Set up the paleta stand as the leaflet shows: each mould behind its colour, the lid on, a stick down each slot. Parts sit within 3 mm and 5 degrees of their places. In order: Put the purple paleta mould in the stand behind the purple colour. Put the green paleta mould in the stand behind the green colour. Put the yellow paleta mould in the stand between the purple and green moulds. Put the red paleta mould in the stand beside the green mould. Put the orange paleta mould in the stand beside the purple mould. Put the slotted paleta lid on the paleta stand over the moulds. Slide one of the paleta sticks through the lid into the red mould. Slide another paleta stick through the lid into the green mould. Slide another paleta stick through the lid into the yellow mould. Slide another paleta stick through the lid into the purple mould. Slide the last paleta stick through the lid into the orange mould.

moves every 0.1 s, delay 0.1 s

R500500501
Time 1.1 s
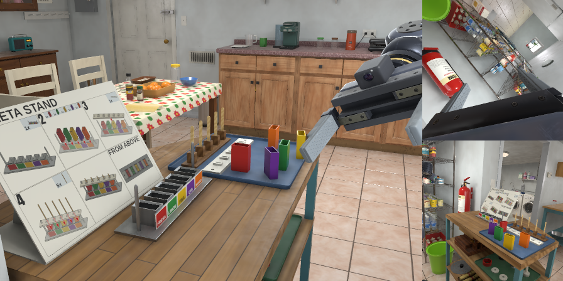C518 R538532347443533425564460434110e640489349

B501497497
B504487490
B508475480
B511463470
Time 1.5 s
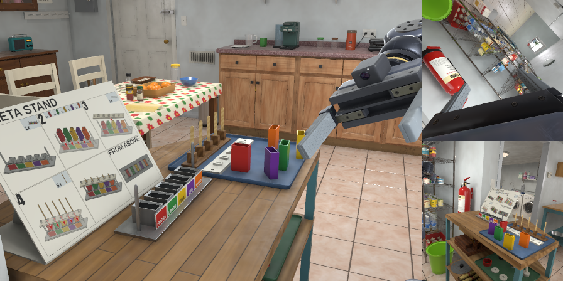C518 R538532352441533426563461433110e640489351

B514453462
B516447457
B517442453
B517440451
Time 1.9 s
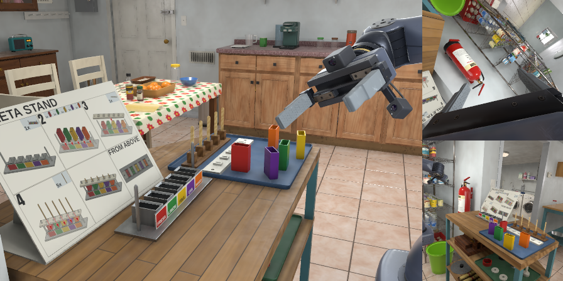C518 R535532385433533433554460426110e636489369

B517441452
B516444454
B514451459
B512460467
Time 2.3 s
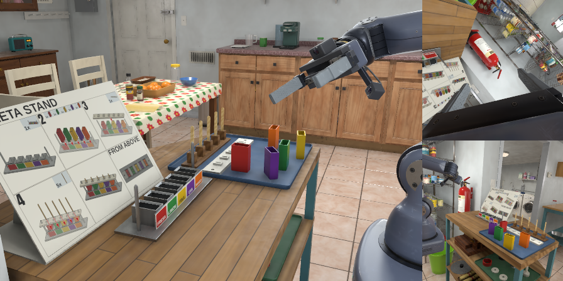C518 R537532423424533443543460419110e635489393

B509472477
B506483486
hold
hold
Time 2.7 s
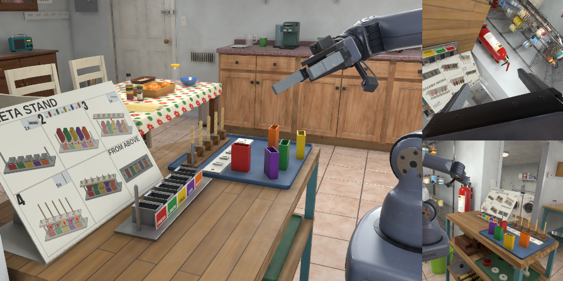C518 R539532440421532448538460417110e635489406

hold
hold
hold
hold
R500502501503499500500
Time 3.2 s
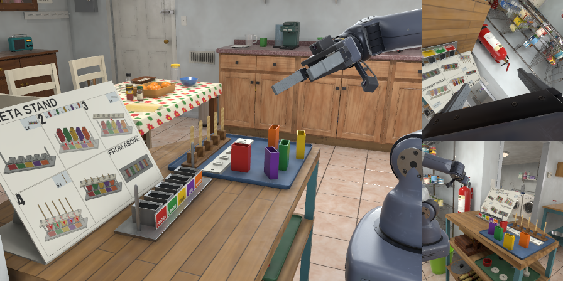C518 R539532439421533448538460416110e635489406

R501506502507497500500
R502510502513495500500
R504515503519493501500
R505518505525490501500
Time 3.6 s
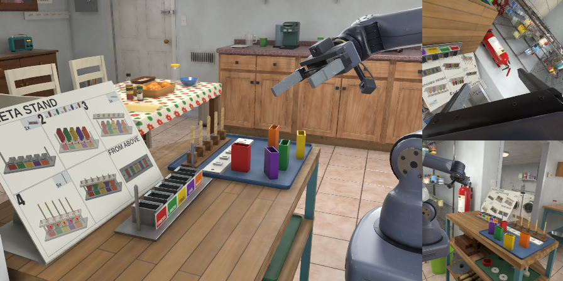C518 R540535440423540449543473414110e636489407

R506521509530486501500
R508523512534483501500
R510524515536480500500
R511523518539476500500
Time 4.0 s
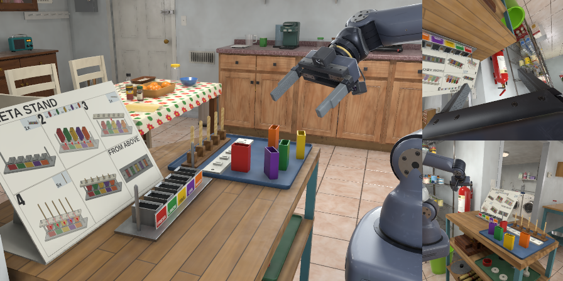C518 R543545444433560457562514423110e637488408

R511521522541473500500
R511518526541470499500
R511514529540468498500
R510510531540466497500
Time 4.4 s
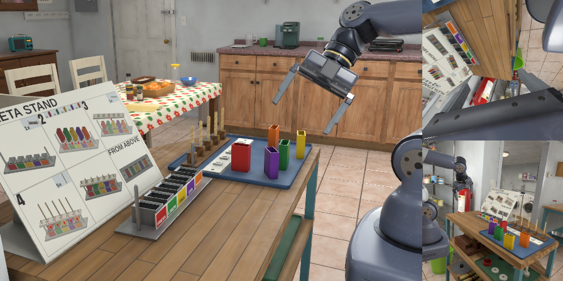C518 R547553454448582476585547476110e638488411

R509505532538467496500
R507502532535467494500
R505498530532469493500
R503495527529472493500
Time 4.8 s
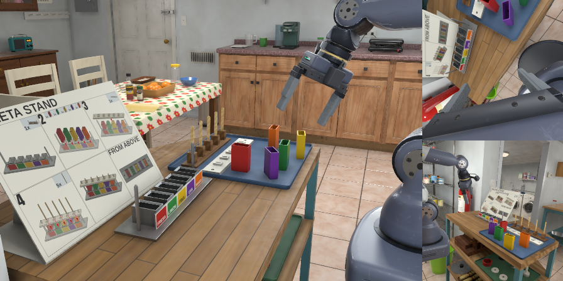C518 R551555467459591501582536544110e639487414

R502494523525476493500
R501494520520480494500
R500495515515485495500
R500496510510490496500
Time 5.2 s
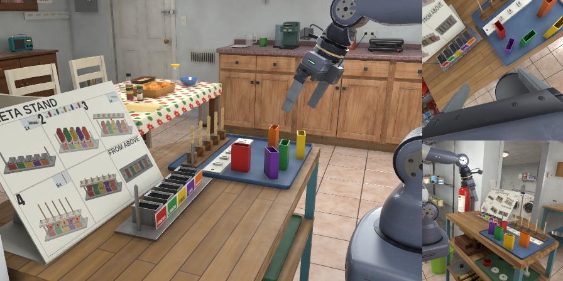C518 R551553477464591520562507578110e641487417

R500497506505495498500
R500499503502498499500
hold
R500500500
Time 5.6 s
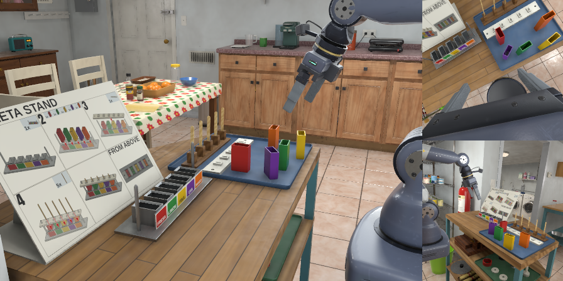C518 R551552479465591524557500582110e641487418

hold
R500500502500501500460
R498502507499504500460
R496507514499508500460
R493516521499513500460
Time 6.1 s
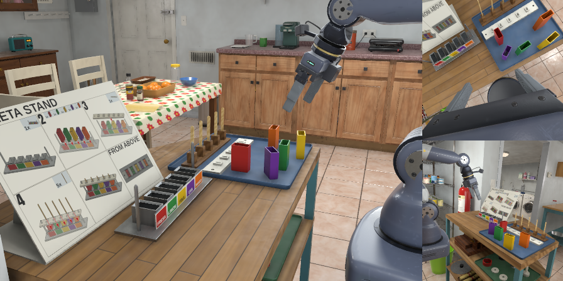C518 R551553481466591525560500580095e640486418

R493523525499516499460
R493525525499518499465
R493525524499518499500
R494525522499518500500
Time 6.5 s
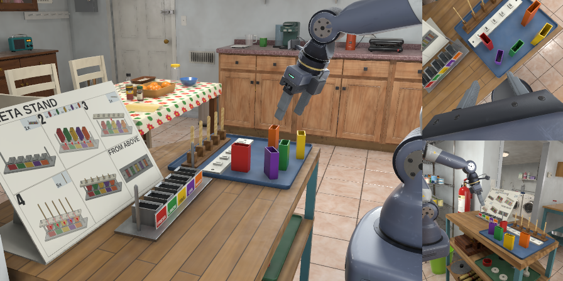C518 R547562491474592531578501563059e629482425

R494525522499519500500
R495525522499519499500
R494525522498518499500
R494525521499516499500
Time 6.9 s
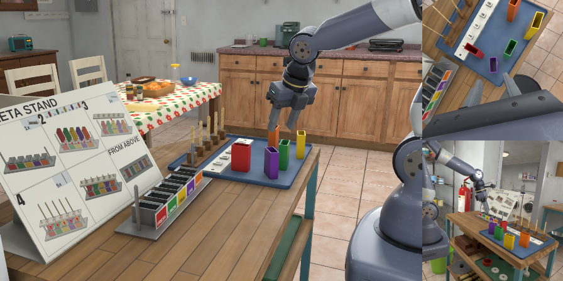C518 R545574501485593534592501539046e615479435

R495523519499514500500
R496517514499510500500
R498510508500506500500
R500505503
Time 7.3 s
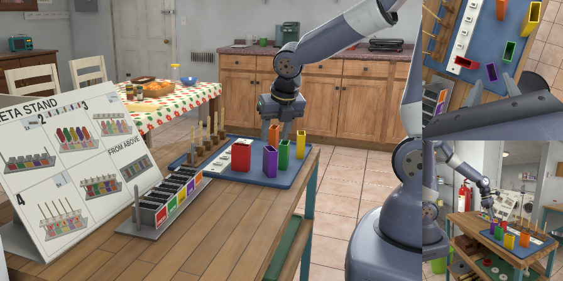C518 R542583508492593535598501521046e602479444

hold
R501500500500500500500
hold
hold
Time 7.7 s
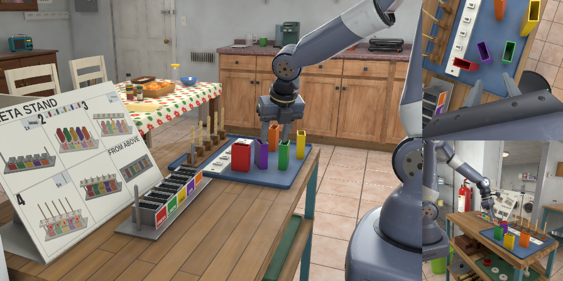C518 R542583508492593535598501520046e601479445

R499492503500500500494
R498486507499499500500
R495488518498499499500
R492493529498499499500
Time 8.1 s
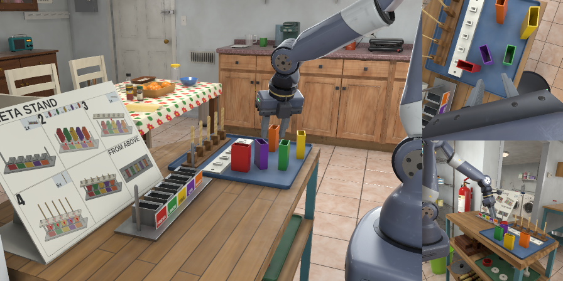C518 R542580510492594534598501520040e602479445

R491503533498498499500
R491510532498498499500
R494511523
R497508513
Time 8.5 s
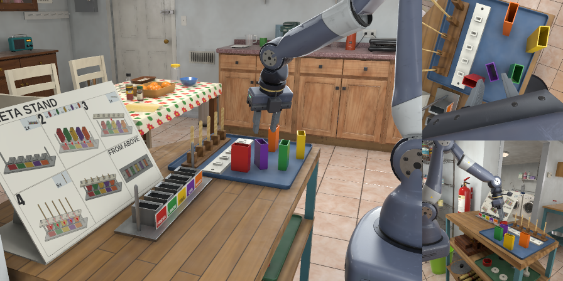C518 R537582524493595531597500523040e594481454

R499504505500500500500
R500501501
hold
hold
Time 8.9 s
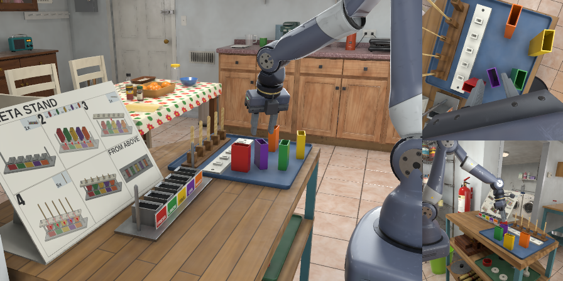C518 R537583526493595530597499523040e591482457

hold
hold
hold
R501499500
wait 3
R500506500
R500512501500500501500
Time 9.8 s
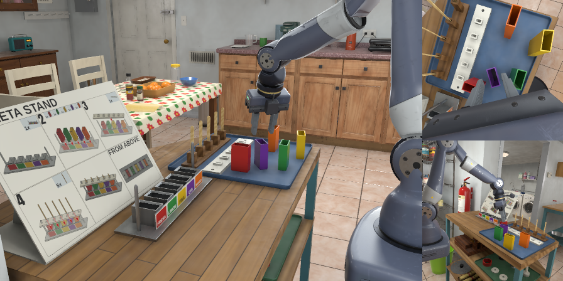C518 R537583526493595531597500523040e591482457

R500518502
R501520502
R501519501
R500515501
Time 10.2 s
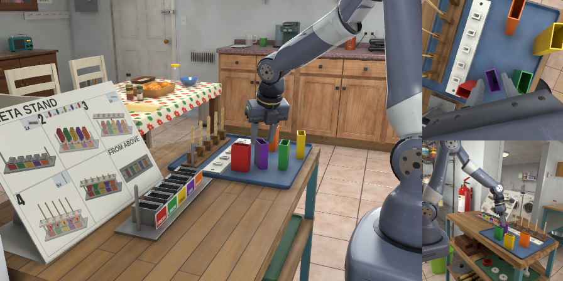C518 R537591527493595531597500523040e588484460

R500511501
R500507501
R501504500
R501501500
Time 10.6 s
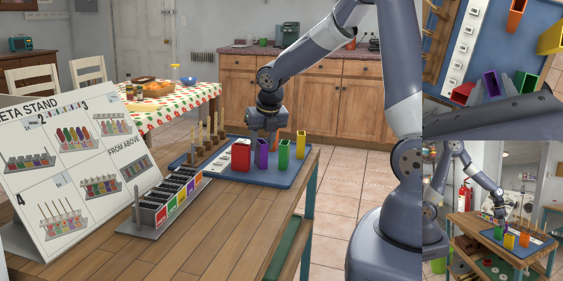C518 R537596527493595531597500523040e586485463

hold
R500499500500499500474
hold
hold
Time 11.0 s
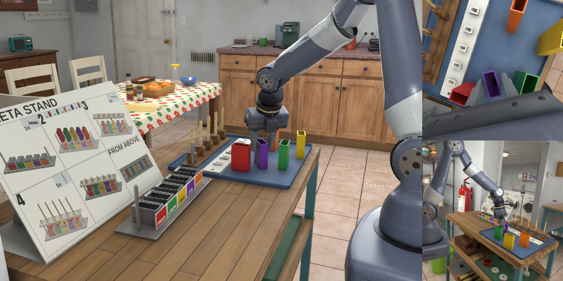C518 R537596527492595531597500523035e586485463

hold
hold
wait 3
R501494499
R502487496500499500500
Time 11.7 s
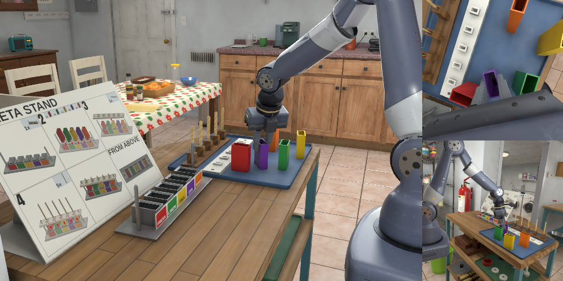C518 R537596527492595531597500524023e586485463

R504485484500495500500
R505485471500491500500
R499483462500488500500
R490481459499485500500
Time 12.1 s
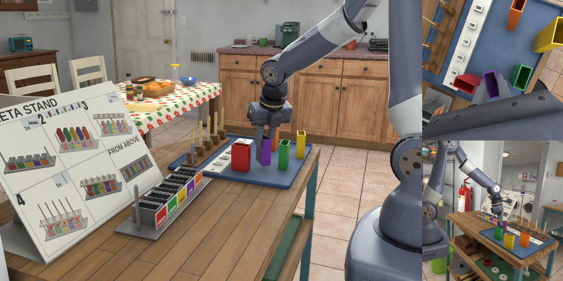C518 R538590521490595530595500530023e591482457

R479483462499483500500
R470485466499483500500
R464488472499483500500
R461490477500483500500
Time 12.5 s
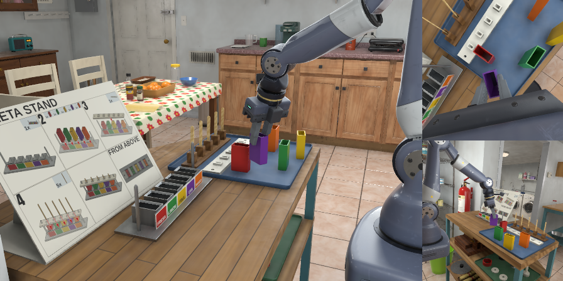C518 R530583504484595527585500552023e597480448

R459492480500483501500
R457493482499482501500
R456495484500482500500
R455497485500483500500
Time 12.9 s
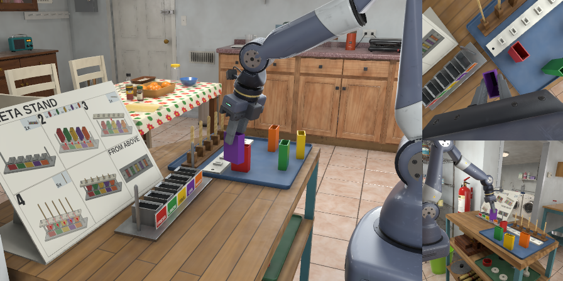C518 R512579495477595521569500572023e591481449

R454499485500483501500
R453501485499483501500
R458504485500486500500
R464506486500488501500
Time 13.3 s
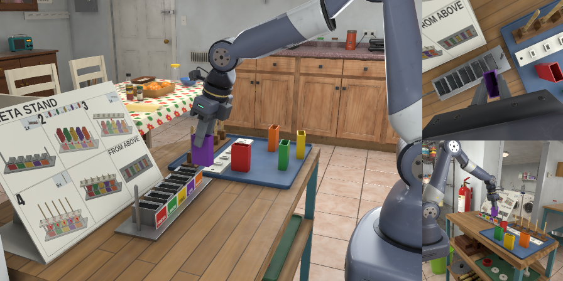C518 R492579488473595515548500588023e578485451

R475506488500491501500
R486504492500495501500
R495502496
hold
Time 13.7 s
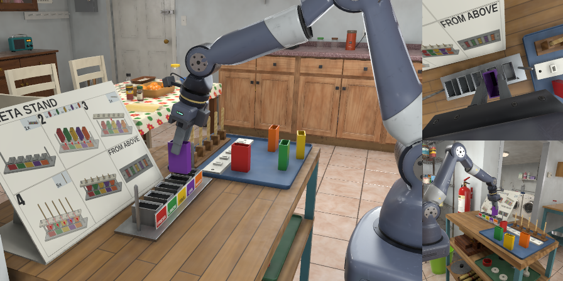C518 R480582482471595511536500593023e569489452

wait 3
R501499501
hold
R501499501
hold
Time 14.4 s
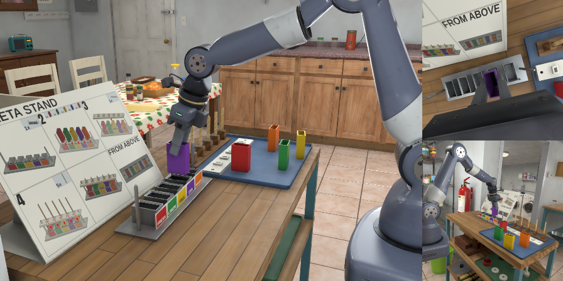C518 R479582482471595511536500593023e569489452

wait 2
R501504499500499500500
R500509499
R500511499
R501511500
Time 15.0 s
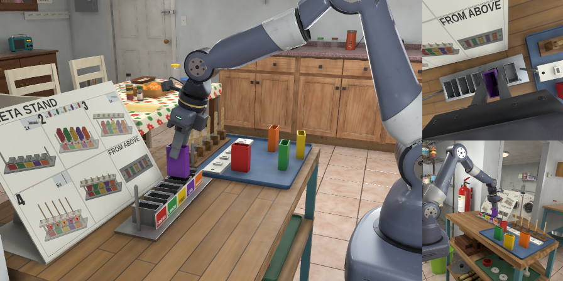C518 R479584482471595511535500594023e568489452

R501513500
R501515500
R501514500
R502513500
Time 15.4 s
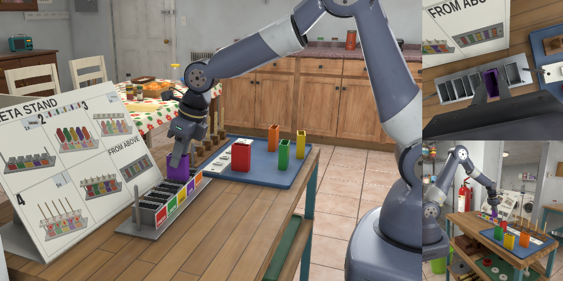C518 R479591482471595511535500594023e566491453

R502511500
R501507500
R501503500
hold
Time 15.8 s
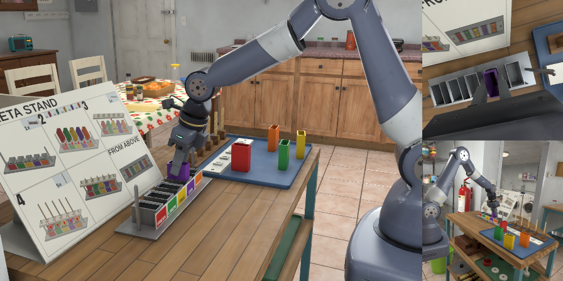C518 R479595482471595511535500594023e564492454

hold
R501499501500500500512
hold
hold
hold
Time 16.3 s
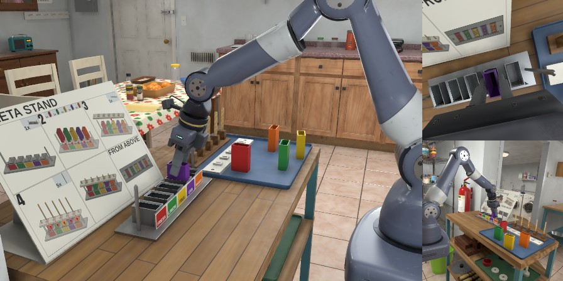C518 R479595482471595511535500594032e564492454

hold
hold
R501490500500500500511
R502480499
R508472498500505500500
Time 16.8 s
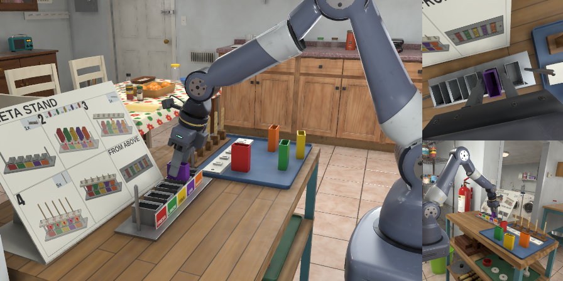C518 R479594482471595511535500594044e564492454

R516470498500511500500
R525472503500516500500
R532478510501518500500
R534485515501518500500
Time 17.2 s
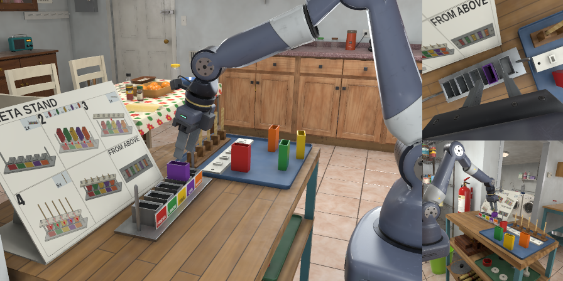C518 R485581482472595515548500588046e573487450

R534490517500518500500
R533494518500518500500
R532496519501519500500
R530497519501519500500
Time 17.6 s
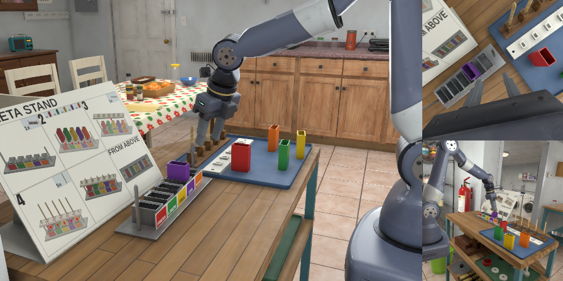C518 R500577489477595523570500571046e584483449

R530498519501518500500
R530499519501518500500
R530500519501519500500
R530501519500519500500
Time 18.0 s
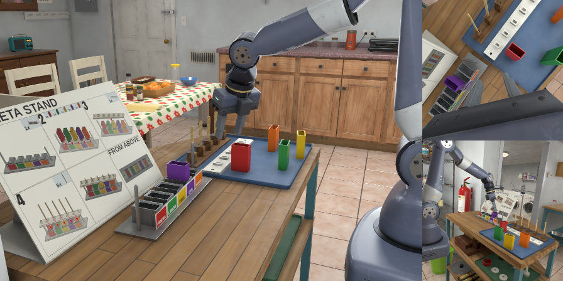C518 R513576498484594530587499549046e590481448

R529501519500518500500
R529502519501518500500
R530503520501518500500
R531504520501518500500
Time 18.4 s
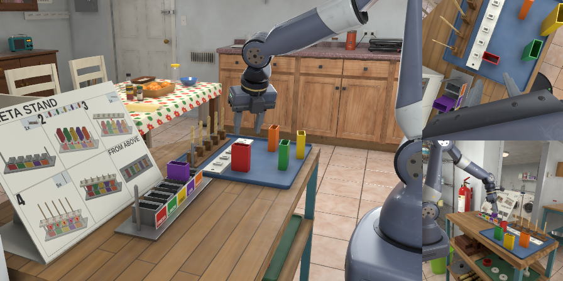C518 R526577506493594533598500522046e593481449

R531505520501518500500
R532506520501519500500
R532507520500518500500
R532508520501517500500
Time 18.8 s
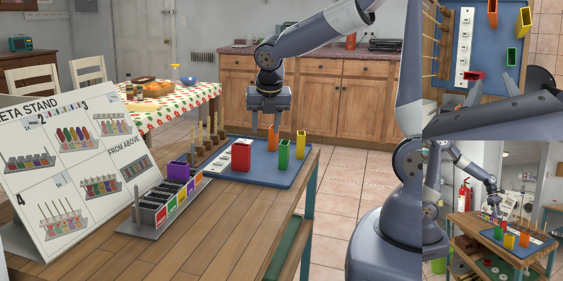C518 R539579515502594535600500494046e595480450

R530509519501516499500
R523507513500511499500
R515505508500507500500
R508503504
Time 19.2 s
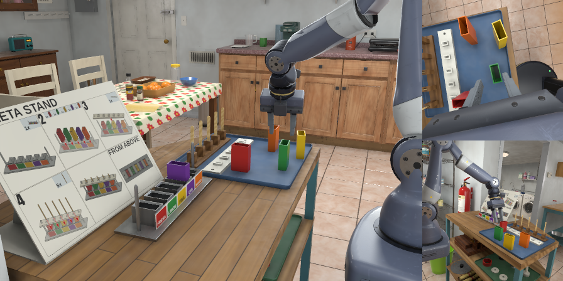C518 R551583523510594534596500472046e595481453

hold
R500499500
hold
hold
hold
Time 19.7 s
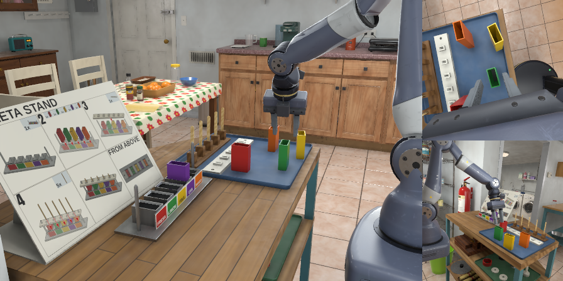C518 R553583524511594534595500469046e595481454

R500500500
hold
R499500499
hold
R500500500
hold
R501503501
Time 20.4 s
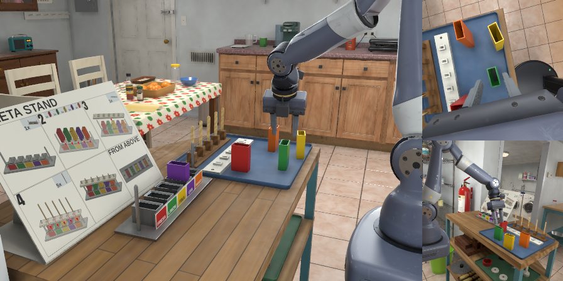C518 R553583524511594534595500469046e595481454

R502508502
R502514502
R502519503
R502520503501501500500
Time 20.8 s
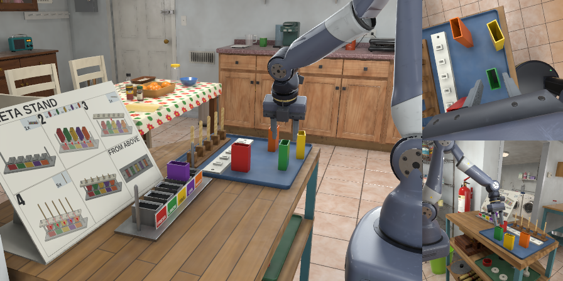C518 R553588525511594534595500470046e594482455

R502517502
R501512501
R501509501
R501506501
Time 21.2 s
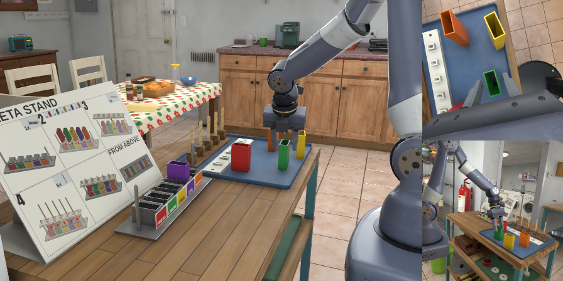C518 R554595526511593534595500469046e590483459

hold
R501500500
R501500500500500500468
hold
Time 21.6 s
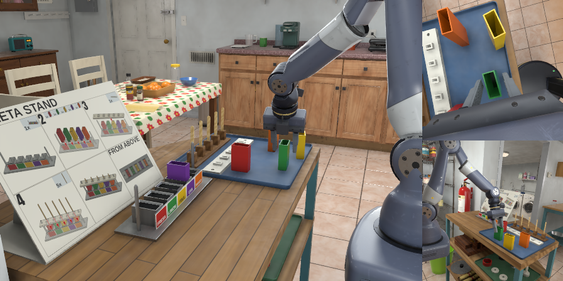C518 R554596526511593534595500469046e589483460

hold
hold
hold
hold
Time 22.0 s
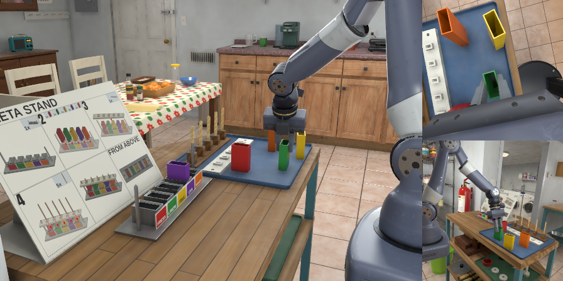C518 R554596526511593534595500469023e589484461

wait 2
R499491499500499500500
R497482497500497500500
R488475488500492500500
R478474479500487500500
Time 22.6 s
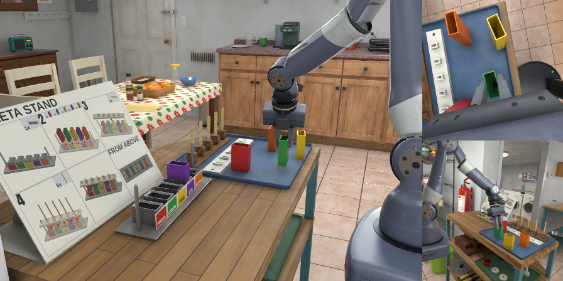C518 R552591525510593535596500472023e591483458

R471477473500484500500
R468482470499482500500
R467485469499482500500
R468487470499482500500
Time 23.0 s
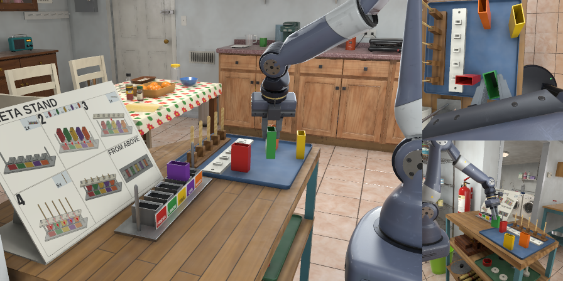C518 R540582512501593536600500497023e595480450

R469489472499482500500
R469491472500481500500
R469491472500481501500
R469492472499482501500
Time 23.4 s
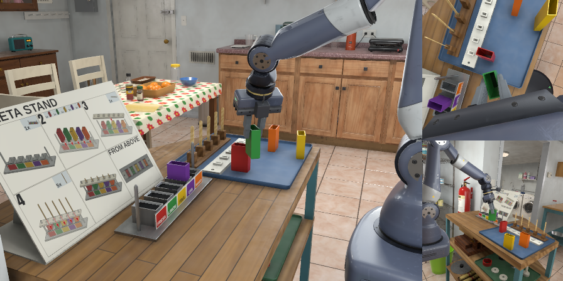C518 R526577499492593535597499525023e596480446

R469492473499482500500
R469493474500482500500
R468494473500482500500
R468495473499482500500
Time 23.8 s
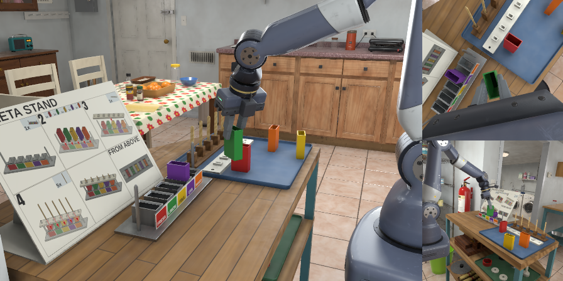C518 R512574487483593532587499550023e594480445

R468495473499481501500
R468495473499482501500
R466496473500482500500
R464497473500482500500
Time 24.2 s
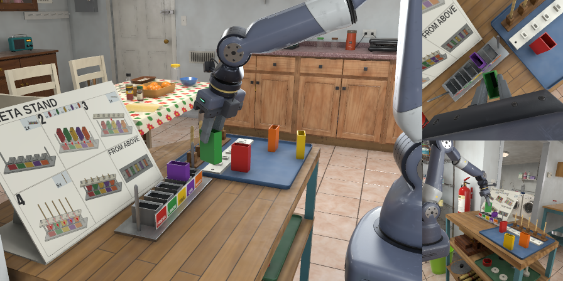C518 R497572475475594525570499572023e588481444

R463498473499482500500
R462499473499482501500
R461501476500483501500
R463503480500485500500
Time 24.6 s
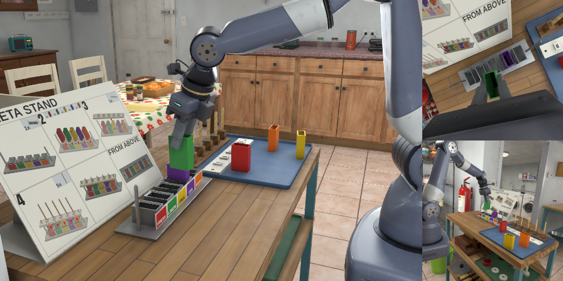C518 R481571463469594517548499588023e578484443

R472504486499489500500
R484503493500494501500
R493501498500497501500
hold
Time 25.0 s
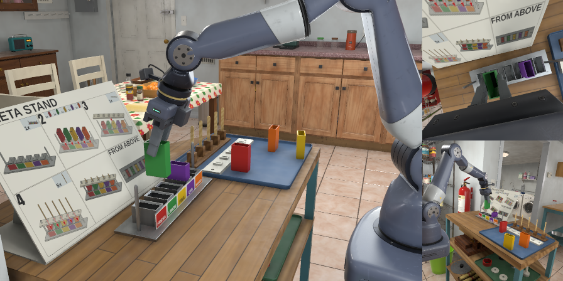C518 R470573457467594513535499594023e568488443

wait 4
R502499501
hold
R502499501
hold
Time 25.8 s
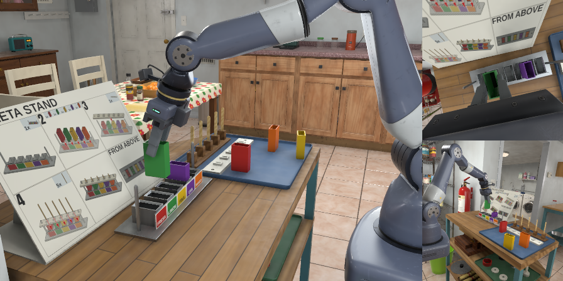C518 R470573458467594512534500594023e568489443

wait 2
R501506500
R501514500500501501500
R501520500
R501520500
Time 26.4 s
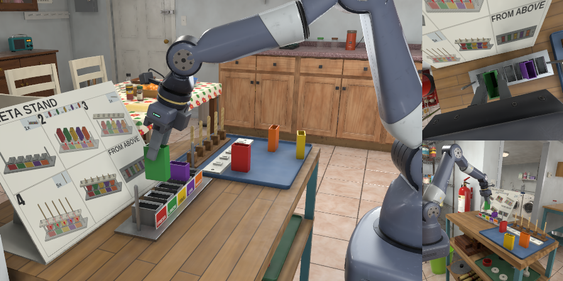C518 R470576458467594513535500594023e567489443

R501518500
R501515500
R502512500
R502510501
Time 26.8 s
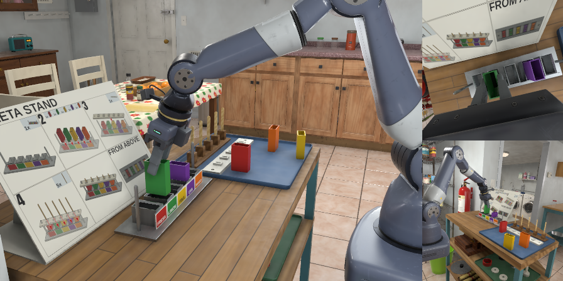C518 R470585457467593513535500594023e564491443

R501512501
R501514500
R501513500
R502511500
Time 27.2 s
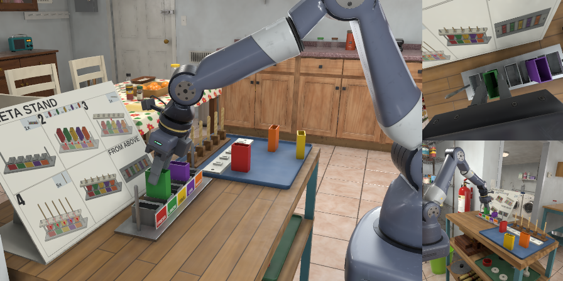C518 R470590458467593513535500594023e562492443

R501509501
R501506501
R501503500
hold
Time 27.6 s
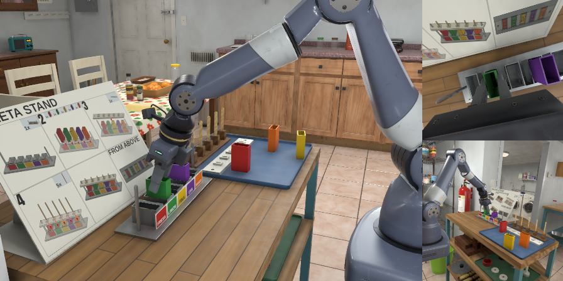C518 R470595458467593513535500594023e560493444

hold
hold
R501499501500500500512
hold
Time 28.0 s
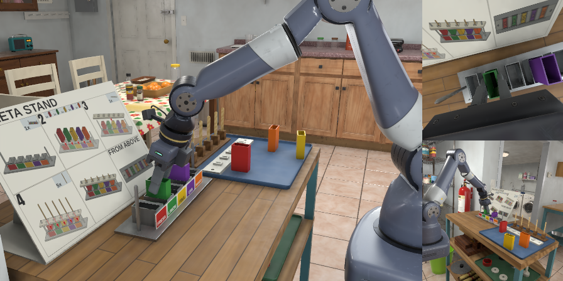C518 R470595457467593513535500594024e560493443

hold
hold
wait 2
R501491500500500500511
R502481500
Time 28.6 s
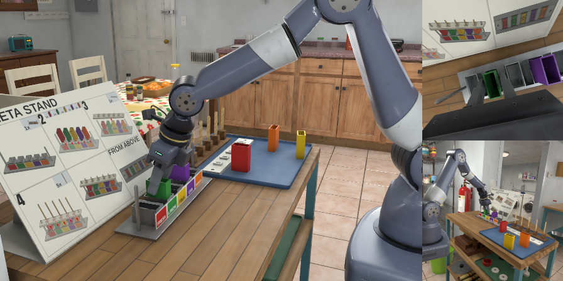C518 R470595458467593513535500594035e560493444

R503469502500503501500
R506462505500507501500
R513459511500510500500
R520461518500511500500
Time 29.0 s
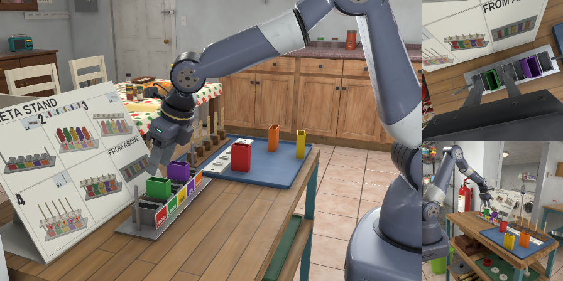C518 R471581459467593515541500591046e566490443

R527467525500512500500
R533475530500513500500
R537483533500514500500
R540488534500514500500
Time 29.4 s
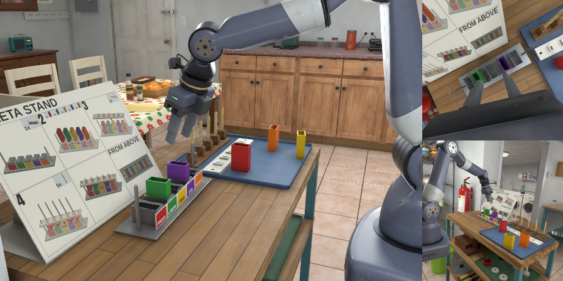C518 R484568471470593521558500582046e578484444

R541493535500515499500
R541497536500516499500
R540500535500516500500
R541502535501516500500
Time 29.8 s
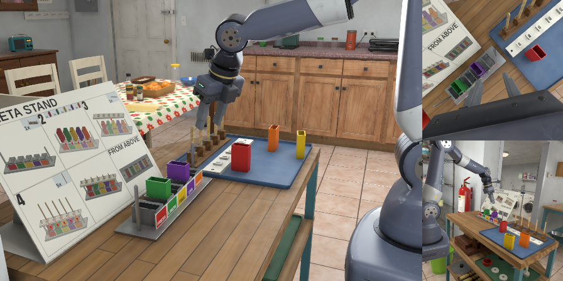C518 R501566486476593527575500566046e589481445

R540504535501515500500
R541505535500516499500
R540506535500516499500
R540508535501516500500
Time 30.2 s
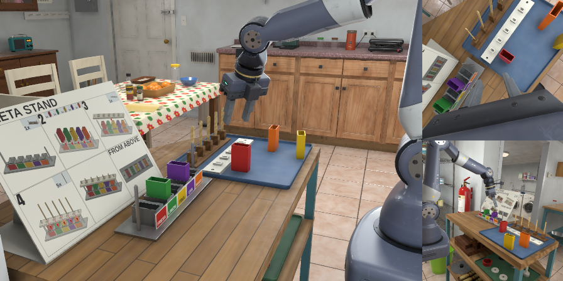C518 R519567501483593532589500546046e596480445

R540509534501516500500
R541510534500516500500
R540510534500516500500
R539511534501515499500
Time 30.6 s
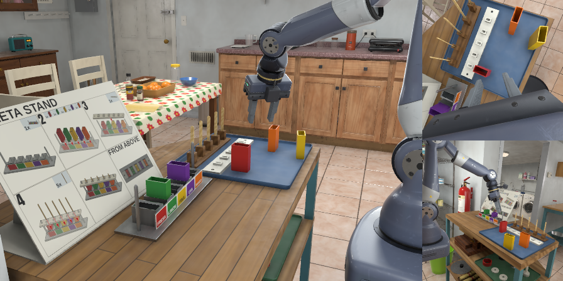C518 R536572517491593535597501524046e599479447

R539512534501514499500
R539513534500514500500
R539513533500514500500
R539513533501513500500
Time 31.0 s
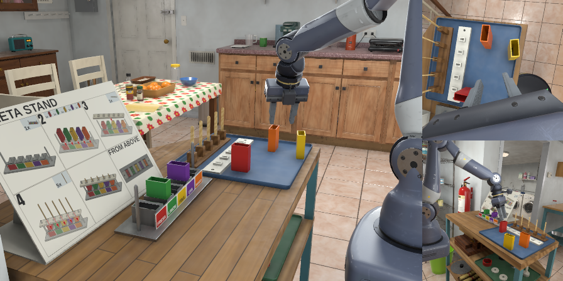C518 R553577531498593536600501502046e599480451

R536512531501512499500
R531511527500510499500
R522508519500507500500
R514505512501504500500
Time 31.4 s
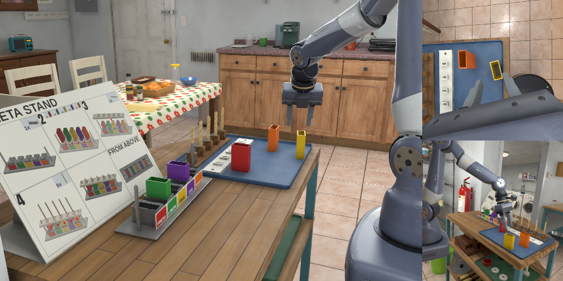C518 R568582544505593536599500486046e598482459

R507502506
hold
hold
hold
hold
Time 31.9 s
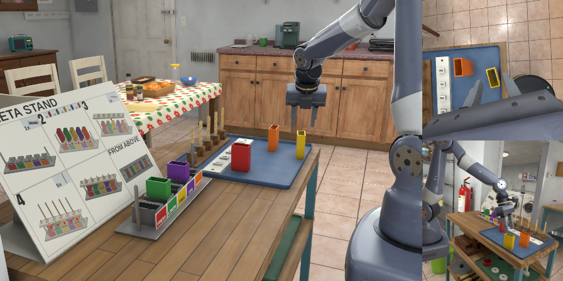C518 R570583546506593537599500484046e598482462

hold
R499500499
hold
R500500499
R500500499
hold
R500501500
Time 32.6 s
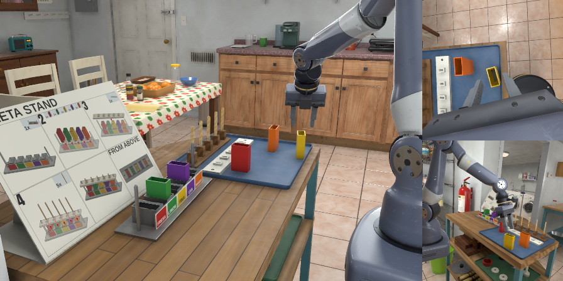C518 R570583546506593537599500484046e598482461

R501506501
R501512503
R500517504499501500500
R500520504
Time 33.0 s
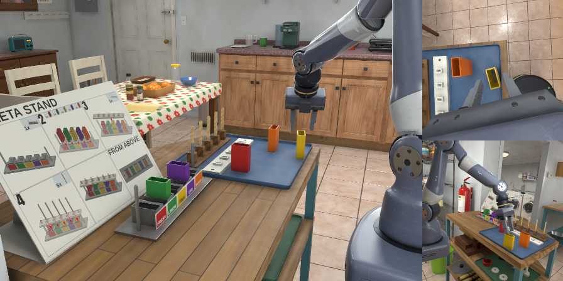C518 R570587547506593536599500483046e597483463

R501518503
R501514502
R501510501
R501508500
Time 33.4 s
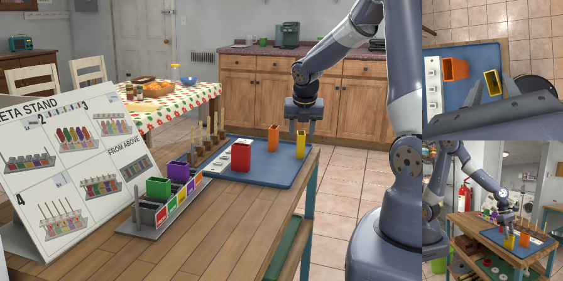C518 R570594548506593536598500483046e595485469

R500504500
hold
hold
R501500500500500500468
hold
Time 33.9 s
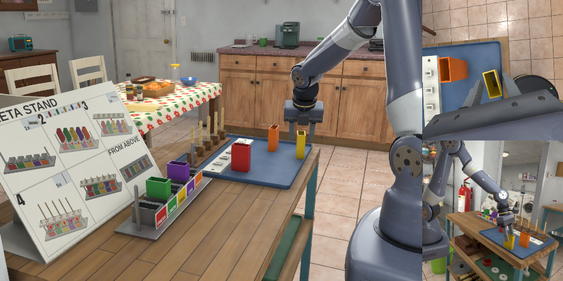C518 R570596548506593536599500483046e594486470

hold
R500499499
hold
hold
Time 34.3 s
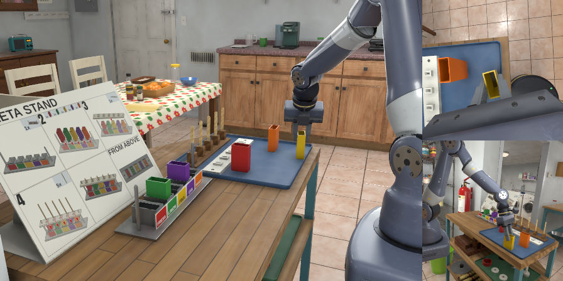C518 R570596548506593536599500483023e594486470

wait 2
R500491500500499500500
R497481498500498500500
R489472491500494500500
R479469483500489500500
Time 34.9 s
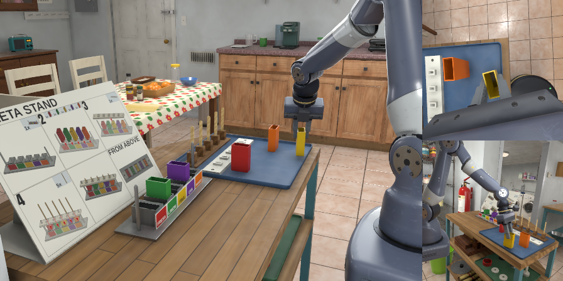C518 R570592548506593536599500484023e595484468

R470471476500487500500
R464475472500485500500
R462479470500484500500
R461482469500484500500
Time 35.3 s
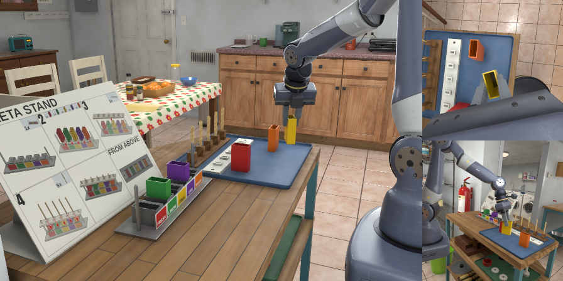C518 R557580538499593537600500503023e598481457

R459485467499483501500
R459487467499482501500
R459489467500482500500
R459490467500482500500
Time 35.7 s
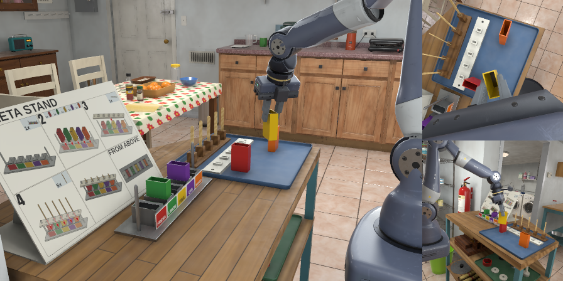C518 R540573524490593535596500528023e599480450

R458492467499482501500
R458493468499482501500
R458494467500481500500
R458494466500481500500
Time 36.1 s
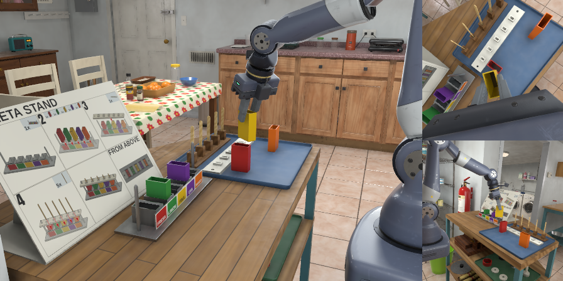C518 R522569509481593531585500553023e597480448

R458496466499482501500
R458497466499482501500
R458499466500482500500
R458501466500483500500
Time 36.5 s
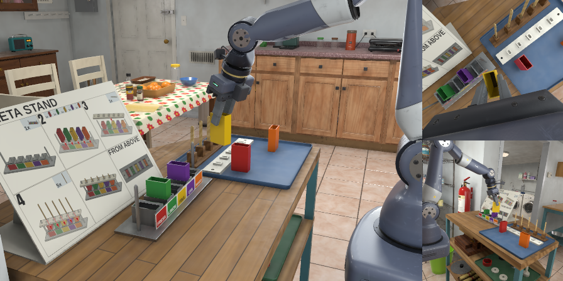C518 R503567494473593525567500574023e591481447

R459503466499484501500
R460505466499485501500
R463509469500486501500
R468511473500488501500
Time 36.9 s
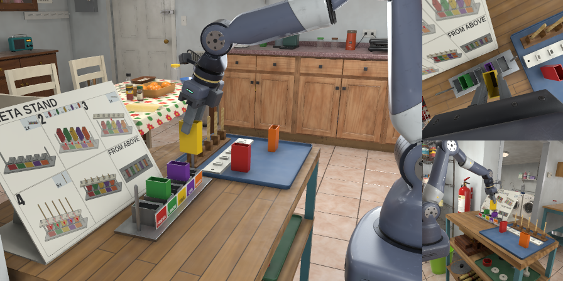C518 R485568479468593517547500588023e580484447

R478510481500492500500
R487508489500495500500
R495504496
hold
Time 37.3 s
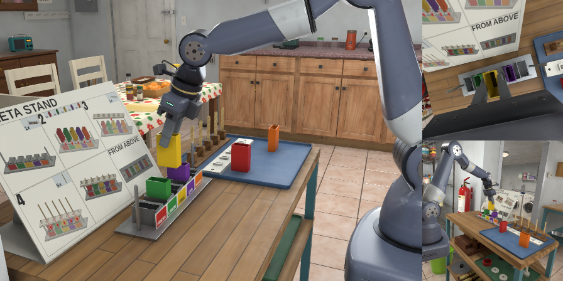C518 R475573470467593513535499594023e572487446

hold
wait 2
R502499501
hold
R502499501
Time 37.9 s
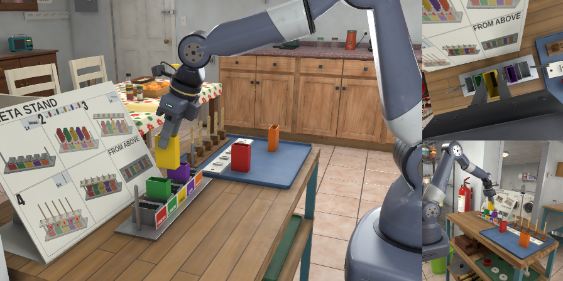C518 R474573470466593513535499594023e572487446

hold
R501499501
hold
R501503500
R501510500
R501517500
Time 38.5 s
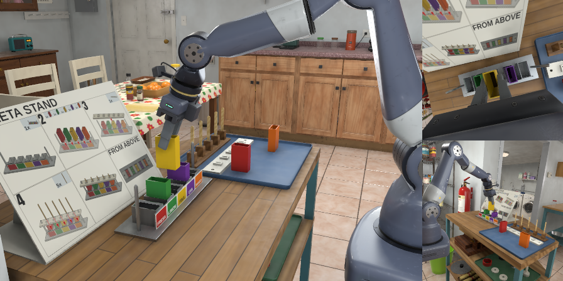C518 R474574470466593513535500594023e571487447

R501521500
R501520500
R501517500
R501513500
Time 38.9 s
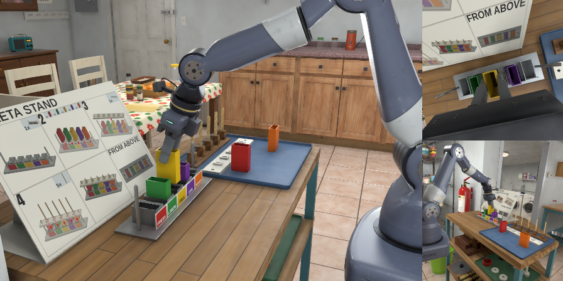C518 R474583470466593513535499594023e568489447

R501510500
R501511500
R501514500
R501514500
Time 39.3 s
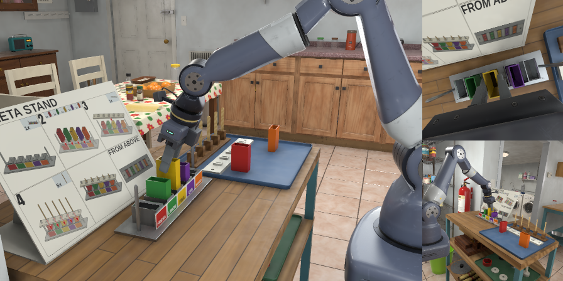C518 R474589470466593513535499594023e566490448

R502512500
R502510501
R501508501
R501505501
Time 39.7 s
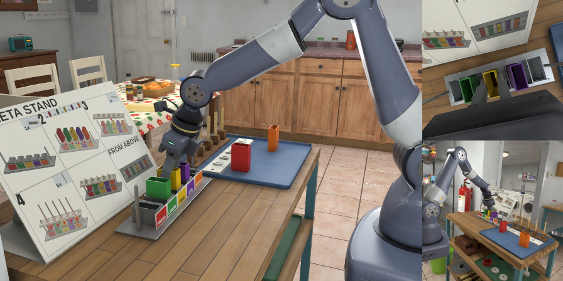C518 R474594470466593513535500594023e563492448

hold
hold
hold
R501499500500500500512
hold
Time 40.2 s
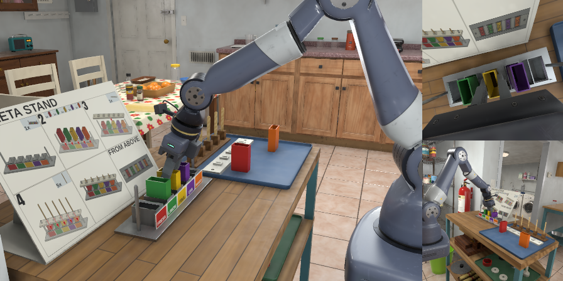C518 R474595470466593513535500594023e563492448

hold
hold
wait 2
R501491500
R501482501
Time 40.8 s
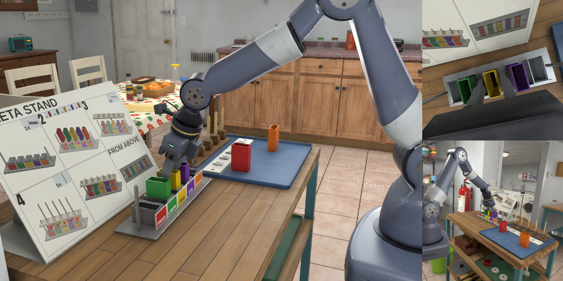C518 R474595470466593513535500594035e563492448

R503471502
R505463504500500500511
R511459510
R519462517500501500500
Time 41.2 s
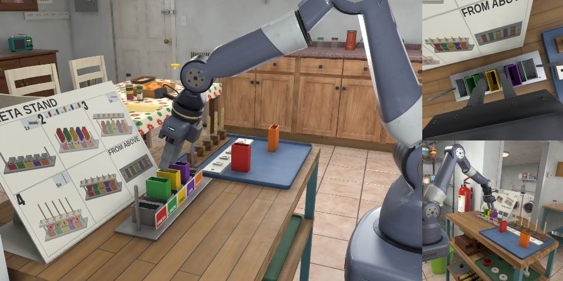C518 R475584471466593513535500594036e568489448

R527471525
R533481530499501500500
R536491533
R537498534500501500500
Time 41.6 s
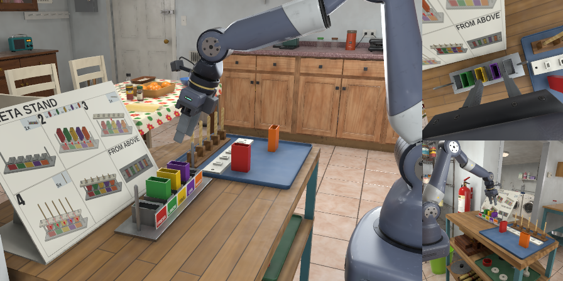C518 R486571481466593513536500593046e580484449

R536504534
R536507534501501500500
R537510534501501500500
R536512533500501500500
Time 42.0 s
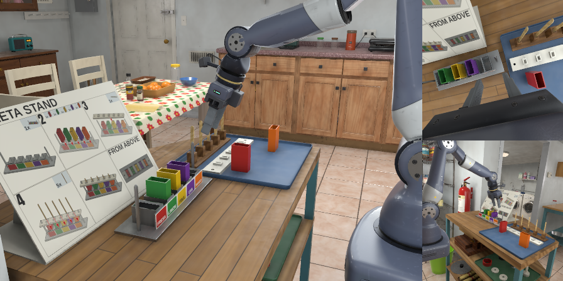C518 R501572496466593513537500593046e589482450

R536515532500501500500
R534516532
R531516528500501500500
R527515524
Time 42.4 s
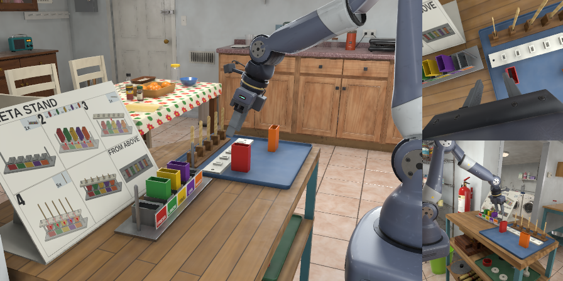C518 R517578510465593513538501593046e592482454

R520511518501501500500
R512507511
R506503504
R502501501
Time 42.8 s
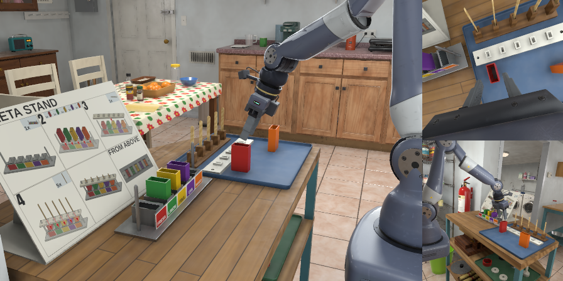C518 R525583518465593514539501592046e593482458

hold
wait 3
R500499500
R499499499
hold
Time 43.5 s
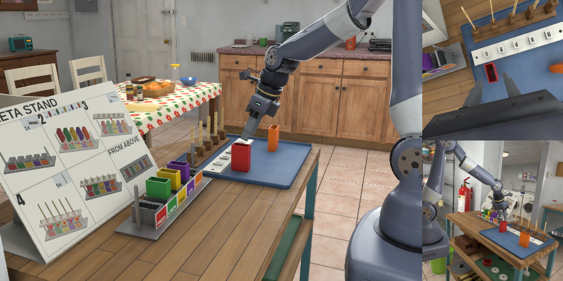C518 R526584518466593514539500592046e593482458

R500500500
hold
hold
R500505500
R499512500
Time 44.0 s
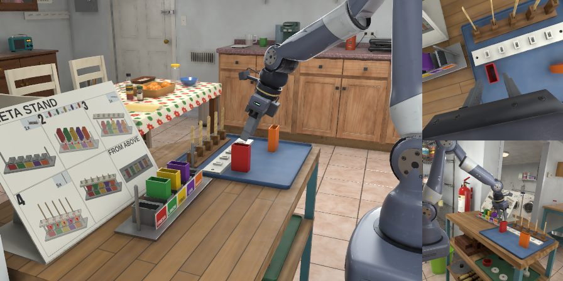C518 R525584518465593514539500592046e593482458

R498517500500500499500
R498519500
R499518499
R499514500
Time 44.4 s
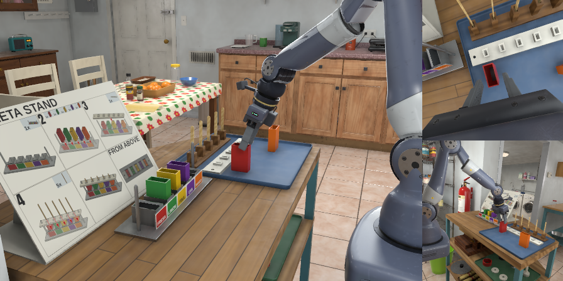C518 R524592518466593514539500592046e589484461

R499510500
R500508500
R500504500
hold
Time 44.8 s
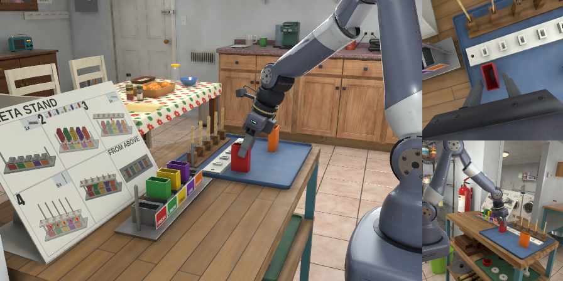C518 R524596518466593514539500592046e587485464

hold
R501499500500500500468
hold
hold
hold
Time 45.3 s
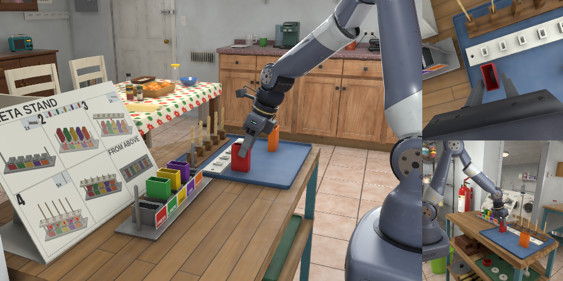C518 R524596518466593514539500592036e586485464

hold
R500500500
hold
hold
R500492499
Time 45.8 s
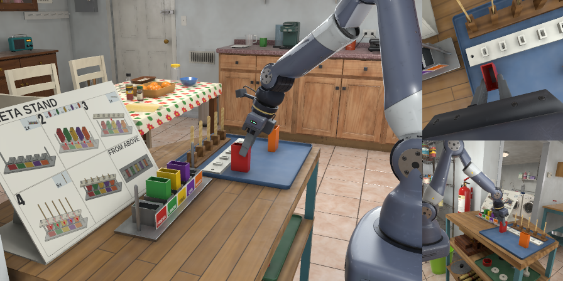C518 R524596519466593514539500592023e586485464

R499483497
R493476488
R487472477
R482473468500499500500
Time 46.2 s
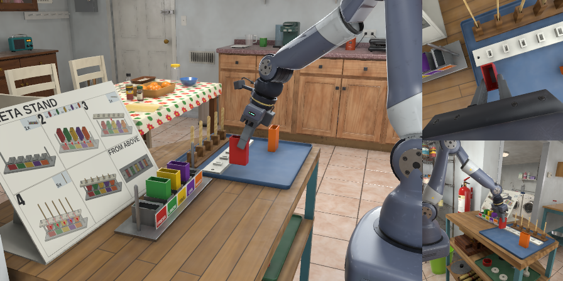C518 R521588515467593514539500592023e589483460

R478476462
R476480460
R475482460
R475484460499499501500
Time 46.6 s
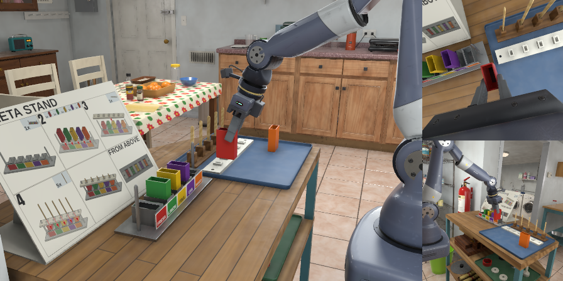C518 R512578498467593515538499592023e592481451

R475485460
R474486459500499500500
R473488460500499500500
R472490460
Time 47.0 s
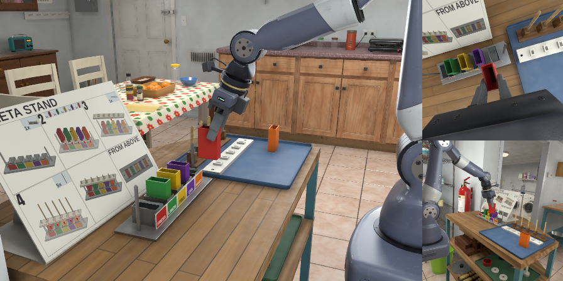C518 R500572480466593514537499593023e592481446

R471491460499499501500
R471493460
R470495460500499500500
R468498461500499500500
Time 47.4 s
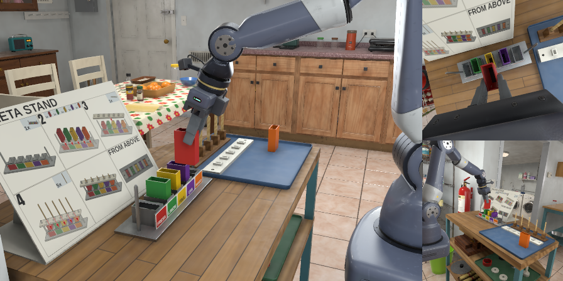C518 R488569462466593514537500593023e586482443

R468502463
R469506469499499501500
R472509476
R479510485
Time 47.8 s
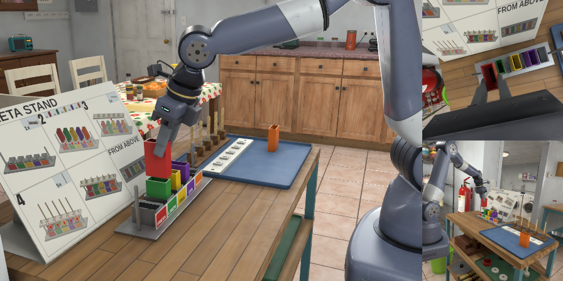C518 R473570447466593513536500593023e575486439

R487508493
R495503498
R500500500
hold
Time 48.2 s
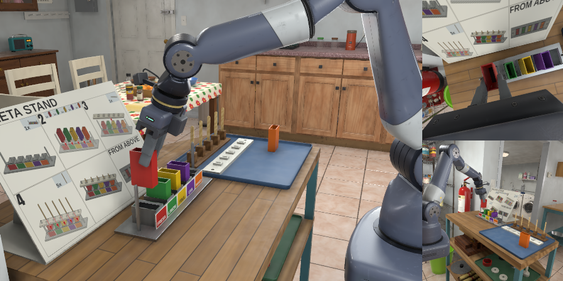C518 R468573444465593513535500593023e568489438

hold
hold
hold
R502499501
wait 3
R501506501
R502514501501499500500
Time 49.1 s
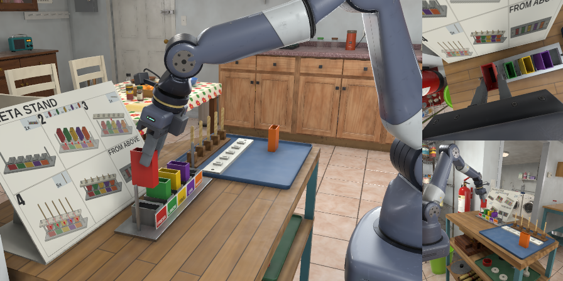C518 R469573444465593513535500594023e568488438

R502519501
R502520500
R501518500
R501514500
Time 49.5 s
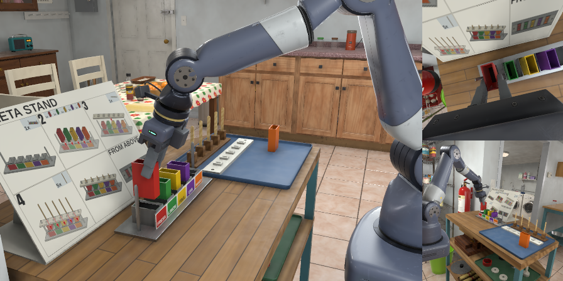C518 R469581444465593513535499594023e566490438

R501511500
R501510501500500500500
R502512501
R502514501
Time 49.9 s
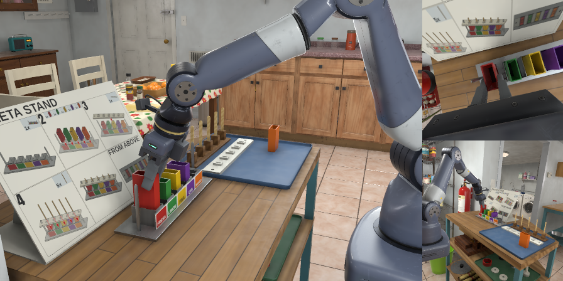C518 R469587444465593513535499594023e563491438

R501513501
R501511501
R501509501
R501507501
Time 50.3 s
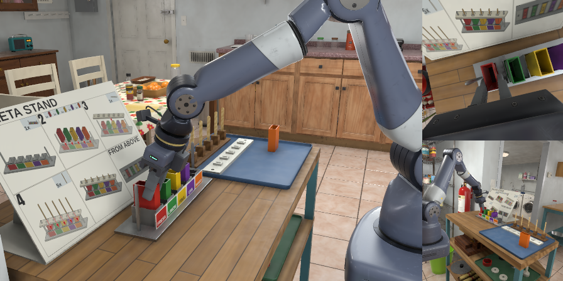C518 R469593444465593513535500594023e561493438

hold
hold
hold
R502499501500500500512
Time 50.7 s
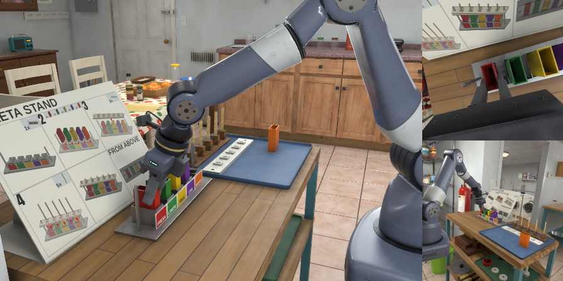C518 R469595444465593513535500594023e560493438

hold
hold
R501499500
hold
hold
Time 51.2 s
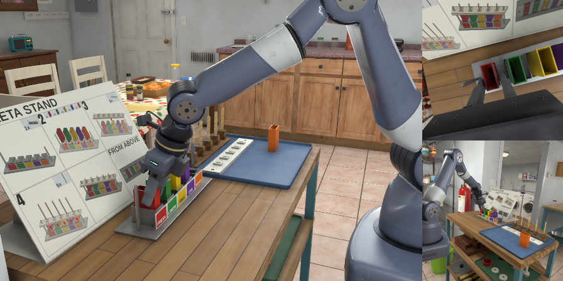C518 R469595444465593513535499594035e560493438

hold
R501490500
R502480501
R506470502500504500500
R512465505500508500511
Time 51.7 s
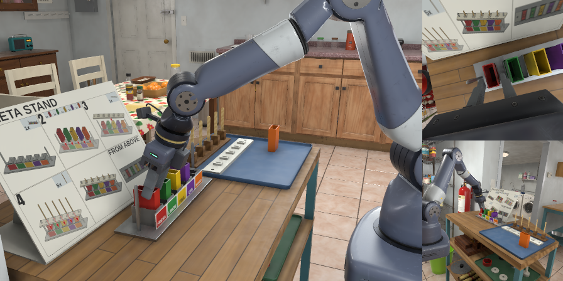C518 R469590444466593514535499594035e562492438

R520464513500510500500
R527468524500512500500
R530474534500514500500
R532482540501516500500
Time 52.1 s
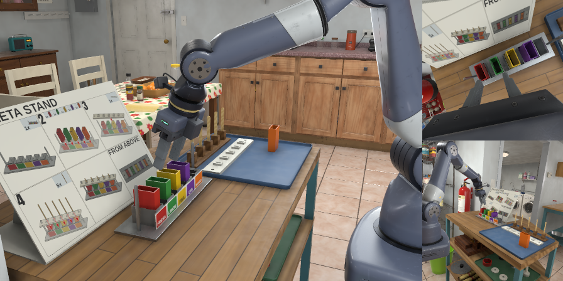C518 R478575452468593519550500586046e573486439

R532488542501516500500
R533492544501517500500
R532495546501517500500
R532497546500517500500
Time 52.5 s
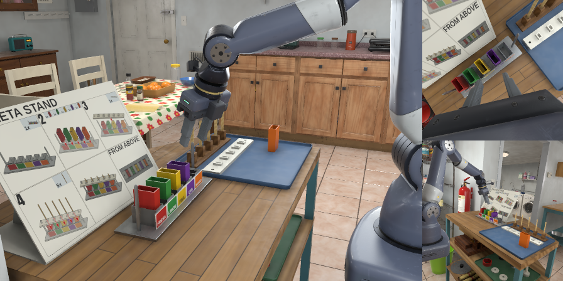C518 R492570470474593527570499571046e583482442

R531500546500518500500
R531501546501519500500
R530503546501519500500
R530504546501518500500
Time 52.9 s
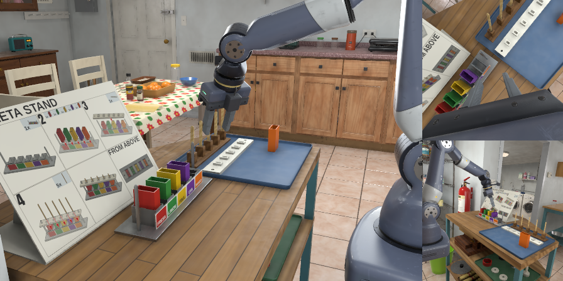C518 R505570491481592533587499550046e589481445

R530504546501518500500
R530505546501518500500
R530507545501518500500
R529507545501518500500
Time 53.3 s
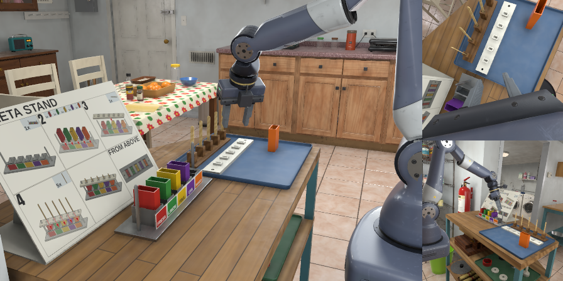C518 R518573511491592538597500524046e589481450

R529507545501518500500
R529508545501517500500
R529509545500517500500
R529509544500516500500
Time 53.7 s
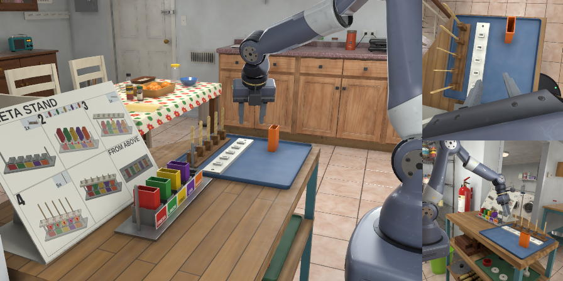C518 R531576531501592539600500498046e587483457

R529510544501516500500
R529511543501515500500
R527510540501513499500
R524509536501511499500
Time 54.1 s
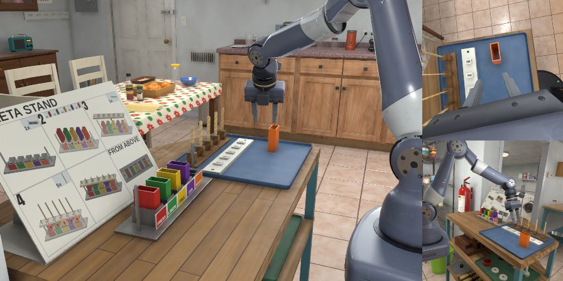C518 R543581550510592538597500474046e585487468

R518507526501508500500
R511504515501505500500
R505501506
hold
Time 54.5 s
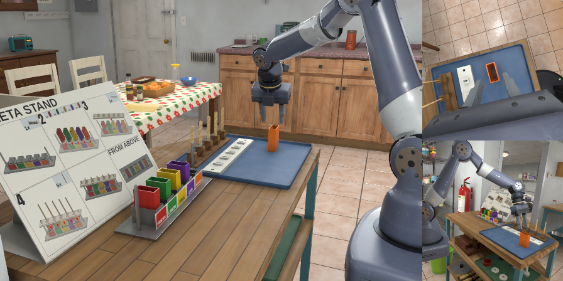C518 R550584560515592537593500464046e584491476

hold
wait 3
R500500498
hold
hold
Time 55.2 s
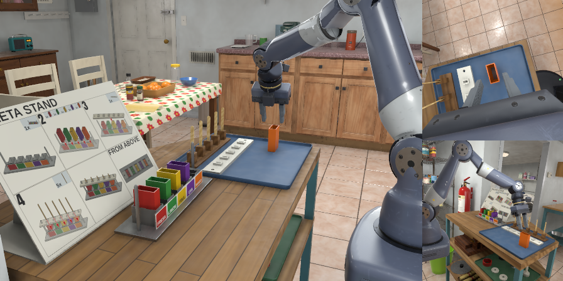C518 R550584560515592537593500464046e584491476

hold
R501505501500500501500
R502511502
R502517502
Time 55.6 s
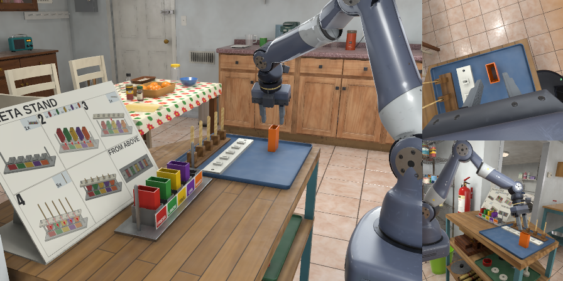C518 R550585560514592537593500464046e584491476

R502519502
R502517502
R502514501
R501510501
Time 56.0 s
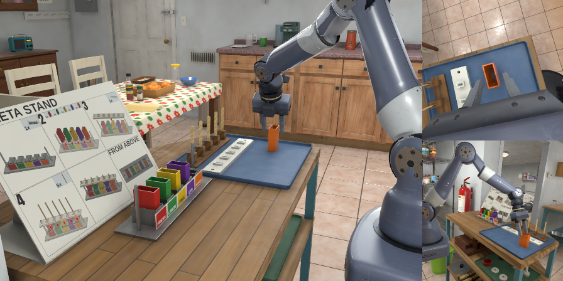C518 R550593561514592537593500464046e582493480

R501507501
hold
hold
R500499499500500501468
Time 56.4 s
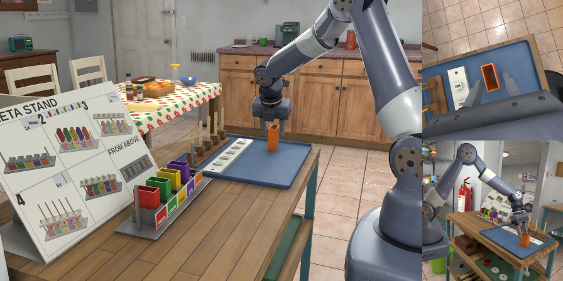C518 R551596562514592537593500464046e581494481

hold
hold
hold
hold
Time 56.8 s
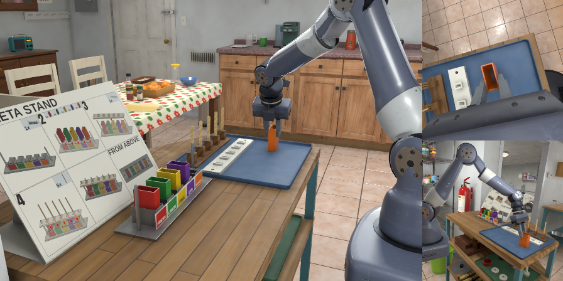C518 R550596562513592537593501464024e581494481

hold
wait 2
R500491499500499500500
R498480497500497500500
R492470490500491500500
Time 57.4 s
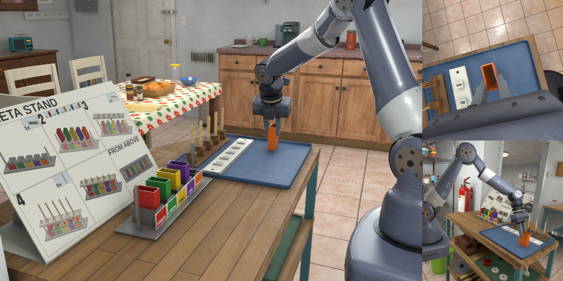C518 R550593561513592537594501465023e582494481

R485465481500485500500
R480467474500483500500
R478473471500482499500
R476478470500482499500
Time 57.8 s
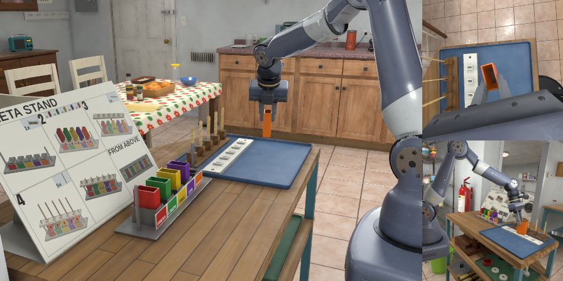C518 R543580553505592540599501486023e586488471

R476481470499481500500
R476483470499481501500
R476485470500482500500
R476487471500482500500
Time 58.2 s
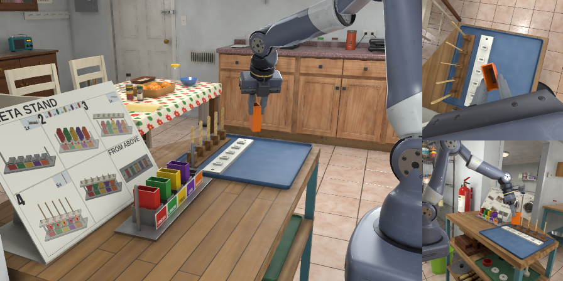C518 R532572539494592539599500515023e589484461

R476487471500481500500
R477488471500482500500
R476490471499482500500
R475491471499481500500
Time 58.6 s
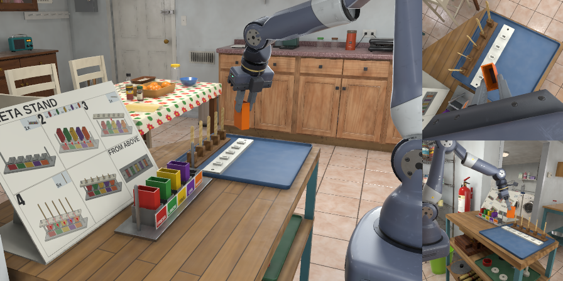C518 R522566526484592537591499541023e591482455

R475492470500481501500
R474493469500482501500
R474495469500482500500
R472496469499481500500
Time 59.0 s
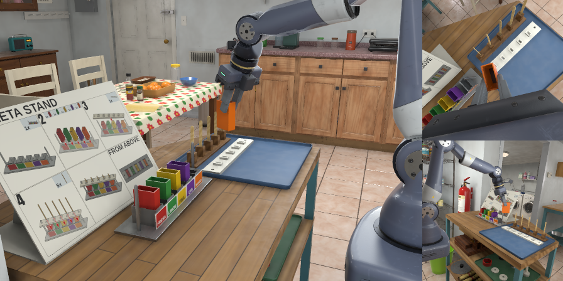C518 R510563513474592531576499565023e592481451

R471498469499481500500
R470502469500482500500
R469508470500482500500
R470515476500483501500
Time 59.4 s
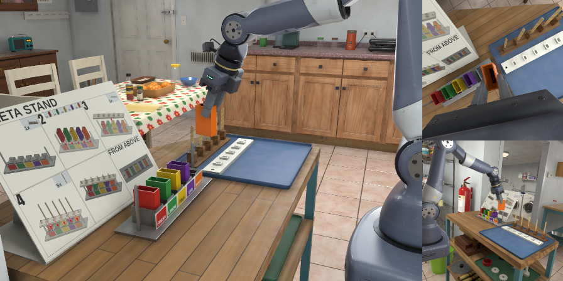C518 R497564499468592522555499584023e589482450

R473521483500485501500
R483520492499489500500
R491515498499493500500
R497507501
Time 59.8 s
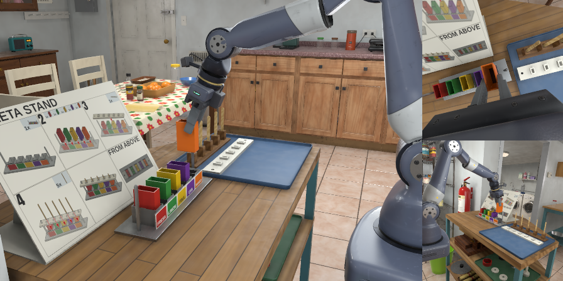C518 R487572493464592515537500593023e580484452

hold
hold
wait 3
R502499501
hold
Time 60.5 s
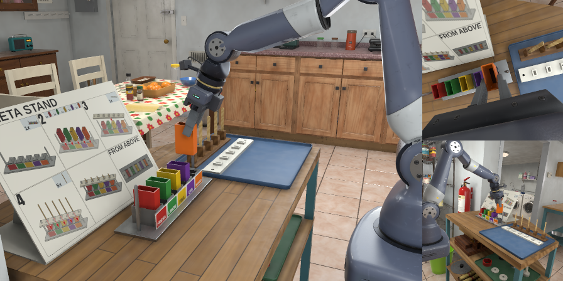C518 R487573493464592514536500593023e579485453

hold
hold
R500507500
R500515500500499501500
R500519499
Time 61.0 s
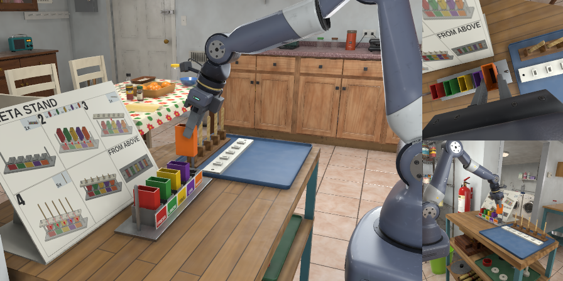C518 R487575493463592514535500594023e578485453

R501520500
R501518500
R501514500
R501511500
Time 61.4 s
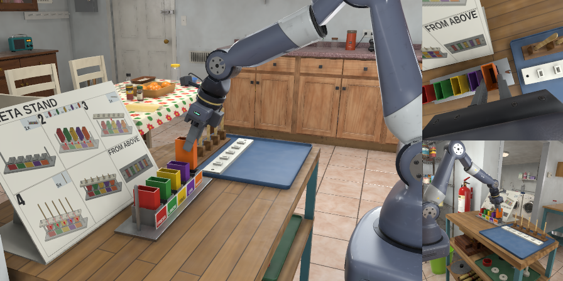C518 R486584493463592514535500594023e575487454

R502511500
R501512500
R501514500
R501513500
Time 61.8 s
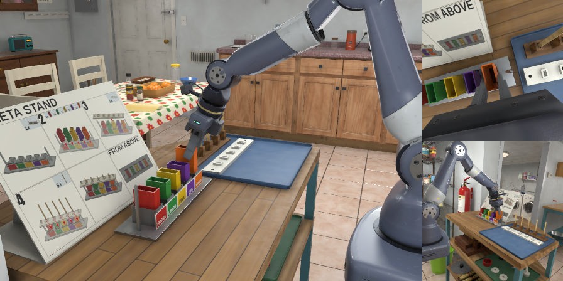C518 R487589493463592514535500594023e573488456

R501512500
R501509500
R501506500
R501503500
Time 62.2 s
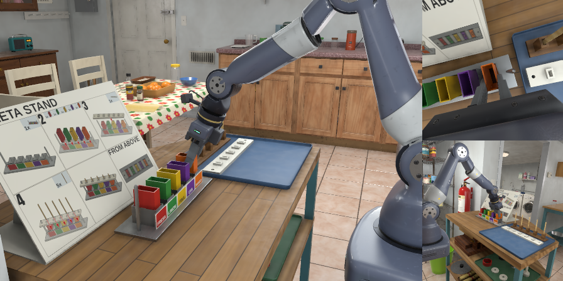C518 R487594493463592514535500594023e570489457

hold
hold
R501500500500500500512
hold
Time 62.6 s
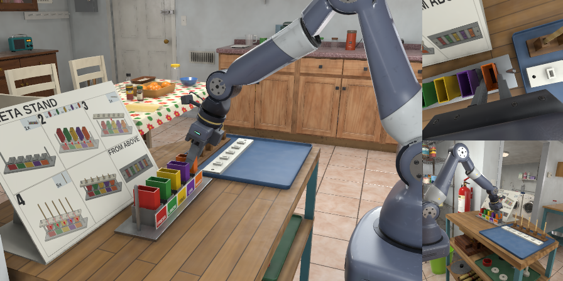C518 R487595493463592514535500594024e570490457

hold
hold
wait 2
R501491500
R502482500
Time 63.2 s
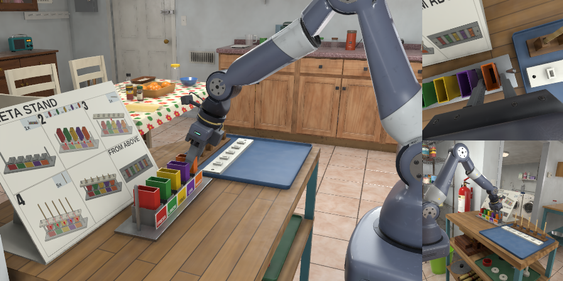C518 R487595493463592514535500594035e570490457

R507475501
R514473504
R521474515
R525478528500501500500
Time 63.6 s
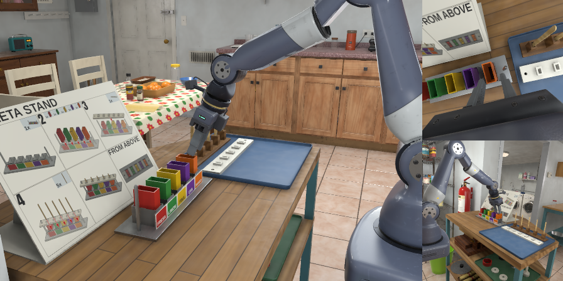C518 R491584494463592514535500594035e576486455

R525485539
R522491544
R521498546501501500500
R520503547501502501500
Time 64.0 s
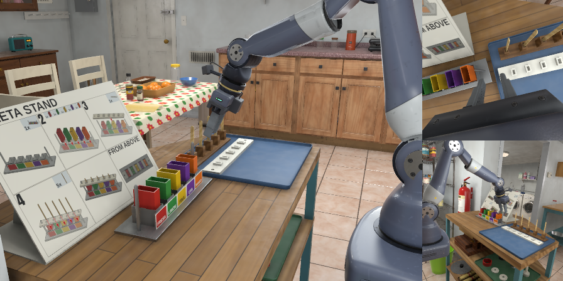C518 R501578512463592514536500593035e583485458

R519509546
R519513546
R518518544500501500500
R518521542
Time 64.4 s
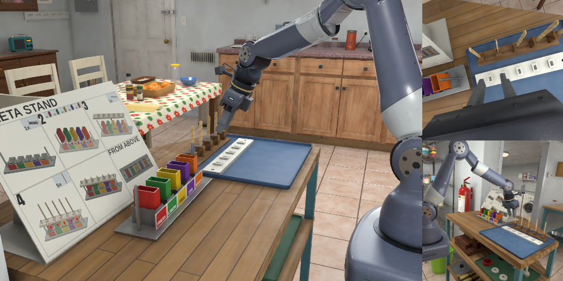C518 R509583532462591515537500593035e582488467

R516524536501501500500
R514524529
R510519520501501500500
R507512511
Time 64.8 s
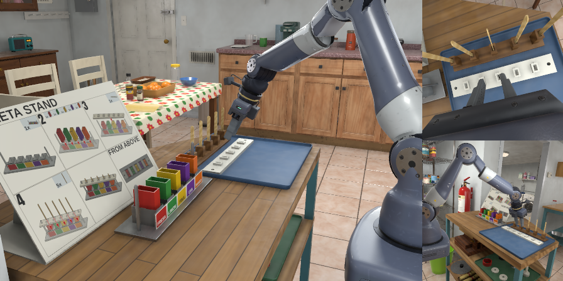C518 R515593547462591515538500593035e579494479

R504505504
hold
hold
hold
hold
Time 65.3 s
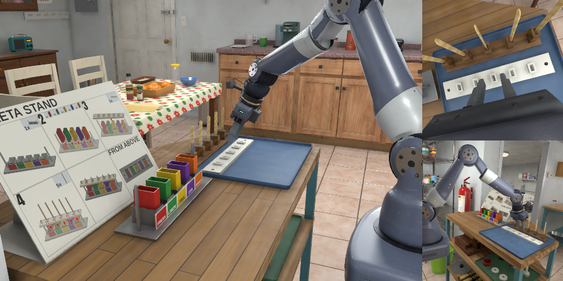C518 R516596549462591516538500592035e579495482

hold
R500499499
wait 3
R499507500
R498515501
R497519501
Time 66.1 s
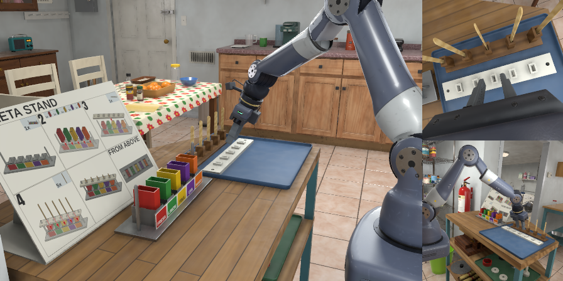C518 R515598549462591516538500592035e579496482

R497519501
R498515500
R500510500
R501505500
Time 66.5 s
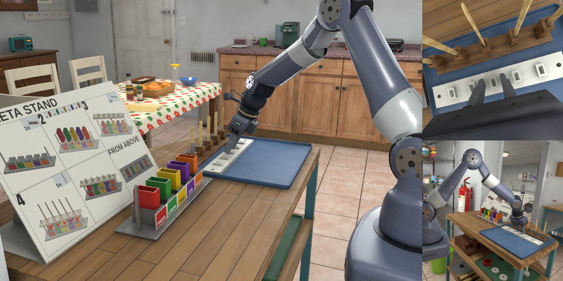C518 R514605549462591516538500592035e576499486

hold
hold
R500499499500500501474
hold
R501499500500500500500
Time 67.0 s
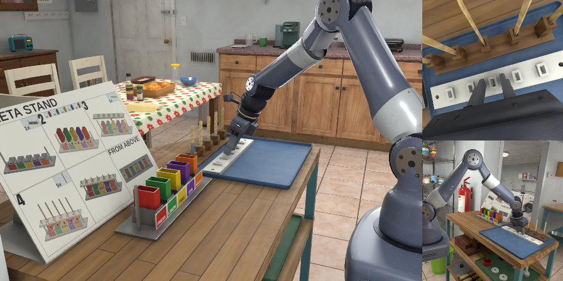C518 R514606549462591516538500592029e575500486

hold
hold
hold
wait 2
R501491499
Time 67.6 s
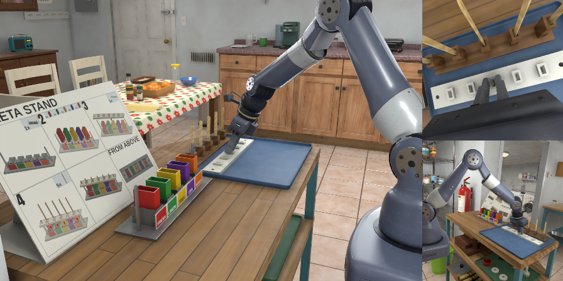C518 R514606549462591516538500592016e575500486

R502481496
R504468488
R504460479
R499459470
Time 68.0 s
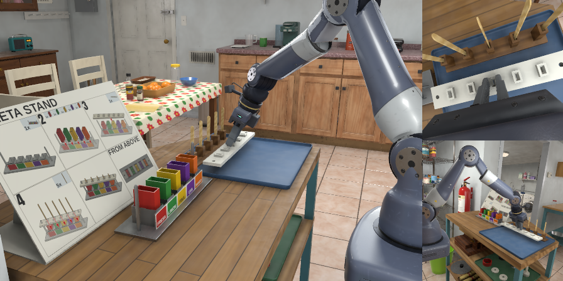C518 R515596546462591516538500592016e578496482

R494464464500499500500
R488469459
R485474457499499500500
R483478456
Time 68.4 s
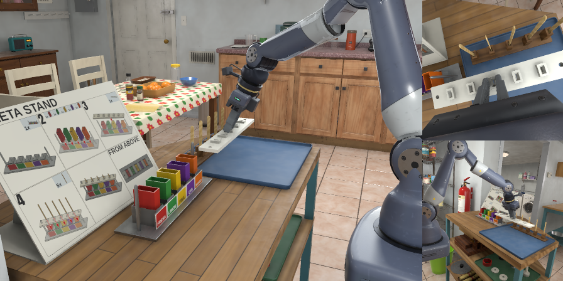C518 R512582530462591516538500593016e584487468

R481480456500499500500
R480483455
R478485455
R477489456499499500500
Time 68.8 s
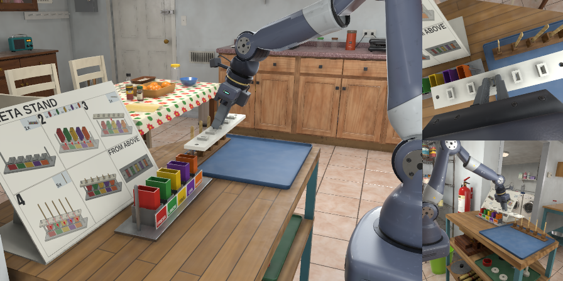C518 R503574510462591516537499593016e586483457

R476491456
R474493456
R473496456500499500500
R472500457
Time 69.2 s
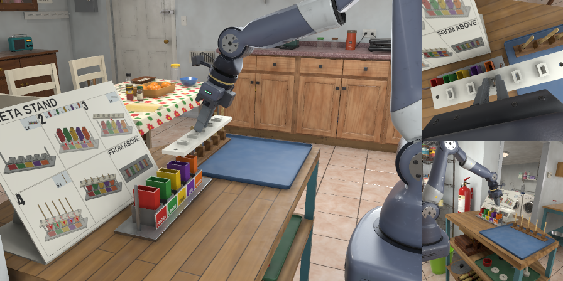C518 R492570491462591515537500593016e585483450

R471503459
R471507465499499500500
R473511471
R481511481500499501500
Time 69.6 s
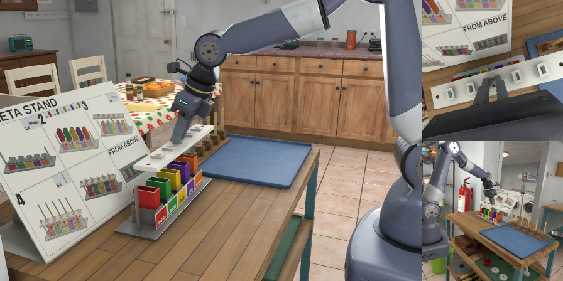C518 R479573474463592514536500593016e578485447

R488508490
R496503497
R500500500
hold
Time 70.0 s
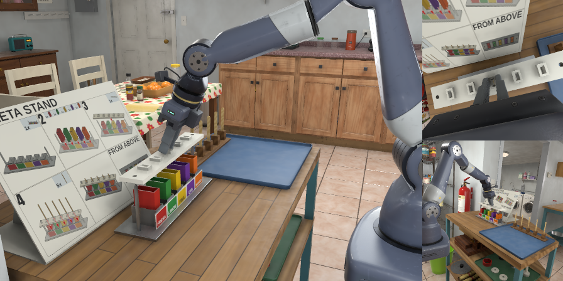C518 R474576470462591515535500594016e572487446

hold
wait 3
R502499501
hold
R501499501
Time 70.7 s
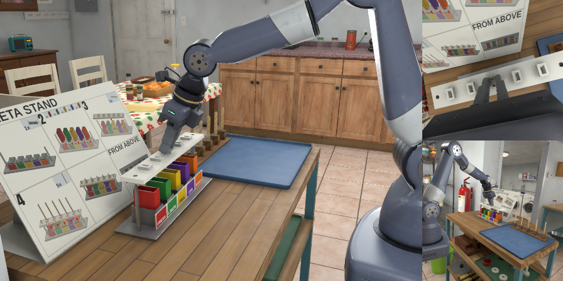C518 R474576470462591514535500594016e572487446

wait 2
R501503500
R501507500
R500509500
R501508500
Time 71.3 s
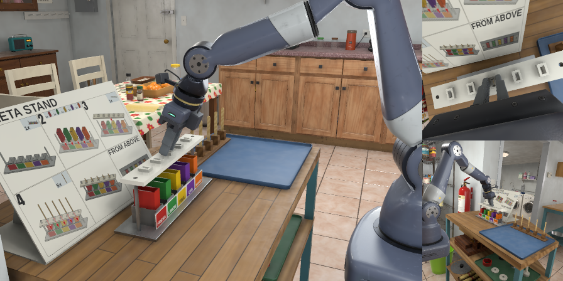C518 R474578470462591514535500594016e571487446

R501508500
R501507500
R501507500
R502507500
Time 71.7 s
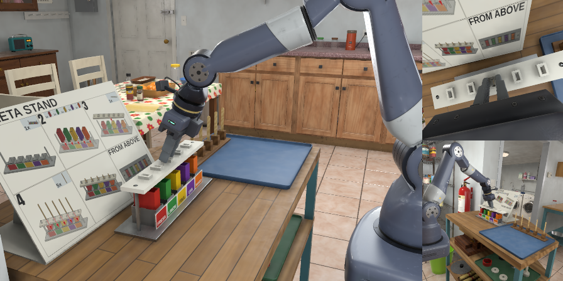C518 R474582470462591514535500594016e570488447

R501507500
R501506500
hold
hold
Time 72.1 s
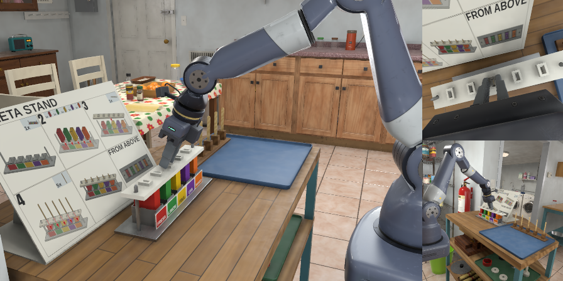C518 R474585470462591514535500594016e568489447

R501500501500500500513
hold
hold
hold
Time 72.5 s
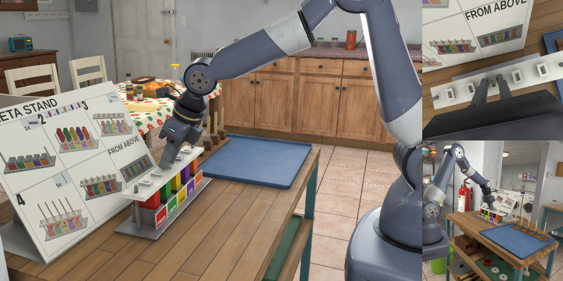C518 R474586470462591514535500594029e568489447

hold
R501499500
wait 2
R501491501500500500494
R502482503
R504476513
R506475526
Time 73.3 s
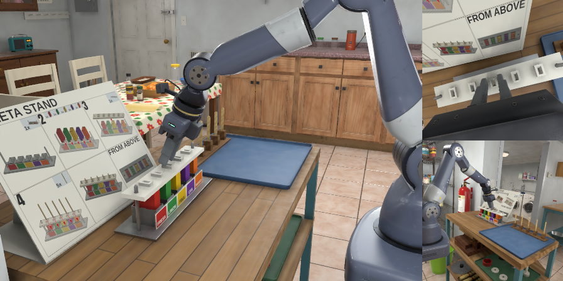C518 R474582470462591514535500594023e570488447

R509478538500501501500
R510483544
R511488548500501500500
R511492548
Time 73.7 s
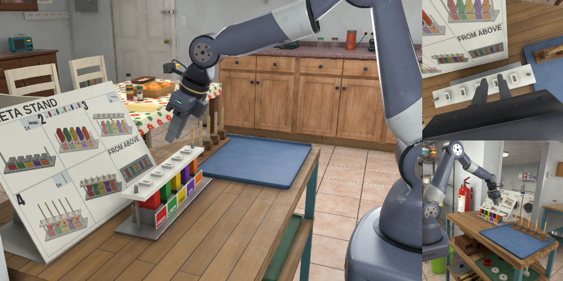C518 R477573485461591515536500593023e574487451

R511495549500501500500
R511497549
R512500550500501500500
R511502548501502500500
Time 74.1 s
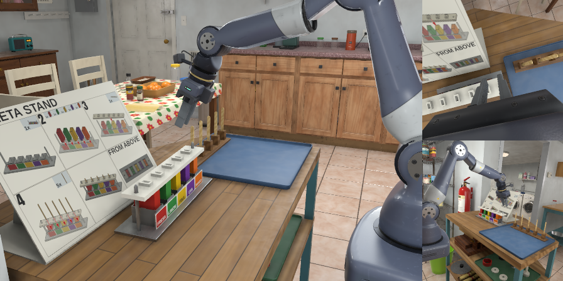C518 R482570507462591514537501593023e574488459

R510505544
R509507539
R507507527
R504505515
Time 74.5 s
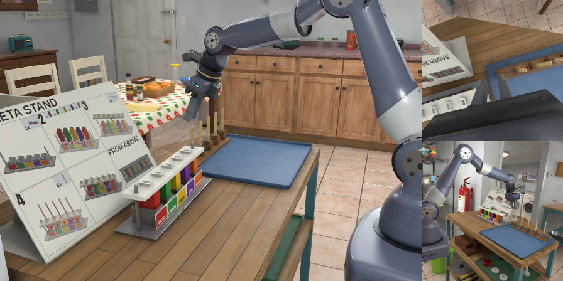C518 R486573526462591515538500592023e572492468

R502503506
hold
R501499500
hold
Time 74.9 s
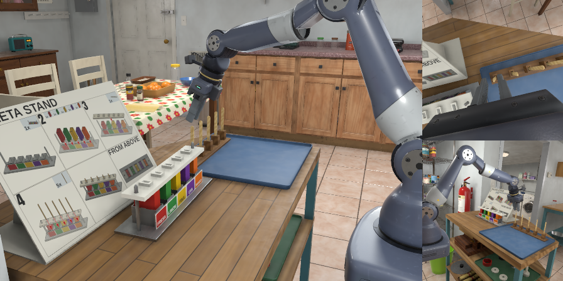C518 R486574530462591516538500592023e571493470

hold
hold
hold
R501499499
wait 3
R502503499500501502500
R504507498501501504500
R503512498
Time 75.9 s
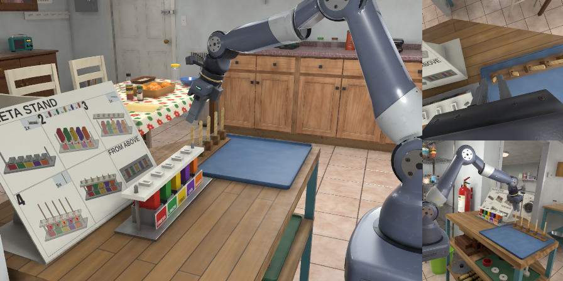C518 R487575530460590516539500592023e571493470

R501516500
R499515501
R499510500
R500504500
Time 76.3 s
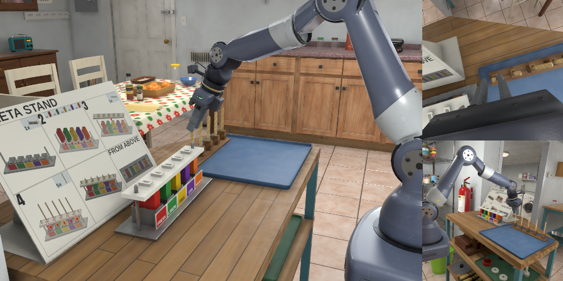C518 R487582530459590517539500592023e571494471

hold
hold
R501499499500500500476
hold
hold
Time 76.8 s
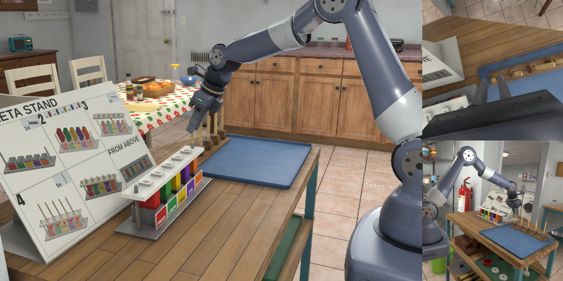C518 R486582530459590517539500592023e570494471

hold
hold
hold
hold
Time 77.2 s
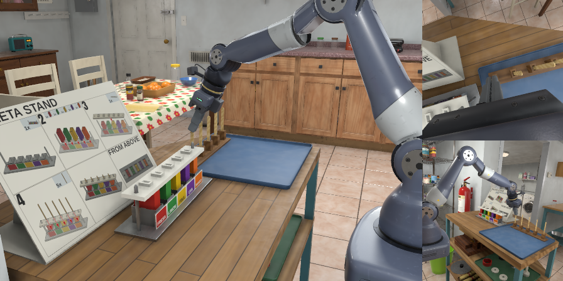C518 R486582530459590517539500592001e570494471

hold
R501490500
R501481500
R502473500
R501470498
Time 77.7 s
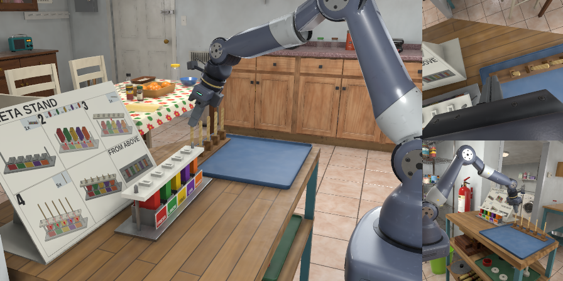C518 R487577530459590517539500592001e571493470

R499465491
R497464482500499500500
R494468469
R490474458
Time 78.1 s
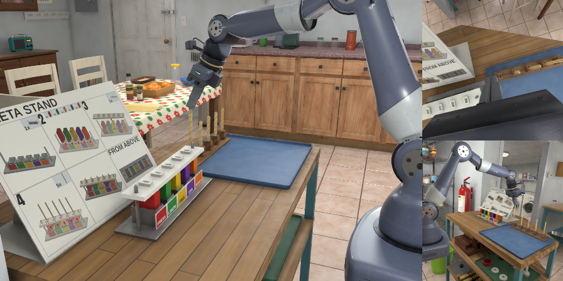C518 R486562524459590517538500592001e575490466

R488481451500499499500
R488486449
R488490448
R487492449499499500500
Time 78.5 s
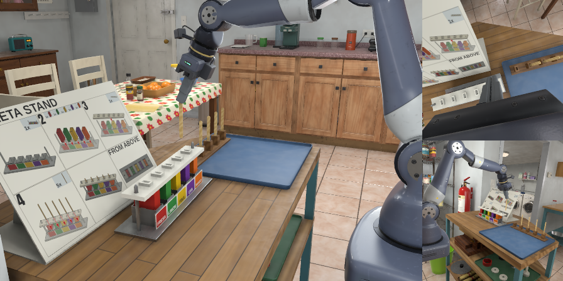C518 R480555503460590517538500593001e578486456

R487495448
R487497448500499499500
R488499448500499499500
R487500447499499500500
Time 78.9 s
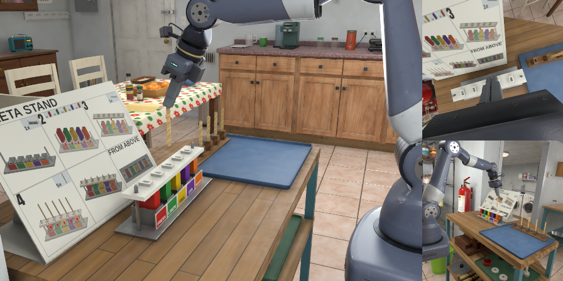C518 R474553480460590516537499593001e578485449

R487502448499499500500
R487504450
R488506452500499500500
R490508457
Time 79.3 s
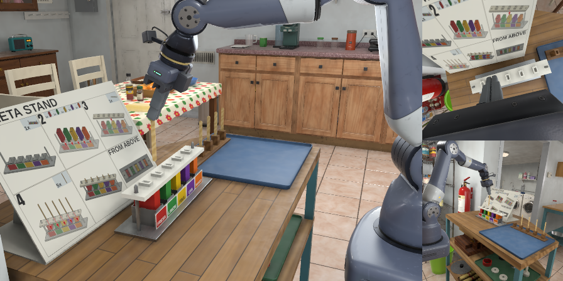C518 R468554457461591516536499593001e575485442

R493507469499499500500
R496505482
R499502493
R501500498
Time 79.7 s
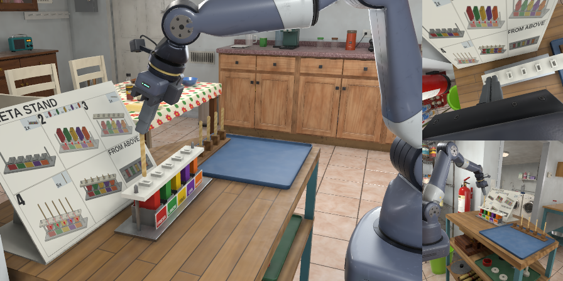C518 R465557445461591515535500594001e572487438

hold
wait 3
R501499502
hold
hold
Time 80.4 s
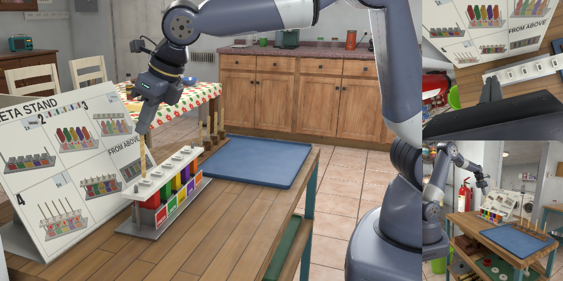C518 R466557445461591515535500594001e572487438

hold
R502504501500500499500
R503508500500501499500
R503510500
R502511500
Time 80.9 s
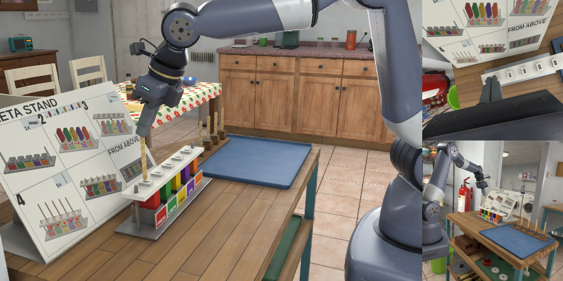C518 R466559445461591515535500594001e571487438

R502516501
R501520501
R501522501
R501522500
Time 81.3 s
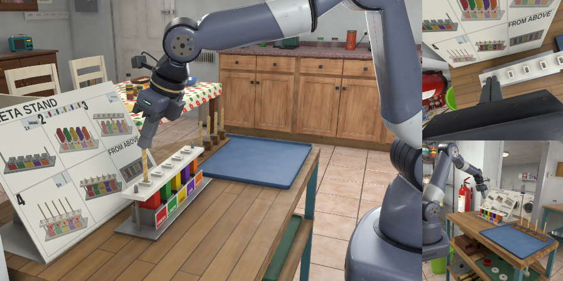C518 R466566445462591515536500593001e570488438

R502522500
R501522500
R501519501
R501516501
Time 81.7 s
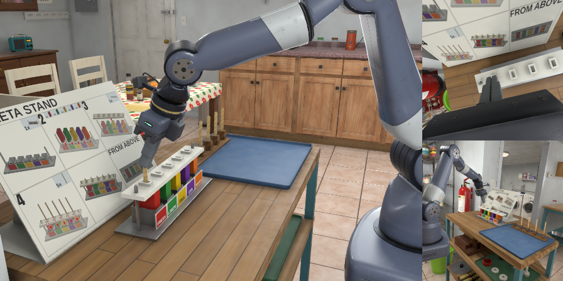C518 R466576445462591515536500593001e566489438

R502512501
R501507501
hold
R501500501
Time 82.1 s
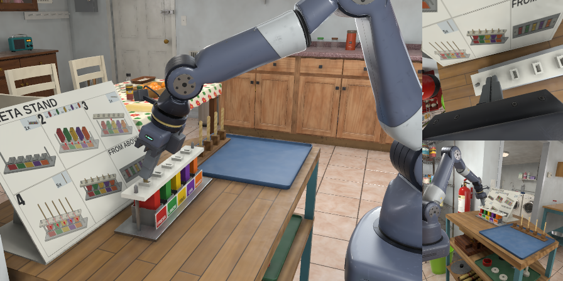C518 R466582445462591515536500593001e564491438

hold
hold
R501500500500500500513
hold
hold
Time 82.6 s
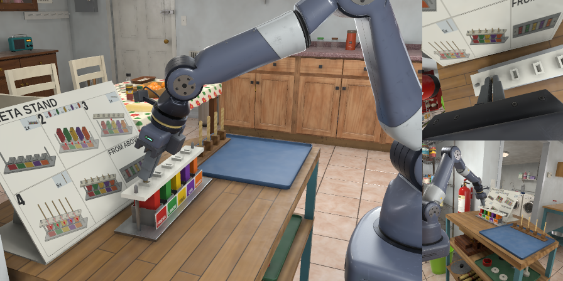C518 R466582445462591515536500593010e564491438

hold
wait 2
R502490501500500500510
R502481503
R505476513
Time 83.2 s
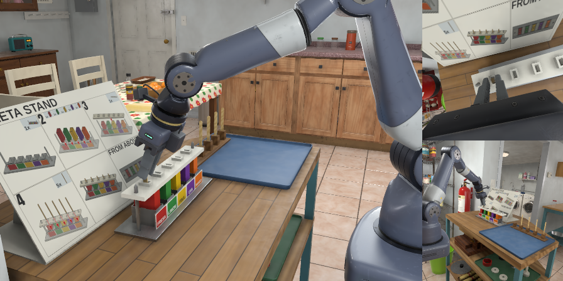C518 R466580445462591515536500593020e565490438

R508477526
R511481539
R514487547
R515490551500501500500
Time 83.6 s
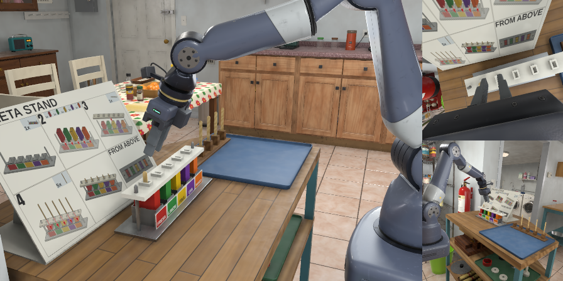C518 R469571458462591515536500593023e570488441

R515493552
R515495552
R516496552
R516498552
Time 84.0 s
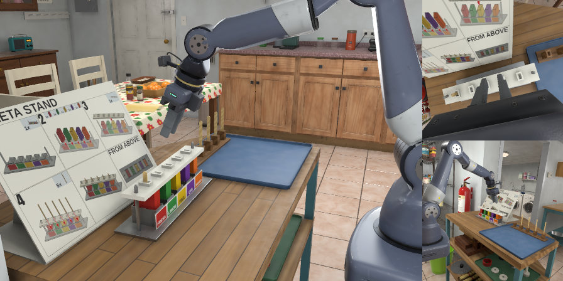C518 R476569481462591515536500593023e574486448

R515499552500501500500
R515500551
R515501552501501500500
R515502552
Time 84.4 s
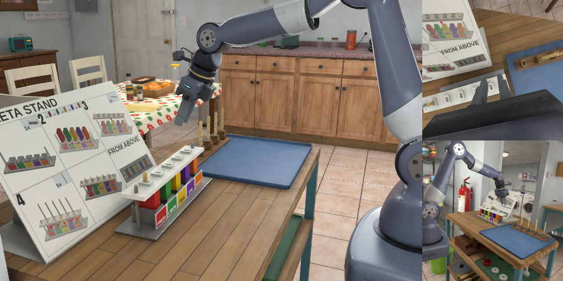C518 R482568504462591515537500593023e575487456

R516503552500501501500
R516504552
R515505551
R514507547
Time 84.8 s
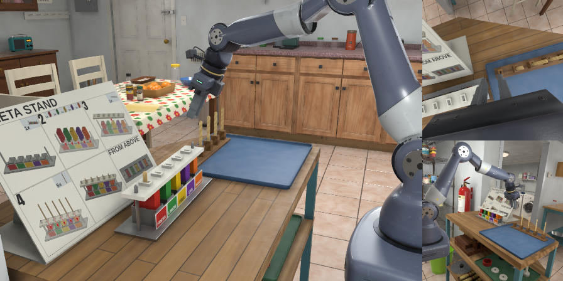C518 R488570527461591515537500593023e574490466

R513507542
R509506531
R506504518
R503502508
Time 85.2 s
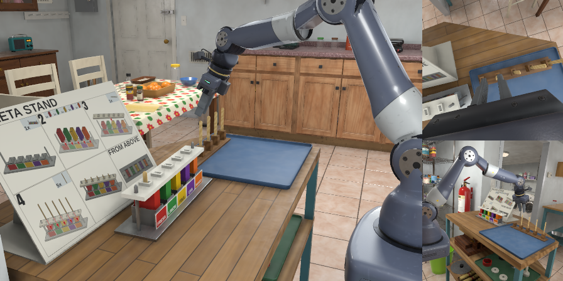C518 R492573543461591515537501593023e572495476

hold
hold
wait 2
R501499499
R501499498
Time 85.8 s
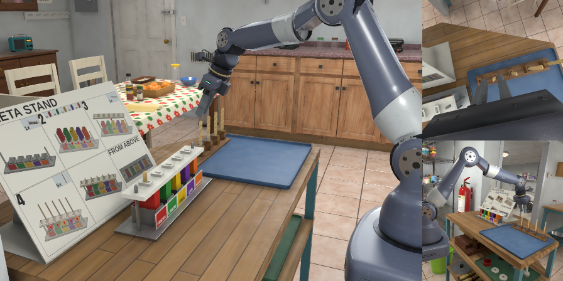C518 R493574544461591516538500593023e572496477

hold
hold
hold
R501505499501501501500
R501512499501501502500
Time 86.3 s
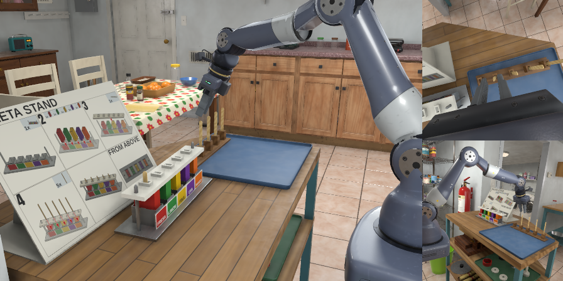C518 R493574544461591516538500593023e572496477

R500515499501501502500
R499516500
R499513500
R500509500
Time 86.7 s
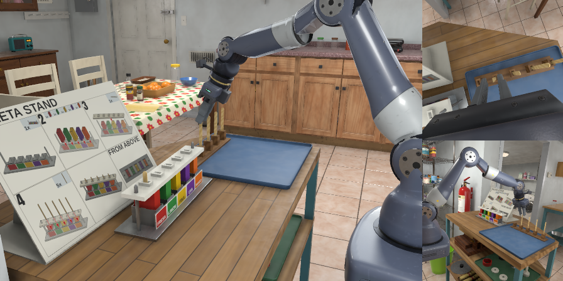C518 R492580543460590517539500592023e571496477

hold
hold
R501499500500500501476
hold
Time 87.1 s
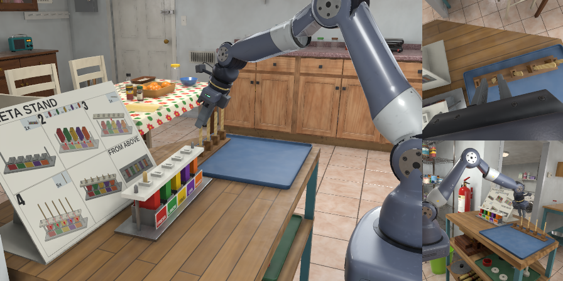C518 R492583544460590517539500592023e571497478

hold
hold
hold
hold
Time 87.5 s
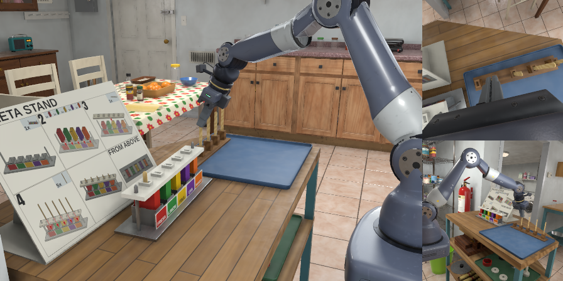C518 R492583544459590517539500592001e571497478

hold
hold
R501490499
R501481499
R501473499
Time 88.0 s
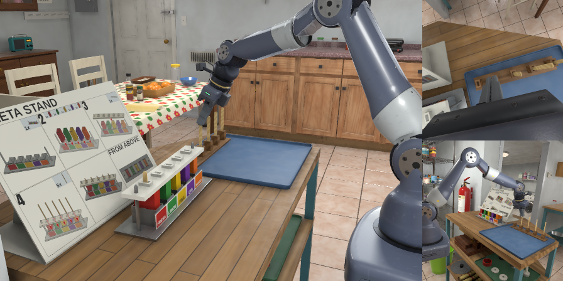C518 R492580544459590517539500592001e571497478

R500470498
R498469489500499500500
R496470478
R492475465
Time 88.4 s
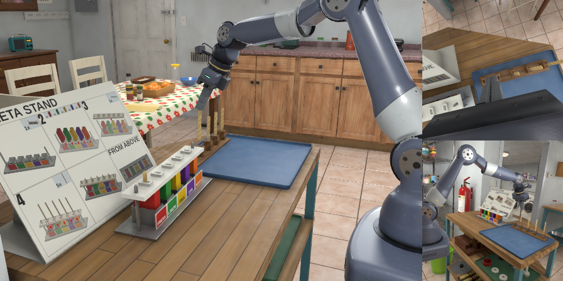C518 R491567540459590517538500592001e574494474

R489479454
R488483450500499499500
R488486449
R488489449
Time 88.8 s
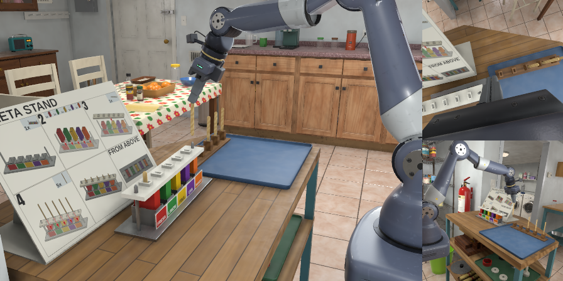C518 R486559521459590517538499593001e577488463

R488491448499499500500
R487493448
R487494448
R487495447500499499500
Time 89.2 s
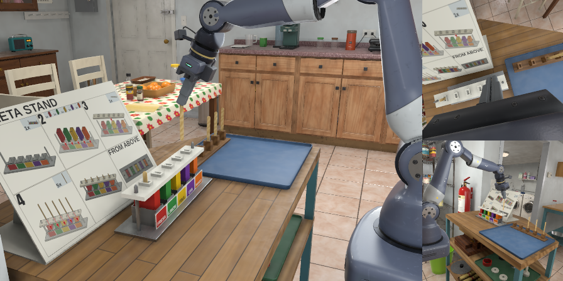C518 R481555498459590516537500593001e579485454

R487496447
R488499448499499500500
R488501449499498500500
R488503453
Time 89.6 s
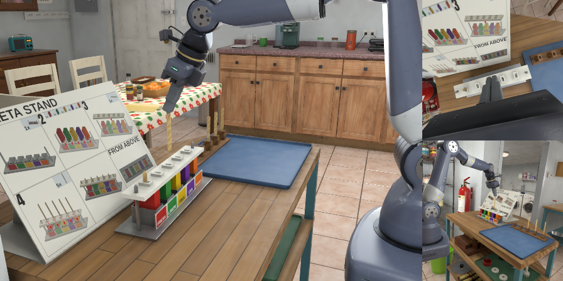C518 R475555475460590516536500593001e579484447

R489505457
R493505469
R496504482
R499502492
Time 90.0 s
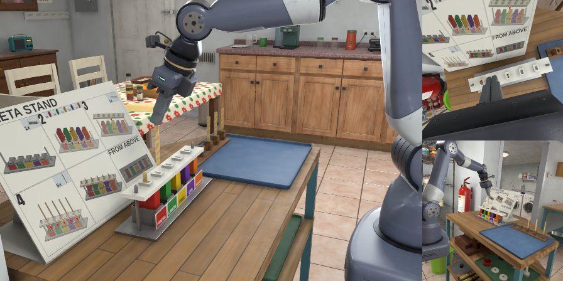C518 R471557458460590515535499594001e577485442

hold
hold
hold
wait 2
R501500502
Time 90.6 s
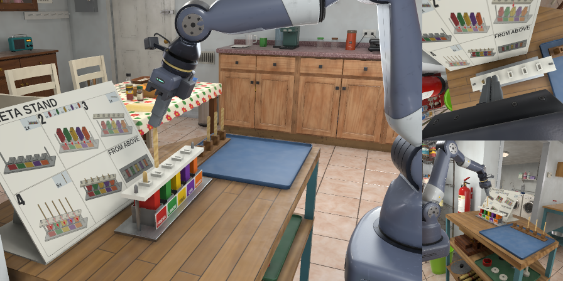C518 R470557457460590515535500594001e576485442

hold
hold
hold
R502504501
R502509501500501499500
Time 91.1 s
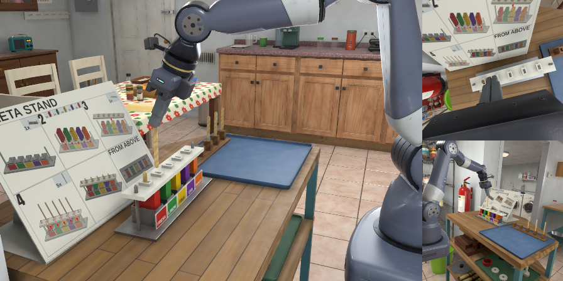C518 R470557457460590515535500594001e576485442

R502511501
R501511500
R501515500
R501520500
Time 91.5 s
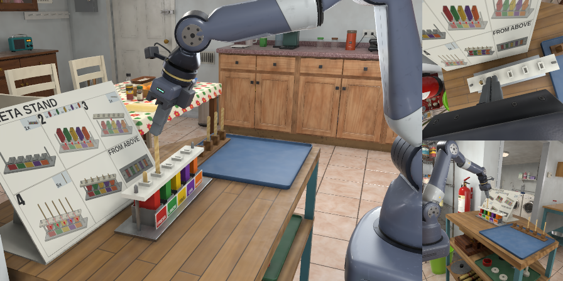C518 R471563458461591516536499593001e575485442

R501523501
R501523501
R502522500
R502521500
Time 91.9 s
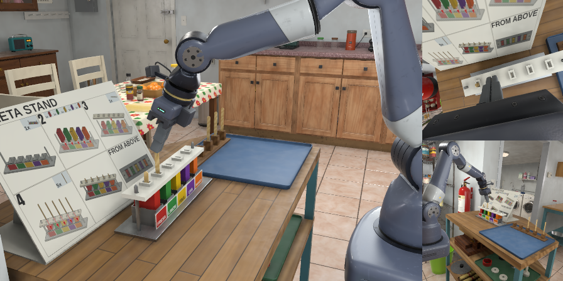C518 R471573458461591515536499593001e572487442

R501519501
R501516501
R501511500
R502508500
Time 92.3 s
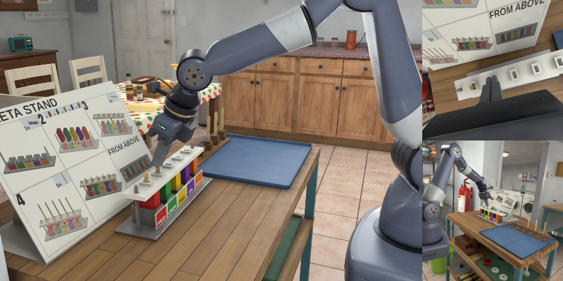C518 R471581458461591515536499593001e569488442

hold
R501500501
hold
hold
R501499501500500500513
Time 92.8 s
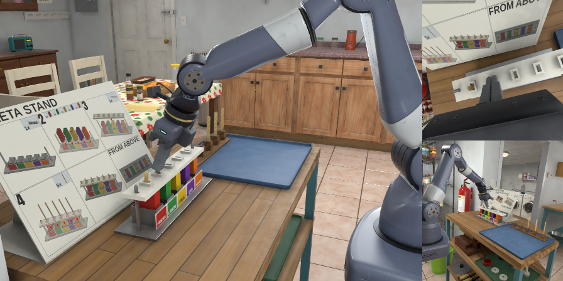C518 R471583458461591515536499593001e568489442

hold
hold
hold
hold
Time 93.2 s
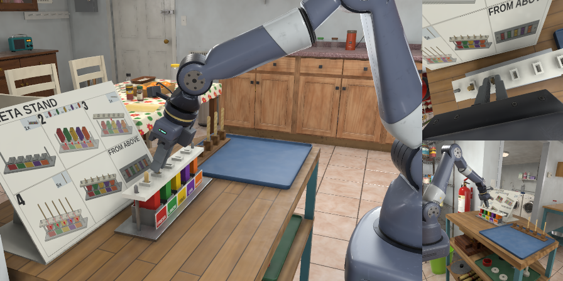C518 R471583458461591515536499593013e568489442

hold
R501490500500500500510
R502481502
R505477513
R508477526
R512481539
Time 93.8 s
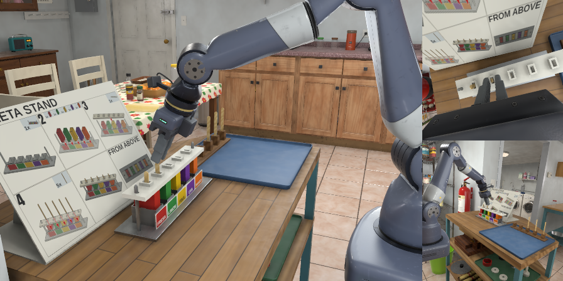C518 R471576460461591516536499593013e571487443

R515486548500501501500
R516491552
R516494553
R515495553
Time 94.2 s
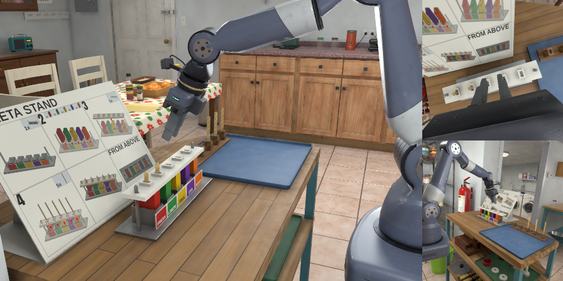C518 R477570479461591515536500593023e576486448

R515497552
R516498553501501500500
R516499552
R515500552500501500500
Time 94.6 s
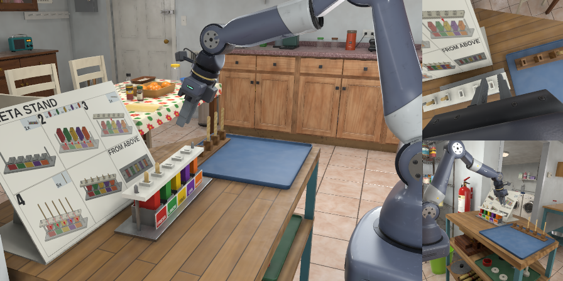C518 R483569502461591516537500593023e577486456

R516501552500501500500
R516502553
R516503552
R515504552
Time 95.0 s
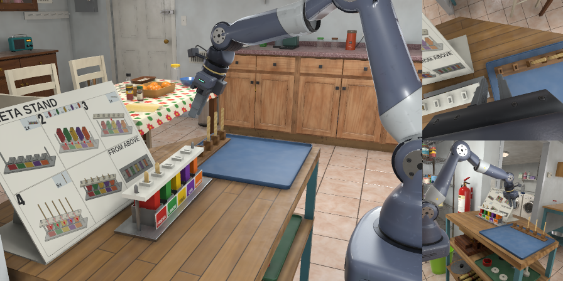C518 R489569525461591516537500593023e575490466

R515505551
R515507548500501501500
R513508543
R510506531501501500500
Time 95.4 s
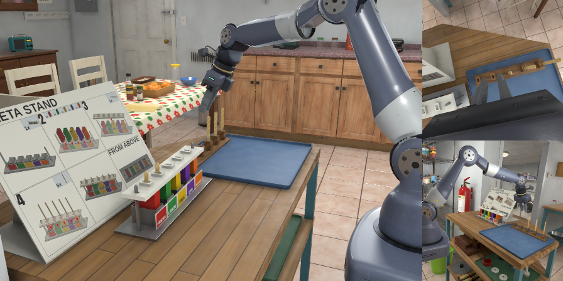C518 R496572548461591516538500593023e574496478

R506504518
R503501508
hold
hold
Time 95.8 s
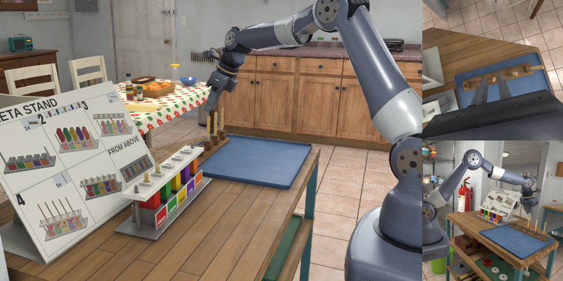C518 R498574558461590517538500592023e573499484

hold
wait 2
R501499498
hold
hold
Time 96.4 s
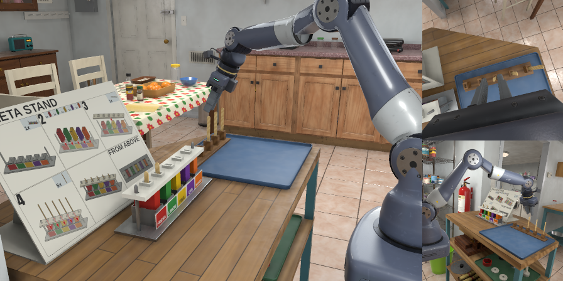C518 R498574557461590517539500592023e573499484

hold
R501505499500500501500
R501512499501500502500
R500516499501500502500
R499515499
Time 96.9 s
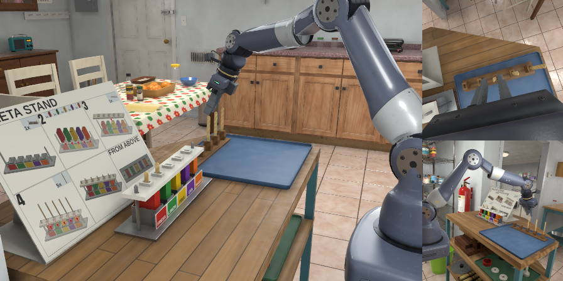C518 R498577557460590517539499592023e573499484

R499512500
R500508500
R501504500
R501501499
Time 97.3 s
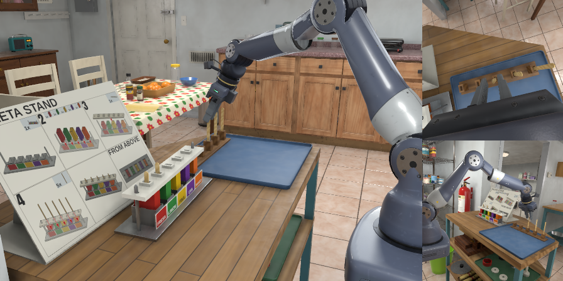C518 R498582557459589518539500592023e572501485

hold
R501498499500500501476
hold
R501499500
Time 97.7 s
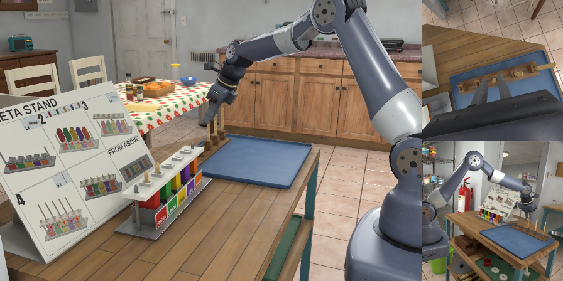C518 R498583557458589518538500592022e572501485

hold
hold
hold
hold
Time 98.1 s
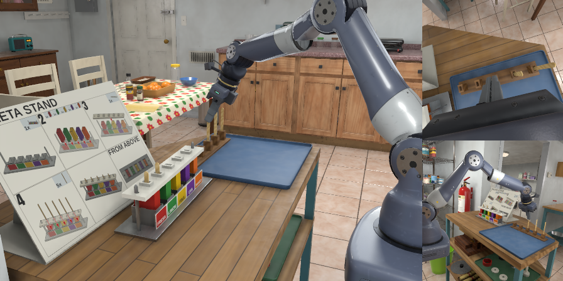C518 R498583557458589518539500592001e572501485

hold
R500491499
R501482499
R501475499
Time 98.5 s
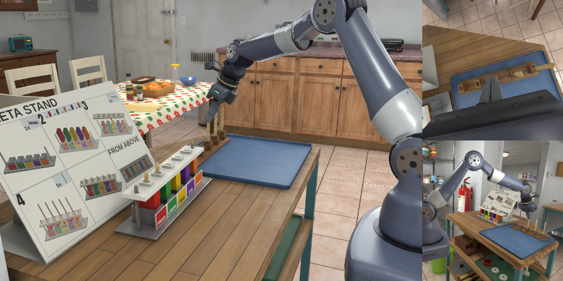C518 R498581557458589518539500592001e572500485

R501472498
R499470492
R497470484
R494473472500499499500
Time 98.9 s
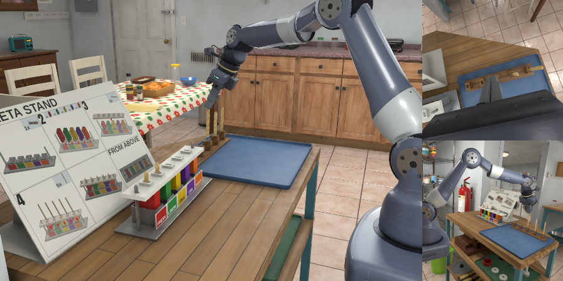C518 R497570556458589518539500592001e574497482

R491476461
R489480454
R488482453
R488485453499499500500
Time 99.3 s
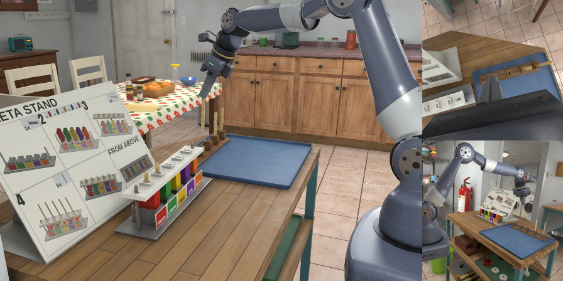C518 R494560540459589517538499593001e577491471

R488487453
R488489452
R488491451500499500500
R488492451
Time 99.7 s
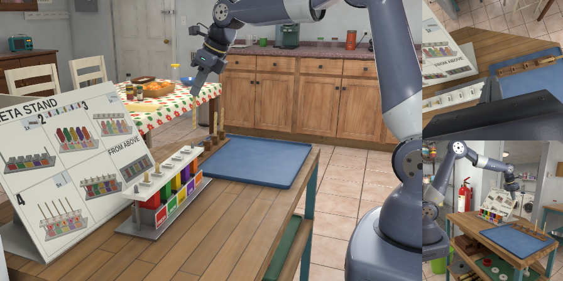C518 R488554519459589517537500593001e580486461

R488493451499499499500
R488496452499499499500
R487498451
R488501452500499500500
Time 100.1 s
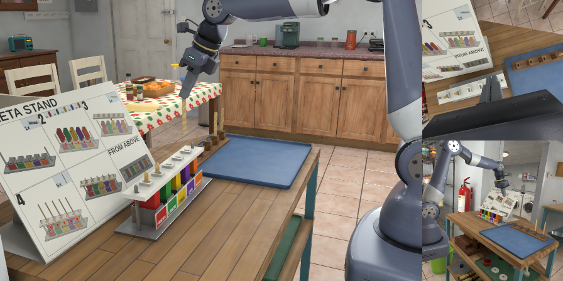C518 R482551498459590516536500593001e582484452

R488504453
R489508456499499500500
R491511462
R494511475
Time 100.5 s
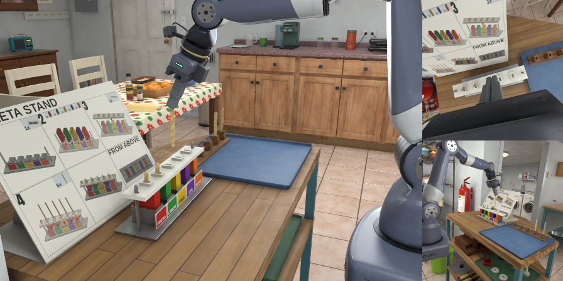C518 R477553477459590516535500594001e581483446

R497509486
R499505494
hold
hold
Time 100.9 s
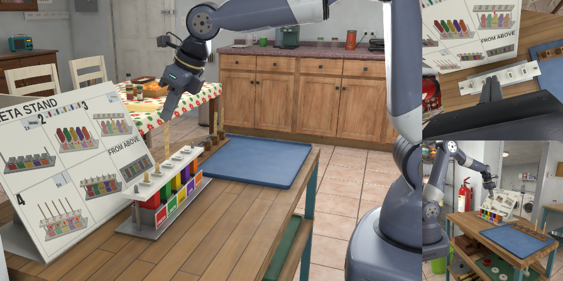C518 R475557469459590515535500594001e579484445

hold
hold
R501499501
R501499502
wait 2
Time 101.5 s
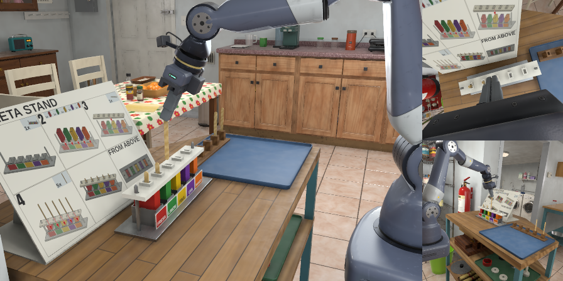C518 R475557470459590515535500594001e579484445

hold
R502504500500500499500
R502509500501500498500
R502511500
R502511500
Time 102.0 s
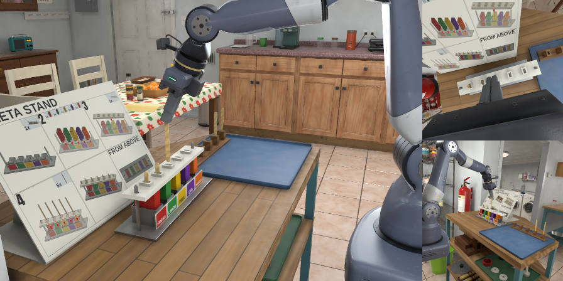C518 R475559470461591516535499594001e579484445

R502514501
R501519501
R501523501
R501523500
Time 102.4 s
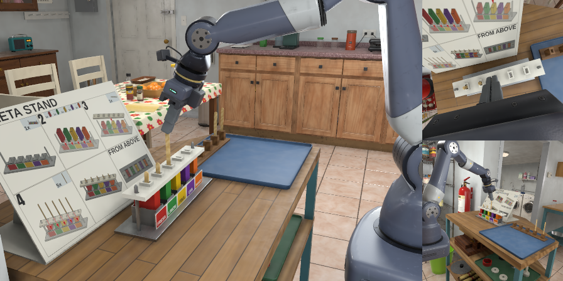C518 R475566470461591516535499594001e577485445

R501523500
R501522501
R502520501
R502516501
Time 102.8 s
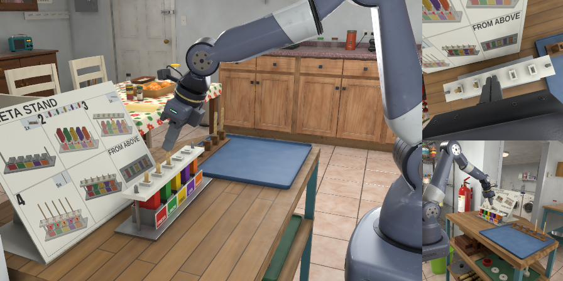C518 R475576470461591516535499594001e573486446

R501512501
R501508501
R501504501
hold
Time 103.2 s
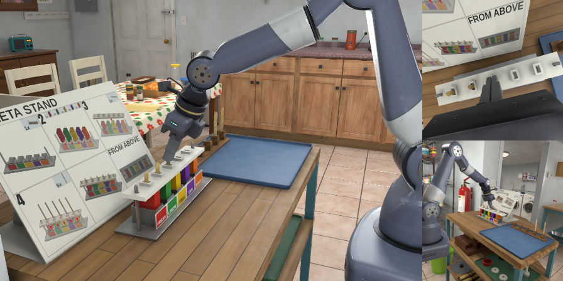C518 R475582470461591516535499594001e571488446

hold
hold
R501499501500500500513
hold
hold
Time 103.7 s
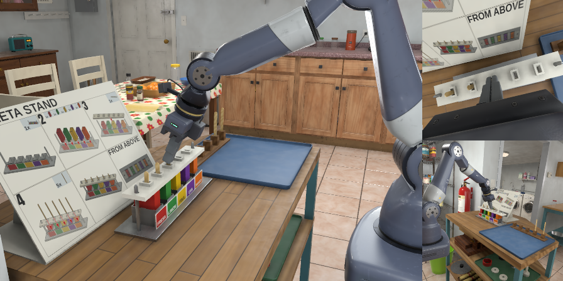C518 R475583470461591516535499594002e570488447

R501499500
hold
hold
R501491500500500500510
R502482502
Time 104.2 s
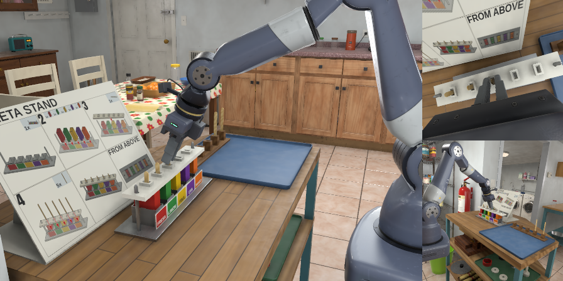C518 R475583470461591516535499594013e571488447

R504478510
R507479521
R510481533
R513485543500501500500
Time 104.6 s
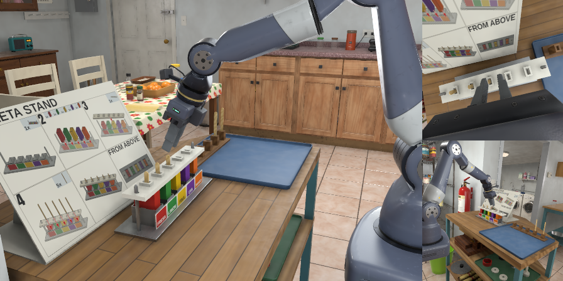C518 R477574474461591516535499594023e574486447

R515490547
R515492549
R515495548500501501500
R515497549
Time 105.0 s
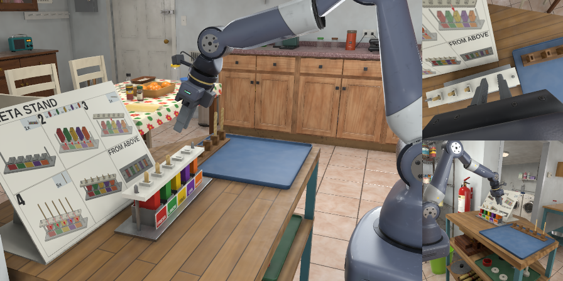C518 R482569494461591516536499593023e577486453

R515497549
R515498548
R515499548
R515500549500501500500
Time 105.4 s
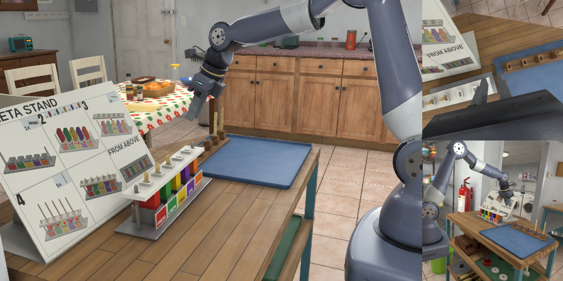C518 R488568515461591516536500593023e577487461

R515501549
R515502549
R515502548501501501500
R515503547
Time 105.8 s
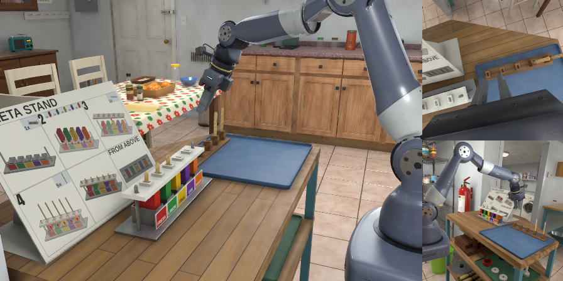C518 R494569537461591516537500593023e576492471

R515504547
R515505547500501500500
R513506543
R512507538
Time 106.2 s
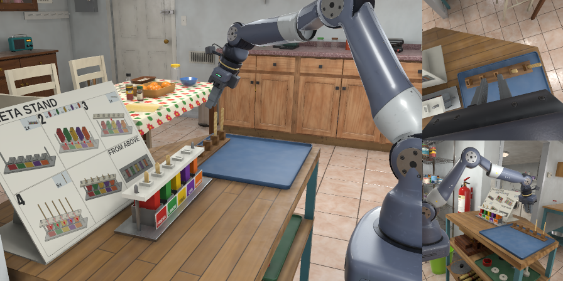C518 R500571558460590516538500593023e575498483

R509506526
R506504516
R503501507
hold
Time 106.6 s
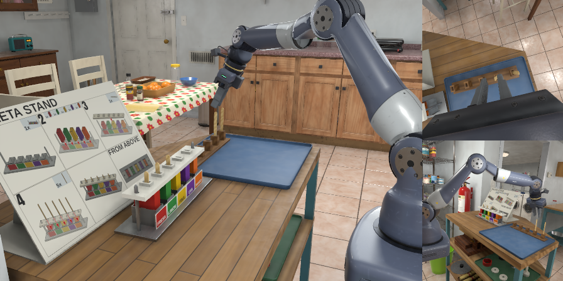C518 R504574571460590516538500593023e574505492

hold
hold
hold
R500499498
hold
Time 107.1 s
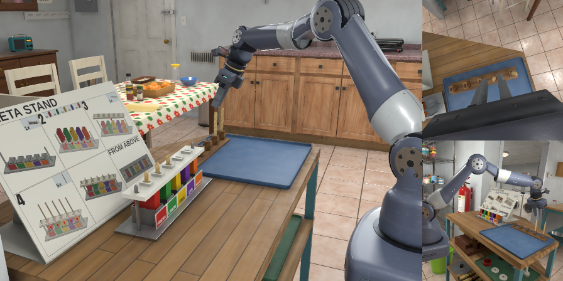C518 R504574571460590516538500592023e574505492

R500499498
hold
hold
hold
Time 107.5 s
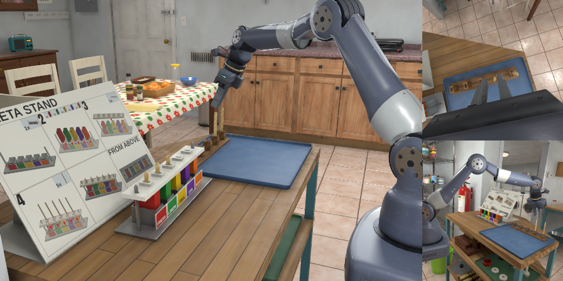C518 R504574571460590517538500592023e574505492

R502505499501500502500
R502511499501500503500
R501515500501500503500
R499516500
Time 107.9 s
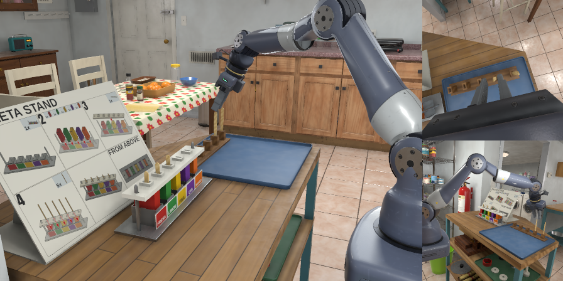C518 R504577571458589517538500592023e574504492

R499513500
R499508500
hold
R501500499
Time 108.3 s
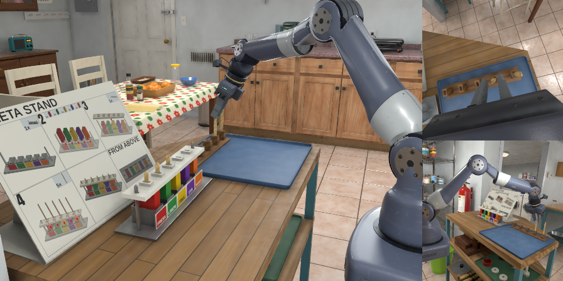C518 R503583571457589518538500592023e574506493

R501499499500500500476
hold
hold
hold
hold
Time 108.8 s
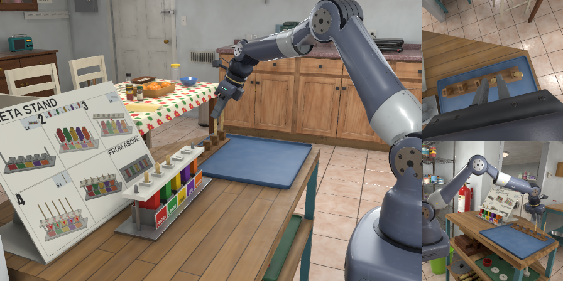C518 R504583571457589518538500592015e573506493

hold
hold
hold
hold
hold
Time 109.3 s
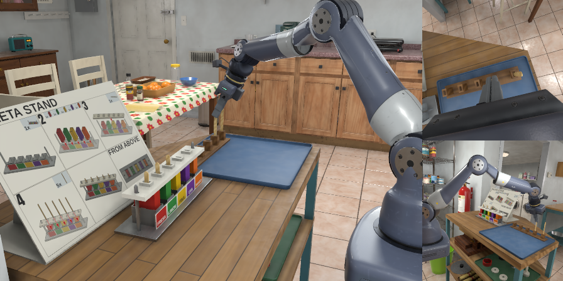C518 R504583571457589518538500592001e573506493

R501491499
R501482499
R501474499
R501472498
R499470492
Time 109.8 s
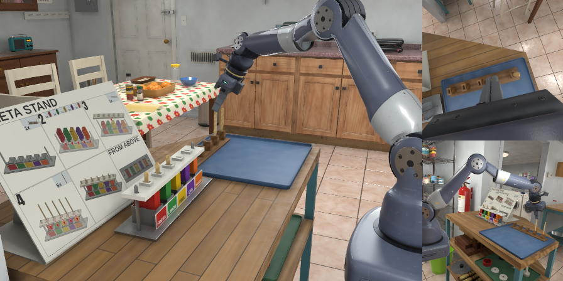C518 R504576571457589518538500592001e574504492

R497470482
R493473469
R490476459
R488479454500499500500
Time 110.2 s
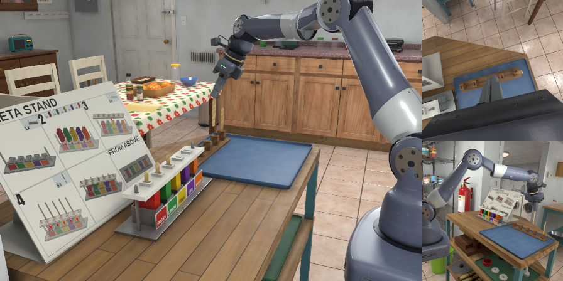C518 R502564563457589518538500592001e576499485

R488483453
R487485452
R487487451499499499500
R488489450
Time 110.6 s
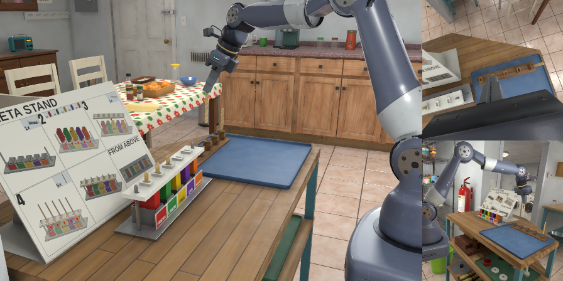C518 R496556543457589518538500593001e579490472

R488491451
R487492451500499500500
R487494451
R487496450
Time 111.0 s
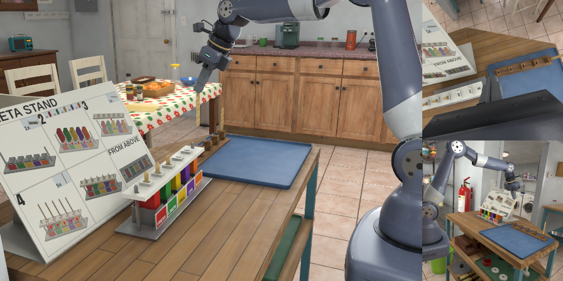C518 R490552521458589517537500593001e581486460

R487498451499499500500
R487501451
R487504452500499499500
R489508456
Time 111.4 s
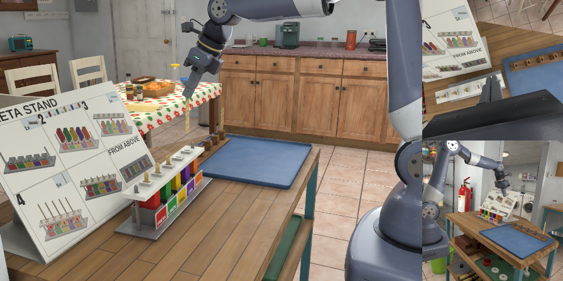C518 R484552500458589516536500593001e583483452

R490511462
R494511474
R497508486499499500500
R499505494
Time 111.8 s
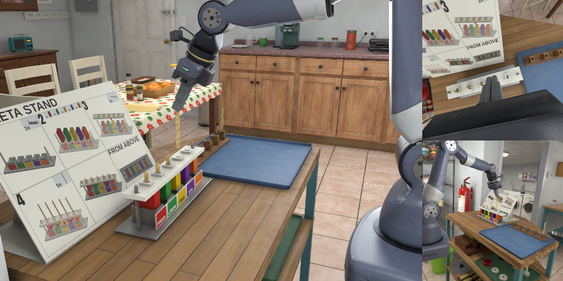C518 R480556483458589517535499594001e583483448

R501501498
hold
hold
hold
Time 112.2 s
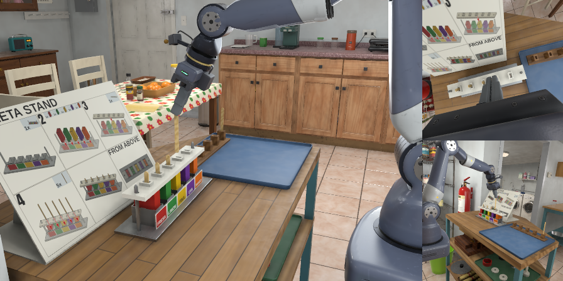C518 R480557481458590516534500594001e582483447

hold
R501500502
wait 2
R501499501
hold
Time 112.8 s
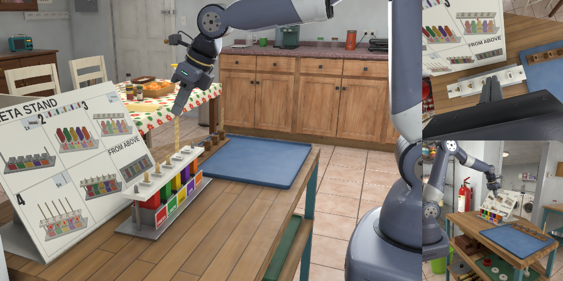C518 R480557482458590516534500594001e582483448

hold
R501504500500501499500
R501508499500502498500
R501510499
R501510500
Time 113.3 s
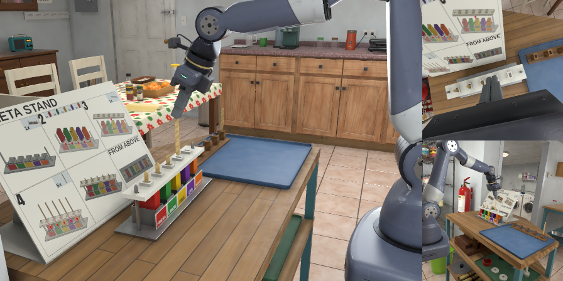C518 R480560482460590516536499593001e581484448

R502515501
R501520500
R501523500
R501523500
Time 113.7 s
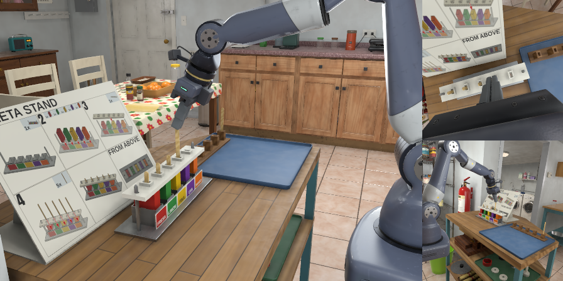C518 R480567482460590516536499593001e579484448

R502523501
R502523500
R501520500
R501516500
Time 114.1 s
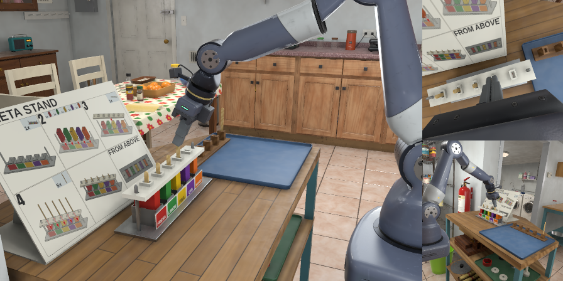C518 R480577482460590516536499593001e576486449

R501512501
R501508500
R501504500
hold
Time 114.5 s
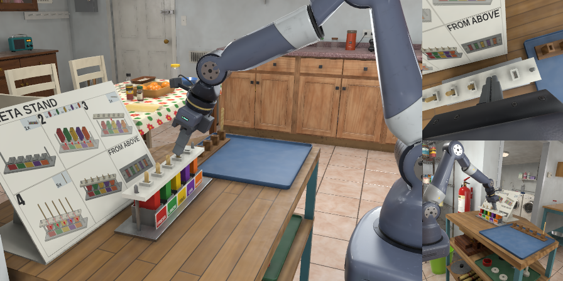C518 R480583482460590516536499593001e573487450

hold
R501499500500500500513
hold
hold
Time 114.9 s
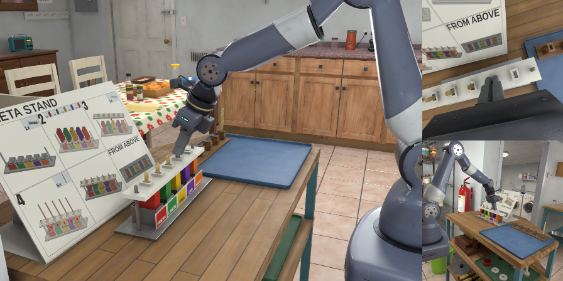C518 R480583482460590516536499593009e573487450

hold
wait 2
R501491501500500500510
R502482502
R504478511
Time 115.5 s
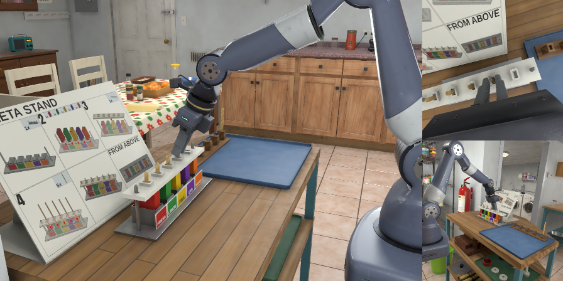C518 R480581482460590516536499593020e574487450

R507478522
R511482534
R514486543500501501500
R515490548
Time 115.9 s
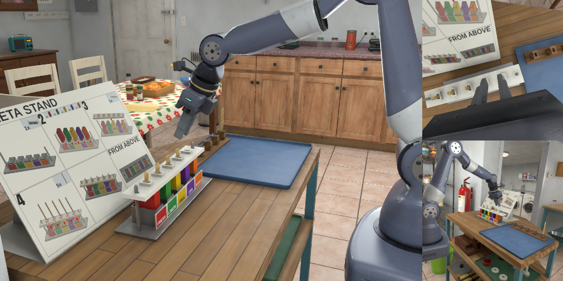C518 R483572491460590516536499593023e578485452

R515493549
R515495550
R515496549
R515497548
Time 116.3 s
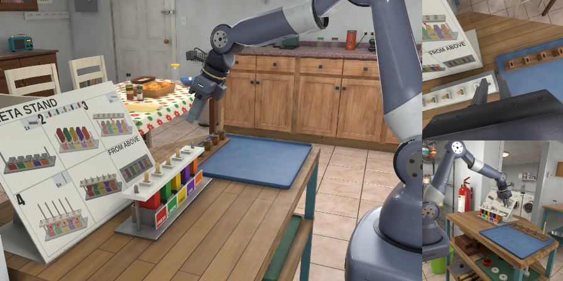C518 R489569512460590516537500593023e579486459

R516498549501501500500
R515500549
R515500549
R515501549
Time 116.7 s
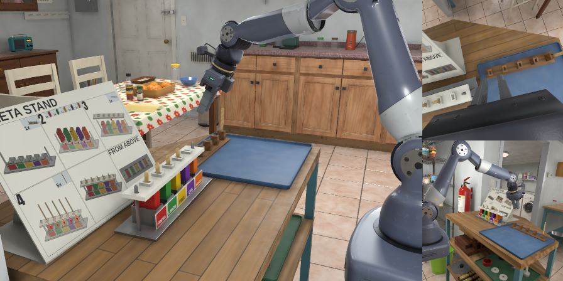C518 R495568534460590517537499593023e577490469

R516501549500501501500
R515502548
R515503549
R515505549
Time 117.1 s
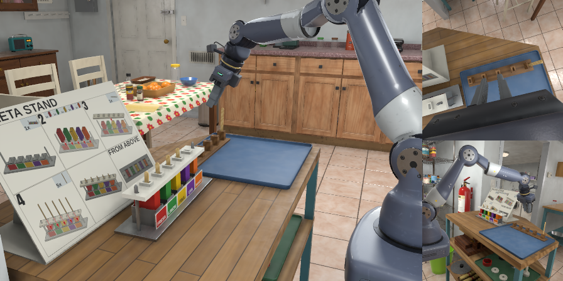C518 R501569555459590517538500593023e576496481

R515505547
R514506544
R512507538501501501500
R509506527
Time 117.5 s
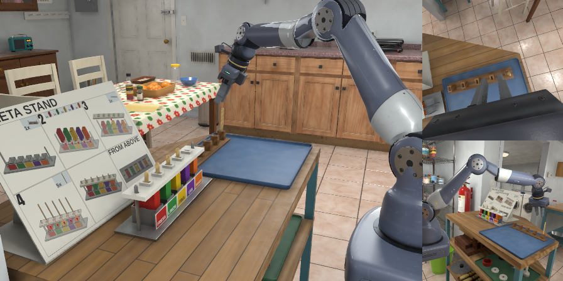C518 R507572576459590517538500593023e575507495

R506503516
R503501507
hold
hold
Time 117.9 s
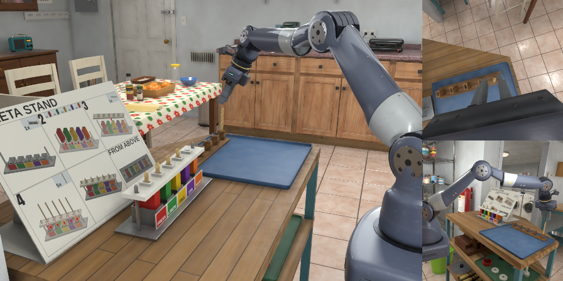C518 R510574585459590517538500592023e575513501

hold
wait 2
R500498498
hold
hold
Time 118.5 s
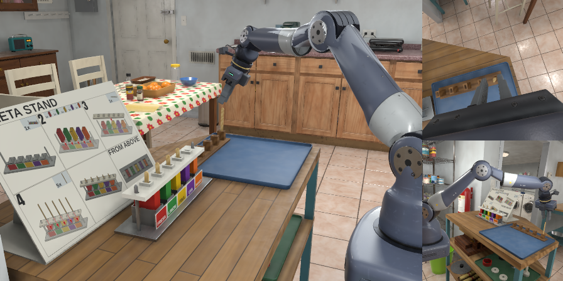C518 R510574585459589518539500592023e575512501

hold
R502504498500499502500
R503509497501499503500
R502514498501500503500
R499516500
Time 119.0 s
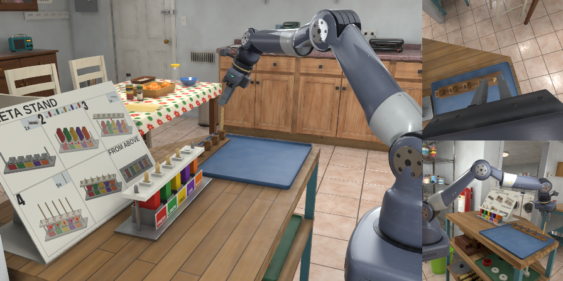C518 R510576584457588518538500593023e576511500

R499514501
R499510500
hold
hold
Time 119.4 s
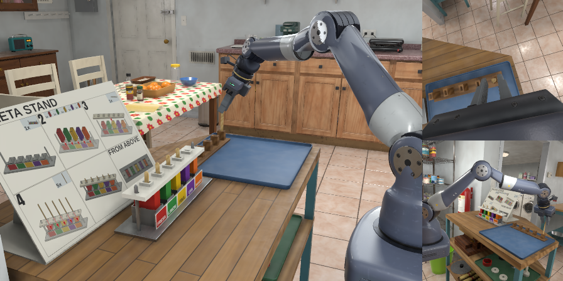C518 R509582585456588518538500592023e575513501

R501499499500500500476
hold
hold
hold
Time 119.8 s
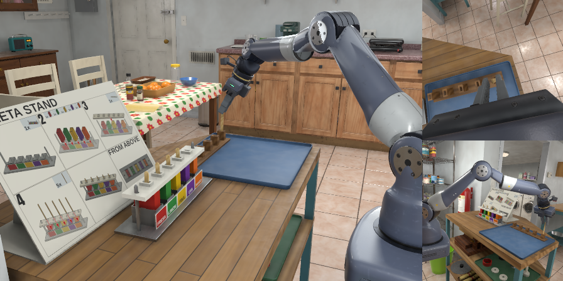C518 R509583585456588518538500593012e575513501

hold
hold
hold
hold
R501490499
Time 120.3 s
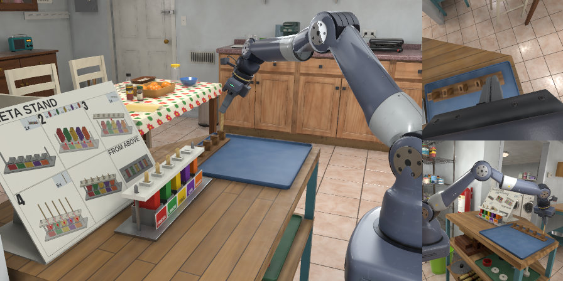C518 R509583585456588518538500592001e575513501

R501481499
R501474499
R501471497
R499469490
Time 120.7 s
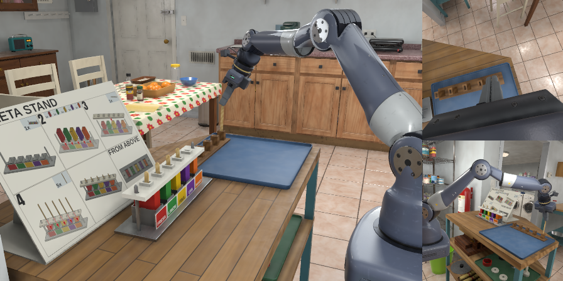C518 R510574584456588518538500592001e576511500

R496470481
R492473469500500499500
R489476458
R487480452
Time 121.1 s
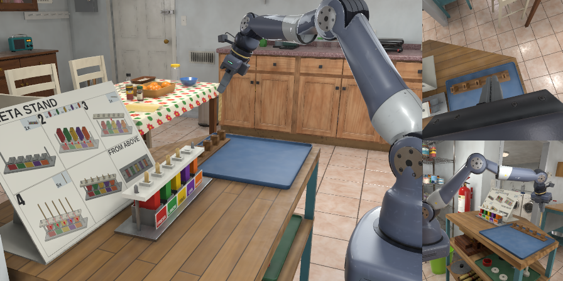C518 R507562574456588518538500592001e577505494

R487483452500499500500
R487486451
R487487450499499499500
R487489450
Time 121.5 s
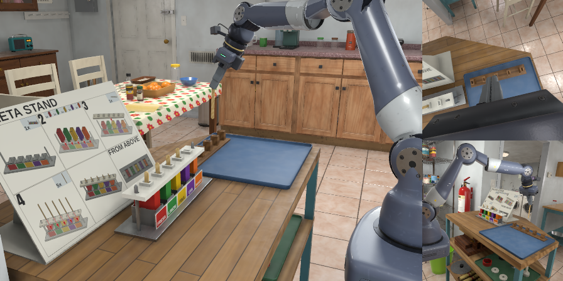C518 R501555553456588518537500593001e579494479

R486491450
R486492450500499500500
R486493450
R487496450500499499500
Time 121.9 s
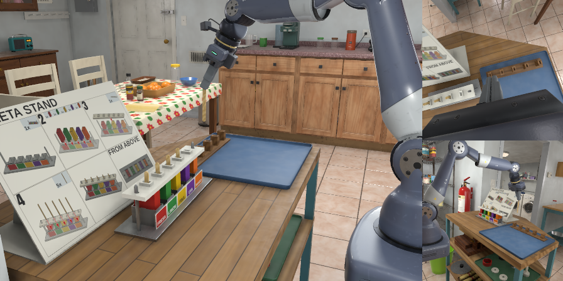C518 R495552531457588518537499593001e581487466

R487498449
R487501450
R487504451499499500500
R488508455
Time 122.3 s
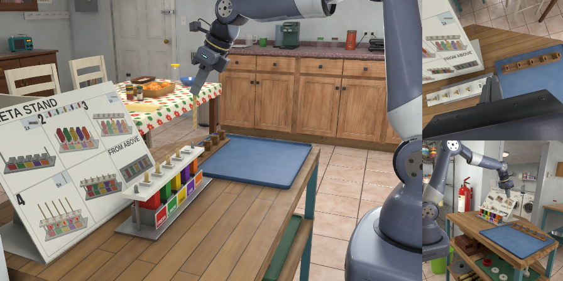C518 R489552509457589517536499593001e584484456

R489511461
R493511473
R496509485
R499504494
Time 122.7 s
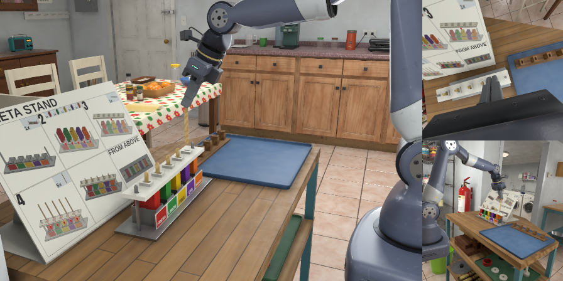C518 R484556495457589517536499593001e584483451

hold
R501500500
hold
hold
R501499500500500499500
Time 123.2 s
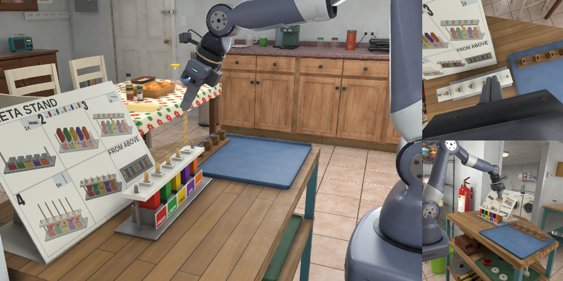C518 R484557494457589517535500594001e584483450

R501502500
R502507501500500499500
R502510501500500498500
R501510501
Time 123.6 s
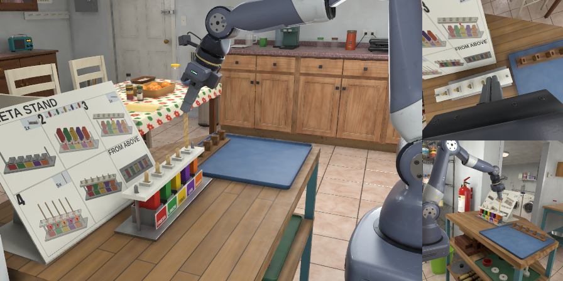C518 R484559494459590517535499594001e583483451

R501512501
R502518501
R502522500
R501523500
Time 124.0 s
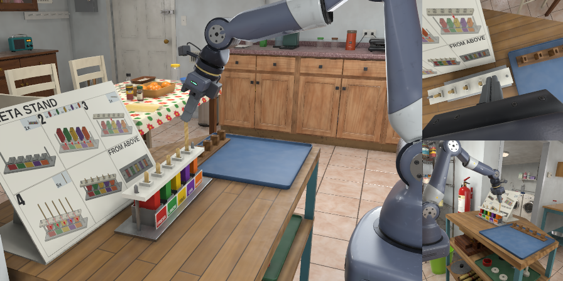C518 R484566494460590517535499594001e581484452

R501522500
R501523500
R501521500
R501518500
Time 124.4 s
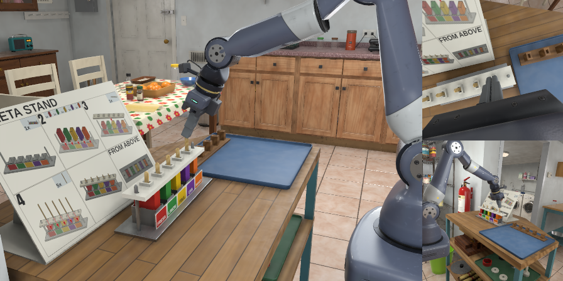C518 R484576494460590517535499594001e578485453

R501514500
R502510500
R501505500
R501502500
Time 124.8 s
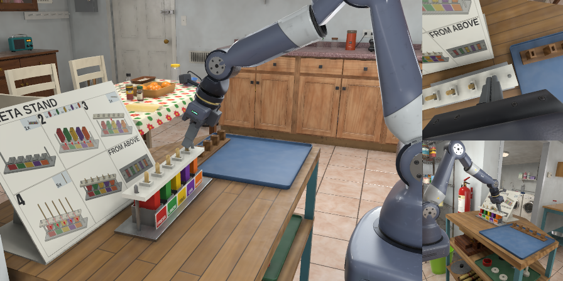C518 R484582494460590517535499594001e575487454

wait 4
R501500501
hold
hold
R501500501500500500513
hold
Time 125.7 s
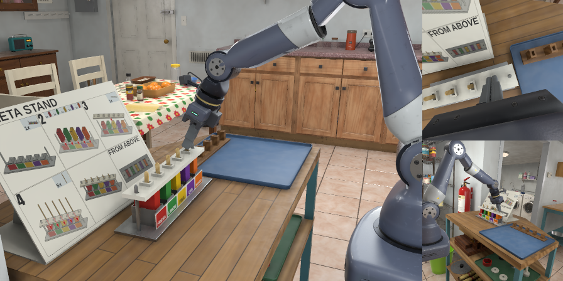C518 R484583494460590516535499594001e575487454

hold
R501499500
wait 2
R501491500
R502480500
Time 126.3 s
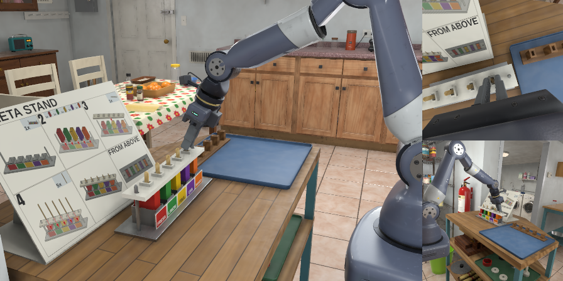C518 R485583494460590516535499594013e575487455

R505466498
R509458496
R514459494
R516467493500500500540
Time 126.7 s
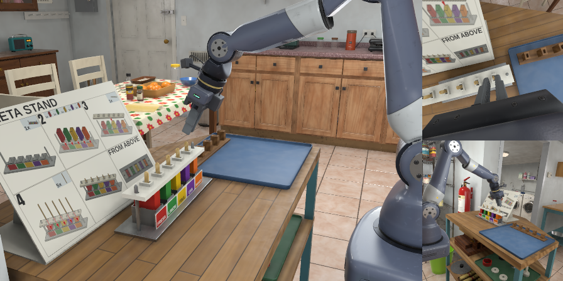C518 R486570493460590517535499594013e581484452

R515482494500500500540
R511496496500500500540
R505501498500500500540
R502501500500500500540
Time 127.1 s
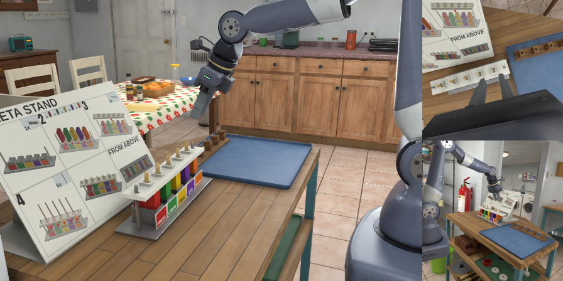C518 R492561491459590517535499594034e589481448

R501500500500500500537
hold
hold
hold
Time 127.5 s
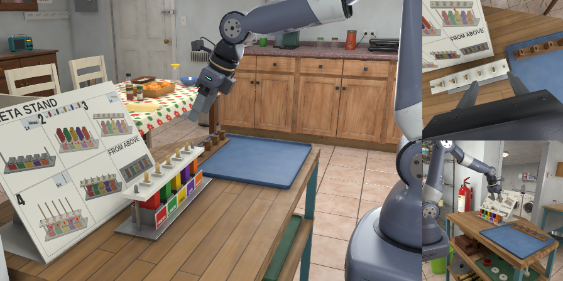C518 R493561491460590517535499594070e589481448

hold
hold
hold
hold
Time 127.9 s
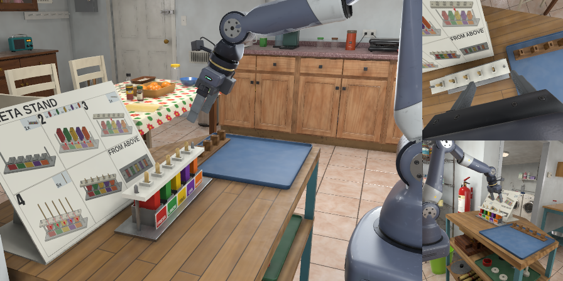C518 R493561491460590517535499594080e589481448

hold
hold
hold
hold
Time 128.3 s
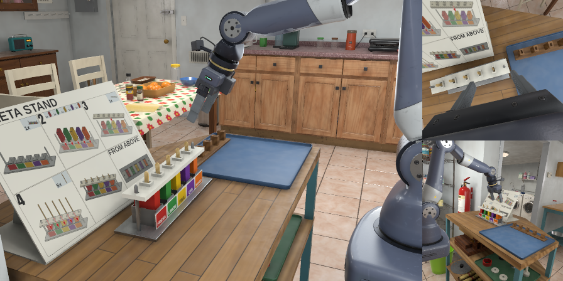C518 R493561491460590517535499594080e589481448

done
